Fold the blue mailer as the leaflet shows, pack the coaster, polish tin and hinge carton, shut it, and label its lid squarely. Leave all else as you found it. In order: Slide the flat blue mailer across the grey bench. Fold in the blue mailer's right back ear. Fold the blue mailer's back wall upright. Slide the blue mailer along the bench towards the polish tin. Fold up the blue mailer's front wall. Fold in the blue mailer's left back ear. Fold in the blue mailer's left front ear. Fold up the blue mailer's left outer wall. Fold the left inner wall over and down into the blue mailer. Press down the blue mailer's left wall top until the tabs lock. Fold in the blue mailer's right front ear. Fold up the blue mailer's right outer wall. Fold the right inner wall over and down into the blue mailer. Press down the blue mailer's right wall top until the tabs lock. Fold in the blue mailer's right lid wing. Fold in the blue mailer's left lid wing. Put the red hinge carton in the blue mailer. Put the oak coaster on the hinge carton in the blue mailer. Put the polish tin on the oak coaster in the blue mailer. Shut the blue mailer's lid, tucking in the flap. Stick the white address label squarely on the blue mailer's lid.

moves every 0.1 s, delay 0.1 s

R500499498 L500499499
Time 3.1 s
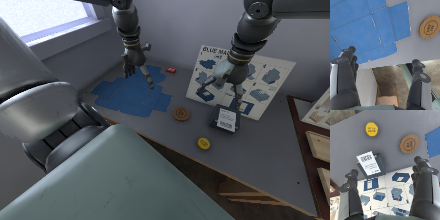C552 R548577328499600500422499563126t500425645i523574647m500574647r477574647e576493257 L466581359500600499578500437126t500576645i523426647m500426647r477426647e406492316 E540552

R500497498 L500497498
R500491499e499493501 L500491498e501492501
R500484499e499485502 L500483498e501484502
R500477498e499479501 L500477499e502478501
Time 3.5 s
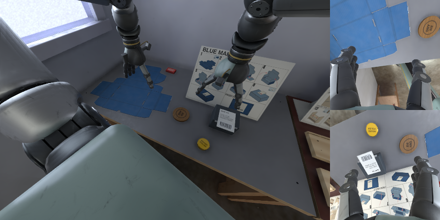C552 R548577328499600500422499563126t500425645i523574647m500574647r477574647e575494257 L466581359500600499578499437126t500576645i523426647m500426647r477426647e406493315 E540552

R500473498e497478500 L500473498e502477499
R501475498e498479500 L500474498e502478500
R500480498e499481502 L500479499e501480502
R500480499e499480502 L501479499e502480502
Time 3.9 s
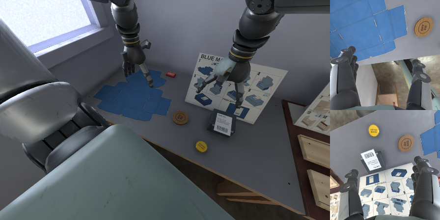C552 R548575328499600500422499563126t500425645i523574647m500574647r477574647e575493256 L466579359500600499577499437126t500576645i523426647m500426647r477426647e406493315 E540552

R500479499e499480501 L501479499e502479501
R501479498e499481501 L500479498e501480501
R500479498e499481502 L500480498e501481502
R500481498e499481502 L500481498e501481502
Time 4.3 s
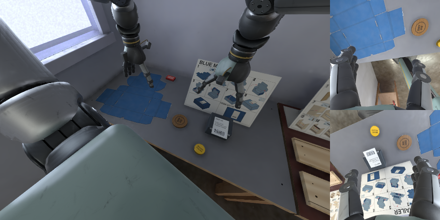C552 R548575328499600500422499563126t500425645i523574647m500574647r477574647e575493256 L466579359500600499578499437126t500576645i523426647m500426647r477426647e406492315 E540552

R500485499e501483503 L500484499e501482504
R501491499e501490503 L500491499e500489504
hold
R500500498
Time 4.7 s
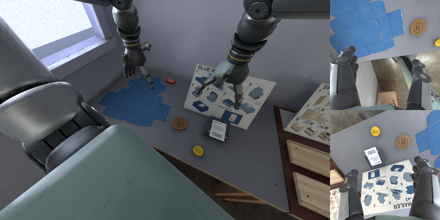C552 R548577328499600500422499563126t500425645i523574647m500574647r477574647e576493257 L466582359500600499578499437126t500576645i523426647m500426647r477426647e406492316 E540552

hold
hold
hold
hold
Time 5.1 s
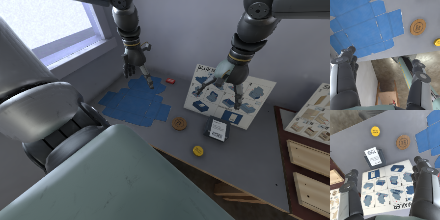C552 R548577328499600500422499563126t500425645i523574647m500574647r477574647e576493257 L466581359500600499578499437126t500576645i523426647m500426647r477426647e406492316 E540552

L499499499500499499500
L497500500500497499500
L494500502500494498500
L493501503499492497500
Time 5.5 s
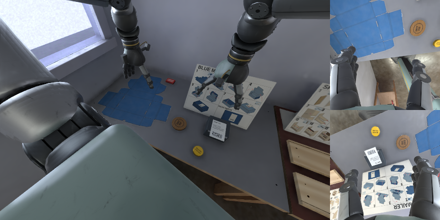C552 R548577328499600500422499563126t500425645i523574647m500574647r477574647e576493257 L465582360501600499579498439126t500576645i523426647m500426647r477426647e405493316 E540552

L491503503499491496500
L490504504499489495500e486512498
L490505505498487494500e485514498
L489508504497487494500
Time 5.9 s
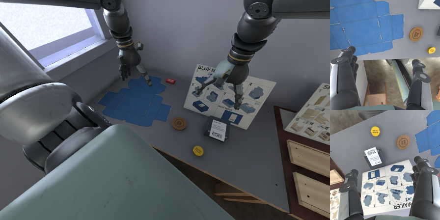C552 R548577328499600500422499563126t500425645i523574647m500574647r477574647e576493257 L461583362509600498587491452126t500576645i523426647m500426647r477426647e399498315 E540552

L489511504496485493500
L490513504496484493500
L492515504495484493500
L495519503493484492500e485531505
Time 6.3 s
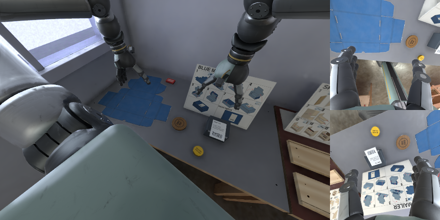C552 R548577328499600500422499563126t500425645i523574647m500574647r477574647e576493257 L457589364520598495594479474126t500576645i523426647m500426647r477426647e391507314 E540552

L498521502492484492500e486535507
L501524501491484493500e488537509
L505526500490484494500e492537511
L511527499490486494500e496537513
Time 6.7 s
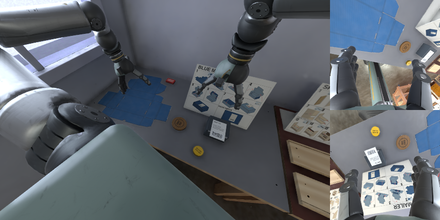C552 R548577328499600500422499563126t500425645i523574647m500574647r477574647e576493257 L457599366533594489594467501126t500576645i523426647m500426647r477426647e385521316 E540552

L516529498489487494500e499538515
L520529496488488495500e504536517
L524528495488489497500e510536520
L528527494488491499500e513534523
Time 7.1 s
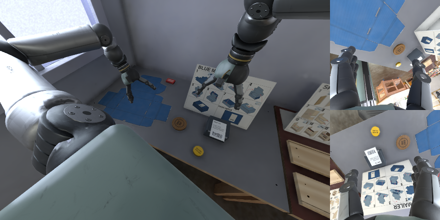C552 R548577328499600500422499563126t500425645i523574647m500574647r477574647e576493257 L465612365544588480589462526126t500576645i523426647m500426647r477426647e384537322 E540552

L530524494489493500500e518528524
L532524493489494502500e522525525
L532520494490495504500e524521526
Re498501502 L532518494492495505500e527515525
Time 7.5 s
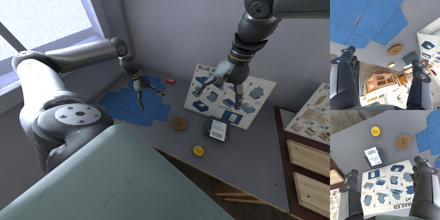C552 R548577328499600500422499563126t500425645i523574647m500574647r477574647e576493256 L478623363545584470586469541126t500576645i523426647m500426647r477426647e391550332 E540552

L531515495494496507500e529508525
L527512496495497508500e531504525
L524510498496497509500e532499524
L521509500498497511500e534494522
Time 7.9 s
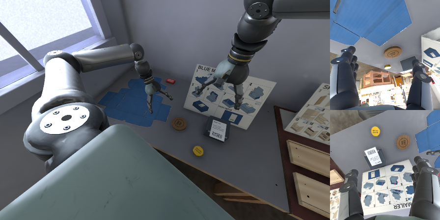C552 R548577328499600500422500563126t500425645i523574647m500574647r477574647e576493256 L491630361538585463586483548126t500576645i523426647m500426647r477426647e403554342 E540552

L518505503501497512500e533490519
L514503506502496512500e531485517
L509500509504496512500e528482514
L506497512505496512500e527480512
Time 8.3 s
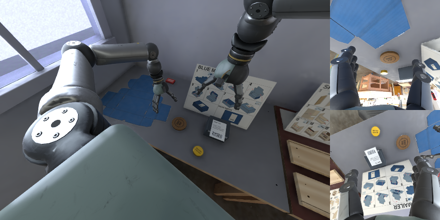C552 R548577328499600500422500563126t500425645i523574647m500574647r477574647e576493256 L497632364524591466585498553126t500576645i523426647m500426647r477426647e416549350 E540552

L503496514506496511500e525481509
L501493516507495511500e525477506
L498491517507495510500e523477504
L496489518507495509500e521480503
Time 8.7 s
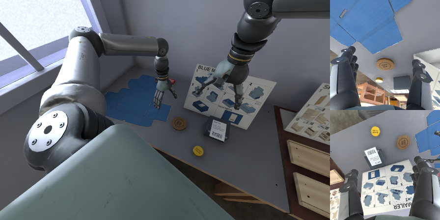C552 R548577328499600500422500563126t500425645i523574647m500574647r477574647e575493256 L498630371510596475581506559126t500576645i523426647m500426647r477426647e427540354 E540552

L496489518508495509500e519480502
L495489516508495508500e516481500
L495488515507495507500e514483499
L495488513506496505500e512486499
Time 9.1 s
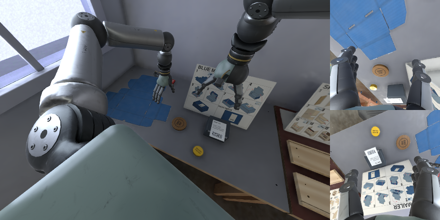C552 R548577328499600500422499563126t500425645i523574647m500574647r477574647e575493256 L495626380500599486575509566126t500576645i523426647m500426647r477426647e434531355 E540552

L495490510505497504500e510488499
L496492508504497503500e508490499
L498494505503498502500
L499496502
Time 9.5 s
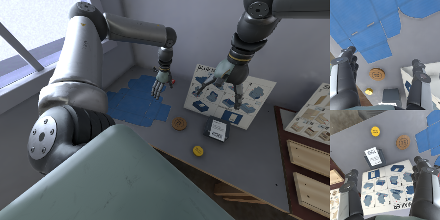C552 R548577328499600500422499563126t500425645i523574647m500574647r477574647e575493256 L493623385495600492571509570126t500576645i523426647m500426647r477426647e437526354 E540552

L499498500501500501500
hold
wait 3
L501498498
L501498497
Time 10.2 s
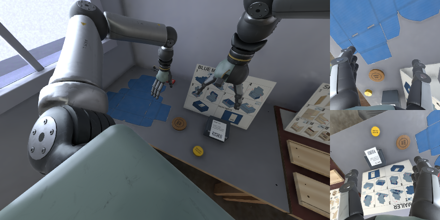C552 R548577328499600500422499563126t500425645i523574647m500574647r477574647e575493256 L493622385493600494571509570126t500576645i523426647m500426647r477426647e438525354 E540552

L500498497
hold
hold
hold
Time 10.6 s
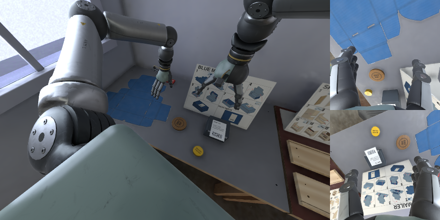C552 R548577328499600500422499563126t500425645i523574647m500574647r477574647e575493256 L493622385493600494571509570126t500576645i523426647m500426647r477426647e437525354 E540552

B500501504
B501505515
B501510530
B501514545
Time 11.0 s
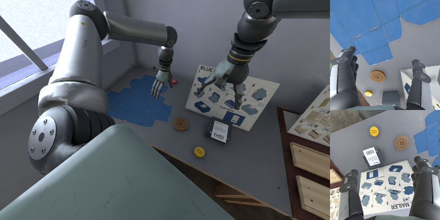C552 R547577328499600500422499563126t500425645i523574647m500574647r477574647e575493256 L492622385493600494571509570126t500576645i523426647m500426647r477426647e438525355 E540552

L497500500 B501518556
B501521565
B501523570
B501522571
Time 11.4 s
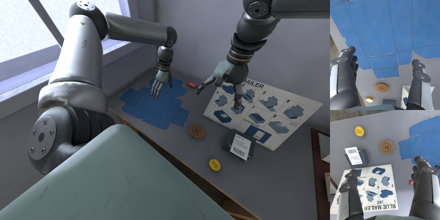C552 R547577328499600500422499563126t500425645i523574647m500574647r477574647e577493253 L492622385493600494571509570126t500576645i523426647m500426647r477426647e441525354 E540552

B501522571
B501521566
B501518557
B501515547
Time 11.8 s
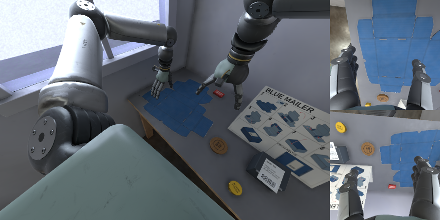C552 R548577328499600500422500563126t500425645i523574647m500574647r477574647e577493253 L493622384494600494571509570126t500576645i523426647m500426647r477426647e441525354 E540552

B501510533
B501505517
hold
hold
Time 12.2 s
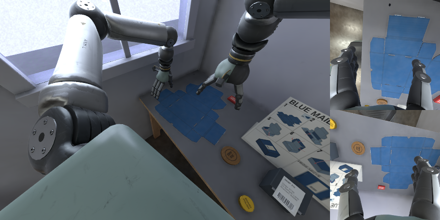C552 R548577328499600500422500563126t500425645i523574647m500574647r477574647e577493256 L493622384494600494571509570126t500576645i523426647m500426647r477426647e439525353 E540552

hold
hold
hold
hold
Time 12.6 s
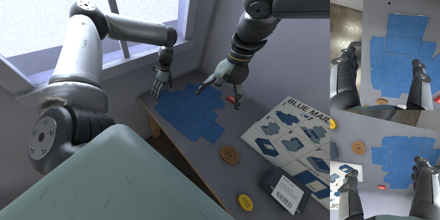C552 R547577328499600500422499563126t500425645i523574647m500574647r477574647e575493257 L493622385493600494571509570126t500576645i523426647m500426647r477426647e437525354 E540552

hold
hold
hold
hold
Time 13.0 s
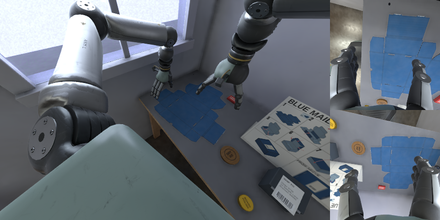C552 R548577328499600500422499563126t500425645i523574647m500574647r477574647e575493256 L493622385493600494571509570126t500576645i523426647m500426647r477426647e437525354 E540552

E491498
E468492
E440485
E422481
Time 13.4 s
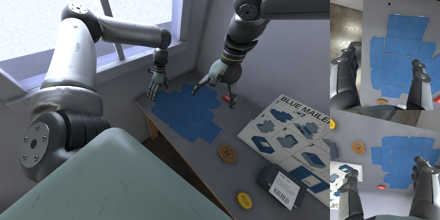C551 R541577331499600500418500557126t500425645i523574647m500574647r477574647e574493262 L482622384494600493566509575126t500576645i523426647m500426647r477426647e429525349 E536551

E424481
E448487
hold
hold
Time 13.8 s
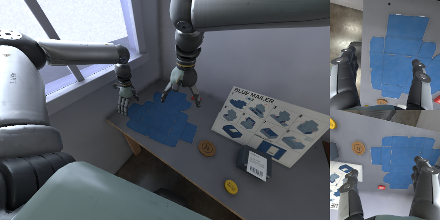C547 R511579338499600499405499531126t500425645i523574647m500574647r477574647e562495281 L439624372496600492541509591126t500576645i523426647m500426647r477426647e398527324 E519547

hold
hold
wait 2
R505511502500493501500t500501500i500499500m500499500r500499500 L499510511t500498500i500502500m500502500r500502500
R508523506500485501500t500505500i500495500m500495500r500495500 L498522524t500495500i500505500m500505500r500505500
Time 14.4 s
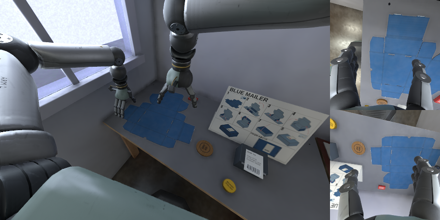C546 R509579339499600499404499530126t500425645i523574647m500574647r477574647e561495282 L437624371496600492540509591126t500576645i523426647m500426647r477426647e397527322 E518547

R510528509499482501500t500508500i500492500m500492500r500492500 L498527530t500492500i500508500m500508500r500508500
R510528508499482501500t500510500i500490500m500490500r500490500 L498526531t500490500i500510500m500510500r500510500
R510526507500483502500t500510500i500490500m500490500r500490500 L497525529t500496501i500501500m500501500r500501500e524523516
R510526506500483502500t500508500i500489500m500489500r500489500 L497525527t500486503i500506502m500506502r500506502e526527516
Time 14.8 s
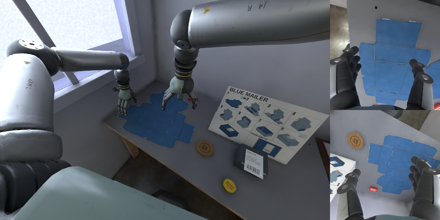C546 R512590342498600498400498505116t500432645i523566647m500566647r477566647e563500286 L435635383496600491540510591116t500568645i523434647m500434647r477434647e406533328 E518547

R509526506500483501500t500507499i500489499m500489499r500489499 L497523525t500502500i500501500m500501500r500501500
R509527507500483501500t500506499i500489499m500489499r500489499 L498520523t500499498i500503499m500503499r500503499
R510528507500483501500t500506500i500496500m500496500r500496500 L499512514t500501498i500501499m500501499r500501499
R510527507500483501500t500507499i500496500m500496500r500496500 L500503504t500497500
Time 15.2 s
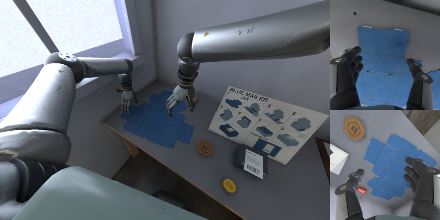C546 R516602346497600497402496480094t500441645i523552646m500552646r477552646e565505290 L434645395496600491540510591108t500564646i523438647m500438647r477438647e417543335 E518547

R509526506500482502500t500506500i500499500m500499500r500499500e495513508 L500498499t500483502i500509502m500509502r500509502
R509526506500482502500t500505501i500493500m500493500r500493500 Lt500499500i500501500m500501500r500501500
R510526507500483501500t500499500i500498500m500498500r500498500 Lt500494500i500503500m500503500r500503500
R510527508500483501500t500501500 Lt500507498i500497499m500497499r500497499
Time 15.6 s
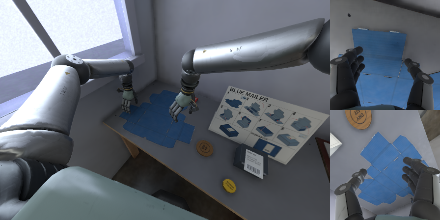C546 R520614349496600495411494454084t500447645i523549646m500549646r477549646e564510293 L434646396496600492540509591096t500556647i523442648m500442648r477442648e419544335 E518547

R510527508500483501500t500503499i500499500m500499500r500499500e500526513
R510527508500483502500i500501500m500501500r500501500e503531514
R510526508500483502500e501531512
R509526507500483501500t500501500e498531511
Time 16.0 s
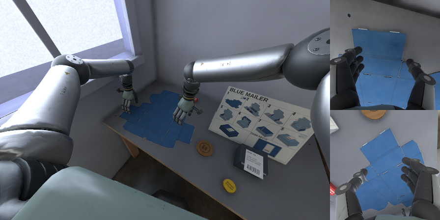C546 R524627353495600493426492433080t500449645i523547646m500547646r477547646e564520297 L434647396496600492540509591104t500561645i523440647m500440647r477440647e419544335 E518547

R509527507500482501500e496531510 Li500499500m500499500r500499500
R509527507500482501500e495531509
R509526507500483501500e494533508
R508524507500484501500e493529506
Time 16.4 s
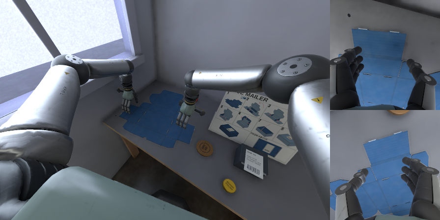C546 R528639357496600491447490416080t500450645i523547646m500547646r477547646e564532301 L434646396496600492540509591105t500562645i523439647m500439647r477439647e418544335 E518547

R505516503500490501500e494521504
R502504500e496509502
Re497503501
hold
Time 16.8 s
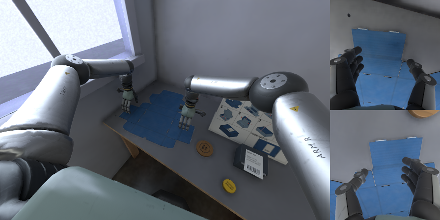C546 R530647359496599490460489409080t500450645i523547646m500547646r477547646e563541302 L434647396496600492540509591106t500562645i523439647m500439647r477439647e418544335 E518547

R501502498 L501501498
R501513498 L501512499e506516503
R501523498e495524502 L501522499e508525503
R500522498e496525502 L500521498e507522504
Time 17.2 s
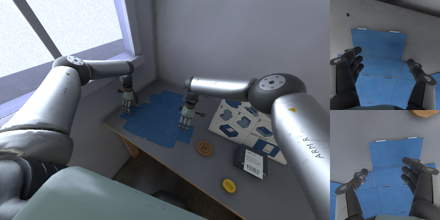C546 R530649359496599490460489409080t500450645i523547646m500547646r477547646e562542303 L434649397496600492540509591106t500562645i523439647m500439647r477439647e419546336 E518547

R500513498e496518500 L500512498
R500506498e495509501 L500506497
R500506498e495507502
L500505498
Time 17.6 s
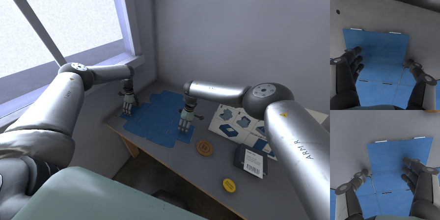C546 R530654360496600492460491409079t500451645i523547646m500547646r477547646e562548304 L434654397497600493540507591106t500563644i523439647m500439647r477439647e419551337 E518547

hold
R500505496 L500505496
R497505485 L498505488497501501500
R494505473498501501500t500499501 L497504479497502501500
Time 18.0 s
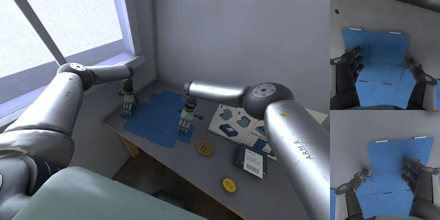C546 R530654360497600493460492409079t500451644i523547646m500547646r477547646e563548304 L434654398497600494540506592106t500563644i523439647m500439647r477439647e418551336 E518547

R493504465497502501500 L497503473497503501500t500497502
R493503463497502501500t500507501 L496502471t500493503
R493503463497502501500t500509501 L495502472497503502500t500491503
R493503465497503501500t500511501 L495502473497503502500t500489503
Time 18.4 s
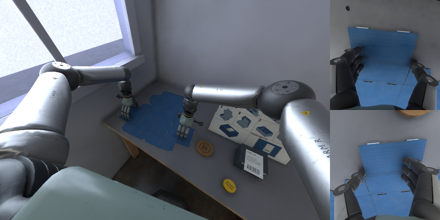C546 R527654348497600494458493410087t500443644i523547646m500547646r477547646e572546302 L433654389497600495542506591113t500570643i523439647m500439647r477439647e407548332 E518547

R493503466t500512501 L495503473497503501500t500489503
R493503466497502501500t500512501 L495503473497503501500t500488503
R492503465497502501500t500512501 L495503473t500487503
R493504466497503501500t500512501 L495503473497502501500t500487502
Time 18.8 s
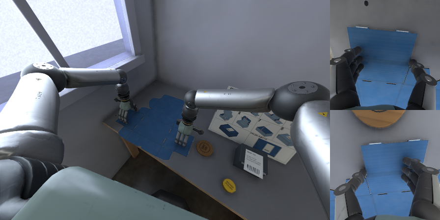C546 R524654335496600494454493411083t500447645i523547646m500547646r477547646e579545301 L431654379497600495546506589111t500568644i523439647m500439647r477439647e398547327 E518547

R493504466e508504498 L494503473497503502500t500486502
R493504465497502501500e506504498 L495503473497503502500
R493504464497503501500t500510501e506505498 L495504472497503502500
R493504465e505506499 L494504472497503501500t500489502e493500494
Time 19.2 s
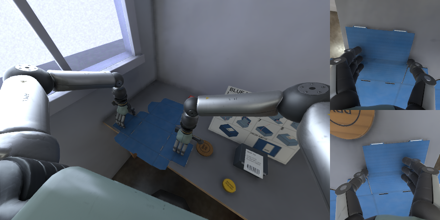C546 R521654322496600494452493413080t500450645i523547646m500547646r477547646e582545300 L430653370497600495548506587106t500563645i523439647m500439647r477439647e391546322 E518547

R493504465496502502500e504505499 L494504472496503501500
R493504466496503502500e504507499 L495504473
R495504472t500508500 L496504477497502502500t500490501
R497504479497501501500 L497503483497502502500
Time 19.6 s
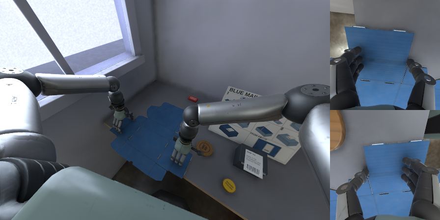C546 R518654310495600494448492415078t500452645i523547646m500547646r477547646e584546299 L428654360497600495551506586105t500562645i523439647m500439647r477439647e385546318 E518547

R499503488t500507500 L498502490
R500500494 L499499495
R501492497t500505500 L500492497t500493501
R502483499 L501483499t500495501
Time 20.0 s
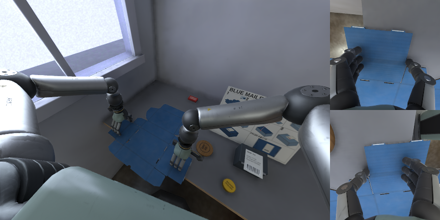C546 R517654305495600493448492415076t500454645i523547646m500547646r477547646e584547299 L428654357497600494552507585101t500558645i523439647m500439647r477439647e383546316 E518547

R502469499t500497500 L502469499t500504500
R501462498t500494500 L501461498t500507499
R501474498 L500473498t500508499
hold
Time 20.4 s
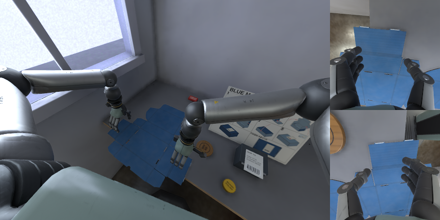C546 R517642305494599492448490415075t500455645i523547646m500547646r477547646e587540297 L428642356496600493553508585100t500557646i523439647m500439647r477439647e382543314 E518547

hold
L501500499
hold
hold
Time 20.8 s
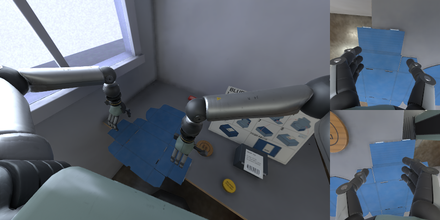C546 R517640305494599491448489416078t500452645i523547646m500547646r477547646e587538296 L428640356495600492553509585105t500562645i523439647m500439647r477439647e382542314 E518547

R501499497t500499500
R501499497
hold
hold
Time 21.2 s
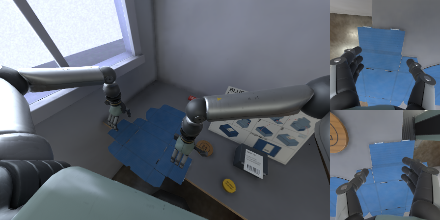C546 R517640305494599491448489415079t500451645i523547646m500547646r477547646e587538297 L428640356495600492553509585105t500562645i523439647m500439647r477439647e382542314 E518547

hold
B495501498
B484504493
B472507487
B461509482
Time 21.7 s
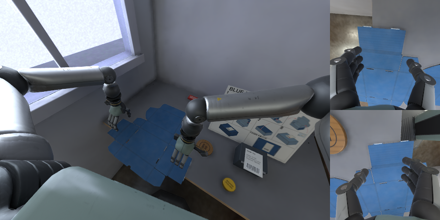C547 R517640304494599491448489416079t500451645i523547646m500547646r477547646e587538295 L427640355495600492553509585105t500562645i523439647m500439647r477439647e381542312 E518547

L499497496 B452511478
R500499497 B445513475
B440514472
B438515471
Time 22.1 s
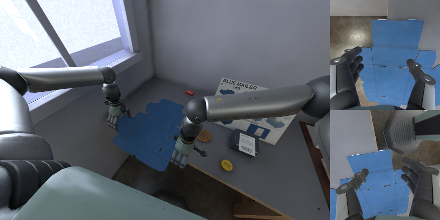C546 R517640304494599491448489415079t500451645i523547646m500547646r477547646e587538297 L427640356495600493553509585105t500562645i523439647m500439647r477439647e381542314 E518547

B438516471
B441515473
B444514474
B451512477
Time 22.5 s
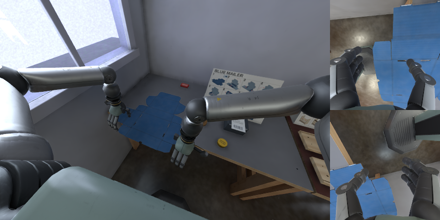C546 R517640305494599491448490415079t500451645i523547646m500547646r477547646e587538297 L428640357495600493553509585105t500562645i523439647m500439647r477439647e382542315 E518547

B461509481
B470506486
B483504492
B494502497
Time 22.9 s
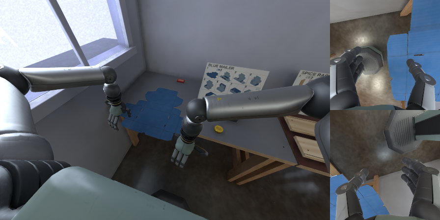C546 R518640305494599491448490415079t500451645i523547646m500547646r477547646e588539298 L428640357495600493553509585105t500562645i523439647m500439647r477439647e383542316 E518547

hold
hold
hold
hold
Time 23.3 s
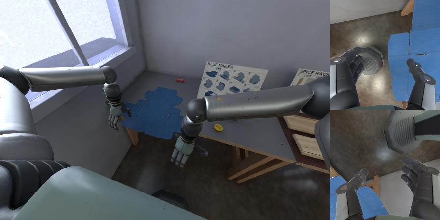C546 R517640305494599491448489416079t500451645i523547646m500547646r477547646e587539296 L428640356495600492553509585105t500562645i523439647m500439647r477439647e382542314 E518547

hold
hold
hold
hold
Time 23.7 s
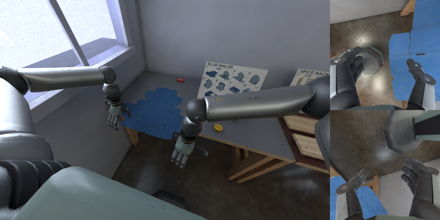C546 R517640305494599491448490415079t500451645i523547646m500547646r477547646e587538297 L428640356495600493553509585105t500562645i523439647m500439647r477439647e382542314 E518547

hold
R504500519503501506500 L518503509501497500500
R507500540506502513500 L536508521502494499500
R510501549507503516500 L545510526502493499500
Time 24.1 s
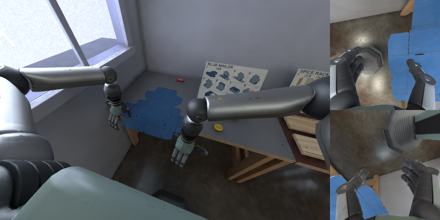C546 R518640308491599493447489416079t500451645i523548646m500548646r477548646e591539296 L431641358496600493551508586105t500562645i523439647m500439647r477439647e385542317 E518547

R510502550508503516500 L545510526502493499500
R508501549508503515500e521514488 L543509525503493499500
R506500548508503515500e516513490 L542509524503493499500
R507500548508503515500 L541509524503493499500
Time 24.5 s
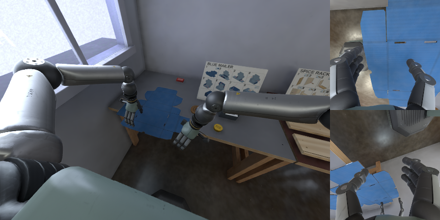C546 R520641330469595504447485417079t500451645i523548646m500548646r477548646e602545289 L449646370497600495542505591105t500562645i523439647m500439647r477439647e400543328 E518547

R508501547508503515500 L540509523503494499500
R508501549508503515500 L530506517502495499500
R508501548508503515500 L517503509501497499500
R507501548508503516500 L507500503
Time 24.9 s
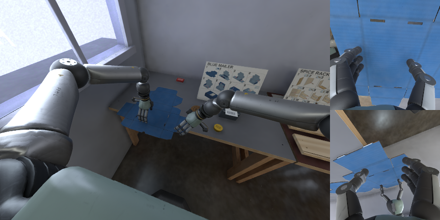C546 R523642352449585515446483417079t500451645i523548646m500548646r477548646e606553286 L465650380499600498533502594105t500562645i523439647m500439647r477439647e416547335 E518547

R507501548508503516500
R506501548508503515500
R506501544507503514500
R504500527504502509500
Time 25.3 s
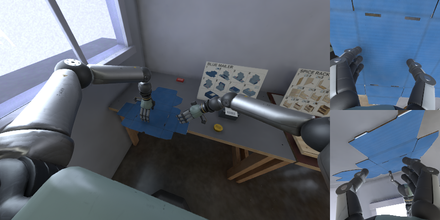C546 R526643374432569526447480418079t500451645i523548646m500548646r477548646e603564288 L467650381500600498532502595105t500562645i523439647m500439647r477439647e418547335 E518547

R501500508502501503500
hold
hold
hold
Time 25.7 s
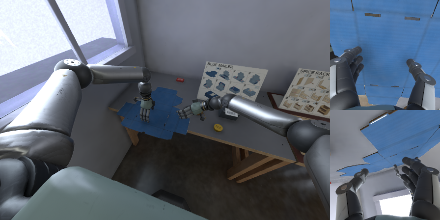C546 R527643381428562530447479418079t500451645i523548646m500548646r477548646e600568289 L467650381500600498532502595105t500562645i523439647m500439647r477439647e418547335 E518547

hold
R499499499 L500500499
R499499500 L499500499
L499499499
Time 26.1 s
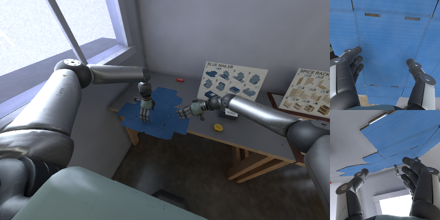C546 R527643381428562530447479418079t500451645i523548646m500548646r477548646e600568289 L467650381500600498532502595105t500562645i523439647m500439647r477439647e418547335 E518547

hold
hold
R500501499498500501500 L500508499
R500504500496500501500 L500516499501500500500
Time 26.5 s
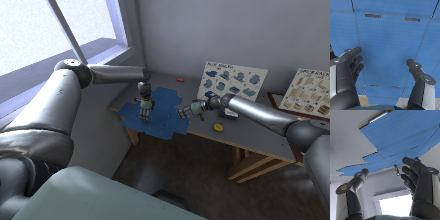C546 R527643381428562530447479418079t500451645i523547646m500548646r477548646e600568289 L466650381500600498532502595105t500562645i523439647m500439647r477439647e418547335 E518547

R500506501495500501500 L500515498503500499500
R501506501495500502500 L500507498506500498500
R501506500495500502500 L498506496509500497500
R501506501495500502500 L498506496511500496500e479502492
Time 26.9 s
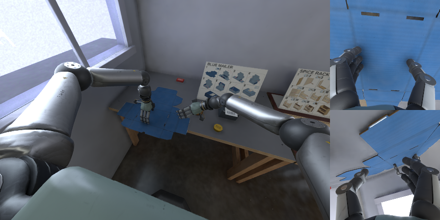C546 R527646382426562526448472419079t500451645i523548646m500548646r477548646e596570292 L467654381501600503532497595106t500562645i523439647m500439647r477439647e416550335 E518547

R500506502495500501500 L498506496512500496500
R499506502496500501500 L498506496512500496500t500501500m500501500r500501500
R492504504497500501500 L498506497511500496500i500501500
R484503506497500501500 L499506497508500497500
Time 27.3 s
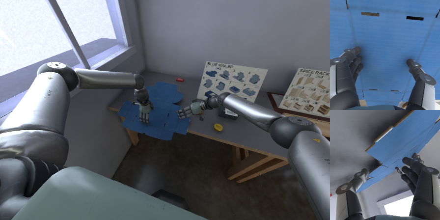C546 R527648383425562522449465422079t500451645i523548646m500548646r477548646e590571295 L466653381507598519532480593106t500562645i523438647m500438647r477438646e406548332 E518547

R476498507
R473492507
R479479502 L499507500502500500500t500501499
R484468496
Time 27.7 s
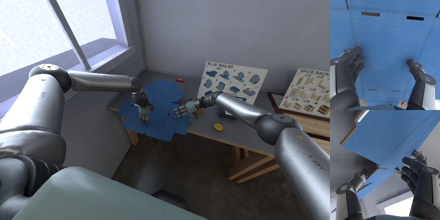C546 R518647386424562520449462423079t500451645i523547646m500548646r477548646e582571298 L466652380509596525531474591106t500563645i523439646m500439646r477439646e402549330 E518547

R482467496 L499507500501500500500r500502501
R475474500 Lt500501500m500502501
R468485507t500500499
R465496511 Lt500501501i500502501
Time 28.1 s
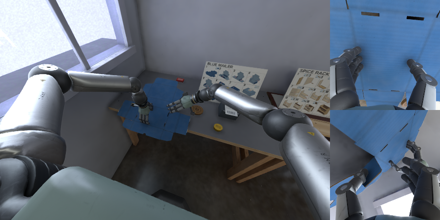C546 R509635386424562520449463423080t500450645i523547646m500548646r477548646e583565299 L466652380509596526531473591106t500563644i523439646m500439646r477439646e401549330 E518547

R471504511
R482507508t500501500 L500507500
R498503501
R512497494
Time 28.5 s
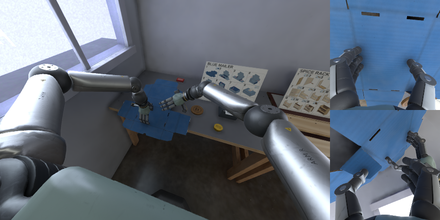C546 R497635390424562520449463423080t500450644i523548646m500548646r477548646e570566302 L467652380509596525531473591106t500563645i523439647m500439647r477439647e402549330 E518547

R526498490e527496494
R532506491e525498493
R525519497
R513529503
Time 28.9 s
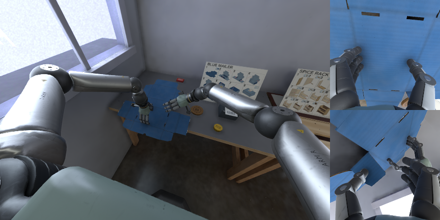C546 R506636387424562520449463423079t500450645i523548646m500548646r477548646e580566300 L466653380509596525531473591106t500563645i523439647m500439647r477439647e402549330 E518547

R498530509
R488525511 L499507500500500500500
R481514509
R481505507 L500507501499500501500
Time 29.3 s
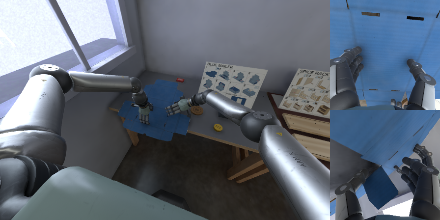C546 R507648390424562520449462422079t500450645i523548646m500548646r477548646e568573301 L466653380509597525531474591106t500563645i523439647m500439647r477439647e402549330 E518547

R487501504501500499500 L500508501497500501500
R493501501503500499500 L500508501496500502500i500501500
R495500498504500499500 L501509501495500502500
R497500497504500499500 L501509501494501503500
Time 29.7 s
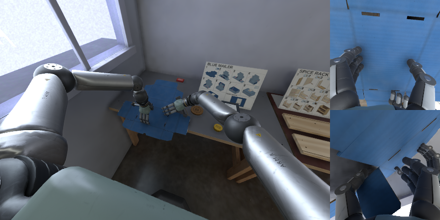C546 R501650393425562521449464422080t500449645i523548646m500548646r477548646e559575301 L466653381507598520531479593106t500563645i523439647m500439647r477439647e405549331 E518547

R497500497504499499500t500502501 L501510501492501503500
R496500497505499499500t500503501 L501510501491500503500
R496499497505499499500t500505501 L501511501491500503500t500499500
R495498497505500498500t500507501 L501511500490501504500
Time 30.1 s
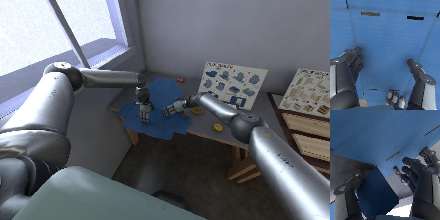C546 R501652392426563525448469421084t500446645i523548646m500548646r477548646e565575301 L466654381504599510532490594107t500563645i523439647m500439647r477439647e411549334 E518547

R494497496506501498500t500508501 L500511500492501503500
R493495495507502498500t500509501 L500511500494501502500
R492493493508503497500t500509500 L500511499t500500501
R491492492508504497500t500510500 L500511499i500501501
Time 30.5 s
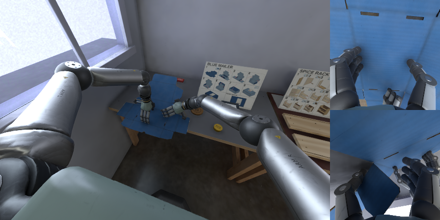C546 R500652391429563531444476420083t500446645i523548646m500548646r477548646e572576299 L467654382501600501532499595107t500562644i523438646m500438646r477438647e417549336 E518547

R490492492508504497500t500510500 Lr500503501
R490493492508504498500t500510500 L500511499i500502501m500504501r500504501
R489494492508504498500
R489494492508504498500t500510500 Lt500502501i500503501r500505501
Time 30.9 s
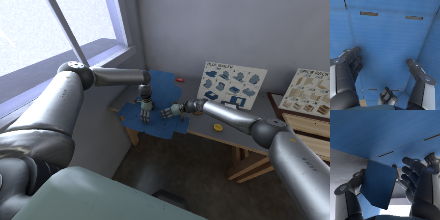C546 R498651389434562543438487423081t500449645i523548646m500548646r477548646e581577297 L467654383500600500532500595106t500561645i523437646m500437646r477437646e419550336 E518547

R489495492508504498500t500510501 Lt500503500m500505501
R490496492508503499500 Li500504501r500506501
R491497494507502498500 Lm500505501
R492498495507500498500 Lt500503500m500506501r500506501
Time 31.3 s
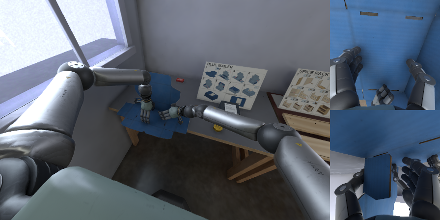C546 R497651387439558554432496427080t500450645i523548646m500548646r477548646e586579294 L467654383500600500532500595106t500561645i523438646m500438646r477437646e419550337 E518547

R492500496506499498500 Lt500503500i500504501r500506501
R493502496504499498500 Lr500506501
R493504496 Lt500503500i500504501r500506501
R493507496 Lt500503500i500504501
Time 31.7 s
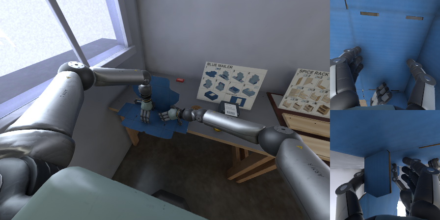C546 R496651387441555559430503428079t500451645i523548646m500548646r477548646e587581293 L466654383500600500532500595106t500562645i523438647m500438646r477438646e419550337 E518547

R493508496i500501501 Lt500503500
Li500504501m500505501
Rt500507500
Ri500502501
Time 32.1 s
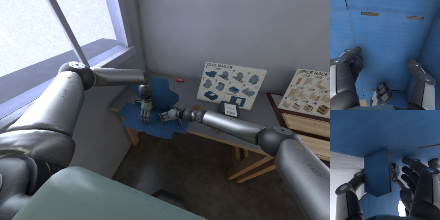C546 R496651387441554560430503428079t500451645i523547646m500548646r477548646e587581293 L466654383500600500532500595106t500563645i523439647m500439646r477439646e419550337 E518547

L500510500
R495508497 L500504500
R496508497i500503501 L500496500
R498508497i500503502 L497490500500501501500t500502499r500504501
R500509496 L490486500501503501500t500500499i500499500m500499500r500499500
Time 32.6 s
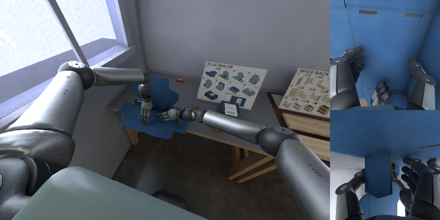C546 R496651386440554559431502428077t500452645i523549646m500548646r477548646e587581292 L467653382500600499533501595104t500565645i523442647m500443647r477443647e419549336 E518547

Rt500504501 L473489500502508502500t500498500i500498499m500496499r500496499
R500509495i500499501 L458495502504512503500i500497499
Rt500503500i500498501 L450498504505514503500
Rt500503500 L450499504505514504500r500498500e471492487
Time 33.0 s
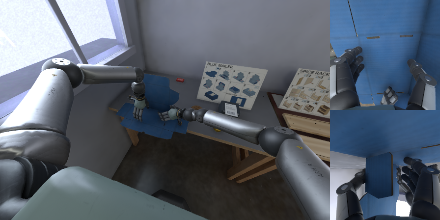C546 R496651386440554558431502427077t500453645i523550647m500548646r477548646e587581292 L453650383496600504545498589106t500564645i523440647m500440647r477440647e411546333 E518547

Rt500502500i500497501 L450499503505514504500
L451499503505514504500
L450499503505514504500e467505481
Rt500502500i500497501 L453499503505514504500e468510480
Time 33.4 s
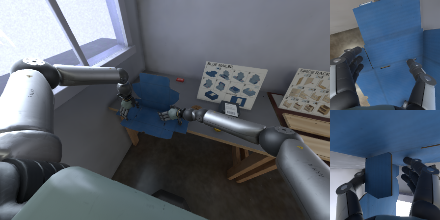C546 R496651386440554558431502427078t500452645i523550647m500548646r477548646e588581292 L432649385492599512563495577106t500563645i523439647m500439646r477439647e397543326 E518547

L470500502e482508488
Rt500502500i500496501 L492499501501503501500
hold
hold
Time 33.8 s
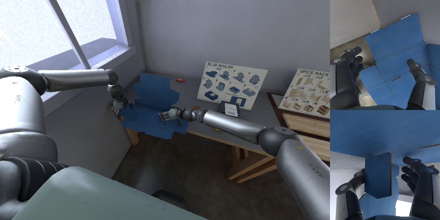C546 R497651386440554558431502427079t500451645i523549647m500548646r477548646e588581292 L422649386491598517571494570106t500563645i523439647m500439646r477439647e388546320 E518547

Rt500502500
Ri500496501
Ri500496501 L500505499500499500500
Ri500495500 L500515498
R502509495t500503500 L502519497
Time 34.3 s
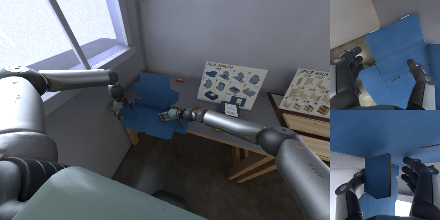C546 R497651386440554558431502427080t500450645i523549647m500548646r477548646e588581292 L421650386491598517571494570106t500563645i523439647m500439646r477439647e389546321 E518547

R505509495 L507515497
R511509493 L514508495
R519509490t500504500i500495501 L523506491
R526509489 L529505489
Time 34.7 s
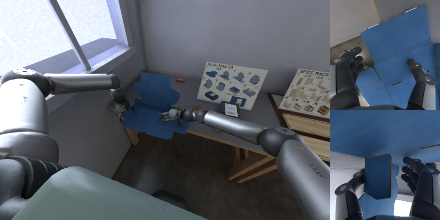C546 R498651386440554559431502428080t500450645i523549646m500548646r477548646e590581292 L424656385492598518570493571107t500564645i523439647m500439646r477439647e390549322 E518547

R531509488 L532504489
R533509487i500494501 L534504488t500498501r500502500
R533509486 L534504488497501502500r500503500
R533509486502501497500i500493501 L534504488t500497501
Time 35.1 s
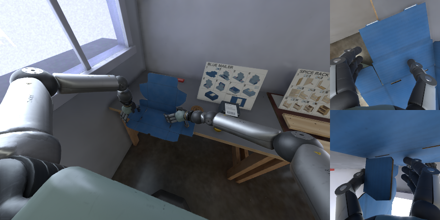C546 R509651382440554558431502427080t500450645i523550646m500548646r477548646e599580287 L436656382492598519570492571107t500564645i523439647m500439646r477437646e394549325 E518547

R533509486 L534505488r500504501
R533509486i500492501 L534505488498501501500r500505501e528500515
R533509486501501496500 L534505488
R533509486e518495486 L534504488497501502500r500506501
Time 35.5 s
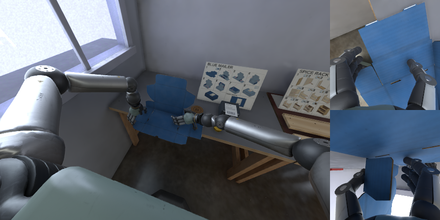C546 R522651378440554559431502428080t500450645i523550646m500548646r477548646e608579281 L449656378493598519571492570106t500563645i523439647m500439646r477436646e401549329 E518547

R533509486 L534504488
R526509489i500491501 L527504490r500507501
R514509493t500504501 L515505493t500497501r500507502
hold
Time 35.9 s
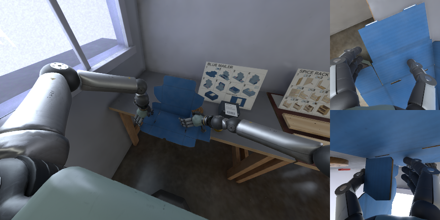C546 R534651374441554559430502429080t500450645i523549646m500548646r477548646e616577275 L461656374492598519571492569106t500563645i523439647m500439646r477437646e409549333 E518547

Lr500507502
Ri500490501
Rt500505500 Lt500496501r500507501
Rt500507499
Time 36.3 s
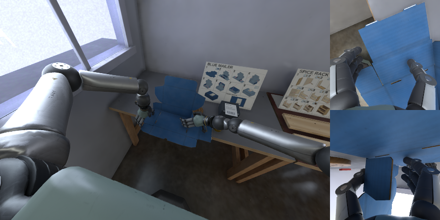C546 R535651374441554559430502429080t500450645i523549646m500548646r477548646e616576274 L462656374493598519571492569107t500564645i523439647m500439646r477438647e409549333 E518547

Rt500512498 Lr500508501
Rt500515498
Rt500516497
Rt500515498 Lt500495501
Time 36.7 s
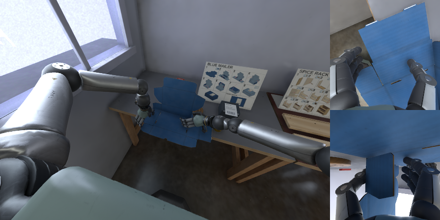C546 R535651374441554559430502429073t500456644i523550646m500548646r477548646e616576274 L462656374493598519571492569107t500564645i523439647m500439646r477438646e409549333 E518547

Rt500511499
hold
Lt500495502r500508502
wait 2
L498501499r500509501
R500510496 L495495500t500494501
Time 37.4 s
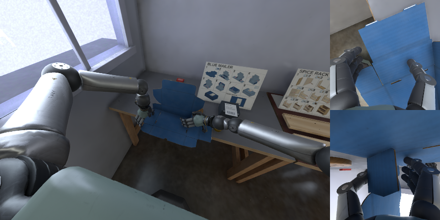C546 R535651374441554559430502429069t500461643i523550647m500548646r477548646e616576274 L462656374493598519571492569106t500563645i523439647m500439646r477438647e409549333 E518547

R500511495 L495483501
L499472498499499500500t500498500r500502500
L507475488502495496500t500502499r500495499
L516486477504491492500t500504499r500493499
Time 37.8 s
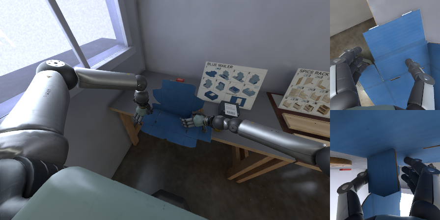C546 R535651373441554559430501429068t500461643i523551646m500548646r477548646e616576274 L460649374492598517572493570102t500559646i523439647m500439646r477446648e407546332 E518547

L521493472505489489500
L523496470506488488500
L525497468506487487500e492503496
L524498469506488487500
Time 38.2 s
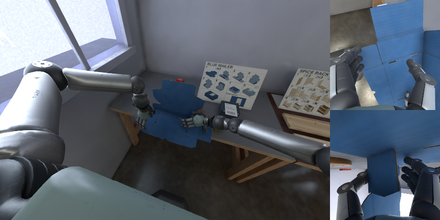C546 R535651373441554559430502429068t500461643i523551647m500548646r477548646e616576274 L469645363504597525558478579105t500562645i523439647m500439646r477440647e401547329 E518547

L525498468507488487500
L524500469507488488500
L524509473507490489500
L523519477509493491500
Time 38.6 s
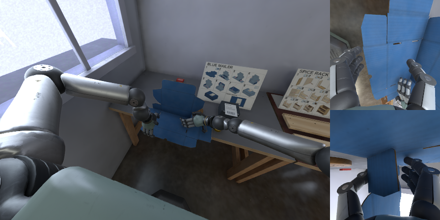C546 R535651373441554559430502429068t500461643i523551646m500548646r477548646e616577274 L480644350516592536536461584105t500562645i523439647m500439646r477440647e400550329 E518547

L521525485509497494500
L518525494509499497500
L516513505507500499500
L514496513504500501500e520497508
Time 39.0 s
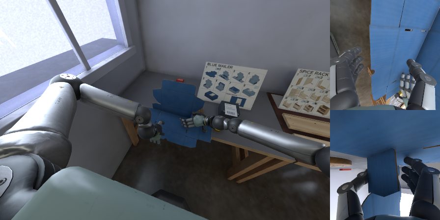C546 R535651373441554559430502429068t500461643i523551646m500548646r477548646e616577274 L489654343521584549526447580105t500562645i523439647m500439646r477440647e409560333 E518547

L512488516502500502500
L511485515499500503500
L508481513494500504500
L506476513490500504500
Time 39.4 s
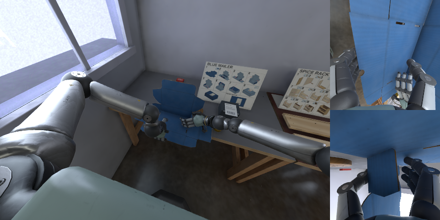C546 R535651373441554560430502429068t500461643i523551646m500548646r477548646e616576274 L494650349519584551528445579108t500562645i523437646m500437646r477439647e417557336 E518547

L507477516489500504500i500505502m500505502
L508480519488499504500i500507502m500506502
L509484522488499504500m500507502
L510487524489500504500i500508502m500508502
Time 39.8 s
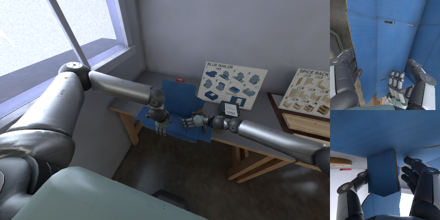C546 R535651374441554560430502429068t500461643i523551646m500548646r477548646e616577274 L497642355513592537531460586110t500562645i523435646m500435646r477438646e419550337 E518547

L510492524490500503500
L509496524490500503500i500506501r500503501
L508499522492500503500i500506501m500506501
L506499516494499501500
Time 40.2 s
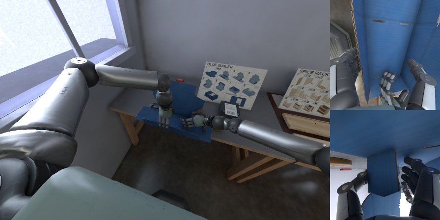C546 R535651374441554560430502429068t500461643i523551646m500548646r477548646e616577274 L500639364508597522533477591107t500563645i523438647m500438647r477438646e426547338 E518547

L501494507496499499500
L496486500498500497500r500503500e491492498
L490478495498500495500m500505501e477488495
L487474493498500494500r500501500
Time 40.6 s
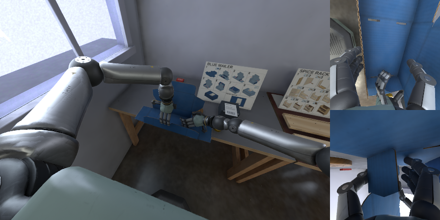C546 R535651373441554560430502429068t500461643i523551646m500548646r477548646e616576274 L501637368508598516533483593105t500563645i523440647m500440647r477439647e427545338 E518547

L491482495498500495500i500503500r500499500
L496493498i500499500m500498500r500498500
Li500496499m500496499
hold
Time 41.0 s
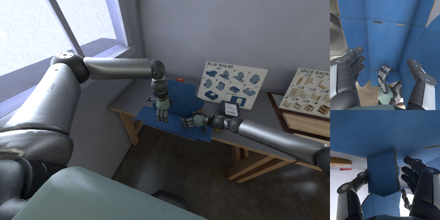C546 R535650373441554560430502429068t500461643i523551646m500548646r477548646e616576274 L498629366514598513531483593102t500563645i523443647m500443648r477440647e419542336 E518547

L497501501t500497500i500500499m500499499r500501500
L481505510497501498500t500494500i500505500m500504500r500505500
L463509520493502496500t500491500i500509500m500508500r500508500
L454510525492502495500t500489500i500505500m500510500r500511500
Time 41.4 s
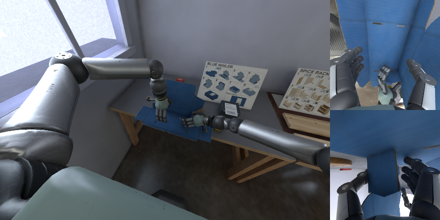C546 R535650373441554560430502429068t500461643i523551647m500548646r477548646e616576274 L494630367515598512532484593102t500561645i523442646m500441647r477441647e416543335 E518547

L453510525492501494500i500505500m500504500r500505500
L455511524492501494500i500505500m500504500r500505500
L457511524492501495500t500503500i500503500r500501500e490504497
L461512527492501495500t500491501i500508500m500509500r500508500
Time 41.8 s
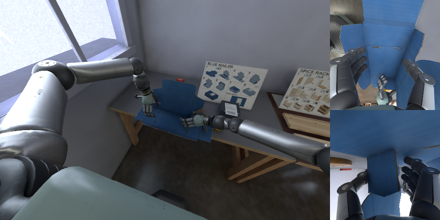C546 R535650373441554560430502429068t500461643i523551647m500548646r477548646e616576274 L475635378523597499533493594085t500551645i523449647m500449647r477449647e405547331 E518547

L469513529494501495500t500502500i500502500m500502500r500502500
L485517534495501495500t500498500
L501518536497501494500t500501499e550511517
L514515527498500495500e548511514
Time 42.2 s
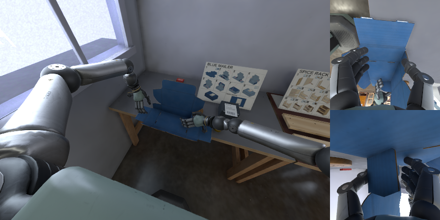C546 R535651373441554560430502429068t500461643i523551647m500548646r477548646e616577274 L462642391531594488534500594079t500550646i523453647m500453647r477453647e411551334 E518547

L520508511499499496500i500499500e530512507
L521504496499499496500e509509502
L517502486500500497500
L509502477500500498500
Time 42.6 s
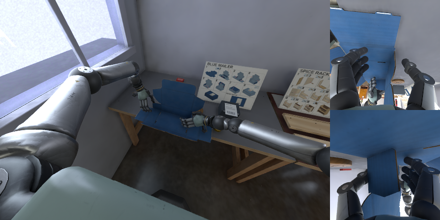C546 R535651373441554560430502429068t500461643i523551646m500548646r477548646e616576273 L469646397538591486535500594080t500550645i523453647m500452647r477452647e423555337 E518547

L503499473
L505499471
L511499473
L520500478
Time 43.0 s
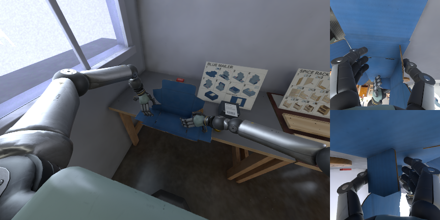C546 R535651373441554560430502429068t500461643i523551646m500548646r477548646e616576274 L473647386540591486534500594081t500551645i523452647m500452647r477452647e411555333 E518547

L526500483500500500500t500498500
L530500486503500502500
L527500490506499504500
L510500496505499504500t500499501
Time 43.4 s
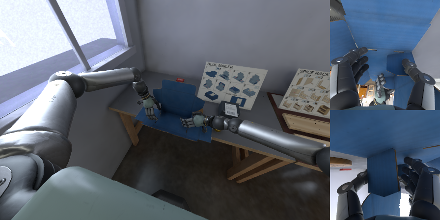C546 R535651373441554560430502429068t500461643i523551646m500548646r477548646e616576274 L483647379539591488533498594080t500550645i523452647m500452647r477452647e409556333 E518547

L488500503504500502500
L469499509503500502500t500501501
L459498512502500502500
L454496514503499504500t500501500
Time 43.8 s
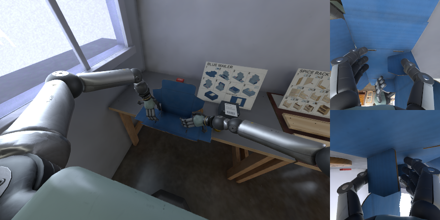C546 R535651373441554560430502429068t500461643i523551646m500548646r477548646e616577274 L480647380534594494533494594079t500549645i523452647m500452647r477452647e406556332 E518547

L453496514504499505500
L458496510506498504500
L464497502508496502500
L471499489511494499500
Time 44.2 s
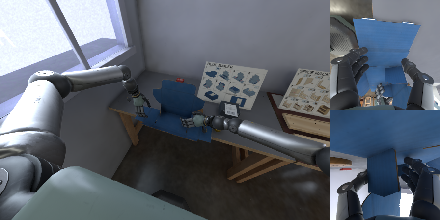C546 R535651373441554560430502429068t500461643i523551646m500548646r477548646e616576274 L460646385529596501531490594079t500549645i523452647m500452647r477452647e397553327 E518547

L479499478514493496500e452502463
L483499472515492495500
L486499471515491494500
L488501471514491494500
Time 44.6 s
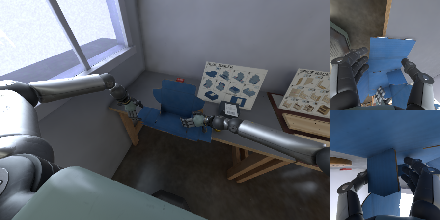C546 R535651373441554560430502429068t500461643i523551646m500548646r477548646e616576274 L450645378532592522521470593080t500549645i523452647m500452647r477452647e378554311 E518547

L492500473513491494500
L504500478508493494500
L517500483502495495500
L525500491498496495500
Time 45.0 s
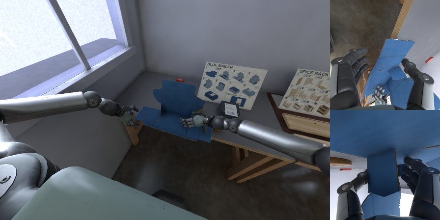C546 R535651374441554560430502429068t500461643i523551646m500548646r477548646e616577274 L448645367535583542505453588080t500549645i523452647m500452647r477452647e366556295 E518547

L525500499496497496500
L520499511493499498500
L516498522491502499500
L516498528489504500500e526496534
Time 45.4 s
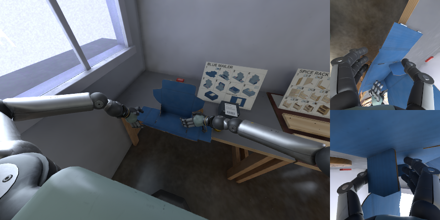C546 R535651374441554560430502429068t500461643i523551646m500548646r477548646e616577274 L457645367538584539499458591080t500549645i523452647m500452647r477452647e370557302 E518547

L518498528488504501500e532494537
L520497525488505501500r500503500
L523498521488507501500r500504500
L526499512489510502500r500505500
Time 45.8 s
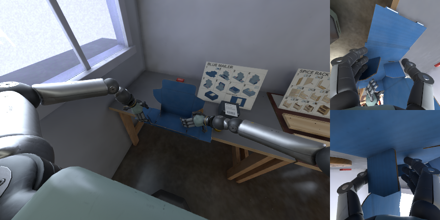C546 R535651373441554560430502429068t500461643i523551646m500548646r477548646e616576274 L464645378540589521505475597080t500549645i523452647m500452647r477449646e382555316 E518547

L528501502490512502500r500505500
L528502492493512501500r500504500
L527501487496511500500
L521501485498508500500
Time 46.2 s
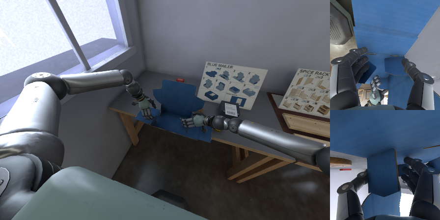C546 R535651373441554560430501429068t500461643i523551646m500548646r477548646e616576274 L476645379540592501522489597079t500549645i523452647m500452647r477453646e397554327 E518547

L514501487500505500500
L504500496r500500501
L494499507500501501500r500499501
L481498517499500503500t500501499r500498501
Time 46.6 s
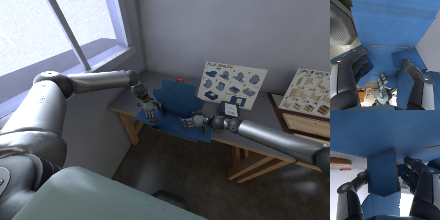C546 R535651373441554560430502429068t500461643i523551646m500548646r477548646e616576274 L482645375540592497531490595079t500549645i523452647m500452647r477455646e401555329 E518547

L470497521500499504500
L460496518503497504500r500498500
L456496513505496503500e479493490
L471497506504497502500
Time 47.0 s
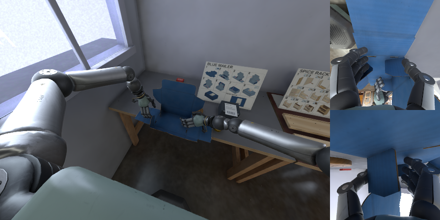C546 R535651373441554560430501429068t500461643i523551646m500548646r477548646e616576274 L470644383535594498530491595080t500550645i523452647m500452647r477453647e399553328 E518547

L490498502
hold
L501500500
hold
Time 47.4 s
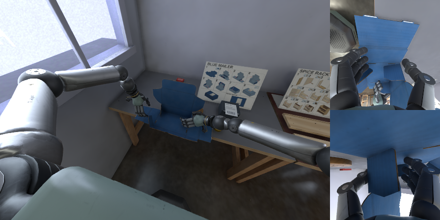C546 R535651373441554560430502429068t500461643i523551646m500548646r477548646e616576274 L462643385534594503527488595080t500550645i523452647m500452647r477452647e395551326 E518547

hold
R500513495 L494505481506501500500t500503500i500496500m500496500r500496499
R501514496 L489510462511501501500t500506500i500493500m500493500r500493499
L486512453513501500500t500510501i500490500m500490500r500490500
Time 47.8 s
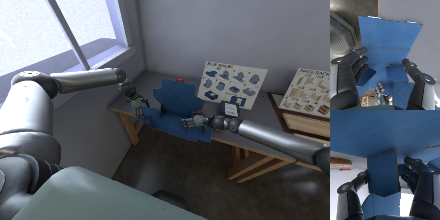C546 R535651373440554559430501429068t500462643i523551646m500548646r477548646e616576273 L460645379533594507528483594083t500551645i523451647m500451647r477451647e391552323 E518547

R501515496 L487512454513502500500t500512500i500489500m500489500r500489500
R501516496 L488512456513503500500t500510500i500491500m500491500r500491500
L488513455513502501500
Rt500490502 L488513455513502501500
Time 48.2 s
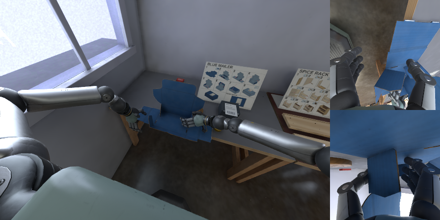C546 R535651374440554559430501429068t500462643i523551646m500548646r477548646e616577274 L456650360533591525531464588106t500562645i523439647m500439647r477439647e375555308 E518547

Rt500484502 L488512458512502500500
Rt500480502 L493507475508501500500
Rt500482500 L498502491
Rt500492500
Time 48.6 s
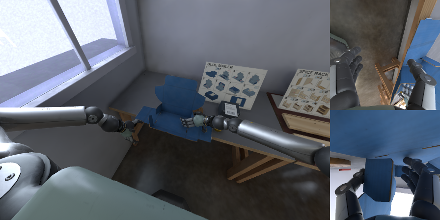C546 R535651374440554559430501428085t500445645i523549646m500548646r477548646e616577275 L452654347533586538533452581109t500564645i523438647m500438647r477438647e365557294 E518547

Rt500506501
hold
hold
R502514496 L502519504506500497500
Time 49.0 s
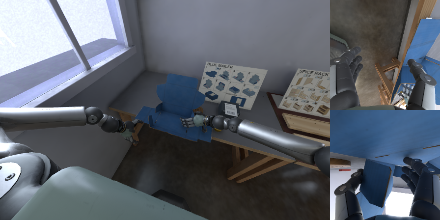C546 R535651374440554559430500428087t500443645i523550646m500548646r477548646e616577275 L452654347533587538533452581109t500564645i523438647m500438647r477438647e365557293 E518547

R501513496 L504537509513500495500
R501512496 L505544512513500495500e512518517
R501511496 L508542516511500496500e520521527
L510530520507500498500
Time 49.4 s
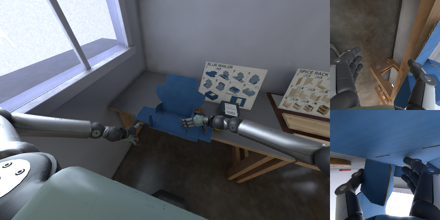C546 R535651374440554559430501429086t500444646i523550646m500548646r477548646e616577275 L454669351538578550529439573109t500565645i523438647m500438647r477438647e368562297 E518547

L511515519
L509505514
hold
hold
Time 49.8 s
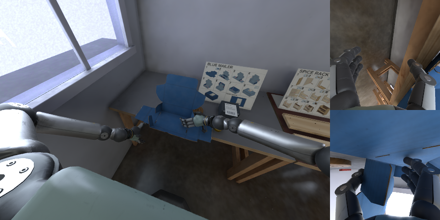C546 R535651374440554559430501429086t500444646i523550646m500548646r477548646e616577274 L457675358539575553528435571109t500564645i523438647m500438647r477437647e374568305 E518547

Rt500508499
Rt500515498
Rt500516498
Rt500518498
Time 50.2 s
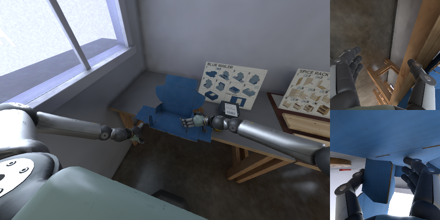C546 R535651374441554559430501429080t500450645i523550646m500548646r477548646e616577274 L457675358539575553528435571109t500564645i523438647m500438647r477437647e374568305 E518547

Rt500519497
Rt500517498 Lt500501500
Rt500512499
hold
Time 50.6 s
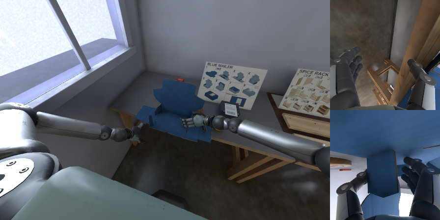C546 R535651374441554559430501429069t500461643i523551646m500548646r477548646e616577274 L457675358539575553528435571109t500564645i523438647m500438647r477437647e374568305 E518547

hold
R500512495 L500490501
R500514495 L501481501
R499515494t500487502 L503477500
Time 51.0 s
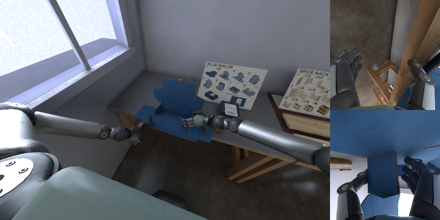C546 R535651374441554559430501429069t500461643i523552646m500548646r477548646e616577274 L457673358539575553528435571108t500564645i523438647m500438647r477437647e373567304 E518547

R499516493t500481502 L506475499
R499516493t500480501 L509476498500500499500t500503499
Rt500484500 L512478498500499498500t500504499
Rt500496500 L515480498499498497500
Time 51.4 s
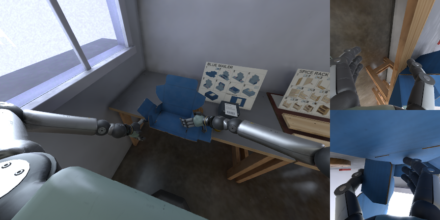C546 R535651374440554559430501429088t500442645i523548646m500548646r477548646e616577275 L460663358539575553527435571108t500563646i523438647m500438647r477437647e371564302 E518547

Rt500508501 L517481499498497497500t500504498
L518481502498497496500
L517483504499496495500
L515482509500494494500
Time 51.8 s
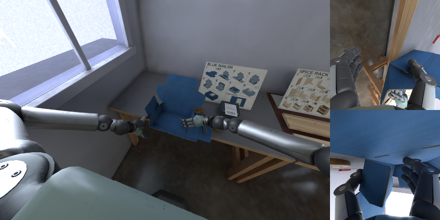C546 R535651374440554559430500428088t500441645i523549646m500548646r477548646e616577275 L467655358541574554520435573110t500565644i523438647m500438647r477437647e371562303 E518547

L513483512501492495500
L511482511502491495500
L509483506502492495500t500501500
L503483496503492497500
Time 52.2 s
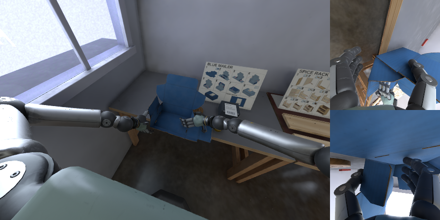C546 R535651374440554559430500428087t500443645i523549646m500548646r477548646e616577275 L472647362540569560506433574111t500566644i523438647m500438647r477437647e373562305 E518547

L498484487504493498500t500500501
L498486490e497494496
L501487500500500501500t500499501e499493501
L505488511498503501500t500498501e503493505
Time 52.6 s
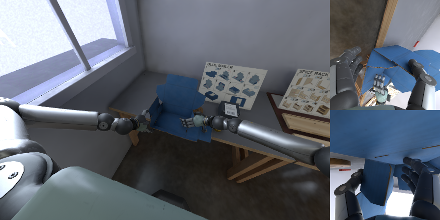C546 R535651374440554559430501429087t500443645i523549646m500548646r477548646e616577275 L472640360537566565498430572111t500566645i523438647m500438647r477437647e372561304 E518547

L506490517496506501500
L507490520495507502500t500499500
L508492519495506502500
L509493519495506502500r500504501
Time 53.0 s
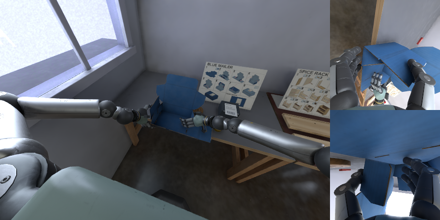C546 R535651374440554559430501429087t500443645i523549646m500548646r477548646e616577275 L474636366541571558506435576110t500565645i523438647m500437647r477434646e373558306 E518547

L509495518495506502500m500501500
L506496512r500505501
hold
L502498502m500504501r500506502
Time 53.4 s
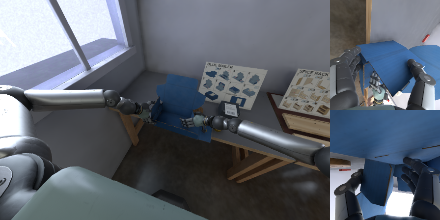C546 R535651374440554559430500429087t500443645i523549646m500548646r477548646e616577274 L477635371543574551512439578113t500564645i523438647m500434646r477434646e377556311 E518547

Lm500505501r500507502
hold
R501513495 Lm500506501r500508502
R501511495
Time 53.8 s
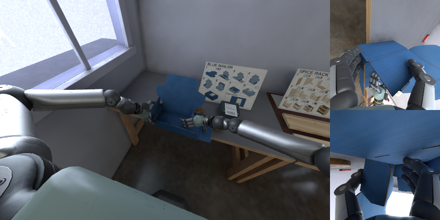C546 R535651374440554559430501429087t500443645i523549646m500548646r477548646e616577275 L477635371543574551512439578111t500564645i523438647m500435646r477435646e377556311 E518547

Lm500506501
R501511496 Lr500507501
Lr500507501
hold
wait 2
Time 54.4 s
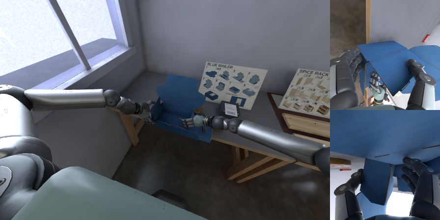C546 R535651373441554560430501429087t500443645i523549646m500548646r477548646e616577274 L477635371543575551512439578110t500565645i523438647m500437646r477437647e377556311 E518547

hold
hold
Lt500501499
Lm500504501
Lr500506500
hold
hold
Rt500515499 Lr500505501
Rt500516499 Lt500500501m500503501
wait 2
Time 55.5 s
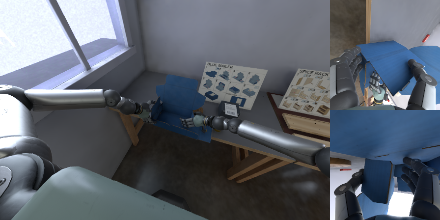C546 R535651373441554560430501429081t500449645i523549646m500548646r477548646e616577274 L477635371543575551512439578110t500565644i523438647m500438647r477438646e377556311 E518547

Lt500499500r500504501
hold
hold
hold
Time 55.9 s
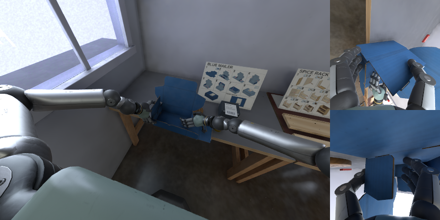C546 R535651373441554560430501429077t500453644i523549646m500548646r477548646e616577274 L477635371543574551512439578110t500565645i523438647m500437647r477438646e377556311 E518547

Lr500504502
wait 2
R500510495 L508498498
L514498496502501499500
R500510495 L517499495501501500500
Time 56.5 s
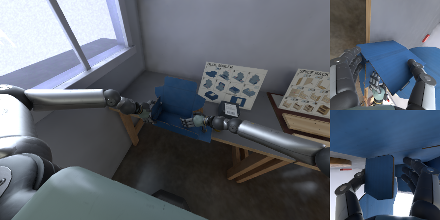C546 R535651373441554560429501429077t500453644i523549647m500548646r477548646e616577274 L478635371543575551512439578109t500564645i523438647m500437647r477437647e378556311 E518547

R499510494 L518499495499500502500m500503500r500504500
L519500496497498504500t500501500m500502500e524494523
R500510495 L520501497495497506500r500503500
L520501498494497507500
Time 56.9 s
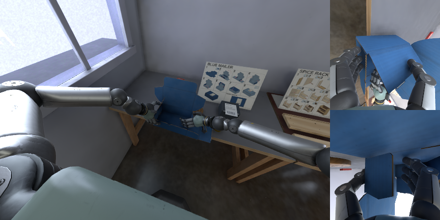C546 R535651373441554560429502429077t500453644i523548647m500548646r477548646e617577274 L484635368540577550514441580108t500564645i523437647m500438647r477438647e384555317 E518547

L519502498494497507500r500503500
L513501499496497505500m500501501r500503501
Lr500503501
L503500501
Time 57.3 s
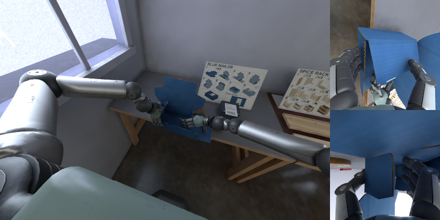C546 R535651373441554560429501429077t500453644i523548647m500548646r477548646e616577274 L490636367531584545516449585110t500565645i523437647m500438647r477437646e396552327 E518547

Lm500501500
L503501501499500500500
L508505501494499504500r500505501
R500511495 L512509500489498507500t500500501
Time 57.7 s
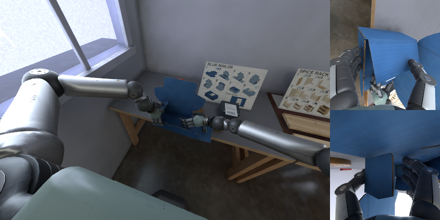C546 R535651373441554560429502429077t500453644i523548647m500548646r477548646e617577274 L490636367530584544516450585110t500565645i523437647m500437647r477436646e397551327 E518547

R500511495 L514510501487498509500
L513511501487498510500t500499501
L510511501487498511500m500499500r500505501
L507512501487498511500
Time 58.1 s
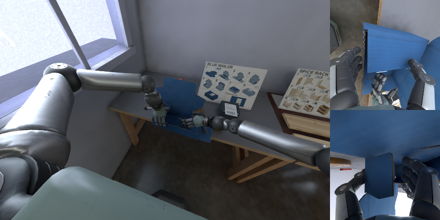C546 R535651373441554560429502429077t500453644i523548647m500548646r477548646e616577274 L494640367518594529519467593110t500565645i523437647m500438647r477436646e412550334 E518547

L502514501487498510500
L498515499488498509500
L494514495493499507500t500498500r500505502
L490514491497500505500e508502501
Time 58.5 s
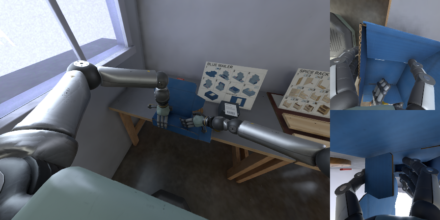C546 R534651373441554560429501429077t500453644i523548647m500548646r477548646e616577274 L495645367504599512520488597112t500566645i523437647m500437647r477437646e426550338 E518547

L488514489498499504500t500497500r500501501e504496501
L489511490499499504500r500497499e505493501
L493507494t500497500
Lt500497500r500497499
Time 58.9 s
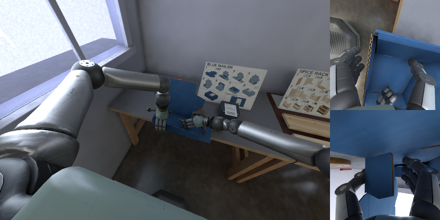C546 R534652373441554560429502429077t500453644i523548647m500548646r477548646e616577273 L491651363497600509521492597111t500566645i523437647m500437647r477440648e429549338 E518547

Lt500497500
hold
hold
L495502500499503501500
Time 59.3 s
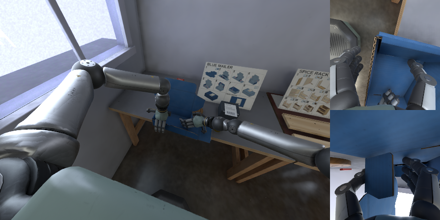C546 R534652373441554560429502429077t500453644i523548647m500548646r477548646e616577273 L490651363497600509521492597110t500564645i523437647m500437647r477438647e429549338 E518547

L492504501499507502500
R500511495 L490504501499509502500
R501511495 L490504501499509502500t500499501
R502511494 L490505502499506503500
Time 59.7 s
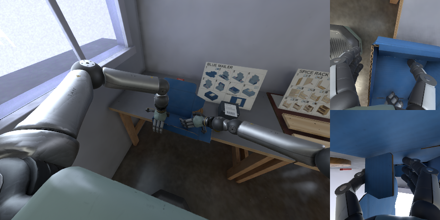C546 R534652373441554560429502429077t500453644i523548647m500548646r477548646e616577273 L488653363495600509530493595109t500564645i523437647m500437647r477438647e428549338 E518547

R503511494 L491505502500504503500
R504511493 L492503502t500500501
R505511493 L491500503500500502500
R505511493 L489499504t500499500
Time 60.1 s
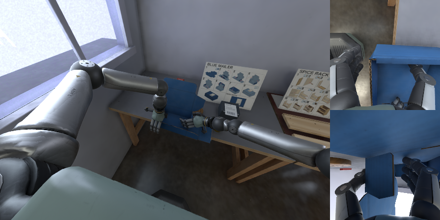C546 R535652373441553560429502429076t500454644i523547647m500548646r477548646e616577273 L485654363493599509538494593110t500564645i523437647m500437647r477438647e427549338 E518547

R506511493t500506499 L487498505t500499500
R507511494t500507499 L486497506501498501500
R507511494 L486496506
L487496505501497501500
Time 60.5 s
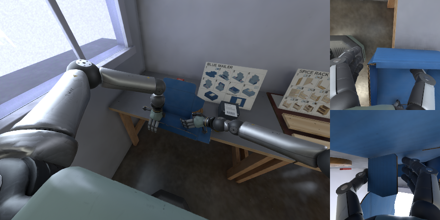C546 R535652372440553560430502429072t500458644i523547647m500548646r477548646e617577272 L481654365492599509539495592110t500564645i523437647m500437647r477438647e425549338 E518547

L487495505t500501500
hold
L493497503
Lt500501499
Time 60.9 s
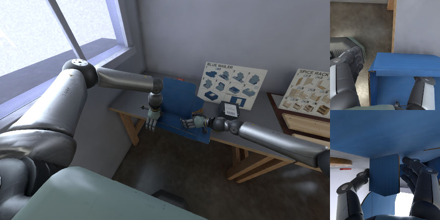C546 R535652372440553560430502429070t500460644i523547647m500548646r477548646e617577272 L478653366491599509539495592109t500564645i523437647m500437647r477438647e423548337 E518547

hold
L497497501501497500500
R504511495 L502494498500498498500t500502499
R502510496 L508488494499499496500
R501510496 L509477494497499495500
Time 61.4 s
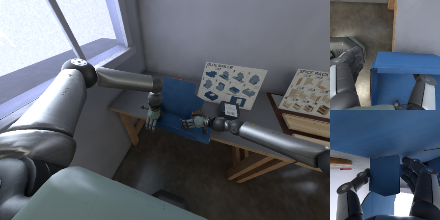C546 R536652372441554560430502429070t500460644i523547647m500548646r477548646e617577272 L479651365493599508539496592110t500565645i523437647m500437647r477438647e422548337 E518547

R500510496 L506468497496499496500e497478497
L502465500496499496500t500499501e495470495
L499468500496500497500
L492479503497500498500
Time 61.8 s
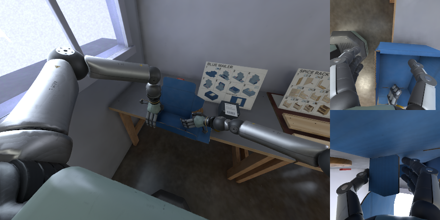C546 R535651372441554559430502429071t500459644i523546647m500548646r477548646e617577273 L481638364499600502538498592111t500565645i523437647m500437647r477438647e419539336 E518547

L487492506
L487501506
L492505503
L497508501
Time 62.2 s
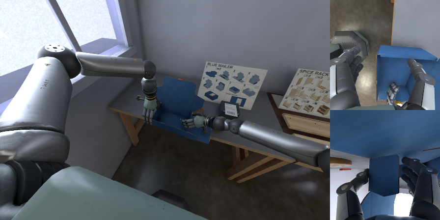C546 R535651372441554559430502429071t500459644i523546647m500548646r477548646e617577273 L476635366500600500538500592110t500565645i523437647m500437647r477438647e415536334 E518547

L499510500
L500511499
L499513499
R501510497 L499513500497500501500
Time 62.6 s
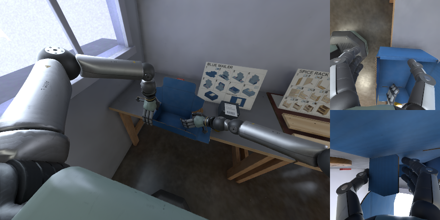C546 R535651373441554560430502429071t500459644i523546647m500548646r477548646e617577274 L476637367501600503538497592110t500565645i523437647m500437647r477438647e414538335 E518547

hold
hold
hold
hold
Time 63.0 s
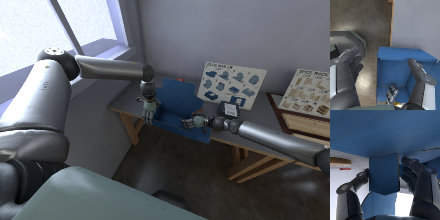C546 R535651373441554560430502429071t500459644i523545647m500548646r477548646e617577274 L476637367502600505538495592110t500565645i523437647m500437647r477438647e413538335 E518547

hold
L500498499495500502500
L505487497495500501500
L521486490497500498500
L533494482500500495500
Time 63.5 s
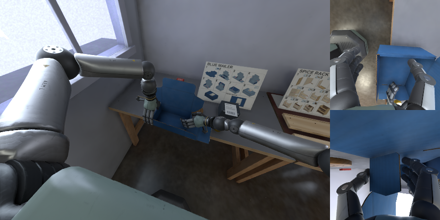C546 R535651372441554559430502428070t500460643i523546646m500548646r477548646e617577273 L478634366502600502538497592110t500565645i523437647m500437647r477438647e414537333 E518547

L536505481502501494500e511503504
L531515485502501494500
L521529494501500496500
L510540501
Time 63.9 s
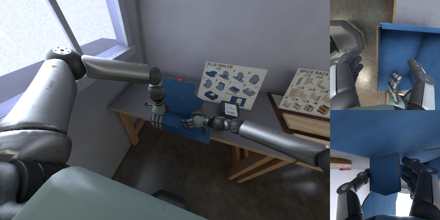C546 R535651372441554560430502429070t500460643i523546647m500548646r477548646e617577273 L492638359511599504539492592110t500565645i523437647m500437647r477438647e418538335 E518547

L503541504
L501536503
L500526502501500499500
L500518499
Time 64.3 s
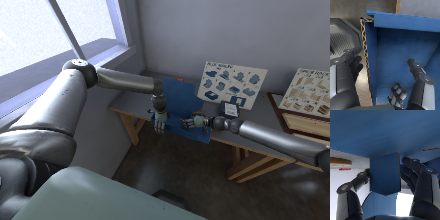C546 R535651372441554559430502428070t500460643i523546647m500548646r477548646e617576273 L494654360511599504538492592110t500565645i523437647m500437647r477438647e423548337 E518547

L499513497
L497516495
hold
L498513499t500495501
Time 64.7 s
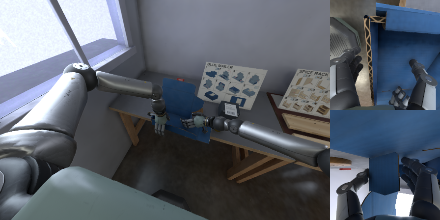C546 R536651373441554560430503429071t500459644i523545647m500548646r477548646e617577274 L494657360513599509537487592115t500569644i523437647m500437647r477438647e422551338 E518547

hold
Lt500493502
R502508498t500503500i500496501 Lt500492503
R501501498t500501500i500499500 L498510499t500491503
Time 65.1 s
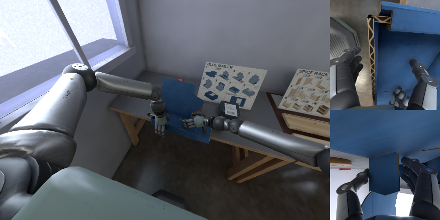C546 R535651373441554560430502429071t500459644i523545647m500548646r477548646e617577274 L494658360514598511537485592114t500569643i523437647m500437647r477438647e421552338 E518547

R502494498500499496500t500499500i500501500
R508491496497495492500m500501500r500501500 Lt500490503
R514491493495491489500t500499500i500502500m500502500r500502500e502471508 Lt500490504
R518494492493489487500t500499500i500502500 Lt500489504
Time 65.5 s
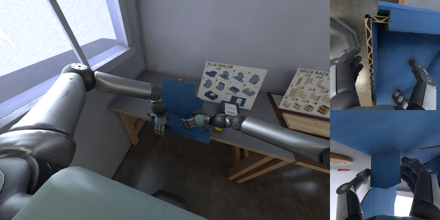C546 R538649371442561555434505425072t500458644i523546647m500548646r477548646e617573274 L494657360514598511537484592113t500568644i523437647m500437647r477438647e420551337 E518547

R519497492492489487500t500494500i500504500m500504500r500504500
R519497491491490487500t500492501m500503500r500503500 Lt500489503
R518498488491491487500i500502500m500501500r500501500 Lt500488503
R518497484492493486500i500499500m500499500r500499500
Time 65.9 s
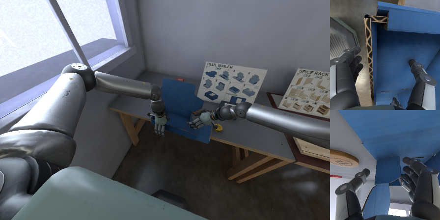C546 R546647367448577538448507415080t500453644i523549647m500551647r477551647e617561278 L494657360514598511537484592112t500567645i523437647m500437647r477438647e420551337 E518547

R518498480492494484500m500498500r500498500 Lt500488503
R517497476493496483500m500497500r500497500 Lt500488503
R516497473493498483500 Lt500487503
R515498470495500484500
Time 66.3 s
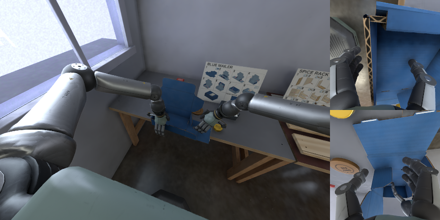C546 R554646357465590526456509410081t500451645i523548647m500549646r477549646e615550280 L494657360514598511537484592112t500566645i523437647m500437647r477438647e420551337 E518547

R511500467497503485500e499481499
R503504461500508488500 Lt500487503
R493506461504511492500 Lt500486503
R484506472504511497500
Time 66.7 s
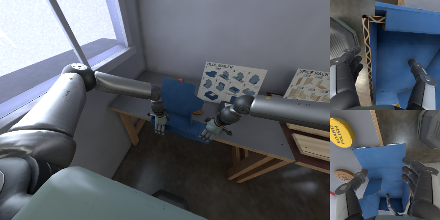C546 R558647342485596526452516414080t500450645i523548647m500548646r477548646e616543279 L494657360514598511537484592112t500566645i523437647m500437647r477438647e420551337 E518547

R478504488503509500500
R475503502501507502500
R476501511500505505500 Lt500485503
R486498520498502507500
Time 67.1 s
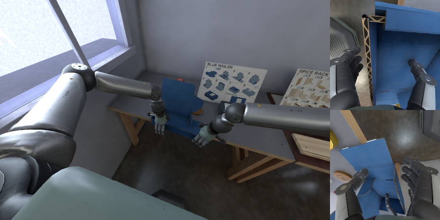C546 R548648338488594531441519421080t500450645i523548647m500548646r477548646e614545281 L494657360514598511537484592111t500566645i523437647m500437647r477438647e421551337 E518547

R497496526496499508500
R500495530496496508500
R498495530497494507500e491499508 Lt500485503
R491496529498492506500
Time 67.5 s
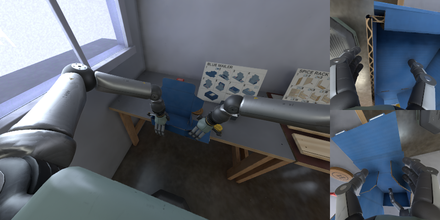C546 R546647349477594525442508419080t500450645i523548647m500548646r477550646e612548283 L494657360514598511537484592111t500565645i523437647m500437647r477438647e420551337 E518547

R485497526499491504500r500496500
R479501520498490502500 Lt500485503
R475502516498490499500r500496500
R472504511496491496500
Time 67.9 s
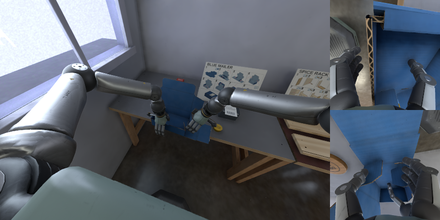C546 R538647359470593519454503411080t500450645i523548647m500548646r477547646e604548290 L494658360514598511537484592111t500565645i523437647m500437647r477438647e420552337 E518547

R470504506494494494500 Lt500484503
R473504504493497494500
R479503504495499496500r500502500
R489502504499500497500
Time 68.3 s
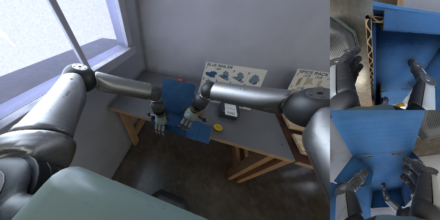C546 R527649361475597508462498408080t500450645i523548647m500548646r477545646e587548298 L495658360515598511537484592111t500565645i523437647m500437647r477438647e421552337 E518547

R497500505503501497500r500503500
R500499509507502497500
R500498511510502496500r500503500
R500498508508502497500
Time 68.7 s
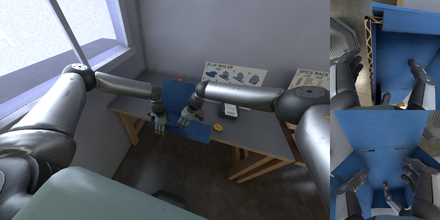C546 R525649364480597515460506408080t500450645i523548647m500548646r477547646e582548300 L495658360514598511537484592111t500565645i523437647m500437647r477438647e421552337 E518547

R503499502
R513498493500500501500
R523497485499499503500
R532495479499500503500e535492483
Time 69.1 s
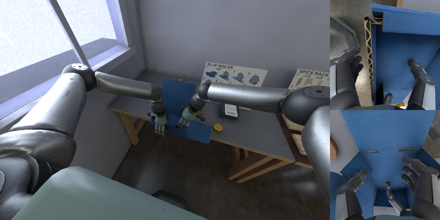C546 R529648364481596520459510409080t500451645i523548647m500548646r477548647e586547299 L495658360515598511537484591111t500565645i523437647m500437647r477438647e421552337 E518547

R538495476500501502500
R541494475502503501500 Lt500483504
R540495477503504500500
R526497486502502499500r500499500
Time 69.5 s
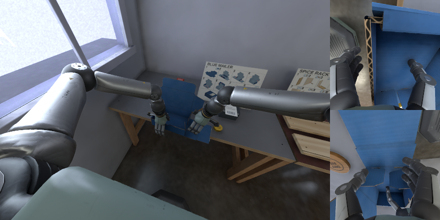C546 R545645354479595522456511411080t500451645i523548647m500548646r477549646e603543289 L495657360515598511537484591110t500565645i523437647m500437647r477438647e420551337 E518547

R509499495 Lt500484503
hold
hold
hold
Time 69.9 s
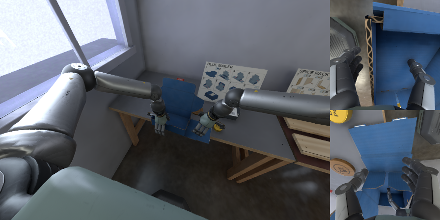C546 R550644351480595523455512411080t500451645i523548647m500548646r477548646e609542285 L495657360515598511537484592110t500565645i523437647m500437647r477438647e420551337 E518547

Lt500484502
R501501501
hold
hold
hold
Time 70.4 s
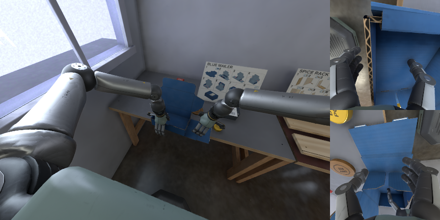C546 R550644352480595523455512411080t500450645i523548647m500548646r477548646e609542285 L495657360514598511537484592110t500564645i523437647m500437647r477438647e420551337 E518547

R491505481505499496500t500496500i500504500m500503500r500504500
R483511461509499492500t500493500i500507500m500507500r500507500e505500496
R480513452511498491500t500490500i500510499m500510500r500510500e499501501
R479513452511498491500t500488500i500511499m500512500r500511500 Lt500485503
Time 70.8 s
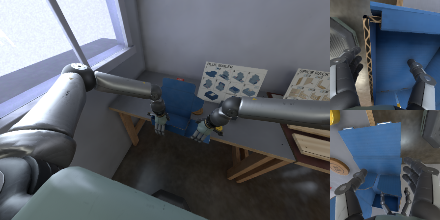C546 R545647341487594531458523412088t500447645i523552647m500552647r477552647e610543284 L494657360514598511537484592110t500564645i523437647m500437647r477438647e420551337 E518547

R480513454510498491500t500490500i500509500m500509500r500509500
R481515454510498490500i500506500 Lt500485503
R484519464512498490500 Lt500485503
R489526475513499491500
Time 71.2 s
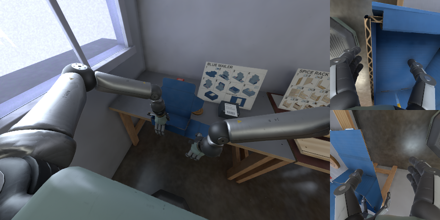C546 R537653321498589546465543416108t500437645i523562647m500562647r477562647e603546290 L495657361514598511537484592110t500565645i523437647m500437647r477438647e420551337 E518547

R496536491514499493500 Lt500485503
R501544506515499494500e481548505
R505543518510500495500e493536499
R506536524505501497500e499520497
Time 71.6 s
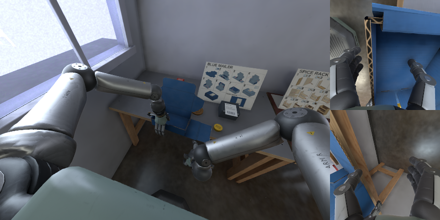C546 R536670319506577563472562427109t500436645i523562647m500563647r477563647e590563297 L495657360514598511537484591111t500565645i523437647m500437647r477438647e421551337 E518547

R507515522e505501498
R506493514e509489499 Lt500486503
R502480508e509488498
R498476505e508493497
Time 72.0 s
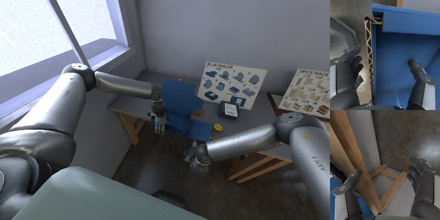C546 R538674327508575565473565429109t500436645i523563647m500563647r477563647e591567296 L495657360514598511537484592111t500565645i523437647m500437647r477438647e421551337 E518547

R496476505501500500500e507496498
R493476505501500501500 Lt500485503
R491478506501501502500t500497499
R489479508501502502500
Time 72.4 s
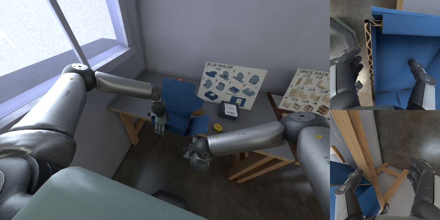C546 R536664329507575566472565429108t500437645i523563647m500563647r477563647e594565295 L495657360514598511537484591111t500566645i523437647m500437647r477438647e421551337 E518547

R488481510501502503500
R488482513501503504500t500497499
R492483515502505504500t500497499
R496484517503506503500
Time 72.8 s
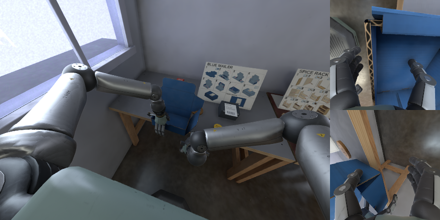C546 R531656334506574567465564432109t500436645i523563647m500563647r477563647e592564295 L495657360514598511537484591111t500566645i523437647m500437647r477438647e421551337 E518547

R500486519504506503500
R503486521504506503500 Lt500484503
R504486520504507502500
R503485516504507501500e490495505
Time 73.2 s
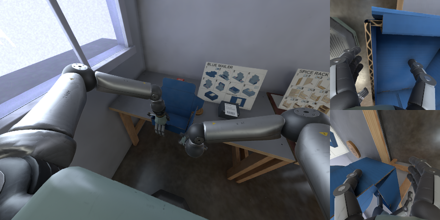C546 R532649342510570570456566440110t500435644i523563647m500563647r477563647e591562296 L495657360514598511537484591111t500566645i523437647m500437647r477438647e421551337 E518547

R499482507504507500500t500499500e476486511
R497479500504506499500e462465516
R499478500500501500500e481454508
R503480503494494502500e519462493
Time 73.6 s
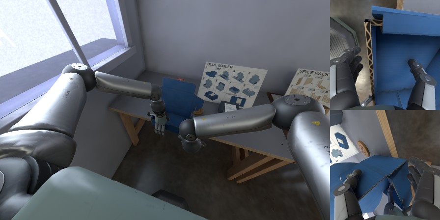C546 R531641345515567573450569447111t500434644i523563647m500563647r477563647e582555300 L495657360515598511537484591111t500566645i523437647m500437647r477438647e421551337 E518547

R505485509492490503500t500501500e542483483
R504489514493490503500e539494482
R502495511496493502500t500501501
hold
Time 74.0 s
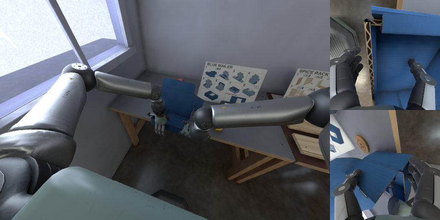C546 R532635349504574567455561435111t500435644i523563647m500563647r477563647e593545296 L494657361514598511537484592111t500566645i523437647m500437647r477438647e420551337 E518547

hold
Rt500501500
R499500501
R493500504m500498500r500498500
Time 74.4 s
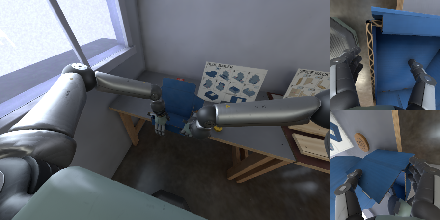C546 R532635350503574567456561434111t500435645i523563647m500564646r477564646e596544294 L495657360514598511537484591111t500566645i523437647m500437647r477438647e421551337 E518547

R486500508501500500500 L497513495
R483500510499500499500 L496514495
R483501511496501499500m500498501r500498501 Lt500483504
R483502513492503499500m500498501 L496514495
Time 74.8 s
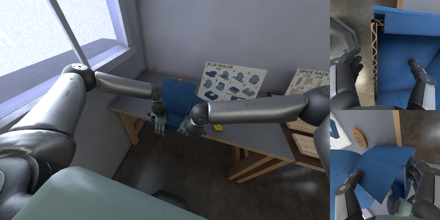C546 R527635353504575566457560433110t500436645i523564646m500564646r477563646e591545297 L495657361515598512537484592112t500566645i523437647m500437647r477438647e420552338 E518547

R484504514489504499500
R485505514486504500500m500497501r500497501
R487507513485503501500t500499500
R489509512484503501500r500496501
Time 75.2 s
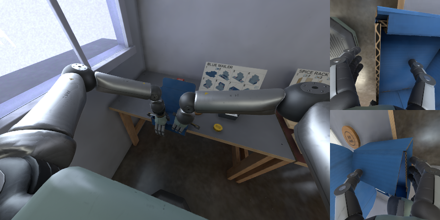C546 R521637357507586551454548426110t500436645i523563646m500564646r477565646e581545301 L495657361515598512537483591112t500567645i523437647m500437647r477438647e421552338 E518547

R490510511483503502500m500497501r500495501 Lt500481503
R493511510482503502500
R496513508482502502500r500494501
R499515504483502502500
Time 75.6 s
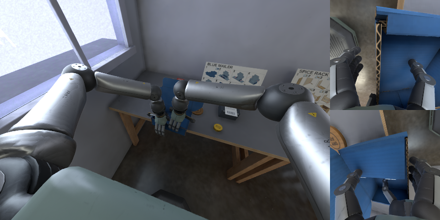C546 R517641360506596527450527417110t500435645i523563646m500563647r477565646e572548304 L495657361515598512537483591112t500566645i523437647m500437647r477438647e420552338 E518547

R501516500484502501500e473505504
R502515494489501500500m500499500r500494501e480499502 Le513503504
R501514489493501499500m500501499r500495501e487498501
R502514484495501498500t500503501r500498501e492496501
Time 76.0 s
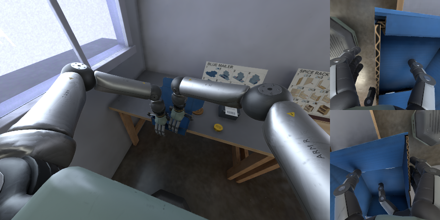C546 R517647359506599508449510415111t500433644i523563646m500561647r477560647e562549305 L495657360515598512537483591111t500566645i523437647m500437647r477438647e421551337 E518547

R502512485496501498500r500502500
R501508490t500504501m500501500r500504499
Rt500504501
R502501499t500504501
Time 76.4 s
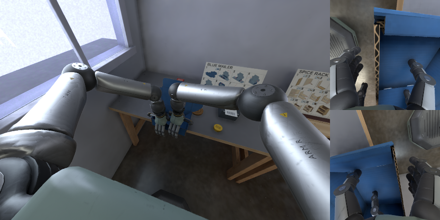C546 R517652354508600504449508415111t500434645i523563646m500563647r477561647e560549305 L495658360515598512537483591111t500566645i523437647m500437647r477438647e421551337 E518547

Rt500504501r500501500
Rt500504501
hold
R503502498499497499500
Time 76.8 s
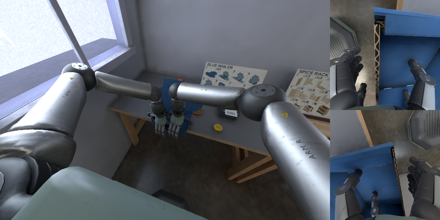C546 R517652354508600504449508415110t500435645i523563646m500563647r477563646e560550305 L495658360515598512537483591111t500566645i523437647m500437647r477438647e421551337 E518547

R507504496498493499500t500503500
R509505495497491499500 L496514495
R510506495497491499500 L495514495
R510506495498494498500 L494514496
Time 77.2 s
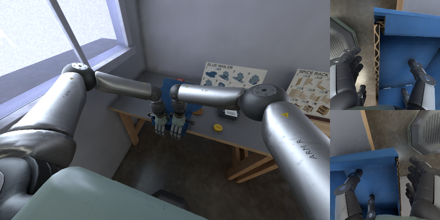C546 R520653352510600502458506409108t500437645i523563646m500563647r477563647e561549305 L495658360515598512537483591111t500566645i523437647m500437647r477438647e421551337 E518547

R510504495498497498500t500501500 L493514496
R510501496 L491514497
R512500496499501498500t500501500 L490514497
R514498495t500501500 L489514498
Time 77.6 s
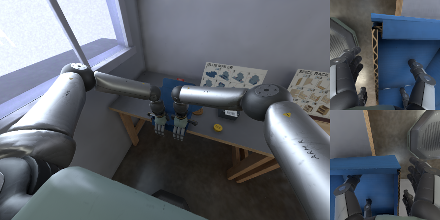C546 R523654350511599501464505407109t500436645i523563646m500563647r477563647e562549305 L495658360516598512539483591111t500566645i523437647m500437647r477438647e420551337 E518547

R516496494 L488514498
R517496494t500501501 Lt500481502
R516496495t500500501
R512496497
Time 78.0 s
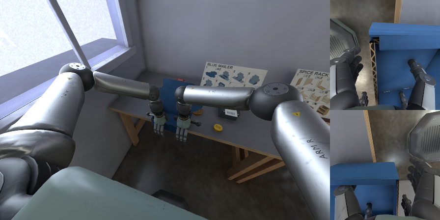C546 R527653348512599501465505407109t500436645i523563646m500563647r477563647e566548304 L494658361516598511539483590111t500566645i523437647m500437647r477438647e419551337 E518547

hold
hold
R499497501501504500500 L493513496
R490493502502505502500t500500499 L494512495
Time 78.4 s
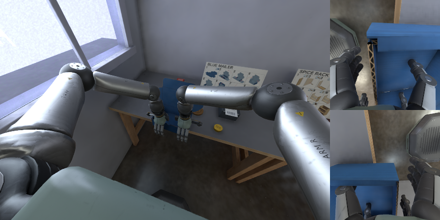C546 R527653348512599500466504406109t500436646i523563646m500563647r477563647e568547303 L494658360516598511540483590111t500565644i523437647m500437647r477438647e420551336 E518547

R488482503502504504500 L495512495
R492471503501502505500t500499499 L496512494t500482504
R496466501500501506500e512477495
R500466500499501506500t500499500e512470493
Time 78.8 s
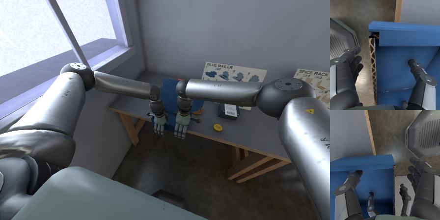C546 R523644349506600501463503407109t500436645i523563646m500563647r477563647e569544303 L494658360515598511538484591111t500566644i523437647m500437647r477438647e420551337 E518547

R507474497499501504500 L496512495t500481504
R512487495499500502500
R513499494
R510504496500500501500 Lt500480503
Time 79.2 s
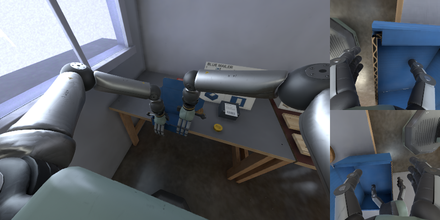C546 R526634348501600500462500408110t500435645i523563646m500563647r477563647e575535301 L494657361515598511538484591112t500566645i523437647m500437647r477438647e420551337 E518547

R505508498
R502510500
R500511500
R500513499
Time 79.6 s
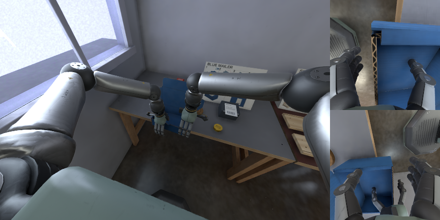C546 R528637347500600501462501408110t500435645i523563646m500563647r477563647e578536300 L494657361515598511538484591111t500566645i523437647m500437647r477438647e420551337 E518547

hold
R502511500t500501501
Rt500502501
hold
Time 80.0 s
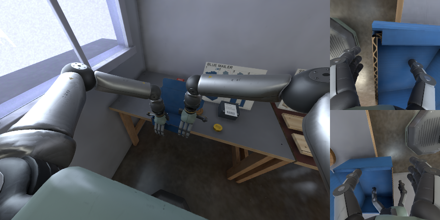C546 R528638348501600504462504408111t500434644i523563646m500563647r477563647e579536301 L494657361515598511538484591112t500566645i523437647m500437647r477438647e421551338 E518547

R502508500 L496511496
R503497500 L497504497
R506485500496500503500t500502502 L498495497
R514481500500500507500 L499488497t500480503
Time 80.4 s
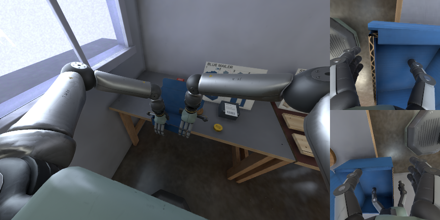C546 R529636347501600503462503408110t500435645i523563646m500563647r477563647e579536300 L494656361514599510538486591109t500564645i523437647m500437647r477438647e421550337 E518547

R522483498503500509500t500500501 L502483496493499502500t500485502
R528488498505500510500t500500499 L510482496490499501500t500495501
R529492499506500511500t500499499 L516485495486499500500t500511498
R530494501506500511500e543504474 L519489494484499500500t500515497
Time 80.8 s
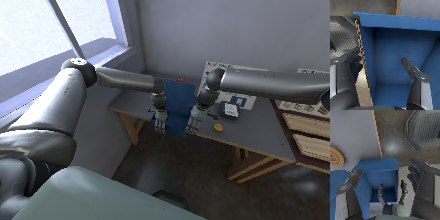C546 R538630347488599508461503408109t500436646i523563646m500563647r477563647e594533293 L496650359512599498537497593094t500549648i523437647m500437647r477438647e423547337 E518547

R529494502506500511500e539506473 L519492494483498499500t500514497
R527494505505500511500e533508475 L518494495483498499500t500509498
R524495508504500510500 L516498496486498499500
R522494515503500510500 L511507499492499499500
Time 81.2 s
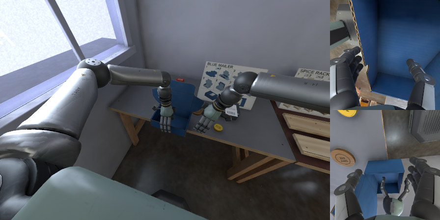C546 R550628349472595516461504408110t500435645i523563646m500563647r477563647e611536281 L504647357514596474535520592108t500563645i523437647m500437647r477438647e433548338 E518547

R518494522503499509500 L504515502
R516495527502499509500 L499516502
R513496528500499508500 L496514500500500500500
R508498518500499505500 L495514498t500504500
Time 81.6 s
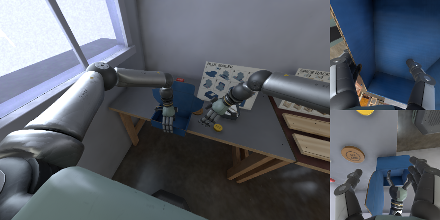C546 R558625360459589518461501408110t500435645i523563646m500563647r477563647e616539278 L506650358516595472535522591106t500561645i523437647m500437647r477438647e439551340 E518547

Lt500505500
Lt500507500
R499500501 Lt500508499
R499500501 Lt500509499
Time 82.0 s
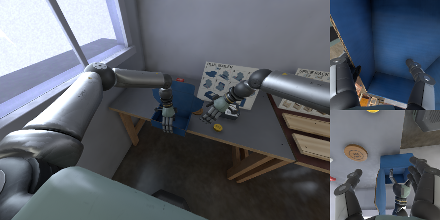C546 R559625363456588518462500408110t500435645i523563646m500563647r477563647e614541280 L506651359517595474535519592106t500560646i523437647m500437647r477438647e437552340 E518547

R497500501
R486499503 Lt500510498
R475498504500498500500 Lt500511498
R472498500 Lt500512498
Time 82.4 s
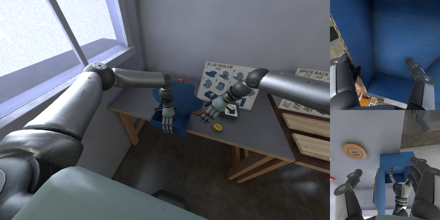C546 R555625364456588518462500407110t500435645i523563646m500563647r477563647e613541281 L506651359517595474535519592106t500561645i523437647m500437647r477438647e436552340 E518547

R476499492500499499500 Lt500512498
R482501482501499499500e505497495 Lt500513498
R486502474502499499500 Lt500513497
R486504473503499499500 Lt500514497
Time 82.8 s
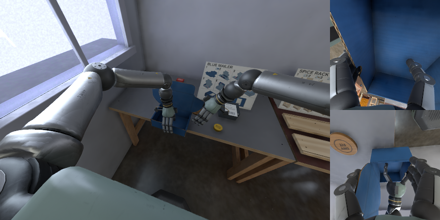C546 R546624359457588518464502407110t500435645i523563646m500563647r477563647e612540282 L506651358517595474535519592107t500561646i523437647m500437647r477438647e437552340 E518547

R482506476503498499500t500501500 Lt500514497
R476504483504498499500 Lt500515497
R471502492505497498500t500504501
R470499505504497498500t500505501 Lt500516496
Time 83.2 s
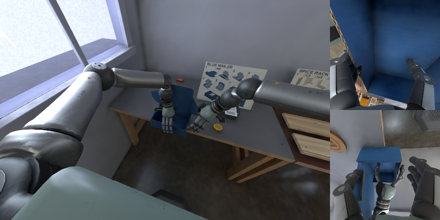C546 R538626350458588523466508406113t500432644i523563646m500563647r477563647e615541279 L506651358517595474535519592108t500562646i523437647m500437647r477438647e436552340 E518547

R473496516504497498500
R479496525503496499500t500505501 L497513500
R485497530502495499500t500504501 Lt500515496
R492501532502496499500
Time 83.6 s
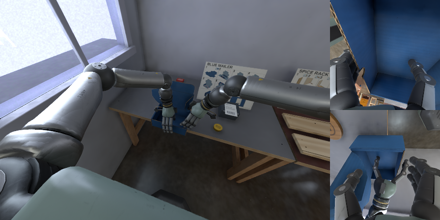C546 R528625357460588525470513405108t500437645i523563646m500563647r477563647e608541286 L506651359517595474535519592113t500567645i523437647m500437647r477438647e437552340 E518547

R496503531502497499500 Lt500510497
R499503522501498500500t500499500e485499510 Lt500506498
R500502513501498500500t500498500 Lt500502499
R501501505t500497500 Lt500500499
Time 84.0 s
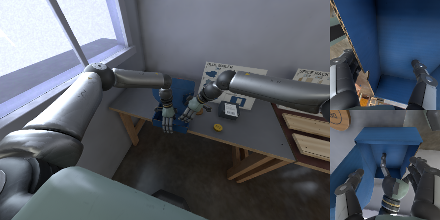C546 R527626367459588525474515405106t500439646i523563646m500563647r477563647e600541291 L506651359517595475535518592119t500574643i523437647m500437647r477438647e437552340 E518547

Rt500496500 Lt500498501
Lt500497501
Rt500496499 Lt500495502
Rt500495499 Lt500494503
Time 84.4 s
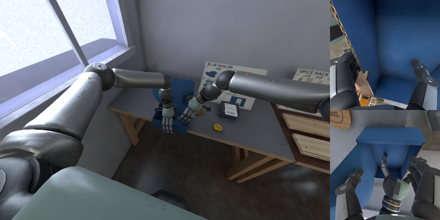C546 R527627368459588525475516404107t500438646i523563646m500563647r477563647e599541292 L506651359517595475535518592118t500573642i523437647m500437647r477438647e437552340 E518547

Lt500493503
Rt500495498 Lt500492503
Lt500491503
Lt500490503
Rt500496499 Lt500489504
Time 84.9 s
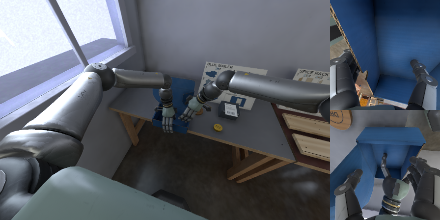C546 R527627368459588525475516404109t500436645i523563646m500563647r477563647e599541291 L507651359517595475535518592116t500571643i523437647m500437647r477438647e437552339 E518547

Rt500496499 Lt500488504
Lt500487504
Lt500486504
R501500499 L496510494t500486503
R507497487499499500500 L497503495t500485503
R513495473498498501500 L498494496t500485503
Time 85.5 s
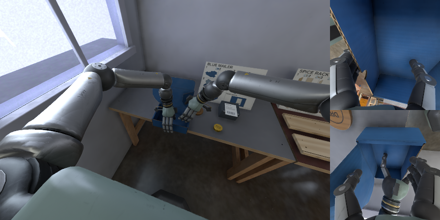C546 R527627368459588525475516404110t500435645i523563646m500563647r477563647e600541291 L507651359517595475535518592114t500569644i523437647m500437647r477438647e437552339 E518547

R514500462496500498500 L495482497497500503500t500486503
R511506458495504493500t500499500 L492471500503499502500t500496501
R506507465496505492500t500502501 L484463501508497501500t500506499
R500506476496504493500t500503501 L476460502512497501500t500509498e466474494
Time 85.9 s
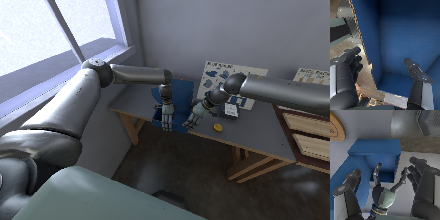C546 R532627353463591521474512404113t500432644i523563646m500563647r477563647e607539284 L504644358515596475534519592101t500555647i523437647m500437647r477438647e434547338 E518547

R485504494493503496500 L471465506511497499500e464477491
R469501510489502498500 L468474511508497498500
R459500519486501500500 L463486518505498496500
R454499521485500500500 L459492524503499494500
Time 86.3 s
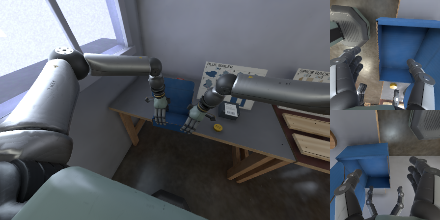C546 R527629350470595513470504405110t500435645i523563646m500563647r477563647e599538290 L493630362517598491529504596109t500563646i523437647m500437647r477438647e418538335 E518547

R454500520485500500500 L457496524501500493500
R457502518486501500500 L458496524500500492500
R468512514490501501500 L459496525500499492500
R480524510494501501500 L461496525501499493500e481502490
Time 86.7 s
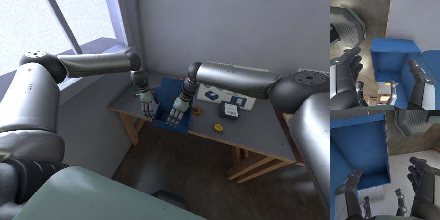C546 R508629358470595491470482406110t500435645i523563646m500563647r477563647e569540302 L475627372527596493529499596110t500564645i523437647m500437647r477438647e402539328 E518547

R492536506 L471496529500500493500
R499542503 L482495534498500492500
R503537502 L496496536495501492500
R503526502500500500500 L506496536495501493500
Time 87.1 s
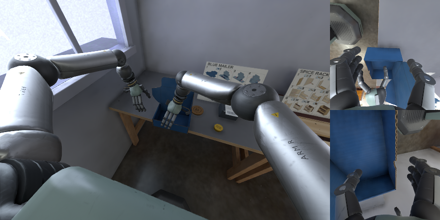C546 R502644361469594486469476408110t500435645i523563646m500563647r477563647e555551304 L462626386538592492528497596110t500564645i523437647m500437647r477438647e400540327 E518547

R503518500 L508495527497501495500e545500518
R502513497 L504496511499500498500
R502513494
R501513494t500497500
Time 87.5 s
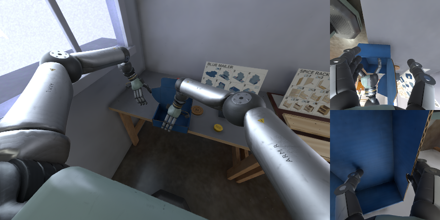C546 R503651363470594488469478407107t500438645i523563646m500563647r477563647e551556304 L464624398545588486529500596110t500564645i523437647m500437647r477438647e414540334 E518547

R501512494t500496500
Rt500495500
Rt500494500
Rt500493499
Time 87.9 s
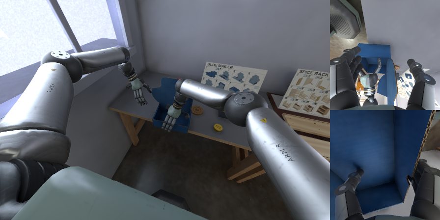C546 R503652364471595490469481407106t500439645i523563646m500563647r477563647e553556305 L464624398545588487529500596110t500564645i523437647m500437647r477438647e415541335 E518547

Rt500492499 L503500498
Rt500491499 L513499493500499500500
L522499486500498500500
Rt500490499 L519499480500498500500
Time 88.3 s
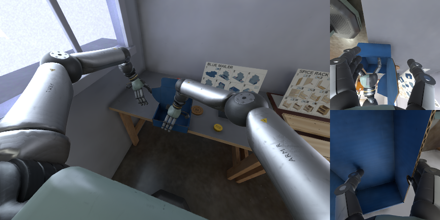C546 R503652364471595490469481407106t500439645i523563646m500563647r477563647e553556305 L466624397545588487528500596110t500564645i523437647m500437647r477438647e414541334 E518547

Rt500489498 L510500476501499500500
L500501474
Rt500488498 L495503471502501499500
Rt500488498 L496504469503501499500
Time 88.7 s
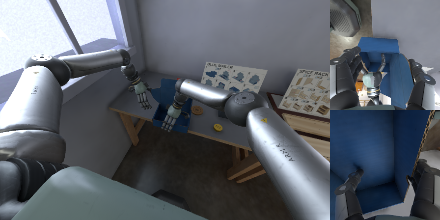C546 R503651364471595490469481407107t500438645i523563646m500563647r477563647e553556305 L471624387545588489526499596110t500564645i523437647m500437647r477438647e403542330 E518547

Rt500487498 L502505470503502499500
L511504474504502499500
Rt500486497 L520501480505502499500
L527498489505503499500t500496501
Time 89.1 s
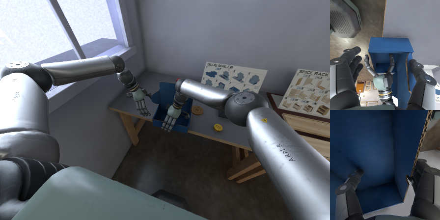C546 R503651364471595490468481407107t500438646i523563646m500563647r477563647e553556305 L472626375546588493528493596113t500568644i523437647m500437647r477438647e392545323 E518547

Rt500486496 L531496499504504499500t500495501
Rt500486496 L531496509503504499500e521495513
Rt500486496 L529498517502504499500t500497500
L526501522502504499500t500498500
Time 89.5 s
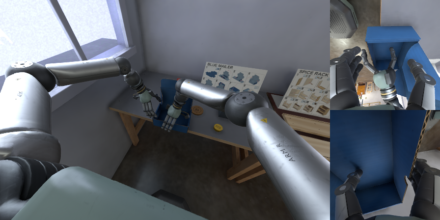C546 R503651364471595490468481407110t500435645i523563646m500563647r477563647e553556305 L483625374547588497531487594109t500564645i523437647m500437647r477438647e396544326 E518547

L521503522502504500500
Rt500494498 L513503516501503500500t500501500
Rt500496499 L506502508t500503500
Rt500498500 L503501503
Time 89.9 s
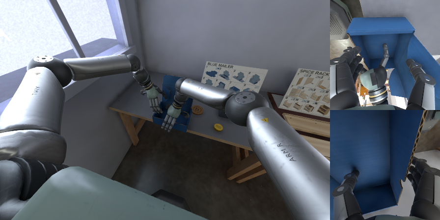C546 R502651364471595490469481407117t500428643i523563646m500563647r477563647e553555305 L491625382548588496536485592106t500561645i523437647m500437647r477438647e406543331 E518547

Rt500500501 Lt500504499
Rt500501501 Lt500504499
Rt500503502
Rt500504502 Lt500504499
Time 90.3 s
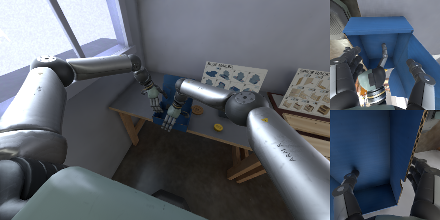C546 R503651364471595491469481407117t500428643i523563646m500563647r477563647e553555305 L492625383548588496536485592108t500562645i523437647m500437647r477438647e407543332 E518547

Rt500505502 Lt500505499
Rt500505502
Rt500506502 Lt500505499
Rt500507502
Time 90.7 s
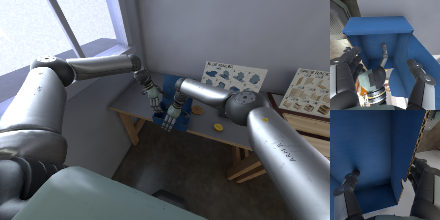C546 R503651364471595491469481407115t500430644i523563646m500563647r477563647e553555305 L492625382548588496536485592109t500564645i523437647m500437647r477438647e407543332 E518547

Rt500508502
Rt500508502 Lt500504499
Rt500509503
Rt500509503 L498499499
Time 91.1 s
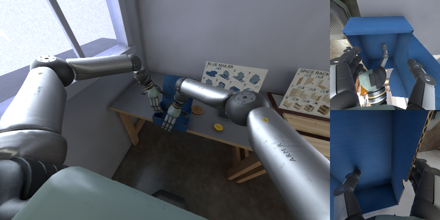C546 R503651364471595491469482407113t500432644i523563646m500563647r477563647e553555304 L492625382548588496536485592110t500565645i523437647m500437647r477438647e407543332 E518547

Rt500510503 L487497493499502500500
L476496486498502501500
Rt500511503 L471500481499500503500
L472504478500497505500
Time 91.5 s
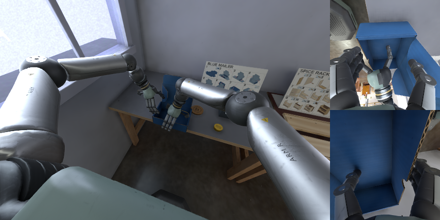C546 R503651364471595491469482407113t500432644i523563646m500563647r477563647e553555304 L485624378547588494537486592112t500567645i523437647m500437647r477438647e402543329 E518547

Rt500512503 L472509476501494508500t500501500
L477509477502494510500t500498501
Rt500513502 L487506486501497507500t500497501
L496502495500499503500
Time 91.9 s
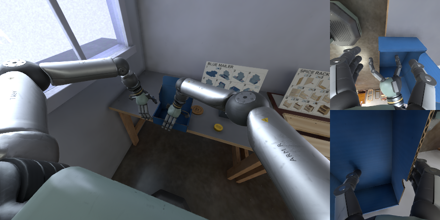C546 R503651364471595491469482407112t500433645i523563646m500563647r477563647e553555304 L474628369537593499532488594113t500567645i523437647m500437647r477438647e392543323 E518547

Lt500498500
R501510489t500514503
hold
hold
R501505491t500514503 L488499502499496502500e497496498
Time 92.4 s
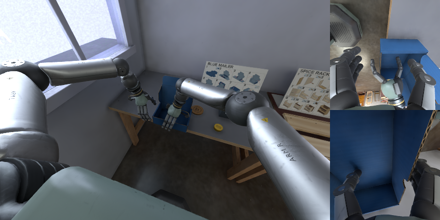C546 R503651364471595491469482407111t500434644i523563646m500563647r477563647e553555304 L473628368536593499532489594110t500565645i523437647m500437647r477438647e392543323 E518547

R501497495 L469498505498491506500e494494495
R503487497496500500500t500513503 L456497508498488508500e490495492
R506476496500500498500t500507501 L453497508498488509500
R514467491504500495500t500494499 L457497506498489508500
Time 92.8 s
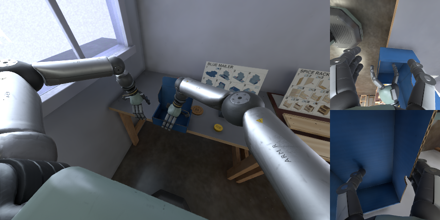C546 R503649364471595488469479407100t500445647i523563646m500563647r477563647e551554303 L462629370529596500522493597110t500564645i523437647m500437647r477438647e388541319 E518547

R520461486507499493500t500490498e537464497 L464496506498490507500
R524461482508499492500t500490498e539462493 L475498504499492506500
R525468479508499493500 L489499501
R527480474505499494500t500496499
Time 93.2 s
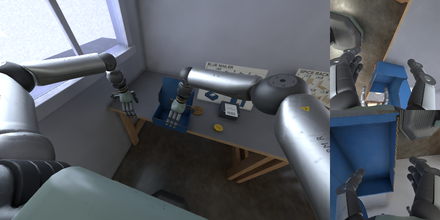C546 R511634360480598498469491405106t500439646i523563646m500563647r477563647e567540302 L446628374519598501508497600110t500564645i523437647m500437647r477438647e386541317 E518547

R531490468501500496500
R533498464499500497500
R534499464
R534499463500499498500
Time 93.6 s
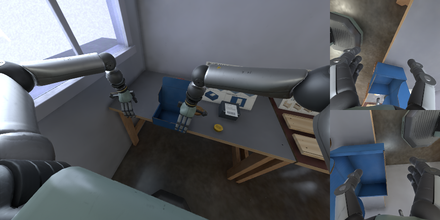C546 R524629347487599502469498405109t500436645i523563646m500563647r477563647e585533297 L445628374518598501507497600110t500564645i523437647m500437647r477438647e386541317 E518547

R534499462499499497500e533493481
R534499463499500497500e530493480
R533499464499500497500e531495478
R534500463e529497477
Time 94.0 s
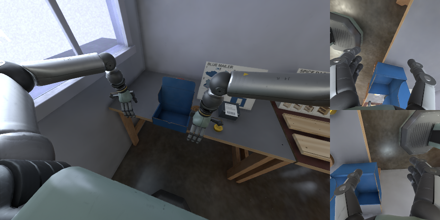C546 R539628332491600502469499405110t500435645i523563646m500563647r477563647e600530288 L445628374518598501507497600110t500564645i523437647m500437647r477438647e385541317 E518547

R534499464499499498500
R533499464500499497500
R533500463500500497500
R533499463499500497500
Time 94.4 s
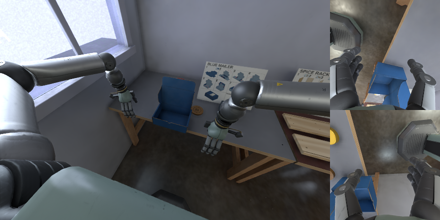C546 R553628317494600501470499405110t500435645i523563646m500563647r477563647e614529276 L444628374518598501507497600110t500564645i523437647m500437647r477438647e385541317 E518547

R534499464499500497500
R534499464499500497500
R533499464e521501464
R524500473500500498500
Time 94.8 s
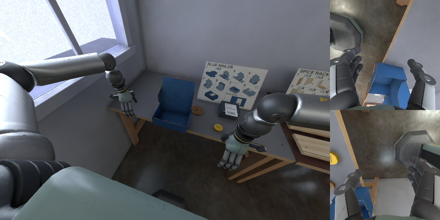C546 R568628301498600501470500405110t500435645i523563646m500563647r477563647e626530262 L444628374518598501507497600110t500564645i523437647m500437647r477438647e385541317 E518547

R510500487
hold
R500499501499500500500
R500500500
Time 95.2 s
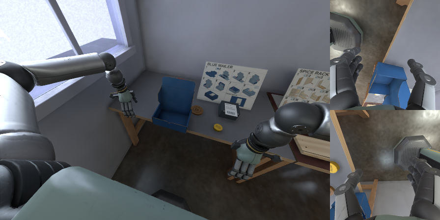C546 R574628295500600501470501405110t500435645i523563646m500563647r477563647e630530255 L444628374518598502507497600110t500564645i523437647m500437647r477438647e385541317 E518547

hold
hold
R500499498
R500499498 L501498498
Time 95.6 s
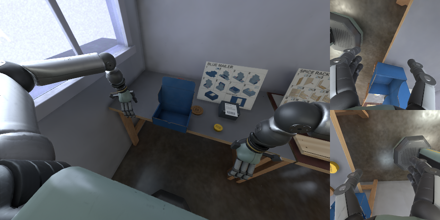C546 R574628295500600500470500405110t500435645i523563646m500563647r477563647e630530255 L444628374518598501507497600110t500564645i523437647m500437647r477438647e385541317 E518547

hold
R501499498
hold
R500499499
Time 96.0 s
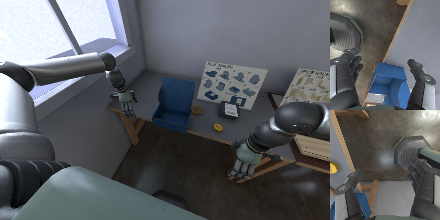C546 R574628294500600500470500405110t500435645i523563646m500563647r477563647e630530254 L445628374518598502507497600110t500564645i523437647m500437647r477438647e385541317 E518547

hold
B505503495
B513508488
B521514480
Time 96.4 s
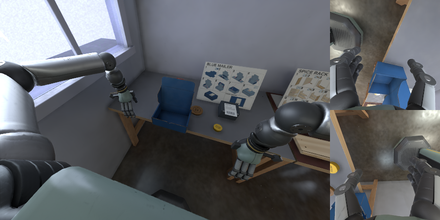C546 R574628295500600500470500405110t500435645i523563646m500563647r477563647e630530255 L445627374518598502507497600110t500564645i523437647m500437647r477438647e385541317 E518547

B529519472
B537523465
B544526460
B549529454
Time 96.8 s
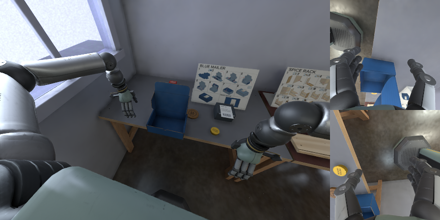C546 R575628295500600500470500405110t500435645i523563646m500563647r477563647e630530254 L445628374518598501507497600110t500564645i523437647m500437647r477438647e385541314 E518547

B553531449
B556533446
B558534446
B559534445
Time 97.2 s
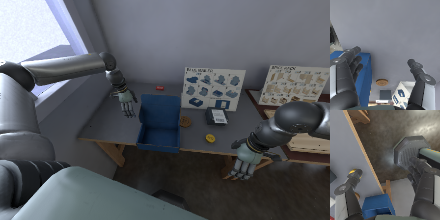C546 R575628295500600500470500405110t500435645i523563646m500563647r477563647e631530254 L445628374518598501507497600110t500564645i523437647m500437647r477438647e385541312 E518547

B557533446
B555532448
B552531451
B546527456
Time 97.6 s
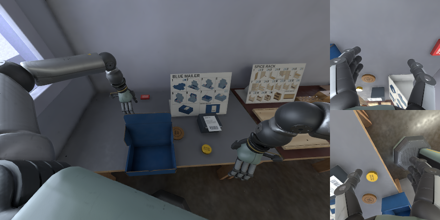C546 R575628294500600500470500405110t500435645i523563646m500563647r477563647e631530253 L445628374518598501507497600110t500564645i523437647m500437647r477438647e385541312 E518547

L500499498500500500500 B540524461
B534521467
B527517474
B519512482
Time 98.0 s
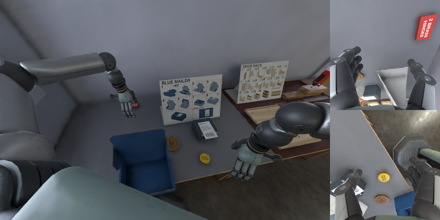C546 R574628294500600500470500405110t500435645i523563646m500563647r477563647e630529253 L445628373518598501507498600110t500564645i523437647m500437647r477438647e385540314 E518547

B511507490
hold
hold
hold
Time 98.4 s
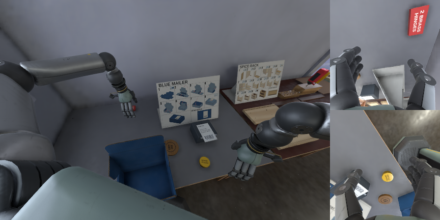C546 R574628294500600500470500405110t500435645i523563646m500563647r477563647e630529253 L445628373518598501507498600110t500564645i523437647m500437647r477438647e385541316 E518547

hold
hold
L500500500
hold
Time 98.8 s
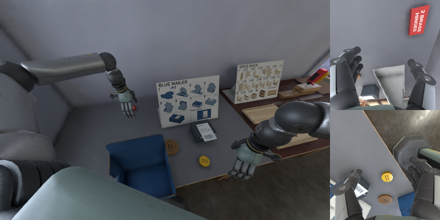C546 R574628294500600500470500405110t500435645i523563646m500563647r477563647e630530254 L445628374518598501507498600110t500564645i523437647m500437647r477438647e385541317 E518547

hold
hold
hold
L491508516499495503500t500497500i500503500m500503500r500502500
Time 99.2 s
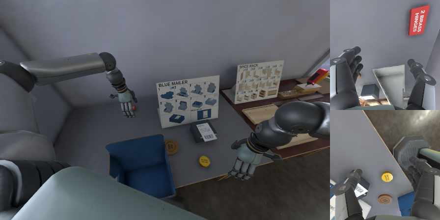C546 R574628294500600500470500405110t500435645i523563646m500563647r477563647e630530254 L445628374518598501507497600110t500564645i523437647m500437647r477438647e385541317 E518547

L481516532498491507500t500494500i500506500m500506500r500506500
L478519538498489508500t500491500i500509500m500509500r500509500
L478518539498489508500t500490500i500511500m500511500r500511500
L478518538498489508500t500492500i500512500m500512500r500511500
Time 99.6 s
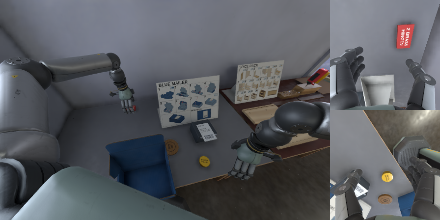C546 R574628294500600500470500405110t500435645i523563646m500563647r477563647e630530254 L436635387509600500494501600097t500558645i523444647m500444647r477444647e393542324 E518547

L479517536499489508500t500493500i500512500m500512500r500511500
L488510521500493505500t500494500i500505500m500505500r500505500
L496502506t500493500i500505500m500505500r500505500
L499499499501500501500t500492500i500502500
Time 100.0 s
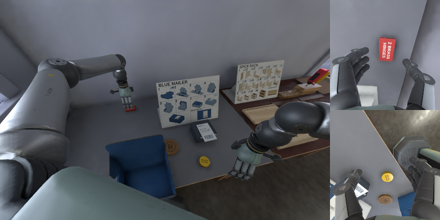C546 R574628294500600500470500405110t500435645i523563646m500563647r477563647e630529254 L429641399501600498482502598079t500551645i523455647m500455647r477455647e409545332 E518547

Lt500496501i500506500m500506500r500505500
Lt500502500i500501500m500501500r500501500
L500503499t500500499
L499516499t500496500i500501500m500501500r500502500
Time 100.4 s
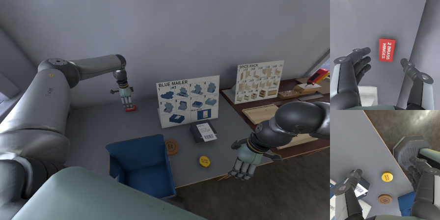C546 R574628294500600500470500405110t500435645i523563646m500563647r477563647e630530254 L429641400500600499482501598071t500548645i523459647m500458647r477458647e409545333 E518547

L497527499t500492500i500503500m500503500r500504500
L497527499t500499500i500499500m500499500r500499500
L499520499t500500499
L500515499t500502500
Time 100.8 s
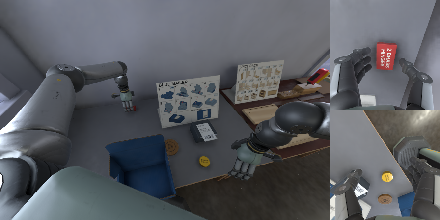C546 R574628294500600500470500405110t500435645i523563646m500563647r477563647e630530254 L428651400500600498482502598067t500543645i523459647m500459647r477459647e411551333 E518547

L500511499
L500506499
hold
L500503498i500499500
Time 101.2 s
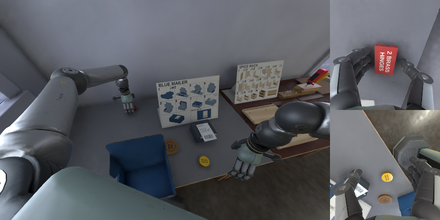C546 R574628294500600500470500405110t500435645i523563646m500563647r477563647e630530255 L428655400500600499482501598069t500544645i523458647m500458647r477457647e412554334 E518547

hold
L500502498t500498500i500502500m500502500r500502500
L500501498t500494500i500506500m500506500r500506500
L500499498t500491500i500509500m500509500r500509500
Lt500488500i500511500m500512500r500512500
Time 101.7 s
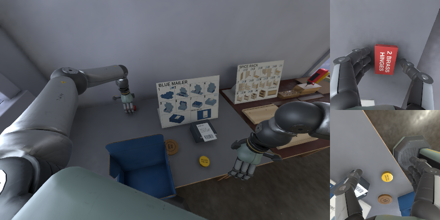C546 R574628294500600500470500405110t500435645i523563646m500563647r477563647e630530254 L428655400500600499482501598068t500544645i523459647m500459647r477458647e412553334 E518547

L500499497t500488500i500512500m500512500r500512500
L500499497t500488500i500512500m500512500r500512500
Lt500488500i500512500m500512500r500512500
Lt500499500i500501500m500501500r500501500
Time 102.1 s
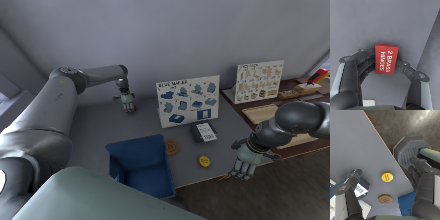C546 R574628294500600500470500405110t500435645i523563646m500563647r477563647e630530254 L428654400500600499482501598045t500534645i523472647m500471647r477471647e411553333 E518547

Lt500495498i500500499m500501499r500500499
Lt500490497i500502498m500502498r500502498
Lt500488497i500504498m500504498r500504498
Li500505499m500505499r500505499
hold
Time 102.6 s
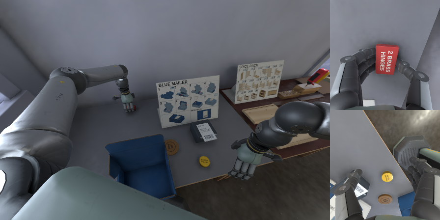C546 R574628294500600500470500405110t500435645i523563646m500563647r477563647e630530254 L428655400500600499482501598043t500533645i523472646m500472646r477472646e411553333 E518547

L500496498
L500484498
L501472498
L505468493500499500500
L511472487500498500500e492483496
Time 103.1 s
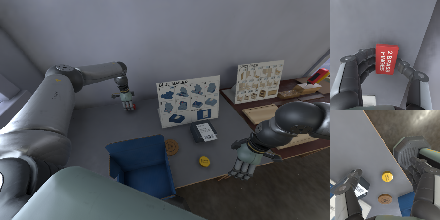C546 R574628294500600500470500405110t500435645i523563646m500563647r477563647e630529254 L428649399500600499482501598043t500532645i523472647m500472647r477472647e410550333 E518547

L519477478500496500500e488486494
L526481471500494500500e487489493
L529482468501493500500e489486493
L529482467500493500500e494485495
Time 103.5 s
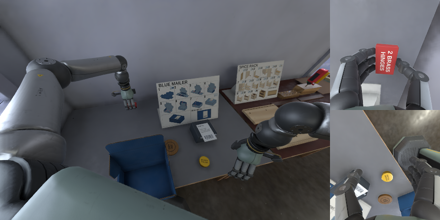C546 R574628294500600500470500405110t500435645i523563646m500563647r477563647e630530254 L436639391500600499476501597043t500532645i523472647m500472647r477472647e403544329 E518547

L529482467500493500500e499483497
L529483468500493500500e500484497
L529483468500493500500e502486498
L526484471500494500500e505484499
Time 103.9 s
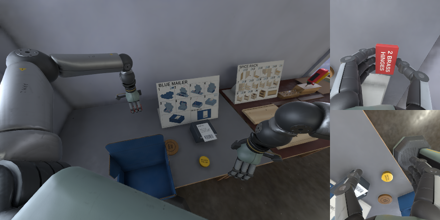C546 R574628294500600500470500405110t500435645i523563646m500563647r477563647e630530254 L448632378500600500466500594043t500532645i523472647m500472647r477472647e400536327 E518547

L515489482e505488500
hold
hold
L500500500
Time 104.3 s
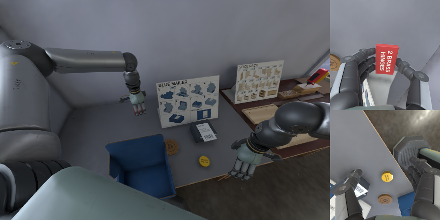C546 R574628294500600500470500405110t500435645i523563646m500563647r477563647e630530254 L455628370500600500461499592043t500532645i523472647m500472647r477472647e400532326 E518547

hold
hold
L501499499
hold
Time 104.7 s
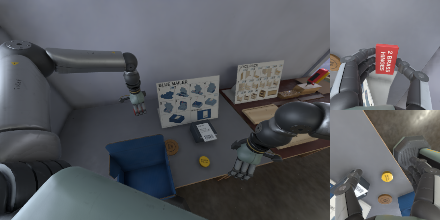C546 R574628294500600500470500405110t500435645i523563646m500563647r477563647e630530254 L456628370500600500461500592043t500532645i523472647m500472647r477472647e401532326 E518547

hold
hold
B499499503
B495495512
B491490523
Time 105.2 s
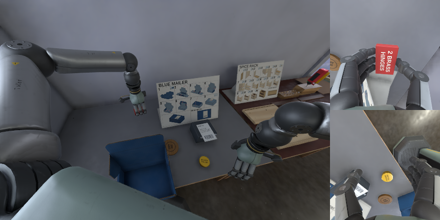C546 R574628294500600500470500405110t500435645i523563646m500563647r477563647e630530254 L456628370500600500461500592043t500532645i523472647m500472647r477472647e401532326 E518547

B486485535
B482481544
L500498498 B478477554
B476474561
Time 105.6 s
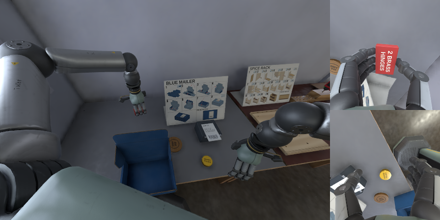C546 R574628294500600500470500405110t500435645i523563646m500563647r477563647e630529253 L456628369500600500461500592043t500532645i523472647m500472647r477472647e401532326 E518547

B473471568
B471468574
B471467576
B471467576
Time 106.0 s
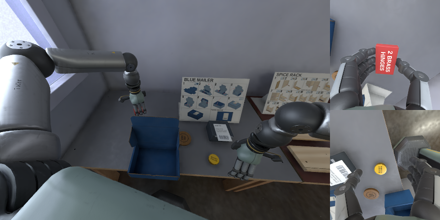C546 R574628294500600500470500405110t500435645i523563646m500563647r477563647e630530254 L456628370500600500461500592043t500532645i523472647m500472647r477472647e401532326 E518547

B471466578
B472467575
B473469571
B475473565
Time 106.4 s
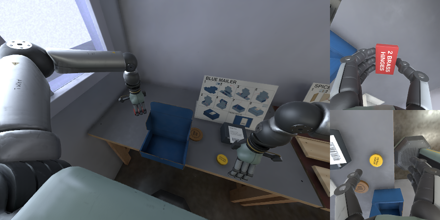C546 R574628294500600500470500405110t500435645i523563646m500563647r477563647e630530254 L456628370500600500461500592043t500532645i523472647m500472647r477472647e401532326 E518547

B477476557
B480479550
B484483540
B489488530
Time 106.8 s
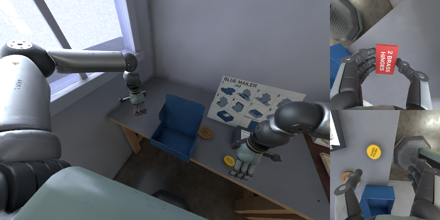C546 R574628295500600500470500405110t500435645i523563646m500563647r477563647e630530255 L456628370500600500461500592043t500532645i523472647m500472647r477472647e401532327 E518547

B493493518
hold
hold
hold
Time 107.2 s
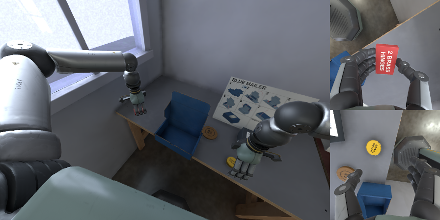C546 R574628295500600500470500405110t500435645i523563646m500563647r477563647e630530255 L456628370500600500461500592043t500532645i523472647m500472647r477472647e401532327 E518547

hold
hold
hold
hold
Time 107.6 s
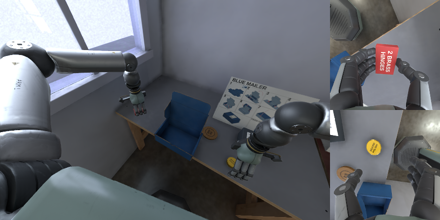C546 R574628294500600500470500405110t500435645i523563646m500563647r477563647e630530254 L456628370500600500461500592043t500532645i523472647m500472647r477472647e401532326 E518547

hold
L515499486500495500500
L529499472500490500500
L534500465500489500500
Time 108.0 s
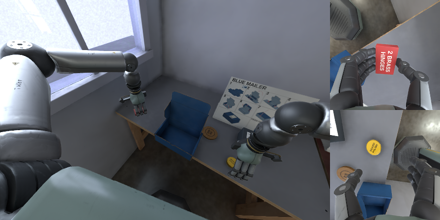C546 R574628294500600500470500405110t500435645i523563646m500563647r477563647e630530254 L458628368500600500458500591043t500532645i523472647m500472647r477472647e402532327 E518547

L534500464500488500500e516493506
L532500465500488500500e520488506
L532500465500488499500e521493507
L533502465499488499500e524500509
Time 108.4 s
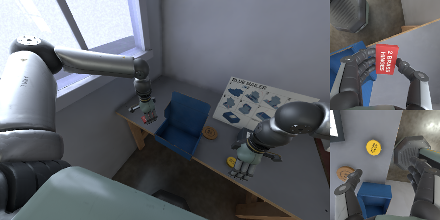C546 R574628294500600500470500405110t500435645i523563646m500563647r477563647e630530254 L473628353500600500443500582043t500532645i523472647m500472647r477472647e408530329 E518547

L533502466499488499500e527501509
L536502469499488500500
L538501473500488500500
L541502476500488499500
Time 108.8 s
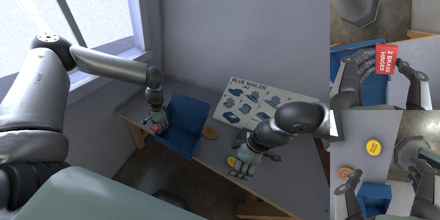C546 R574628294500600500470500405110t500435645i523563646m500563647r477563647e630530254 L488629339500600500429501571043t500532645i523472647m500472647r477472647e420529333 E518547

L543502480500488499500
L544501484499488499500
L542501487499489499500e542503502
L526500492500493499500
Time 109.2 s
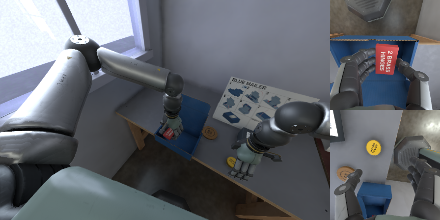C546 R574628294500600500470500405110t500435645i523563646m500563647r477563647e630530254 L506631331501600499418501557043t500532645i523472647m500472647r477472647e438532337 E518547

L507499497
hold
hold
hold
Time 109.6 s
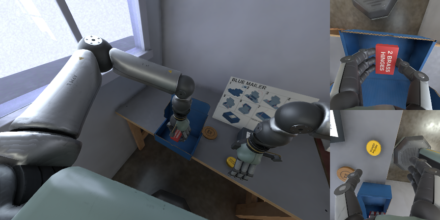C546 R574628294500600500470500405110t500435645i523563646m500563647r477563647e629530254 L513631329501600499414501552043t500532645i523472647m500472647r477472647e444532337 E518547

hold
L499499500i500506499m500506499
L498499500
hold
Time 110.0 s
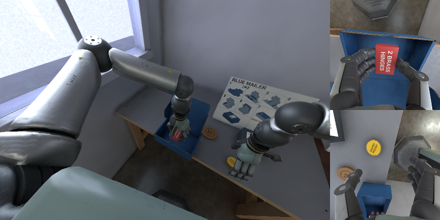C546 R574628294500600500470500405110t500435645i523563646m500563647r477563647e629530254 L513631329501600499414502552043t500532645i523472647m500472647r477472647e444532337 E518547

hold
hold
L506506513
L512515524500501500500
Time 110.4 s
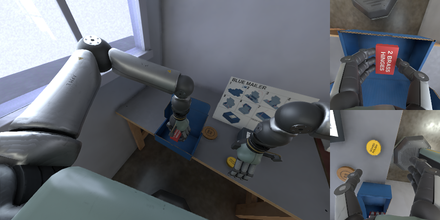C546 R574628294500600500470500405110t500435645i523563646m500563647r477563647e630530254 L513631330502600499415502552043t500532645i523472647m500472647r477472647e444532337 E518547

L509526518
L504532507
L500533500
L498531499
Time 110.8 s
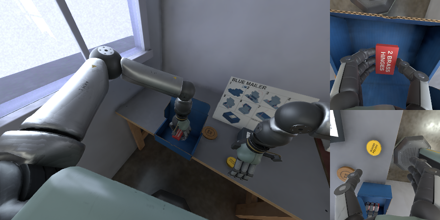C546 R574628294500600500470500405110t500435645i523563646m500563647r477563647e629530254 L516643336501600499415502553043t500532645i523472647m500472647r477472647e448539338 E518547

L498523499e505512501
L499516499
L500507500
L499502499
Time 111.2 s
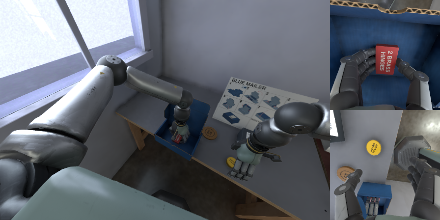C546 R574628294500600500470500405110t500435645i523563646m500563647r477563647e630530254 L516654336501600499415502553043t500532645i523472647m500472647r477472647e450545338 E518547

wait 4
Lt500495499i500503499m500503499r500503499
Lt500501500i500501500m500501500r500501500
Li500499500m500499500r500499500
Li500499500m500499500
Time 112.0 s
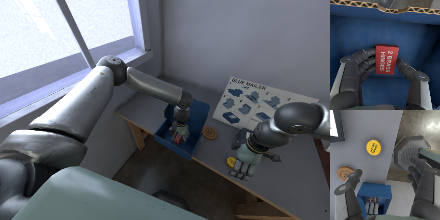C546 R574628294500600500470500405110t500435645i523563646m500563647r477563647e630530254 L516654336502600499415502553044t500533645i523472647m500472647r477472647e450546338 E518547

Lt500500499i500498500m500498500r500498500
Lt500501500i500498500m500498500r500498500
Lt500505500i500495500m500495500r500495500
Lt500508500i500491500m500491500r500491500
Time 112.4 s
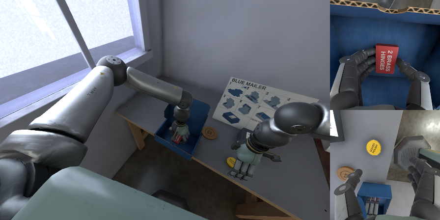C546 R574628294500600500470500405110t500435645i523563646m500563647r477563647e630530254 L516654336502600499415502553047t500535645i523470647m500470647r477470647e450546339 E518547

Lt500511500i500488500m500488500r500488500
Lt500508500
Lt500504500
hold
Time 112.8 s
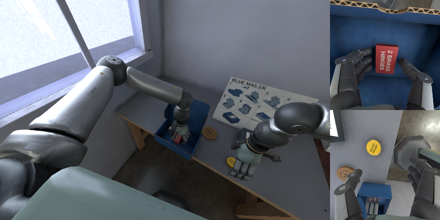C546 R574628294500600500470500405110t500435645i523563646m500563647r477563647e630530254 L516654336502600499415502553066t500543645i523460647m500460647r477459647e450546339 E518547

hold
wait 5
L499490499
L499474499
L499461499
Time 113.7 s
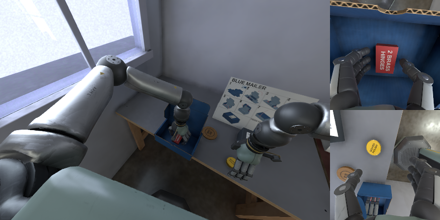C546 R574628294500600500470500405110t500435645i523563646m500563647r477563647e630530254 L516652336501600499415502553069t500544645i523458647m500457647r477457647e450545338 E518547

L498454497
L492460489
L484471476e486478496
L483484475e491481495
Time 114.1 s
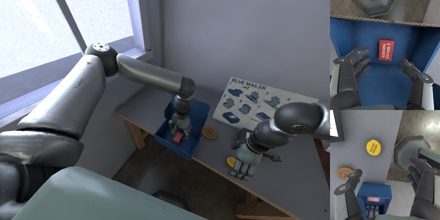C546 R574628294500600500470500405110t500435645i523563646m500563647r477563647e630530254 L515635334502600500415502553069t500544645i523458647m500457647r477457647e446535337 E518547

L491493487
L498498496
hold
hold
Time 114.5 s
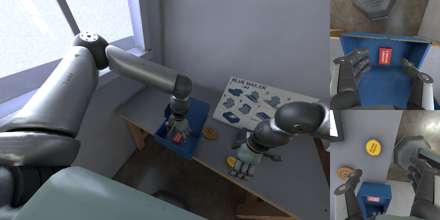C546 R574628294500600500470500405110t500435645i523563646m500563647r477563647e630530254 L511630328502600499415502553069t500544645i523458647m500457647r477457647e443529336 E518547

R497504519500497500500t500497500i500502500m500503500r500502500 L491499499500508500500
R495508538500494500500 L482498499500515500500
R494510547499493500500t500498500i500502500r500502500 L478498501500517500500
R493510548500493500500 L479499500500517500500
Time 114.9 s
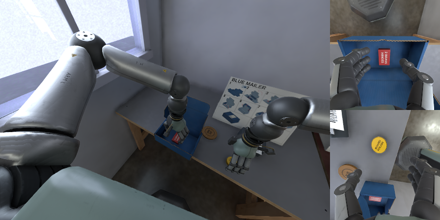C546 R573630303500600500474500403114t500434645i523565646m500565647r477564647e626530261 L508630328501600499421502562069t500544645i523458647m500457647r477457647e439529337 E518547

R494509547501493500500e477502532 L480499499501517501500
R495509545501493500500 L480498498501517501500
R496509546500492500500 L480497498500518500500
R495511545500492499500 L480498499500518500500
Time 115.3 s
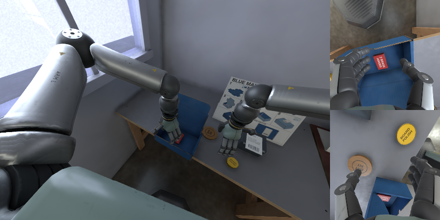C546 R571635323499600499485499401115t500433645i523565646m500566647r477565647e617532274 L499630327501600500440501580069t500544645i523458647m500457647r477457647e432527335 E518547

R495510546501493499500 L480499500500517500500
R495509543501494500500 L480499499500517500500
R497506531501495500500 L480498499500517501500e484495495
R499503515 L481498499500517501500e484495495
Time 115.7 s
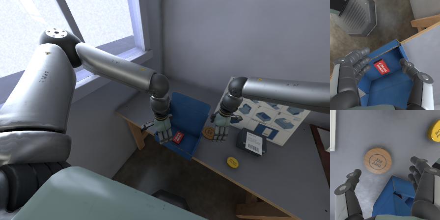C546 R569640343500600498496498400115t500433645i523565646m500566647r477565647e604536286 L491629327501600499463501593069t500544645i523458647m500457647r477457647e423527333 E518547

R500500504 L482497498500517500500e484496494
L481498498501517500500e483498494
R500499498500500500500 L481498498501517501500e483500495
L480498499500517501500e483501494
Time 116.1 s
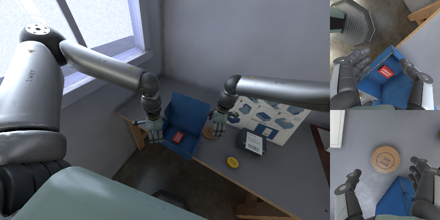C546 R569640348500600499498499400115t500433645i523565646m500566647r477565647e601537289 L482629327501600500488500599069t500544645i523458647m500457647r477457647e415524330 E518547

L481498500500517500500e482501493
L481498499500517500500
R500499499 L480498499500517500500
L482499499501516500500
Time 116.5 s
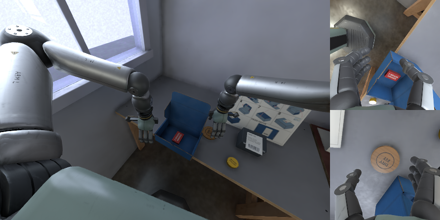C546 R569640347500600498498498400115t500433645i523565646m500566647r477565647e601536289 L474628327500600500515500599069t500544645i523458647m500457647r477457647e407525327 E518547

L490499499501510501500
hold
L500499499
hold
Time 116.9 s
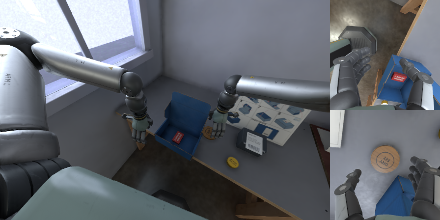C546 R569640347500600499498499400115t500433645i523565646m500566647r477565647e602537289 L469628327500600500530500595069t500544645i523458647m500457647r477457647e403525325 E518547

R500502498t500499500i500501500m500501500r500501500
R500515498
R501528498e495515506
R501528498
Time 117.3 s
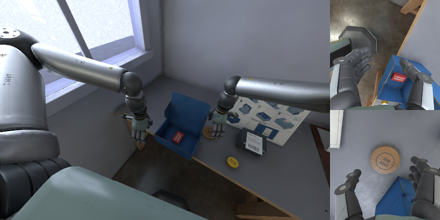C546 R569643347500600499498499400117t500432645i523566646m500567647r477566646e601538289 L469628327500600500530500596069t500544645i523458647m500457647r477457647e402525325 E518547

R501520499
R501515499
R500512499
R500506499
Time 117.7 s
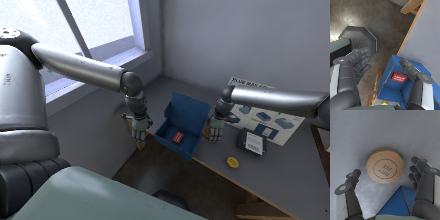C546 R570654347500600498498498400117t500432645i523566646m500567647r477566646e600544291 L469628327500600500530500596069t500544645i523458647m500457647r477457647e402525325 E518547

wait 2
R500500498t500503500i500498500m500498500r500498500
R500501498t500506500i500494500m500495500r500494500
Rt500509500i500491500m500491500r500491500
Rt500512500i500489500m500490500r500490500
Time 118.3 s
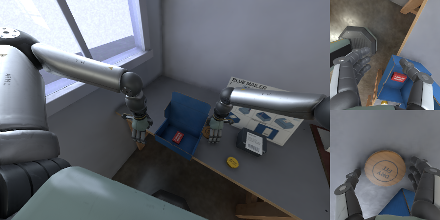C546 R569656347500600499498499400114t500433645i523564646m500565647r477564647e600545291 L469628327500600500530500596069t500544645i523458647m500457647r477457647e402525325 E518547

R501501498i500489500m500489500r500489500
Rt500509500i500489500m500489500r500488500
Rt500508500i500489500m500488500r500488500
Rt500508500i500489500m500488500r500488500
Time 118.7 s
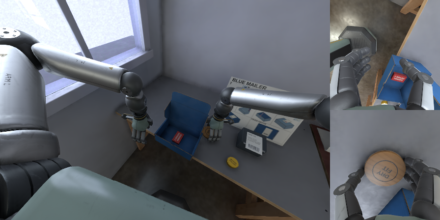C546 R570655347500600499498499400094t500442645i523552646m500554646r477553646e600545291 L469628327500600500530500596069t500544645i523458647m500457647r477457647e402525325 E518547

Rt500499501i500500501m500499500r500500501
Rt500503502i500501501m500497501r500501501
Rt500508502i500500501m500496501r500500501
Rt500510501r500499500
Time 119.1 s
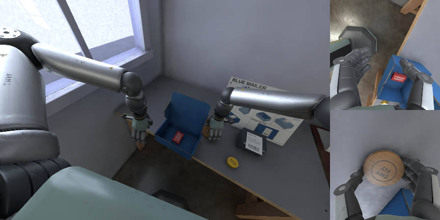C546 R570655347500600498498498400092t500442645i523547647m500552647r477548647e600545291 L469628327500600500530500596069t500544645i523458647m500457647r477457647e402525325 E518547

Rt500513500i500494500m500490500r500494500
Rm500489500r500493500
Ri500493500
hold
Ri500494500
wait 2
R500487499
R500473498501501500500
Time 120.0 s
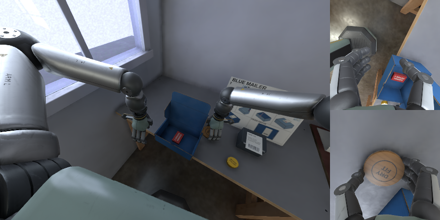C546 R570655347500600498498498400090t500444645i523546647m500551647r477547647e600545291 L469628327500600500530500596069t500544645i523458647m500457647r477457647e402525325 E518547

R500468493501504500500
R500473486500508500500
R500479480500512500500
R500484476500516500500
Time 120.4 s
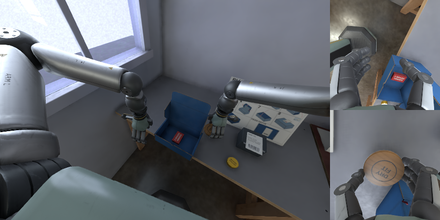C546 R570644344500600499492499400090t500443645i523546647m500551647r477546647e604538287 L469628327500600500530500596069t500544645i523458647m500457647r477457647e402525325 E518547

R499486474500518500500
R497487472500518500500
R495487473500518500500
R494488473500518501500e511494488
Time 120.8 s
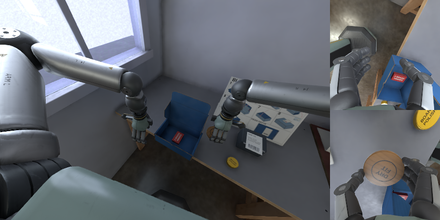C546 R569638334500600499467499406090t500443645i523546647m500551647r477546647e611536281 L469628327500600500530500596069t500544645i523458647m500457647r477457647e402525325 E518547

R492488474500518501500e506491491
R490489474499517500500e503487493
R487490475499518500500e502490495
R485491477500518500500e501495497 L500499499
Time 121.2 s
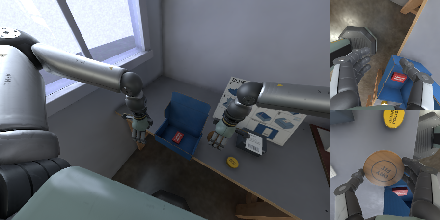C546 R565633323499600499443499418090t500443645i523546647m500551647r477546647e615532276 L469628327500600500530500596069t500544645i523458647m500457647r477457647e402525325 E518547

R483492478500518500500e499497500
R481493480500517500500e494491503
R478494483500517500500e490488506
R476495484500518500500e488492509
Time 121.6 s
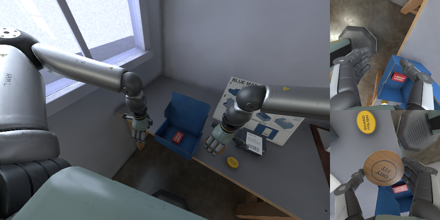C546 R558630313499600500423499436090t500443645i523546647m500551647r477546647e615529276 L469628327500600500530500596069t500544645i523458647m500457647r477457647e402525325 E518547

R475497487499518501500e487498511
R473498490499518501500
R472499494500518500500
R472499497500518500500
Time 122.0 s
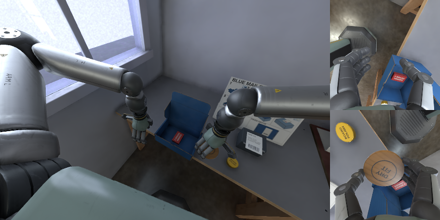C546 R547628308499600499409499459090t500443645i523546647m500551647r477546647e609527280 L469628327500600500530500596069t500544645i523458647m500457647r477457647e402525325 E518547

R472500500500518501500
R473501503500517501500
R473501506501518500500
R474502508501518500500e473496515
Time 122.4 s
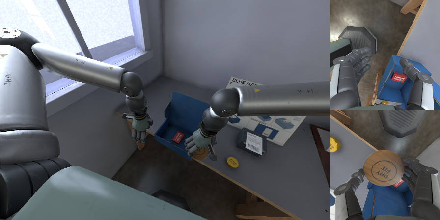C546 R534629308498600499401498485090t500443645i523546647m500551647r477546647e600529287 L469628327500600500530500596069t500544645i523458647m500457647r477457647e403525325 E518547

R475502511500518500500e471491513
R476501514500518500500e474497512
R478501517500518501500e478504511
R480501519501517501500
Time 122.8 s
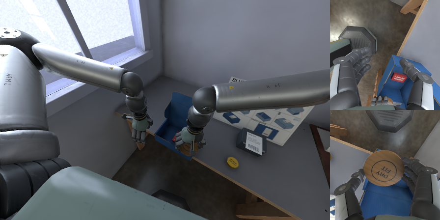C546 R523630313499600500401499513090t500443645i523546647m500551647r477546647e588527294 L469628327500600500530500596069t500544645i523458647m500457647r477457647e403525325 E518547

R484501521501517500500
R486500522500518500500
R487500523500518501500
R488500522501516501500
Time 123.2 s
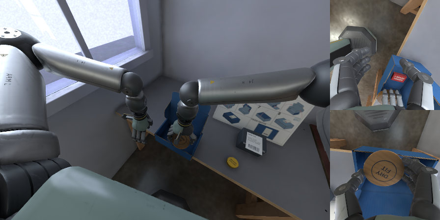C546 R515631323499600500408499539090t500443645i523546647m500551647r477546647e579530298 L469628327500600500530500596069t500544645i523458647m500457647r477457647e403525325 E518547

R493499514501510500500
R498499503
hold
hold
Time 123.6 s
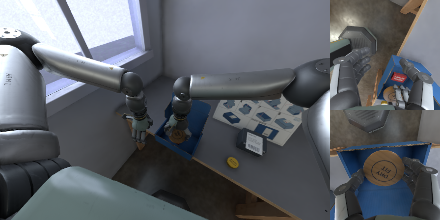C546 R512631329499600500415499553090t500443645i523546647m500551647r477546647e575532299 L469628327500600500530500596069t500544645i523458647m500457647r477457647e403525325 E518547

R509505513
R515513525
R513523520
R506529509
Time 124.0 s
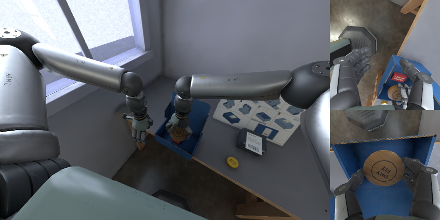C546 R515634335499600500415499553090t500443645i523546647m500551647r477546647e575534300 L469628327500600500530500596069t500544645i523458647m500457647r477457647e403525325 E518547

R502530501e495517504
R500528499e496514503
R501522498
R501515499
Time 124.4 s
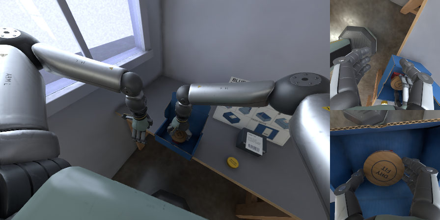C546 R516647337499600500415499552090t500443645i523546647m500551647r477546647e573541301 L469628327500600500530500596069t500544645i523458647m500457647r477457647e403525325 E518547

R501507499
hold
hold
hold
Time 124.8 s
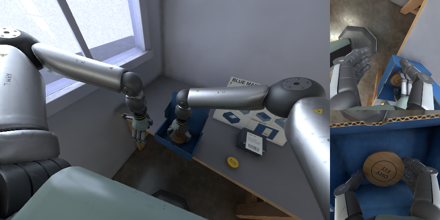C546 R517651337499600501415499552090t500443645i523545647m500551647r477546647e573543302 L469628327500600500530500596069t500544645i523458647m500457647r477457647e403525325 E518547

R501499499
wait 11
Rt500510501i500497500m500492500r500497500
R500500499t500504500i500499500m500497500r500499500
R500501499t500499500i500501500m500501500r500501500
hold
Rt500499500i500501500m500501500r500501500
Ri500501500m500501500r500501500
Rt500498500i500503500m500503500r500503500
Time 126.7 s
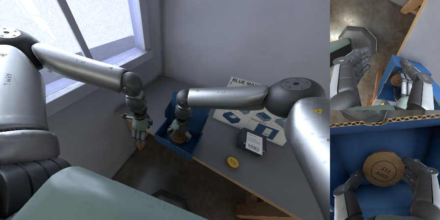C546 R517651337499600501415499552094t500441644i523547647m500552646r477548647e573543302 L469628327500600500530500596069t500544645i523458647m500457647r477457647e403525325 E518547

Rt500495500i500508500m500506500r500508500
Rt500493500i500513500m500509500r500512500
Rt500493500i500514500m500511500r500513500
Rt500492500i500513500m500511500r500512500
Rt500495501m500506500
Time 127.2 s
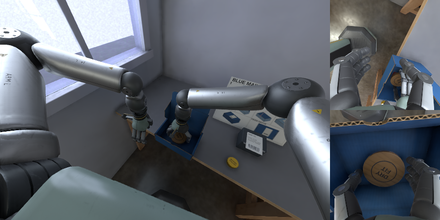C546 R517651337499600501415499552108t500435644i523558647m500561647r477559647e573543302 L469628327500600500530500596069t500544645i523458647m500457647r477457647e403525325 E518547

Rt500498501m500502500
Rt500501500
hold
hold
hold
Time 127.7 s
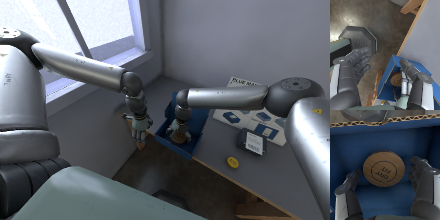C546 R517651337499600501415499552117t500432645i523567647m500567647r477566647e573543302 L469628327500600500530500596069t500544645i523458647m500457647r477457647e403525325 E518547

hold
R501498498
hold
R500497499
R500487499
R500474499
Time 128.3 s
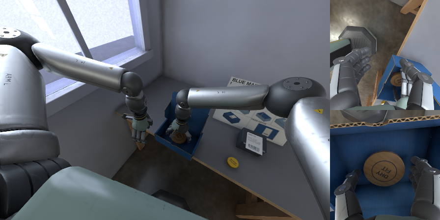C546 R517650337499600500415499552117t500432645i523567647m500567647r477566647e573543302 L469628327500600500530500596069t500544645i523458647m500457647r477457647e403525325 E518547

R500463497
R498459493
R491467483
R484479473e496486498
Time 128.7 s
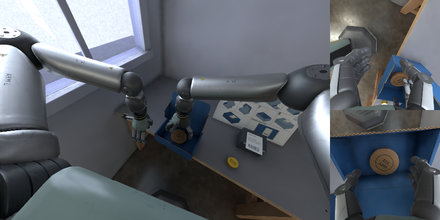C546 R515634336499600501415498553117t500432645i523567647m500567647r477566647e575535300 L469628327500600500530500596069t500544645i523458647m500457647r477457647e403525325 E518547

R487488478
hold
hold
R502500499
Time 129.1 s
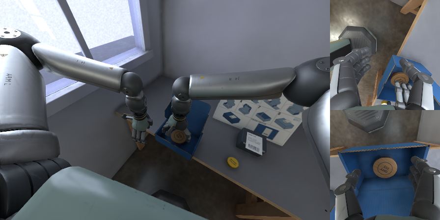C546 R511630329499600501415499553117t500432645i523567647m500567647r477566647e575531299 L469628327500600500530500596069t500544645i523458647m500457647r477457647e403525325 E518547

R502499497t500502500i500499500m500499500r500499500
R512495484500496500500t500505500i500496500m500495500r500496500
R524491470500491500500t500508500i500492500m500492500r500492500
R533491465500489500500t500510500i500490500m500490500r500490500 L501499498500500500500
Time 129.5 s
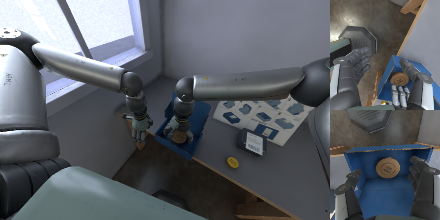C546 R515629324499600500413499549111t500435645i523564647m500564647r477564647e578530298 L469628327500600500530500596069t500544645i523458647m500457647r477457647e403525325 E518547

R537494465500488500500t500509500i500489500m500489500r500489500
R539497470500488500500t500507500i500489500m500489500r500489500e538493479 L501499499
R542500475500488500500t500506500i500490500m500490500r500491500e538494476
R543503479499488500500t500506500i500496500m500495500r500496500
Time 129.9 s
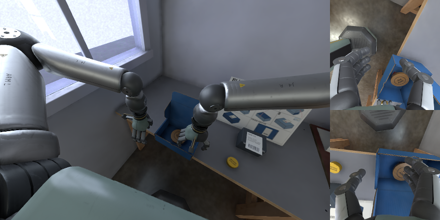C546 R531627311499600501405498532089t500444645i523551647m500551647r477551647e594527291 L469628327500600500530500596069t500544645i523458647m500457647r477457647e402525325 E518547

R545506484499489500500t500507500i500497500m500497500r500497500
R547508488500489499500t500503501i500496500m500496500r500496500
R546510490500488499500t500498500i500499500m500499500r500500499
R546511492500488500500t500500499i500499500r500499500e530506470
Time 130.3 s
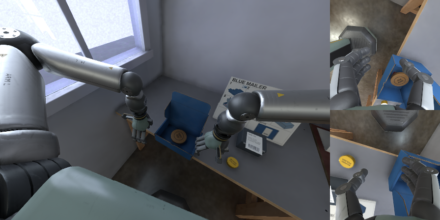C546 R550630305499600501401498515080t500449645i523546647m500546647r477546647e611528279 L469628327500600500530500596069t500544645i523458647m500457647r477457647e402525325 E518547

R546512493499489500500t500502500m500499500
R546512495500489500500t500514500i500493500m500494500r500493500
R546513495500488500500t500502500i500500499m500501500r500499500
R545513495500488500500t500501500i500501500m500502500r500501500
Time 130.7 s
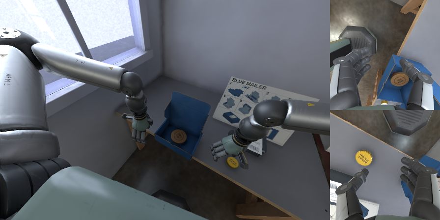C546 R571636303498600500400498498072t500453645i523544647m500544647r477544647e624531265 L469628327500600500530500596069t500544645i523458647m500457647r477457647e402525325 E518547

R543512495500489499500m500503500e516507474
R529507496500493499500i500502500e509501483
R509501498e502501496
Re500501501
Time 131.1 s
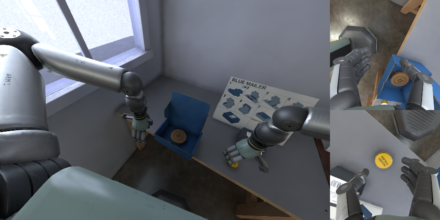C546 R586640302498600499401498485076t500452645i523546647m500546647r477546647e631534254 L469628327500600500530500596069t500544645i523458647m500457647r477457647e402525325 E518547

hold
R499501499
R501514499t500501500i500499500m500499500r500499500
R502527498
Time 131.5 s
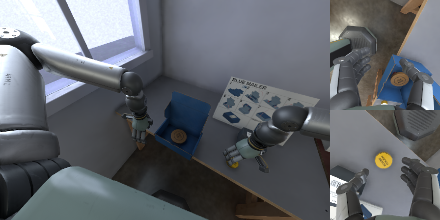C546 R586641302499600500401499485076t500452645i523546647m500546647r477546647e632535254 L469628327500600500530500596069t500544645i523458647m500457647r477457647e402525325 E518547

R501529498e502525505
R500522499
R500516499
R500513499
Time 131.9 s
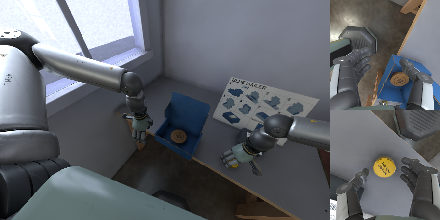C546 R586653301499600499401499485075t500453645i523546647m500545647r477546647e632543255 L469628327500600500530500596069t500544645i523458647m500457647r477457647e402525325 E518547

R499507499
R499502499
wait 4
R499499500
hold
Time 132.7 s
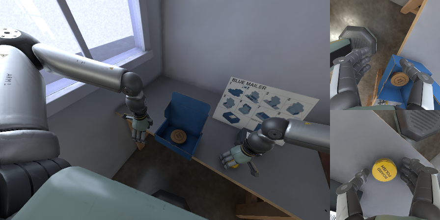C546 R586655301499600499401499485075t500453645i523546647m500545647r477545647e632545256 L469628327500600500530500596069t500544645i523458647m500457647r477457647e402525325 E518547

hold
hold
R500499498t500502500i500497500m500497500r500497500
Rt500506500i500493500m500493500r500494500
R500500498t500509500i500490500m500490500r500490500
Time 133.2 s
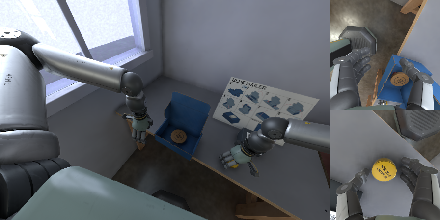C546 R586655301499600499401499485073t500453645i523544647m500544647r477544647e632545256 L469628327500600500530500596069t500544645i523458647m500457647r477457647e402525325 E518547

R500500498t500511500i500489500m500489500r500489500
Rt500511500i500488500m500488500r500488500
Rt500512500i500488500m500488500r500488500
Rt500512500i500488500m500488500r500488500
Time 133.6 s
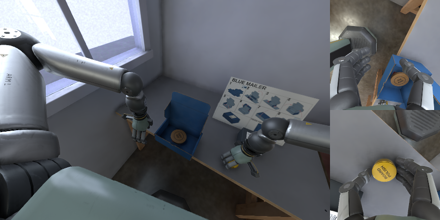C546 R587655301499600499401499485053t500462645i523532647m500533647r477532647e632545256 L469628327500600500530500596069t500544645i523458647m500457647r477457647e402525325 E518547

Rt500501500i500500499m500499500r500499500
Rt500504499i500502500m500496499r500502500
Rt500508498i500501499m500494498r500501499
Rt500511497i500498499m500492498r500498499
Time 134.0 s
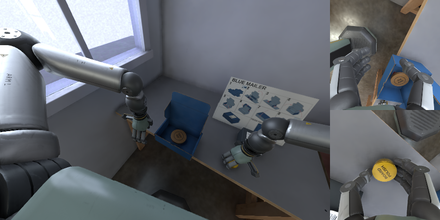C546 R586655301499600499401499485052t500463646i523528646m500533647r477528647e632545256 L469628327500600500530500596069t500544645i523458647m500457647r477457647e402525325 E518547

Rt500510498
R499497499t500510498i500496499m500490498r500497499
R499484499m500489498
R498471499t500510498
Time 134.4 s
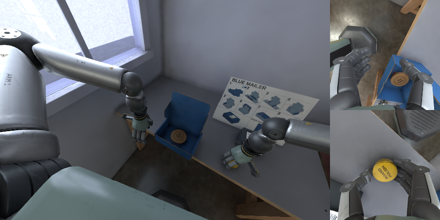C546 R586654301499600499401499485051t500465645i523527646m500533647r477526646e632545256 L469628327500600500530500596069t500544645i523458647m500457647r477457647e402525325 E518547

R489467499501502500500
R476469500500506500500e492483511
R464474502500509500500e485483523
R456479504500511500500
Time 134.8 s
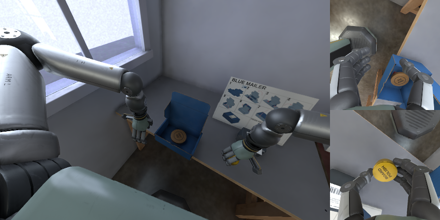C546 R579641301499600500400499491050t500465645i523527646m500533647r477525646e631539256 L469628327500600500530500596069t500544645i523458647m500457647r477457647e402525325 E518547

R451482505500513500500
R450484506500513500500
R451487507499512500500e467490538
R450489509500512500500e460481537
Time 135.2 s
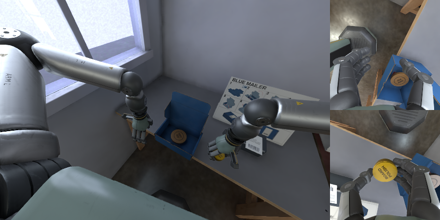C546 R558633304499600500400499509050t500465645i523527646m500533647r477525646e621534270 L469628327500600500530500596069t500544645i523458647m500457647r477457647e402525325 E518547

R451491512500512500500e458483534
R451493514500513500500e458492532
R453496516500512501500e461500528
R454498519501512501500e459503526
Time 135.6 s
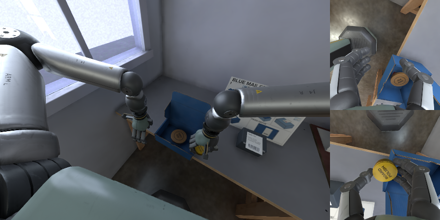C546 R537630309499600500404499528050t500465645i523527646m500533647r477525646e603528285 L469628327500600500530500596069t500544645i523458647m500457647r477457647e403525325 E518547

R455499524501513500500e457505525
R457500528500512500500e457508522
R463500533500512501500e460507517
R470500536501512501500
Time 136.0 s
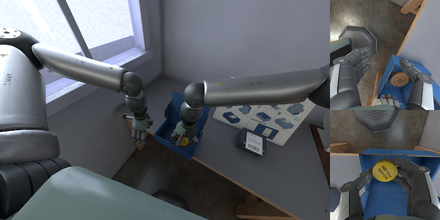C546 R517630321499600500411500545050t500465645i523527646m500533647r477525646e584530296 L469628327500600500530500596069t500544645i523458647m500457647r477457647e403525325 E518547

R484499523
R495499507501502500500
hold
hold
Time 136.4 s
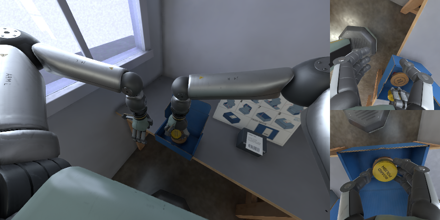C546 R511630329499600500415499553050t500465645i523527646m500533647r477525646e574531299 L469628327500600500530500596069t500544645i523458647m500457647r477457647e403525325 E518547

hold
hold
R501499499
R502499499
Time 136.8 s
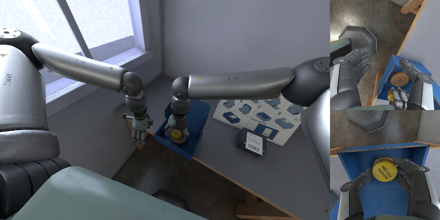C546 R511630329499600501415499553050t500465645i523527646m500533647r477525646e574531299 L469628327500600500530500596069t500544645i523458647m500457647r477457647e403525325 E518547

hold
hold
hold
R509504512
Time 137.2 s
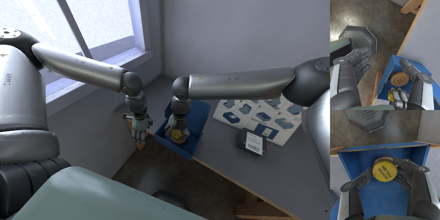C546 R511630329499600501415499553050t500465645i523527646m500533647r477525646e574531299 L469628327500600500530500596069t500544645i523458647m500457647r477457647e403525325 E518547

R516511523
R514519520
R508524511
R503524504
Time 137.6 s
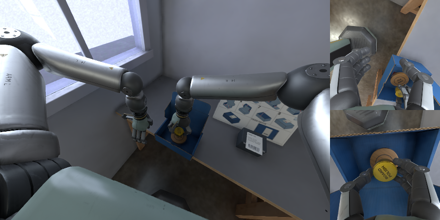C546 R516637337499600500415499553050t500465645i523527646m500533647r477525646e575534300 L469628327500600500530500596069t500544645i523458647m500457647r477457647e403525325 E518547

R501524500e497514503
R500519499e498510502
R501513499e497508502
R501506499
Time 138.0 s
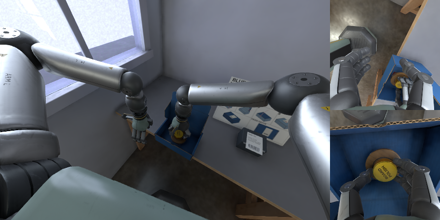C546 R517646338499600501415499552050t500465645i523527646m500533647r477525646e573540301 L469628327500600500530500596069t500544645i523458647m500457647r477457647e403525325 E518547

R501501498500501501500i500497500m500490498
hold
R500501498500500500500m500489498
hold
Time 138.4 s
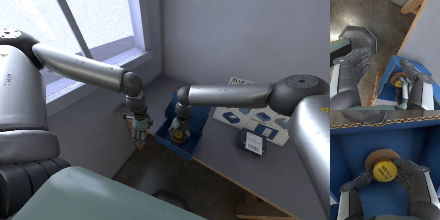C546 R517647338499600501415499553050t500466645i523527646m500534647r477525646e574541301 L469628327500600500530500596069t500544645i523458647m500457647r477457647e403525325 E518547

hold
R501499499
hold
hold
hold
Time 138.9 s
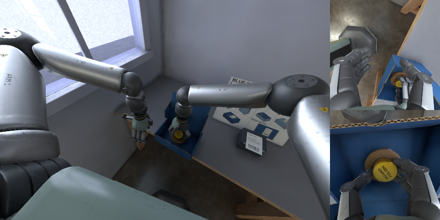C546 R517647338499600501415499553050t500465645i523527646m500533647r477525646e573541301 L469628327500600500530500596069t500544645i523458647m500457647r477457647e403525325 E518547

hold
Rt500505499i500498499m500494499r500499500
R500500498t500501500i500499500m500499500r500499500
Rt500499500i500501500m500501500r500501500
hold
R501500499t500499500i500502500m500501500r500502500
Rt500499500i500502500m500501500r500502500
Rt500495500i500506500m500505500r500506500
Rt500490500i500512500m500510500r500513500
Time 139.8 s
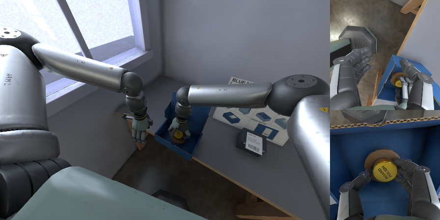C546 R517647338499600501415499553054t500464645i523528646m500535647r477527646e573541301 L469628327500600500530500596069t500544645i523458647m500457647r477457647e403525325 E518547

Rt500485500i500515501m500515500r500516501
Rt500484499i500513500m500515499r500513500
Rt500486499m500510499r500508500
Rt500496500m500500499r500504500
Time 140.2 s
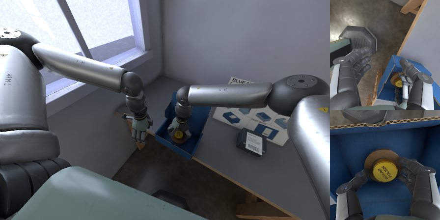C546 R517647338499600501415499553078t500452645i523542647m500548647r477542647e573541301 L469628327500600500530500596069t500544645i523458647m500457647r477457647e403525325 E518547

Rt500503500i500501500m500495500
Rt500506500
Rt500506500
hold
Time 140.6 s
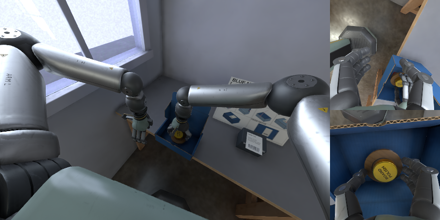C546 R517647338499600501415499553080t500449644i523545646m500547646r477545647e573541301 L469628327500600500530500596069t500544645i523458647m500457647r477457647e403525325 E518547

R501498499
hold
R501494498
R500487498
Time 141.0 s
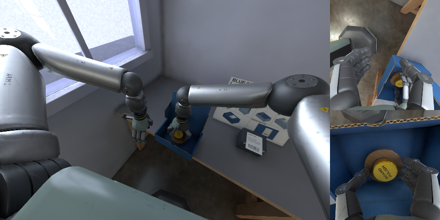C546 R517647338499600501415499553076t500452644i523545646m500546646r477545647e574541301 L469628327500600500530500596069t500544645i523458647m500457647r477457647e403525325 E518547

R499477497
R498466495
R494465488
R487474476
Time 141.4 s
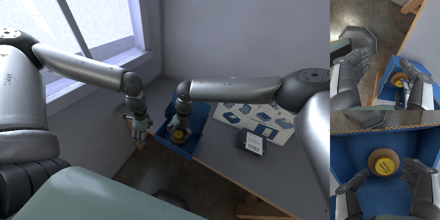C546 R516638337499600501415499553076t500453644i523545646m500546646r477545647e575536300 L469628327500600500530500596069t500544645i523458647m500457647r477457647e403525325 E518547

R486486475e496491499
R493494486
hold
hold
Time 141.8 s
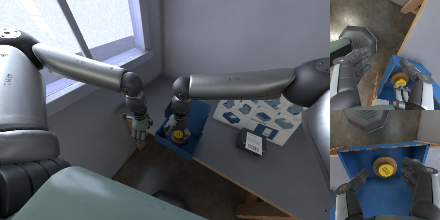C546 R511631329499600501415499553076t500453644i523545646m500546646r477545647e575531299 L469628327500600500530500596069t500544645i523458647m500457647r477457647e403525325 E518547

hold
R496500492502492500500t500496500i500504500m500504500r500504500 L506482510501501499500t500503500i500496500m500497500r500497500
R492501485504485500500t500492500i500508500m500507500r500508500 L512465522502503498500t500507500i500493500m500493500r500493500
R491501482504483500500t500489500i500511500m500510500r500511500 L516459527503503498500t500510500i500490500m500490500r500490500
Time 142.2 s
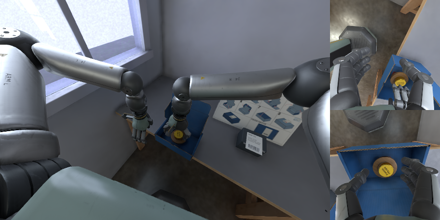C546 R511631328499600502413498549077t500452644i523546647m500547646r477546647e575531299 L470625329500600501530499595070t500545645i523457647m500457647r477457647e403524324 E518547

R491501482504482499500t500488500i500512500m500511500r500512500 L518461527503503498500t500512500i500489500m500488500r500489500
R490500483504482499500t500488500i500511500m500511500r500511500 L521462527503503497500t500513500i500488500m500488500r500488500e512481497
R490500484504483500500 L521463527503503498500t500512500i500489500m500489500r500489500
R489500484504482500500 L523463527503503498500
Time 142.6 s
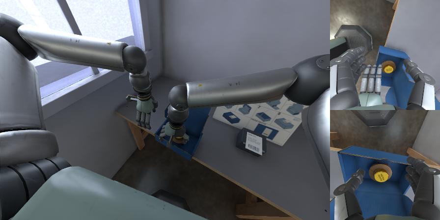C546 R506631321498600508403497524101t500440645i523559647m500559647r477559647e573530299 L477609342504600504534494594094t500556645i523445647m500444647r477445647e405516322 E518547

R489501484504482500500t500498500e492494500 L525466526503503498500e522476496
R489501485504483500500 L526467526503503497500e525475495
R489500485504483500500 L528467526503503498500e527482498
R489501484504482499500 L530470526503503498500e530488501
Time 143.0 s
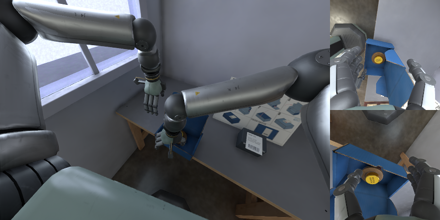C546 R501632315496599513400496497109t500436645i523563647m500563646r477563647e570527299 L488594354508599508538489592108t500563645i523438647m500438647r477438647e415506321 E518547

R488502484504482499500 L533472526504503498500e532490502
R489503485504483500500 L535475525504503497500e534491502
R490504485504483500500 L537477524503503497500
R490505485504482500500 L539479522503503498500
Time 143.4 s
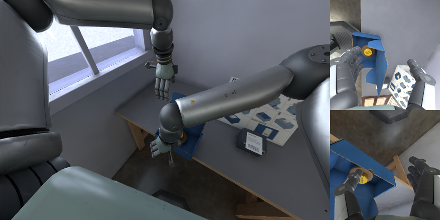C546 R496633309492598518404498471110t500435645i523563647m500563646r477563647e566526299 L502582366511599512542484589109t500564645i523438647m500438647r477438647e428501321 E518547

R491507486504482500500 L541482520503503498500
R493510486504482500500 L544486519504503497500
R495511486504483500500 L546490517504503497500
R498513488504483500500 L547496513503503498500
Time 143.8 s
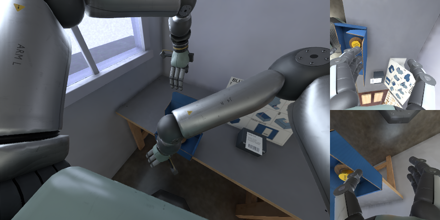C546 R492636303487597521416501446110t500435645i523563647m500563646r477563647e562528300 L519574377516598516546479586109t500564645i523438647m500438647r477438647e446500322 E518547

R500515490504482500500 L548499510503503498500
R503515492504483500500 L543502507503503497500
R505515495504484500500e507508501 L534502504503502498500
R506512500504487500500 L518501501502501499500
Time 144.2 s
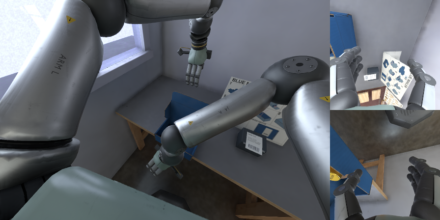C546 R491642299482596523433505426110t500435645i523563647m500563646r477563647e562532301 L539573382519596518549474583109t500564645i523438647m500438647r477438647e465504321 E518547

R508508505503490500500 L506499499
R509504511501495500500
R511501516
R511499517
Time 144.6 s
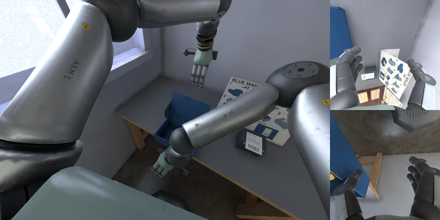C546 R495647301478595524445508417110t500435645i523563647m500563646r477563647e568534301 L544574383520596520550473582109t500564645i523438647m500438647r477438647e470505320 E518547

R512499518
R512499518
R512499518t500498500
R512499519e512498496
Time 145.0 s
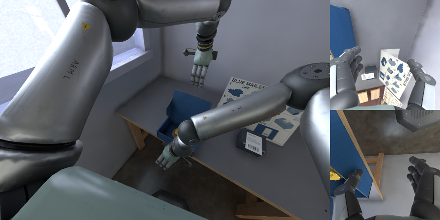C546 R500647309478595524445508417108t500437645i523563647m500563646r477563647e575534300 L544574383520596520549473582109t500564645i523438647m500438647r477438647e470505320 E518547

R511499517t500497500
R507499511
Rt500497499
Rt500497499
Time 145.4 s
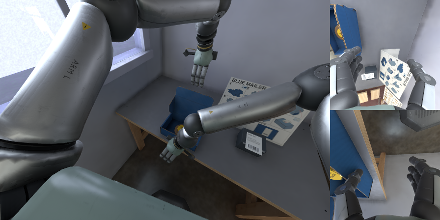C546 R504647316478595524445508417109t500436646i523563647m500563646r477563647e580533298 L544574383520596520549473582109t500564645i523438647m500438647r477438647e470505320 E518547

Rt500497499
hold
hold
R499499499
hold
R499499499 L499499498
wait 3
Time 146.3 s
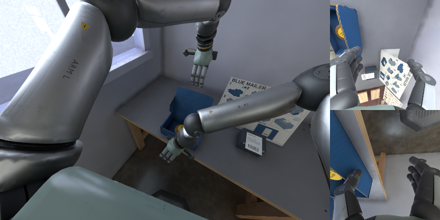C546 R504647316478595524445508417110t500435645i523563647m500563646r477563647e579533298 L544574383520596520549473582109t500564645i523438647m500438647r477438647e470505320 E518547

R501500499500499500500 L498514501500499500500
R502500499500498500500 L495526501500497500500
R503501500500498500500 L491523494
R502500500500498500500t500499499 L488511484500499500500
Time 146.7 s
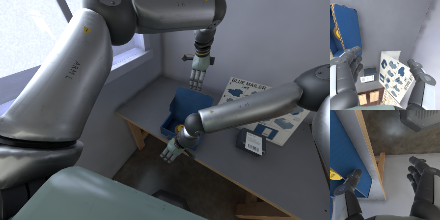C546 R504647316478595523446508416111t500435645i523563647m500563646r477563647e580534298 L543581383520596520547473584109t500564645i523438647m500438647r477438647e468508322 E518547

R501500499 L485504476
L484502472499500501500
R500499499 L484503472499500502500
Rt500501500 L485504473499500502500
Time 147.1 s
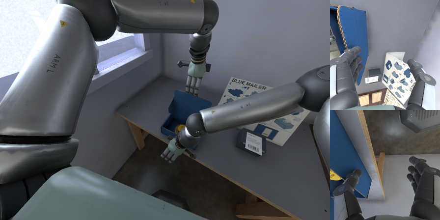C546 R505647316478595523447508415111t500434644i523563647m500563646r477563647e581534298 L537584373519596520547474584109t500564645i523438647m500438647r477438647e457506325 E518547

Rt500501501 L485506473i500498499
L485508473499500501500
L485511474498500502500
L486512475498500502500i500497499m500499499
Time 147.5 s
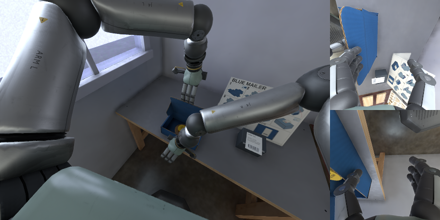C546 R505647316478595523447508415110t500435645i523563647m500563646r477563647e581534298 L530587362517597519548475584109t500564645i523438647m500438647r477438647e448505325 E518547

L486514476499500502500
L486516476499500502500
L487518476m500499500
R501500499 L488519478499500502500i500496499
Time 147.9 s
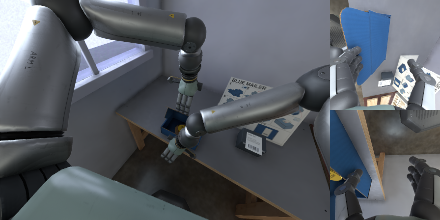C546 R505647316478595523447508415109t500436645i523563647m500563646r477563647e581534298 L524594351514597517548478585109t500564645i523438647m500438646r477438647e443507326 E518547

R502500496 L490518482
R505499491 L492516484499500501500
R513498484499499500500 L494513488499500501500
R521497478498499501500 L496509491499500501500
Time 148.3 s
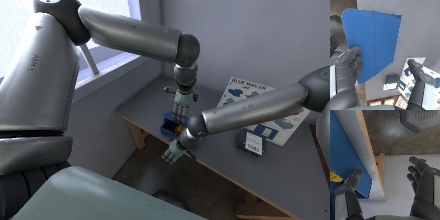C546 R507647314478595523447508415109t500436645i523563647m500563646r477563647e582534297 L520602344513598516549480585110t500564645i523437646m500437647r477438647e440510328 E518547

R533495474496498503500e539496480 L497508493
R543493473494498504500e552493469 L498508494
R547491473493497504500e563502459 L498508494i500498500e501502501
R547491473493497504500e563510452 L498508494500500501500
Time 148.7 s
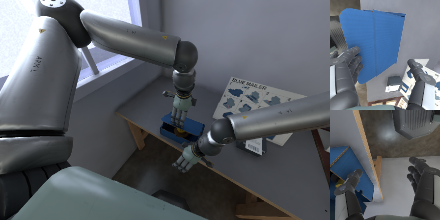C546 R522645303473595516449500414110t500436645i523563647m500563646r477563647e599531289 L519605342512598515549481585110t500564645i523436646m500437647r477438647e440511329 E518547

R545492478493498504500e557514449 L497508495
R543494486494498503500e547514450 L497509494499500500500
R538495501496498502500e530507462 L497508495i500499500
R534498516497499501500e517500476 L496508496500500500500
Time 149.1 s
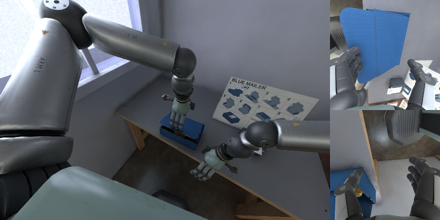C546 R542642296468594506453490412110t500436645i523563647m500563646r477563647e623536268 L517609340511598514549482585110t500564645i523436646m500437647r477438647e440512330 E518547

R531499531e504498492 L496508496i500500501
R527500541e498498503 L496509496500500501500
R525500546501501499500e495498509 L497509496
R526501548502501499500e492500513 L497509496
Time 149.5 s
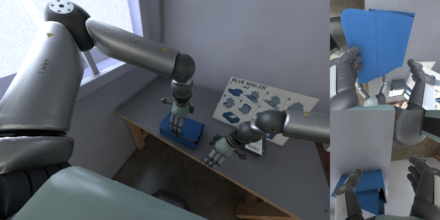C546 R555642311467594504454488412110t500436645i523563647m500563646r477563647e627536262 L517613338510598514549483585110t500565645i523436647m500437647r477438647e440514331 E518547

R525501547e490501516 L497509496500500500500i500501500
R526501548502500499500e487502519 L497509496
R525500547e485500520 L497508496500500500500i500501499
R525500547501501499500e483503522 L497509496499500500500i500501499
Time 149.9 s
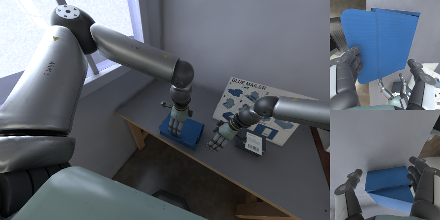C546 R567643332468594506453490412110t500436645i523563647m500563646r477563647e623536268 L516617337510599514549483585110t500565645i523436647m500437647r477438647e441516331 E518547

R526500548502501498500e484512522 L498509496i500501499
R524501546e483515523 L498509497500500500500
R518501544501501499500 L498509497
R510500542501501499500 L498509497500500501500
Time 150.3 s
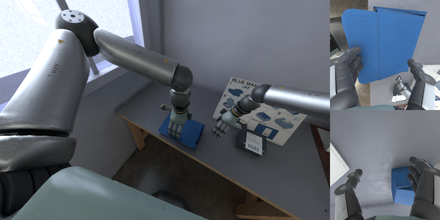C546 R578644352469595508452492412110t500436645i523563647m500563646r477563647e616540277 L515621335509599513549484585110t500565645i523438646m500437647r477438647e441518332 E518547

R495500537 L498510497i500499501
R482500533 L498509497
R469500529 L498509497
R460500524 L498509497500500500500
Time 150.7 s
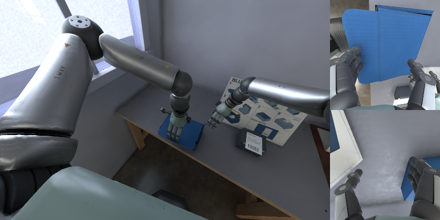C546 R574644368469595508452492413110t500436645i523563647m500563646r477563647e602544289 L515625334508599513550485586110t500565645i523437647m500437647r477438647e443520333 E518547

R456499522 L498510497
R455500522 L498510498500500501500
R460500518 L499509498i500500499
R464499513501500500500 L499508498i500500499
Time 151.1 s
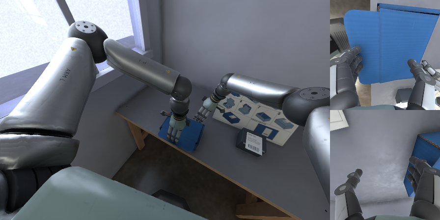C546 R555645378470595508452492413110t500436645i523563647m500563646r477563647e586547298 L514630333507599512550486586110t500565645i523437647m500437647r477437647e444523334 E518547

R472499507 L499505498
R478499503
R487499500
hold
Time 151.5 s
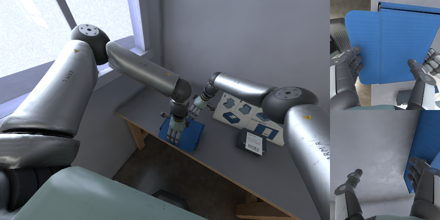C546 R544645382470595509452493413110t500436645i523563647m500563646r477563647e576550301 L514632333507599512550486586110t500565645i523437646m500437647r477438647e445525334 E518547

Lr500499499
hold
L501500499500500500500
hold
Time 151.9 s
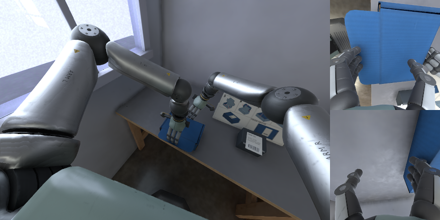C546 R543645382470595509452493413110t500436645i523563647m500563646r477563647e575550301 L514632333507599512550486586110t500565645i523437646m500437647r477437646e445525335 E518547

L500499499
hold
R500499497
Lm500501500r500500501
hold
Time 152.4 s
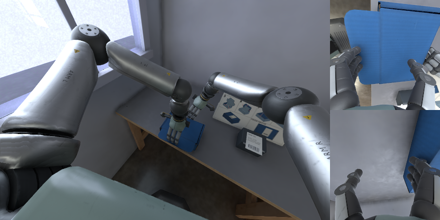C546 R544645381470595509452493413110t500436645i523563647m500563646r477563647e576550301 L514632333507599512550486586110t500565645i523437646m500437647r477437646e445525335 E518547

hold
R497499497500499500500 L499505498500499500500
R494499496500498500500 L499510497r500501500
R493500496500498500500 L499513497501498499500
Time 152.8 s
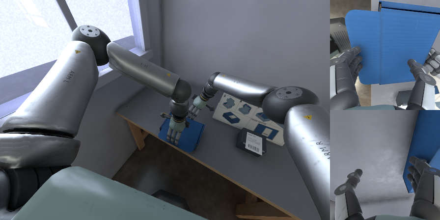C546 R543645381470595509453493412110t500436645i523563647m500563646r477563647e576549301 L514633333507599512549486586110t500565645i523437646m500437647r477437647e445525335 E518547

R495500497500498500500 L499513497503498498500
L499512498507499496500
L501511500511499494500
R501499498 L503508504512500494500i500500501m500500501e504505501
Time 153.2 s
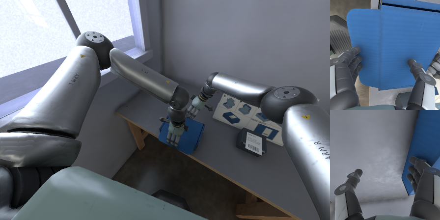C546 R541645381469595508455493411110t500436645i523563647m500563646r477563647e575549302 L514638333511598518547479586110t500565645i523437646m500437646r477436646e446529336 E518547

L505506507512500494500e504504501
L506504510511500494500i500501501r500502500e503505501
L506502510508500495500m500502501
L504501507506500497500i500503501m500503501r500504501
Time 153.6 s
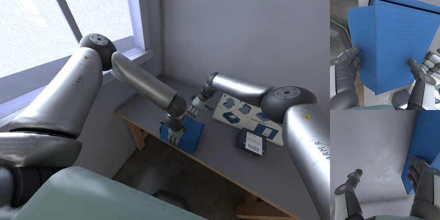C546 R541645381469595508455493411109t500436645i523562647m500562647r477563647e575549302 L515640336518593532545464582113t500565645i523434646m500434646r477435646e447530336 E518547

Ri500502499 L503500504i500504501m500505501r500505501
Ri500503499 Li500505502
Ri500504499m500503500 Li500506502m500506501r500506502
Ri500505499 L502500503i500507502m500507501r500507502
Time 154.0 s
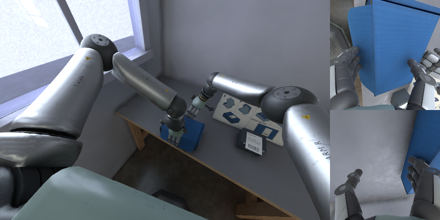C546 R542645381469595508455493411108t500435645i523560647m500561647r477563647e575549302 L516640337518592534544461581113t500565645i523434646m500434646r477434646e447530336 E518547

L504498507501500499500
Ri500506499m500503499 L506496510499500500500i500507502m500507501r500507502
Ri500506498m500504499 L507492511497500501500i500508502r500507502
Ri500507498m500505498 L506488509496500502500m500507501
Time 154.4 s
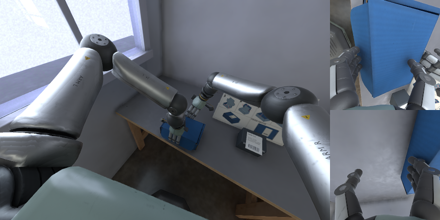C546 R542645381469595508455493411108t500435645i523561648m500561648r477563647e575549301 L517640339517593531545464582111t500565645i523436647m500436646r477436646e447530336 E518547

L505486507494499503500i500507501r500506501
Ri500507498 L505486506493499503500
Ri500507498 L505486506492500504500m500504502
L505486507492500504500
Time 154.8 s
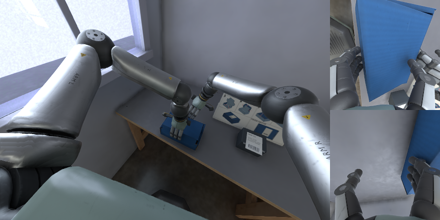C546 R542645381469595508455493411109t500435645i523562647m500562647r477563647e575549301 L518635341512597522546475585108t500565645i523438647m500439646r477438647e447528335 E518547

Rm500505499 L505487507493500504500i500504500
L505487508493500504500m500503501
L505487508493500504500r500503501
Ri500507497m500505498 L505488507494500503500
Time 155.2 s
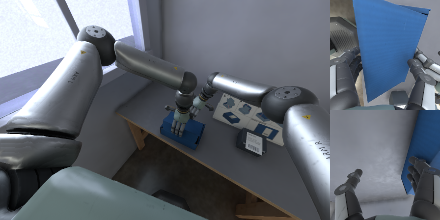C546 R542645381469595508455493411109t500435645i523562647m500563647r477563647e575549301 L520630344505599510548489587109t500564645i523438647m500438647r477438647e449526334 E518547

L504492504i500503501
L502496501499500500500r500503500
Lm500502500
Li500502501r500502500
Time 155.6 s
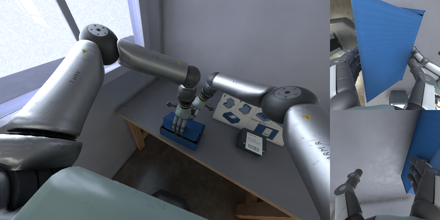C546 R542645381469595508455493411111t500435645i523563646m500565646r477563647e575549301 L521628345503600504548495587108t500564645i523438647m500438647r477438647e451525334 E518547

L501499500i500502500
Ri500505499m500502500 L502502500503500499500
Rm500501500 L502505500504500498500i500502500m500502500
L501508498503500498500m500502500r500502500
Rm500500499 L499509497502500498500m500502500
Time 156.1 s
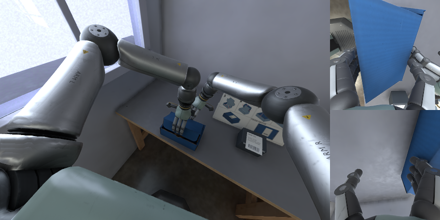C546 R541645381469595508455493411112t500435645i523564646m500565646r477563647e575549301 L521629345504600507548492587109t500564645i523438646m500438647r477438647e451525334 E518547

Rm500499500 L499509496502500499500
Ri500504499 L498509495i500502501e502504501
L496505491502500499500e499501500
Rm500499501 L494499487m500501501r500501501e494498500
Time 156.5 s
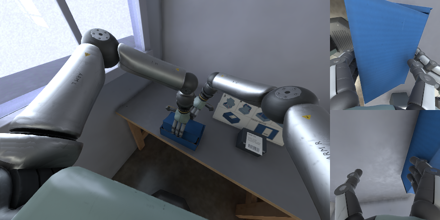C546 R541645381469595508455493411111t500435645i523564646m500564646r477563647e575549301 L520633344505599509548490587109t500564645i523438647m500438646r477438646e451527335 E518547

L491495484i500499500m500500501r500500501
Ri500501500 L490493482m500498500r500498500
L490493481501500500500
Ri500500501 L490494482
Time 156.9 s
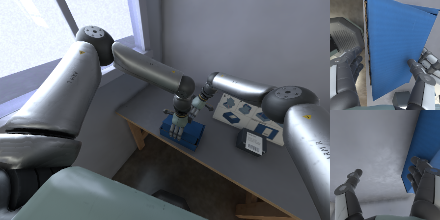C546 R541645380469595508455493411111t500435645i523566646m500564647r477563647e575549301 L517632338506599510548488587109t500564645i523438647m500438647r477438647e447525335 E518547

Ri500499500 L493500487498500501500
L497506493496500502500
Ri500499500 L499511496495500502500
Ri500499500 L499513498495500503500
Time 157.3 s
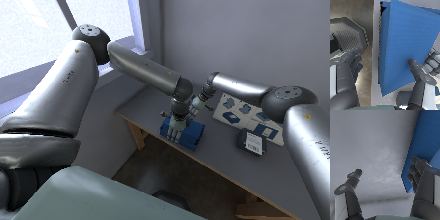C546 R541645380469595508455493411110t500435645i523565646m500563647r477563647e575549301 L514632333505600508548490587111t500566645i523438647m500437647r477437647e446525335 E518547

Ri500498500 L499513498495500503500
L500512499495500503500
L500508499
L499503498498500501500
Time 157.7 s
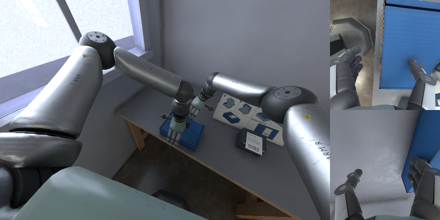C546 R541645380469595508455493411111t500435645i523563646m500563647r477563647e575549301 L514637332501600502548498588111t500565645i523438647m500437647r477437647e448529336 E518547

hold
L500503499t500497501
R500498499 L500500499
R502489502 L500482499
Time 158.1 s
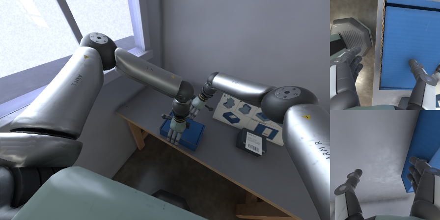C546 R541645381469595508455493411111t500435645i523563646m500563647r477563647e575549302 L514637332501600502548498588112t500566644i523438647m500437647r477437647e448530336 E518547

R503477505 L500464499e496476493
R502463502 L500469498e497480494
R500456498 L499487498t500501500
R500471498 L499498499t500501500
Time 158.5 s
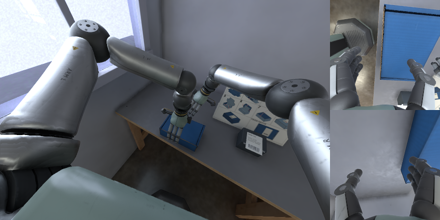C546 R542633382469595508455493411111t500435645i523563646m500563647r477563647e574544301 L513627332501600500548500588109t500564645i523438647m500437647r477437647e446523334 E518547

R501490498
hold
hold
L500499498 B500500499
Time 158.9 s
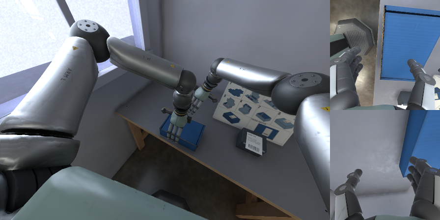C546 R542628382469595508455493411111t500435645i523563646m500563647r477563647e575540300 L513627332500600500548500588110t500564645i523438647m500437647r477437647e446523333 E518547

B496502491
B488505477
B479509461
B473512449
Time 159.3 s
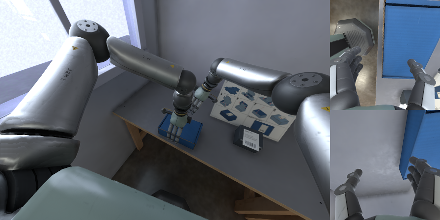C547 R542629381469595508455493411111t500435645i523563646m500563647r477563647e574539301 L513627331500600499548501588110t500565645i523438647m500437647r477437647e445522332 E518547

B468515438
B465516432
B464517431
B466516435
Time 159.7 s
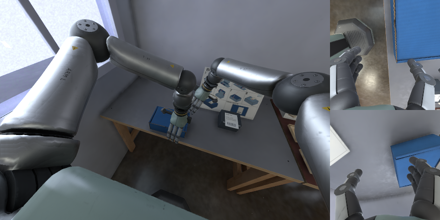C546 R542628382469595508455493411111t500435645i523563646m500563647r477563647e574539304 L513627332500600500548500588110t500565645i523438647m500437647r477437647e444522334 E518547

B470514440
B476511452
B483508466
B491504481
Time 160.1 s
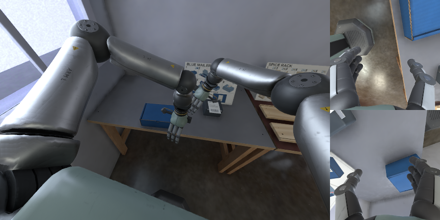C546 R542628383469595508455493411111t500435645i523563646m500563647r477563647e575540303 L514627332500600500548500588110t500565645i523438647m500437647r477437647e446523335 E518547

hold
R500500500
hold
hold
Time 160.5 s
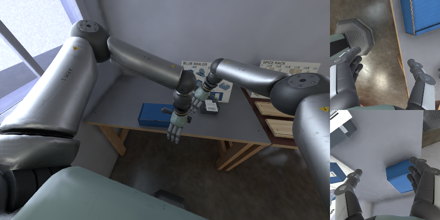C546 R542629382469595508455493411111t500435645i523563646m500563647r477563647e574540300 L513627332500600499548500588110t500565645i523438647m500437647r477437647e446523333 E518547

hold
hold
hold
hold
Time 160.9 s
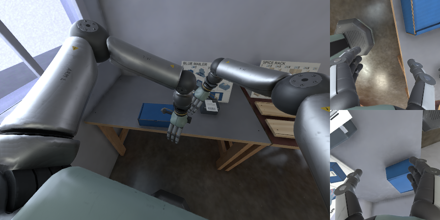C546 R542628382469595508455493411111t500435645i523563646m500563647r477563647e575540301 L513627332500600500548500588110t500565645i523438647m500437647r477437647e446523334 E518547

R507502496507497498500t500501500i500498500m500499500r500499500 L489498517502497500500
R513503493514494496500t500505500i500494500m500495500r500495500 L478496535503494499500
R516503491516493495500t500508500i500491500m500492500r500492500 L473495542504493498500
R515504492516493495500t500511500i500489500m500490500r500490500 L474495541504493499500
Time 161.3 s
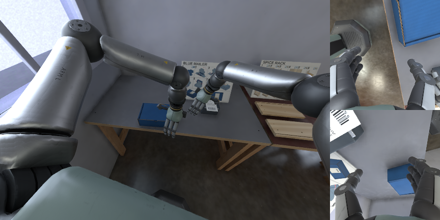C546 R546630381472594519460506409106t500437645i523559646m500561647r477560647e584538297 L507626342501600502543497590110t500565645i523438647m500437647r477437647e441522334 E518547

R515504493517493495500t500509500i500489500m500489500r500489500 L473495542504493499500
R515504493517493495500t500507500i500488500m500488500r500488500 L474495543505493499500
R515504492516494495500t500506500i500488500m500488500r500488500 L473496542505493499500e484500498
R515504492516494495500t500506500i500488500m500488500r500488500 L474496541504493499500e487500498
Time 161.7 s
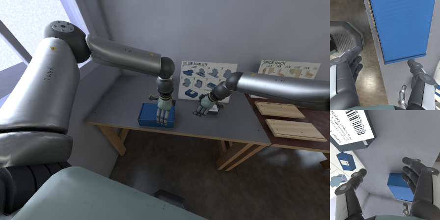C546 R553632379477589539471532410083t500447645i523546646m500548647r477547647e601537289 L496625361502600509534491594110t500565645i523438647m500437647r477437647e430523333 E518547

R516505492516493495500t500508500i500488500m500489500r500489500 L474495541504493499500e489502499
R515505493516493496500t500509500i500488501m500488500r500488500 L474495541504493499500e491502499
R516506493516493496500t500510500i500488501m500488500r500488500 L474495542505493499500e492504500
R516506493516493495500t500510500i500489500m500488500r500488500 L474496542505493499500e494507501
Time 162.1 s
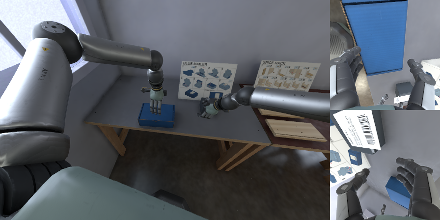C546 R560634377478579557482554418062t500454645i523532647m500534647r477534647e612539281 L484623379503599515523485596110t500565645i523438647m500437647r477437647e424523332 E518547

R515505493516493495500t500510500i500495500m500495500r500495500e521518480 L474496541504493499500
R514505493517493495500t500511500i500496500m500495500r500495500e522526477 L473495542504493499500e497513503
R515504494517494496500t500511500i500498500m500496500e521529476 L475495540505493499500e499514504
R516505493516493495500m500499500r500499500e518530476 L476497536504494499500e501508502
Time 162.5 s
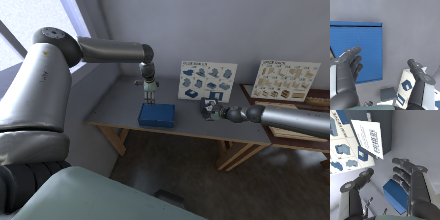C546 R566636374477565572495574432043t500465645i523524647m500526647r477525647e622546271 L473621398502598521513479597110t500565645i523438647m500437647r477437647e421526332 E518547

R516505494516493495500t500508498i500495499m500494499r500494499 L486497521503496499500e505504503
R516505494517493495500t500502500i500499500m500499500r500499500e511527480 L495498507e504505503
R516505494517493495500t500504500e509529481 Le504503502
R515505494516494496500t500507498i500498499m500497499r500498499
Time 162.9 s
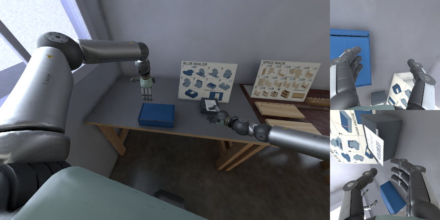C546 R573639372473548583507587452032t500472645i523521647m500522646r477522646e629558261 L468621407502597524508476597110t500565645i523438647m500437647r477437647e421529333 E518547

R509503496510496497500t500515495i500493498m500493498r500493498
Rt500501500i500501500m500501500r500501500
R499498500501500500500
Ri500505501
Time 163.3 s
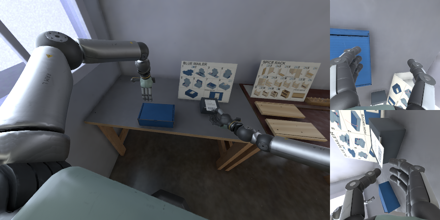C546 R577639371471539587513592463022t500480643i523519646m500520646r477519646e631564257 L468621407502597524508476597110t500565645i523438647m500437647r477437647e421528333 E518547

R500499500
R502500508
R503501515
R502501517
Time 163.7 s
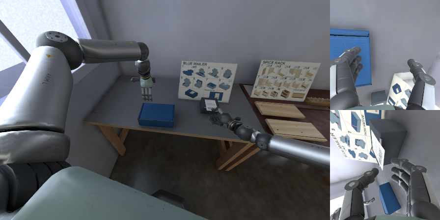C546 R577640374471539587513592463029t500476645i523523647m500523646r477523646e630564258 L468620407502597524508476597110t500565645i523438647m500437647r477437647e421528333 E518547

R502501515
R502499513
R502498510
R500499505
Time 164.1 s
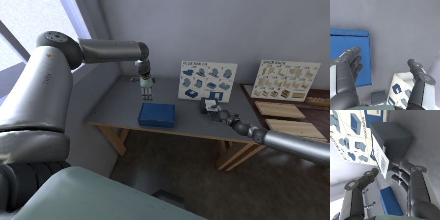C546 R578640380471539587512592463029t500476645i523523647m500523646r477523646e627565262 L468621406502597524508476597110t500565645i523438647m500437647r477437647e421528333 E518547

hold
hold
hold
Rt500519498m500488499
Rt500523494m500483494
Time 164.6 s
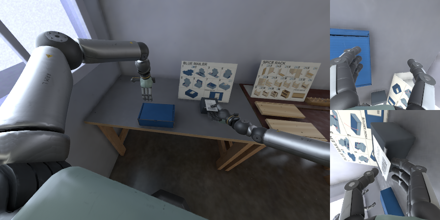C546 R578640381471539587512592463029t500476645i523523647m500523646r477523646e627566263 L468621406502597524508476597110t500565645i523438647m500437647r477437647e421528333 E518547

Rt500523493m500483493
Rt500517493m500483492
Rt500515494m500485493
Rt500519491m500484491
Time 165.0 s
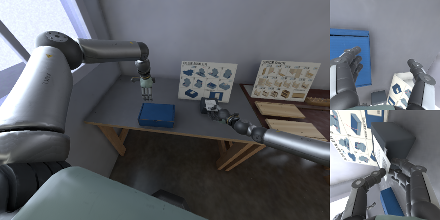C546 R578640381471539587512592463000t500494641i523523647m500510642r477523646e627566263 L468621406502597524508476597110t500565645i523438647m500437647r477437647e421528333 E518547

Rt500518491
Rm500483491
Rt500515491m500482490
hold
Rt500514492
hold
R500500497 L504499499
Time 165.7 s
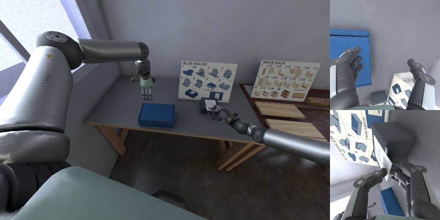C546 R578640382471539588512592463000t500497641i523523647m500510643r477523646e627565263 L468621406502597524508476597110t500565645i523438647m500437647r477437647e421528333 E518547

R500499493 L521496503
R499498488 L539493507
R498497483 L549491508
R498495478 L547491506
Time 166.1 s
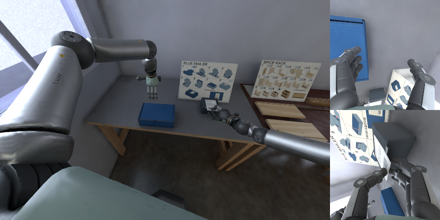C547 R578640379471539587513592463000t500497642i523523647m500511643r477523646e628565261 L479619409502597524508476597110t500565645i523438647m500437647r477437647e429528334 E518547

R498492479 L532493504
R496491480 L516497502
R495489479 L504500501
R495486477e508491485
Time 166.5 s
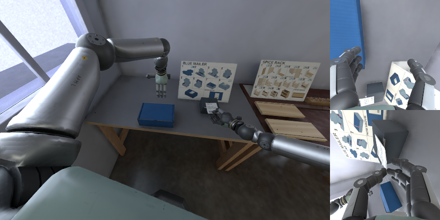C546 R577636371471539587512592463000t500497642i523523647m500509642r477523646e631563256 L491617412502597524508476597110t500565645i523438647m500437647r477437647e444530336 E518547

R496483474e509488482
R496480472
R492480473
R486482476e506500481
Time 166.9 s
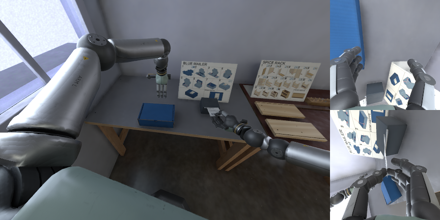C546 R576629359471539587512592463000t500497642i523523647m500510642r477523646e636559247 L491617412502597524508476597110t500565645i523438647m500437647r477437647e445530336 E518547

R472487488499499500500e500504499
R458494500
R450498507498499499500
R448499508
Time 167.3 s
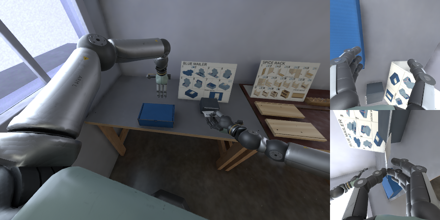C546 R562625356470540587513591462000t500497642i523523647m500510642r477523646e636560246 L491617412502597524508476597110t500565645i523438647m500437647r477437647e445530337 E518547

R450498507499500499500e480503541
R451498506498500499500
R451498506
R451499506498499500500
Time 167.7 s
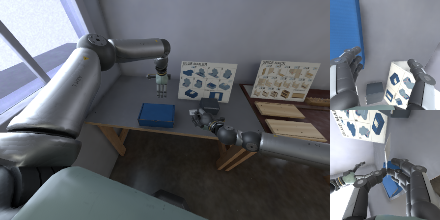C546 R540625359471543585514590459000t500497642i523523647m500510642r477523646e627561263 L492618412502597524508476597110t500565645i523438647m500437647r477437647e445530336 E518547

R451498507
R450498507499499499500
R451499506498500499500e465505534
R450498506498500499500e462504533
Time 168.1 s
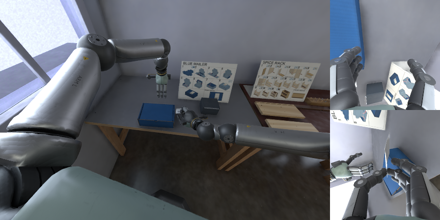C546 R519625362470545584515589458000t500497642i523523647m500510642r477523646e615565278 L492618412502597524508476597110t500565645i523438647m500437647r477437647e445530336 E518547

R450498507499499499500
R451498507499499499500
R451498506498499500500
R455498505498500500500
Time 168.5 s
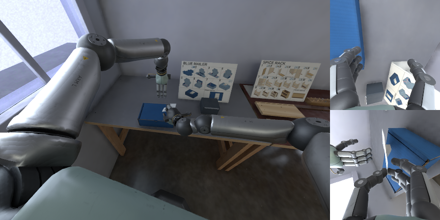C546 R497624366470547583517588456000t500498641i523523647m500510642r477523646e598567290 L492618412502597524508476597110t500565645i523438647m500437647r477437647e445530336 E518547

R472498503
R491499500
hold
hold
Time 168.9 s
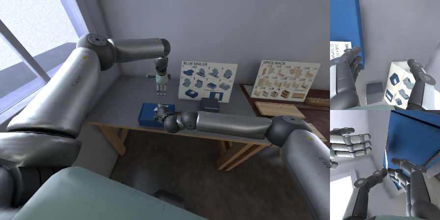C546 R487624367470549582517587454000t500498641i523523647m500510642r477523646e587571295 L492618412502597524508476597110t500565645i523438647m500437647r477437647e445530336 E518547

hold
hold
R501499500
hold
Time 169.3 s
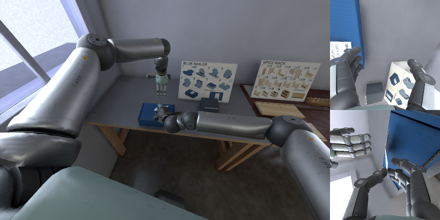C546 R487624367470549582517587454000t500498641i523523647m500510642r477523646e587571295 L492618412502597524508476597110t500565645i523438647m500437647r477437647e445530336 E518547

hold
hold
R497505501500497503500 L499504493
R494511503501494506500 L497510487
R495513503501495505500 L496513485
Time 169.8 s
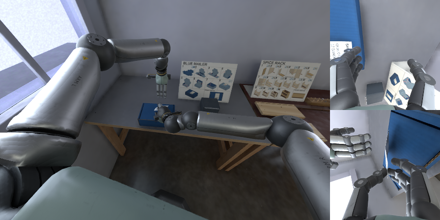C546 R487625368468548582516588455000t500498641i523523647m500510642r477523646e588571295 L491618411502597524508476597110t500565645i523438647m500437647r477437647e444530336 E518547

R497512501501497503500 L497513485
R499512499 L497514485
R500510498 L497515485500501500500
R501506498 L498518488
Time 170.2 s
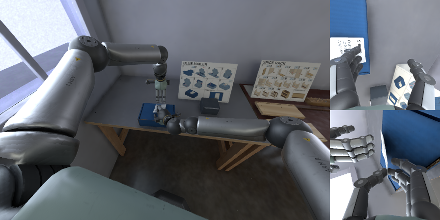C546 R485631369461545580514589456000t500498641i523523647m500510642r477523646e588572295 L490625405502597524508476597110t500565645i523438647m500437647r477437647e438532336 E518547

L498521492500500499500
Ri500503501 L499520495499500498500
Ri500504501 L500515498499500497500
L500513499500500499500
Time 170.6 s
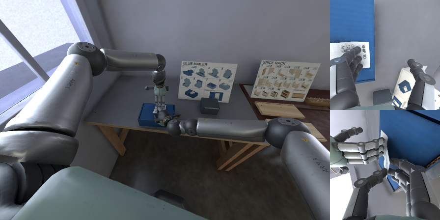C546 R485632369461545580514589456000t500498641i523520646m500510642r477523646e588573295 L489632402504597524508476597110t500565645i523438647m500437646r477437647e435536337 E518547

L501514499502500501500i500499500
R500501500 L501514499502500503500
L501514499503500504500
L501513499504500503500i500497500
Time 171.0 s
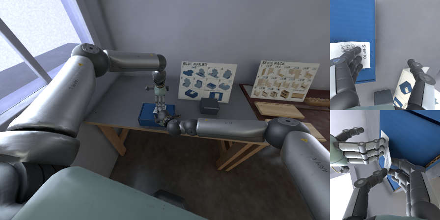C546 R485632369461545580514589457000t500498641i523521646m500511642r477523646e587573296 L489633402502598521509479597109t500565645i523439646m500437646r477437646e438537339 E518547

L500514499
L500516499504499500500i500498500
L499517499504499498500r500500501
hold
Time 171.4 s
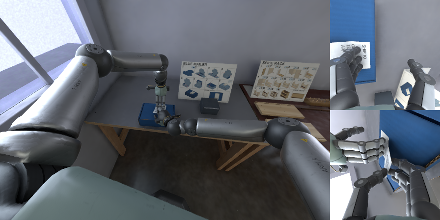C546 R485632369461545580514589457000t500498641i523520646m500511642r477523646e587573296 L490633402501598520509480597110t500565645i523437646m500437646r477437646e440537339 E518547

Lr500500501
Lm500499501
Li500498501
Rt500492503i500501500m500501499
Rt500481503m500508499
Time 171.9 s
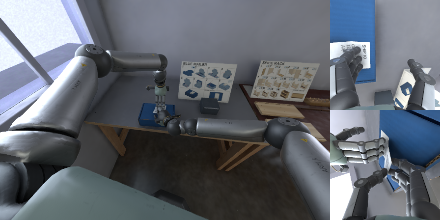C546 R485632369461545580514589457000t500498641i523520646m500511642r477523646e587573296 L489633403502598519509480598110t500565645i523437646m500437646r477437646e439537339 E518547

Rt500482502m500508498 L500517499
Rt500482501i500501500m500508498
Rt500480501m500507499
Rm500503500
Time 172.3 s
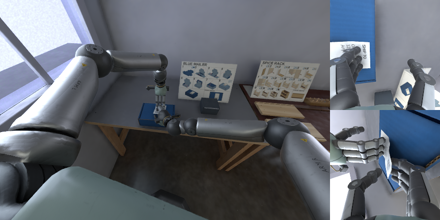C546 R485632370461545580514589456018t500482644i523520646m500518641r477523646e587573296 L490633402502598519509481598110t500565645i523437647m500437647r477437647e440537339 E518547

Rt500490501m500499502
Rm500494502
Rm500492502
Rm500492502
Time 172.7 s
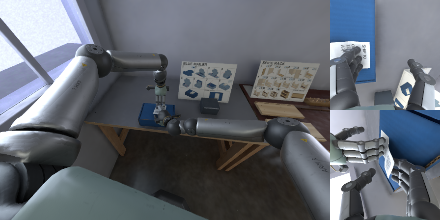C546 R485632369461545580514589456032t500468645i523519646m500518642r477523646e587573296 L490633402502598519509481598110t500565645i523437647m500437647r477437647e439537339 E518547

Rm500493501 Li500498500m500499500
Rm500497500
Rm500502499
Rm500508498 Lr500500501
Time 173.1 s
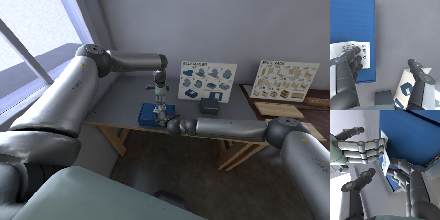C546 R485632369461545580514589457024t500468645i523519646m500509643r477523646e587573296 L489633402502598519509481598110t500565645i523437647m500437647r477437647e439537339 E518547

R499500499
R500500498m500508498
R500500496m500507498
R500499495m500504498
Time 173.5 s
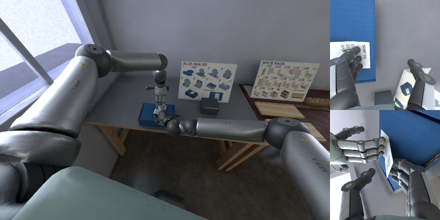C546 R485632369461545580514589457032t500468645i523520646m500517642r477523646e587573296 L490633402502598519509481598110t500565645i523437647m500437647r477437647e439537339 E518547

R500500495m500499500
R500500494m500496503
R500500493m500492502 Lm500499501
R500500493m500493502
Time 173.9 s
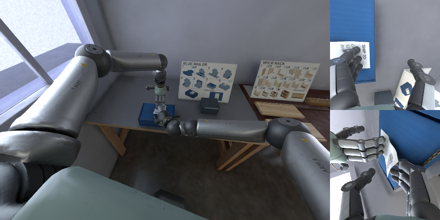C546 R485632368461545580514589457032t500468645i523521647m500518641r477523646e588573295 L490633402502598519509481598110t500565645i523436646m500437646r477436647e439537338 E518547

R500499493m500498500 Li500499501
R500499492m500501500 Li500500501m500500501r500502501
R499499494m500501498
R501500497m500500501
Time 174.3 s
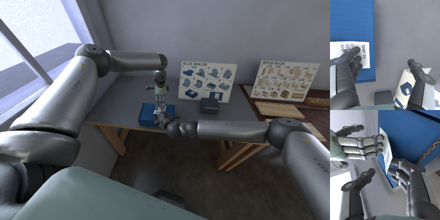C546 R485632365461545580514589457028t500468645i523520646m500514643r477523646e588573295 L489633402502598519509481598110t500565645i523436647m500437647r477436647e439537339 E518547

R500500497m500499503 Lr500501500
R500500497m500497502
Rm500499502
Lm500499500
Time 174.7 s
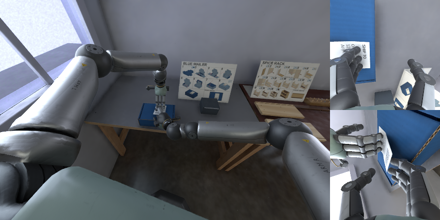C546 R484632364461545580514589457028t500468645i523521646m500514645r477523646e589573295 L490633402502598519509481598110t500565645i523437647m500437647r477437647e439537339 E518547

Rm500500501 Li500500499m500500499
Lr500502500
hold
Li500500501m500500501
R500501501
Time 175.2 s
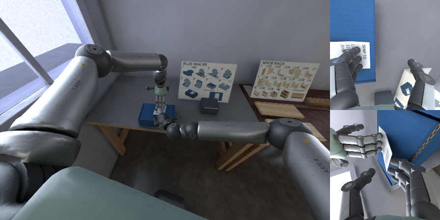C546 R485632364461545580514589457028t500468645i523521646m500513646r477523646e589573295 L490634402502598519509481598110t500565645i523437646m500437646r477437646e439537339 E518547

R500502502
Lr500502501
hold
hold
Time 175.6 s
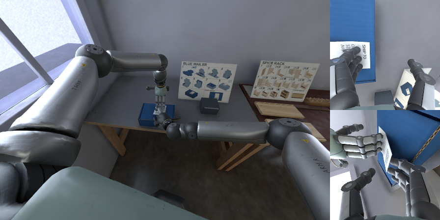C546 R485632364461545580514589456028t500468645i523519646m500513646r477523646e588573295 L490634402502598519509481598110t500565645i523437646m500437646r477437646e439537339 E518547

R500500499t500502500i500511501m500516501r500506500 Lr500502502
R500500497t500498500i500517501m500519501r500510500
R500500496t500494500i500523500m500520500r500512500
R500501495t500491500i500527499m500517500r500512500 Li500501502
R500503493t500489500i500531498m500520500r500512500 Lm500500501
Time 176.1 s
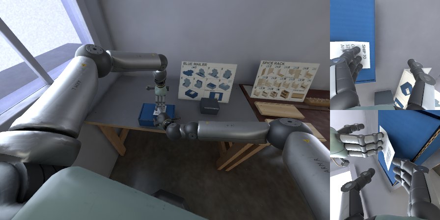C546 R484631364461545581514589457045t500466645i523527646m500529646r477532647e589573295 L490633402502598519509481598111t500565645i523437646m500437646r477436647e439537339 E518547

R501504489t500488500i500535497m500523499r500512500
R505503481t500489500i500538496m500523499r500511500 Li500501501m500500501r500503501
R512502474i500538495m500521498r500507500 L499516500
R525497473i500533495m500517498e526490489 L499512499
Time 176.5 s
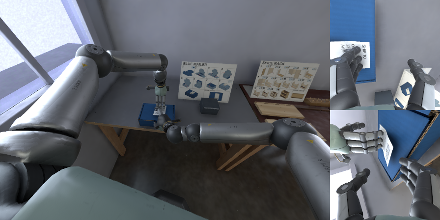C546 R486629358461545581514589457078t500454645i523541645m500549646r477546647e591572295 L490633402502598519509481598110t500565645i523437647m500437647r477437647e440537339 E518547

R537490474i500521497m500498500e536483483 L500506498
R540484474500500501500i500490503m500491502 L500498495
R537485475i500480505m500490502 L500492489505499499500r500502500
R522490484i500481504 L499491479e483490497
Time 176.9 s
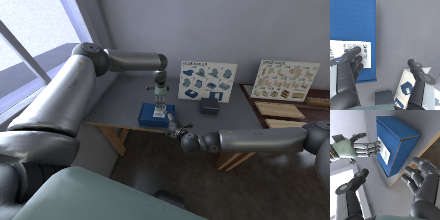C546 R500625346461546580514589456083t500451645i523563644m500552646r477548647e604566287 L489633400501598521509479597110t500565645i523438648m500437648r477439648e437536337 E518547

R506496493 L497495473i500500499m500500499r500498499e483492497
L496506480502500498500e486501499
L498513491501500497500i500499499
L499514497
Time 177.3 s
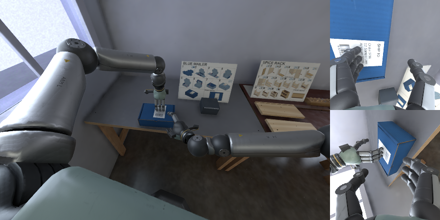C546 R504624343461545580514589456081t500450645i523549647m500549647r477548647e610564283 L489633392504597524507476597110t500565645i523438647m500437647r477438647e430533336 E518547

L500513499
L501513499500500502500
L501512499502500503500
L501511499503500504500m500498500
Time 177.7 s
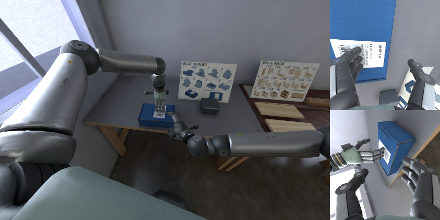C546 R504624344461545580514589456080t500451645i523548647m500549647r477548647e610565284 L489633392502598522508478597109t500565645i523439646m500438646r477438646e431534337 E518547

L501508498i500497500m500498500
L500500496503499500500
L498491492503499498500i500499500m500497500
L498490482503500498500i500501500r500498500
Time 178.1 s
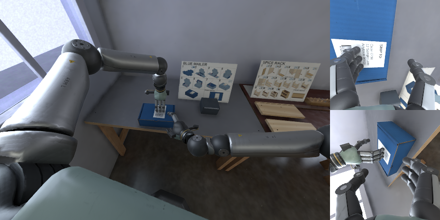C546 R504624343461545580514589456080t500451645i523548647m500549647r477548647e610564283 L489633390501598522508478597110t500565645i523436647m500437647r477438647e432534337 E518547

L497495473i500501500m500499500
L498504477501500498500m500501500
L499510489
L499513497500500498500
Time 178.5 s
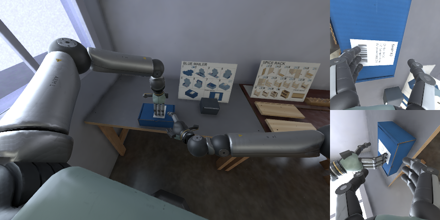C546 R504624343461545580514589456080t500451645i523548647m500549647r477548647e610564283 L488632382503597524507476597111t500565645i523437647m500436647r477437647e425533336 E518547

L500512499
L500512499501500501500
L501512499502500503500
L501511499502500504500i500499501
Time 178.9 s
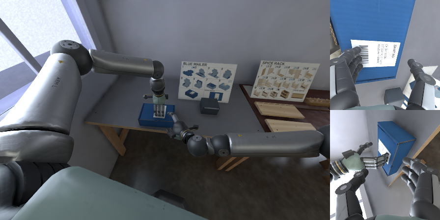C546 R504624344461545580514589456080t500451645i523548647m500549647r477548647e610565284 L488634383503597522508478597110t500565645i523438646m500438646r477437646e425534336 E518547

L501511499503500504500
hold
L500510499504499502500i500498500r500500501
hold
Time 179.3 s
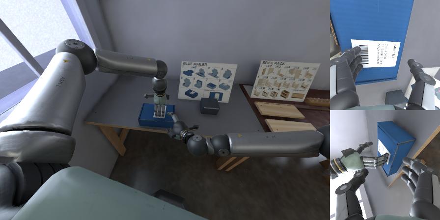C546 R504624344461545580514589456080t500451645i523548647m500549647r477548647e610565284 L489634383499598521509479597110t500565645i523437647m500438646r477437646e429534337 E518547

Lm500499501
Lr500500502
hold
Li500501500
R501499499
hold
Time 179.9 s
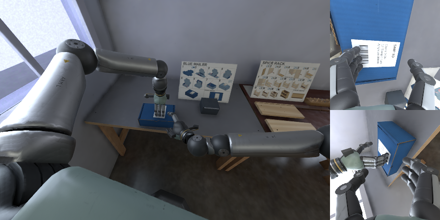C546 R504624344461545580514589456080t500451645i523548647m500549647r477548647e610565284 L489634383499598521509479597110t500565645i523437647m500437647r477437646e429534337 E518547

Lm500498500
R500500500
hold
L499503498m500498499
L498489498e499489497
L491475497504500501500m500500499
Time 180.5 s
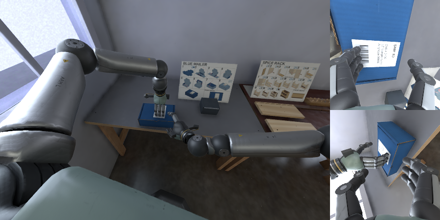C546 R504624343461545580514589456080t500451645i523548647m500549647r477548647e610564283 L488633382499598522509479597111t500565645i523437647m500436647r477437647e429533336 E518547

L481464493503500499500m500501500
L470462489501500498500r500500499
L464464489500500497500
L471473492
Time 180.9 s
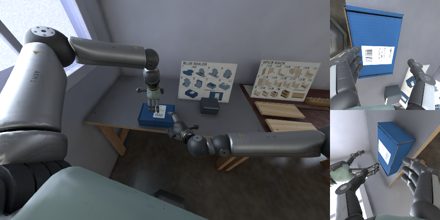C546 R504623343461545580514589456080t500451645i523548647m500549647r477548647e610564283 L479618379500597524508476597110t500565645i523437647m500437647r477437647e418525332 E518547

L486487496500500499500
hold
hold
hold
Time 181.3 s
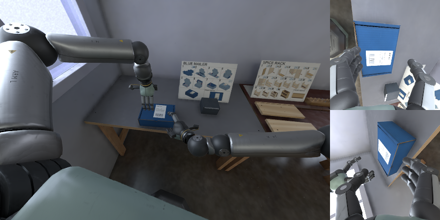C546 R504624343461545580514589456080t500451645i523548647m500549647r477548647e610564283 L473613378502597524508476597110t500565645i523437647m500437647r477437647e409523327 E518547

hold
hold
hold
hold
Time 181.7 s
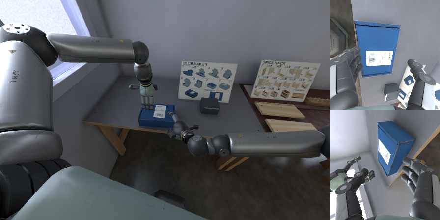C546 R504623343461545580514589456080t500451645i523548647m500549647r477548647e610564283 L473613378502597524508476597110t500565645i523437647m500437647r477437647e409523327 E518547

hold
hold
hold
hold
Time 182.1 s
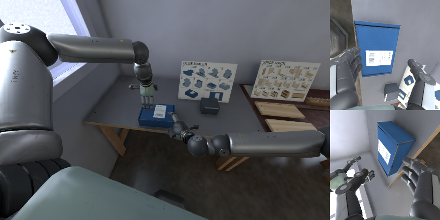C546 R504624343461545580514589456080t500451645i523548647m500549647r477548647e610564283 L473613378502597524508476597110t500565645i523437647m500437647r477437647e409523327 E518547

hold
hold
hold
hold
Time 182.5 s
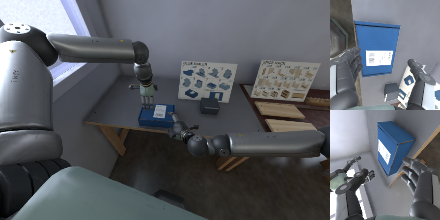C546 R504623343461545580514589456080t500451645i523548647m500549647r477548647e610564283 L473614378502597524508476597110t500565645i523437647m500437647r477437647e409523327 E518547

done
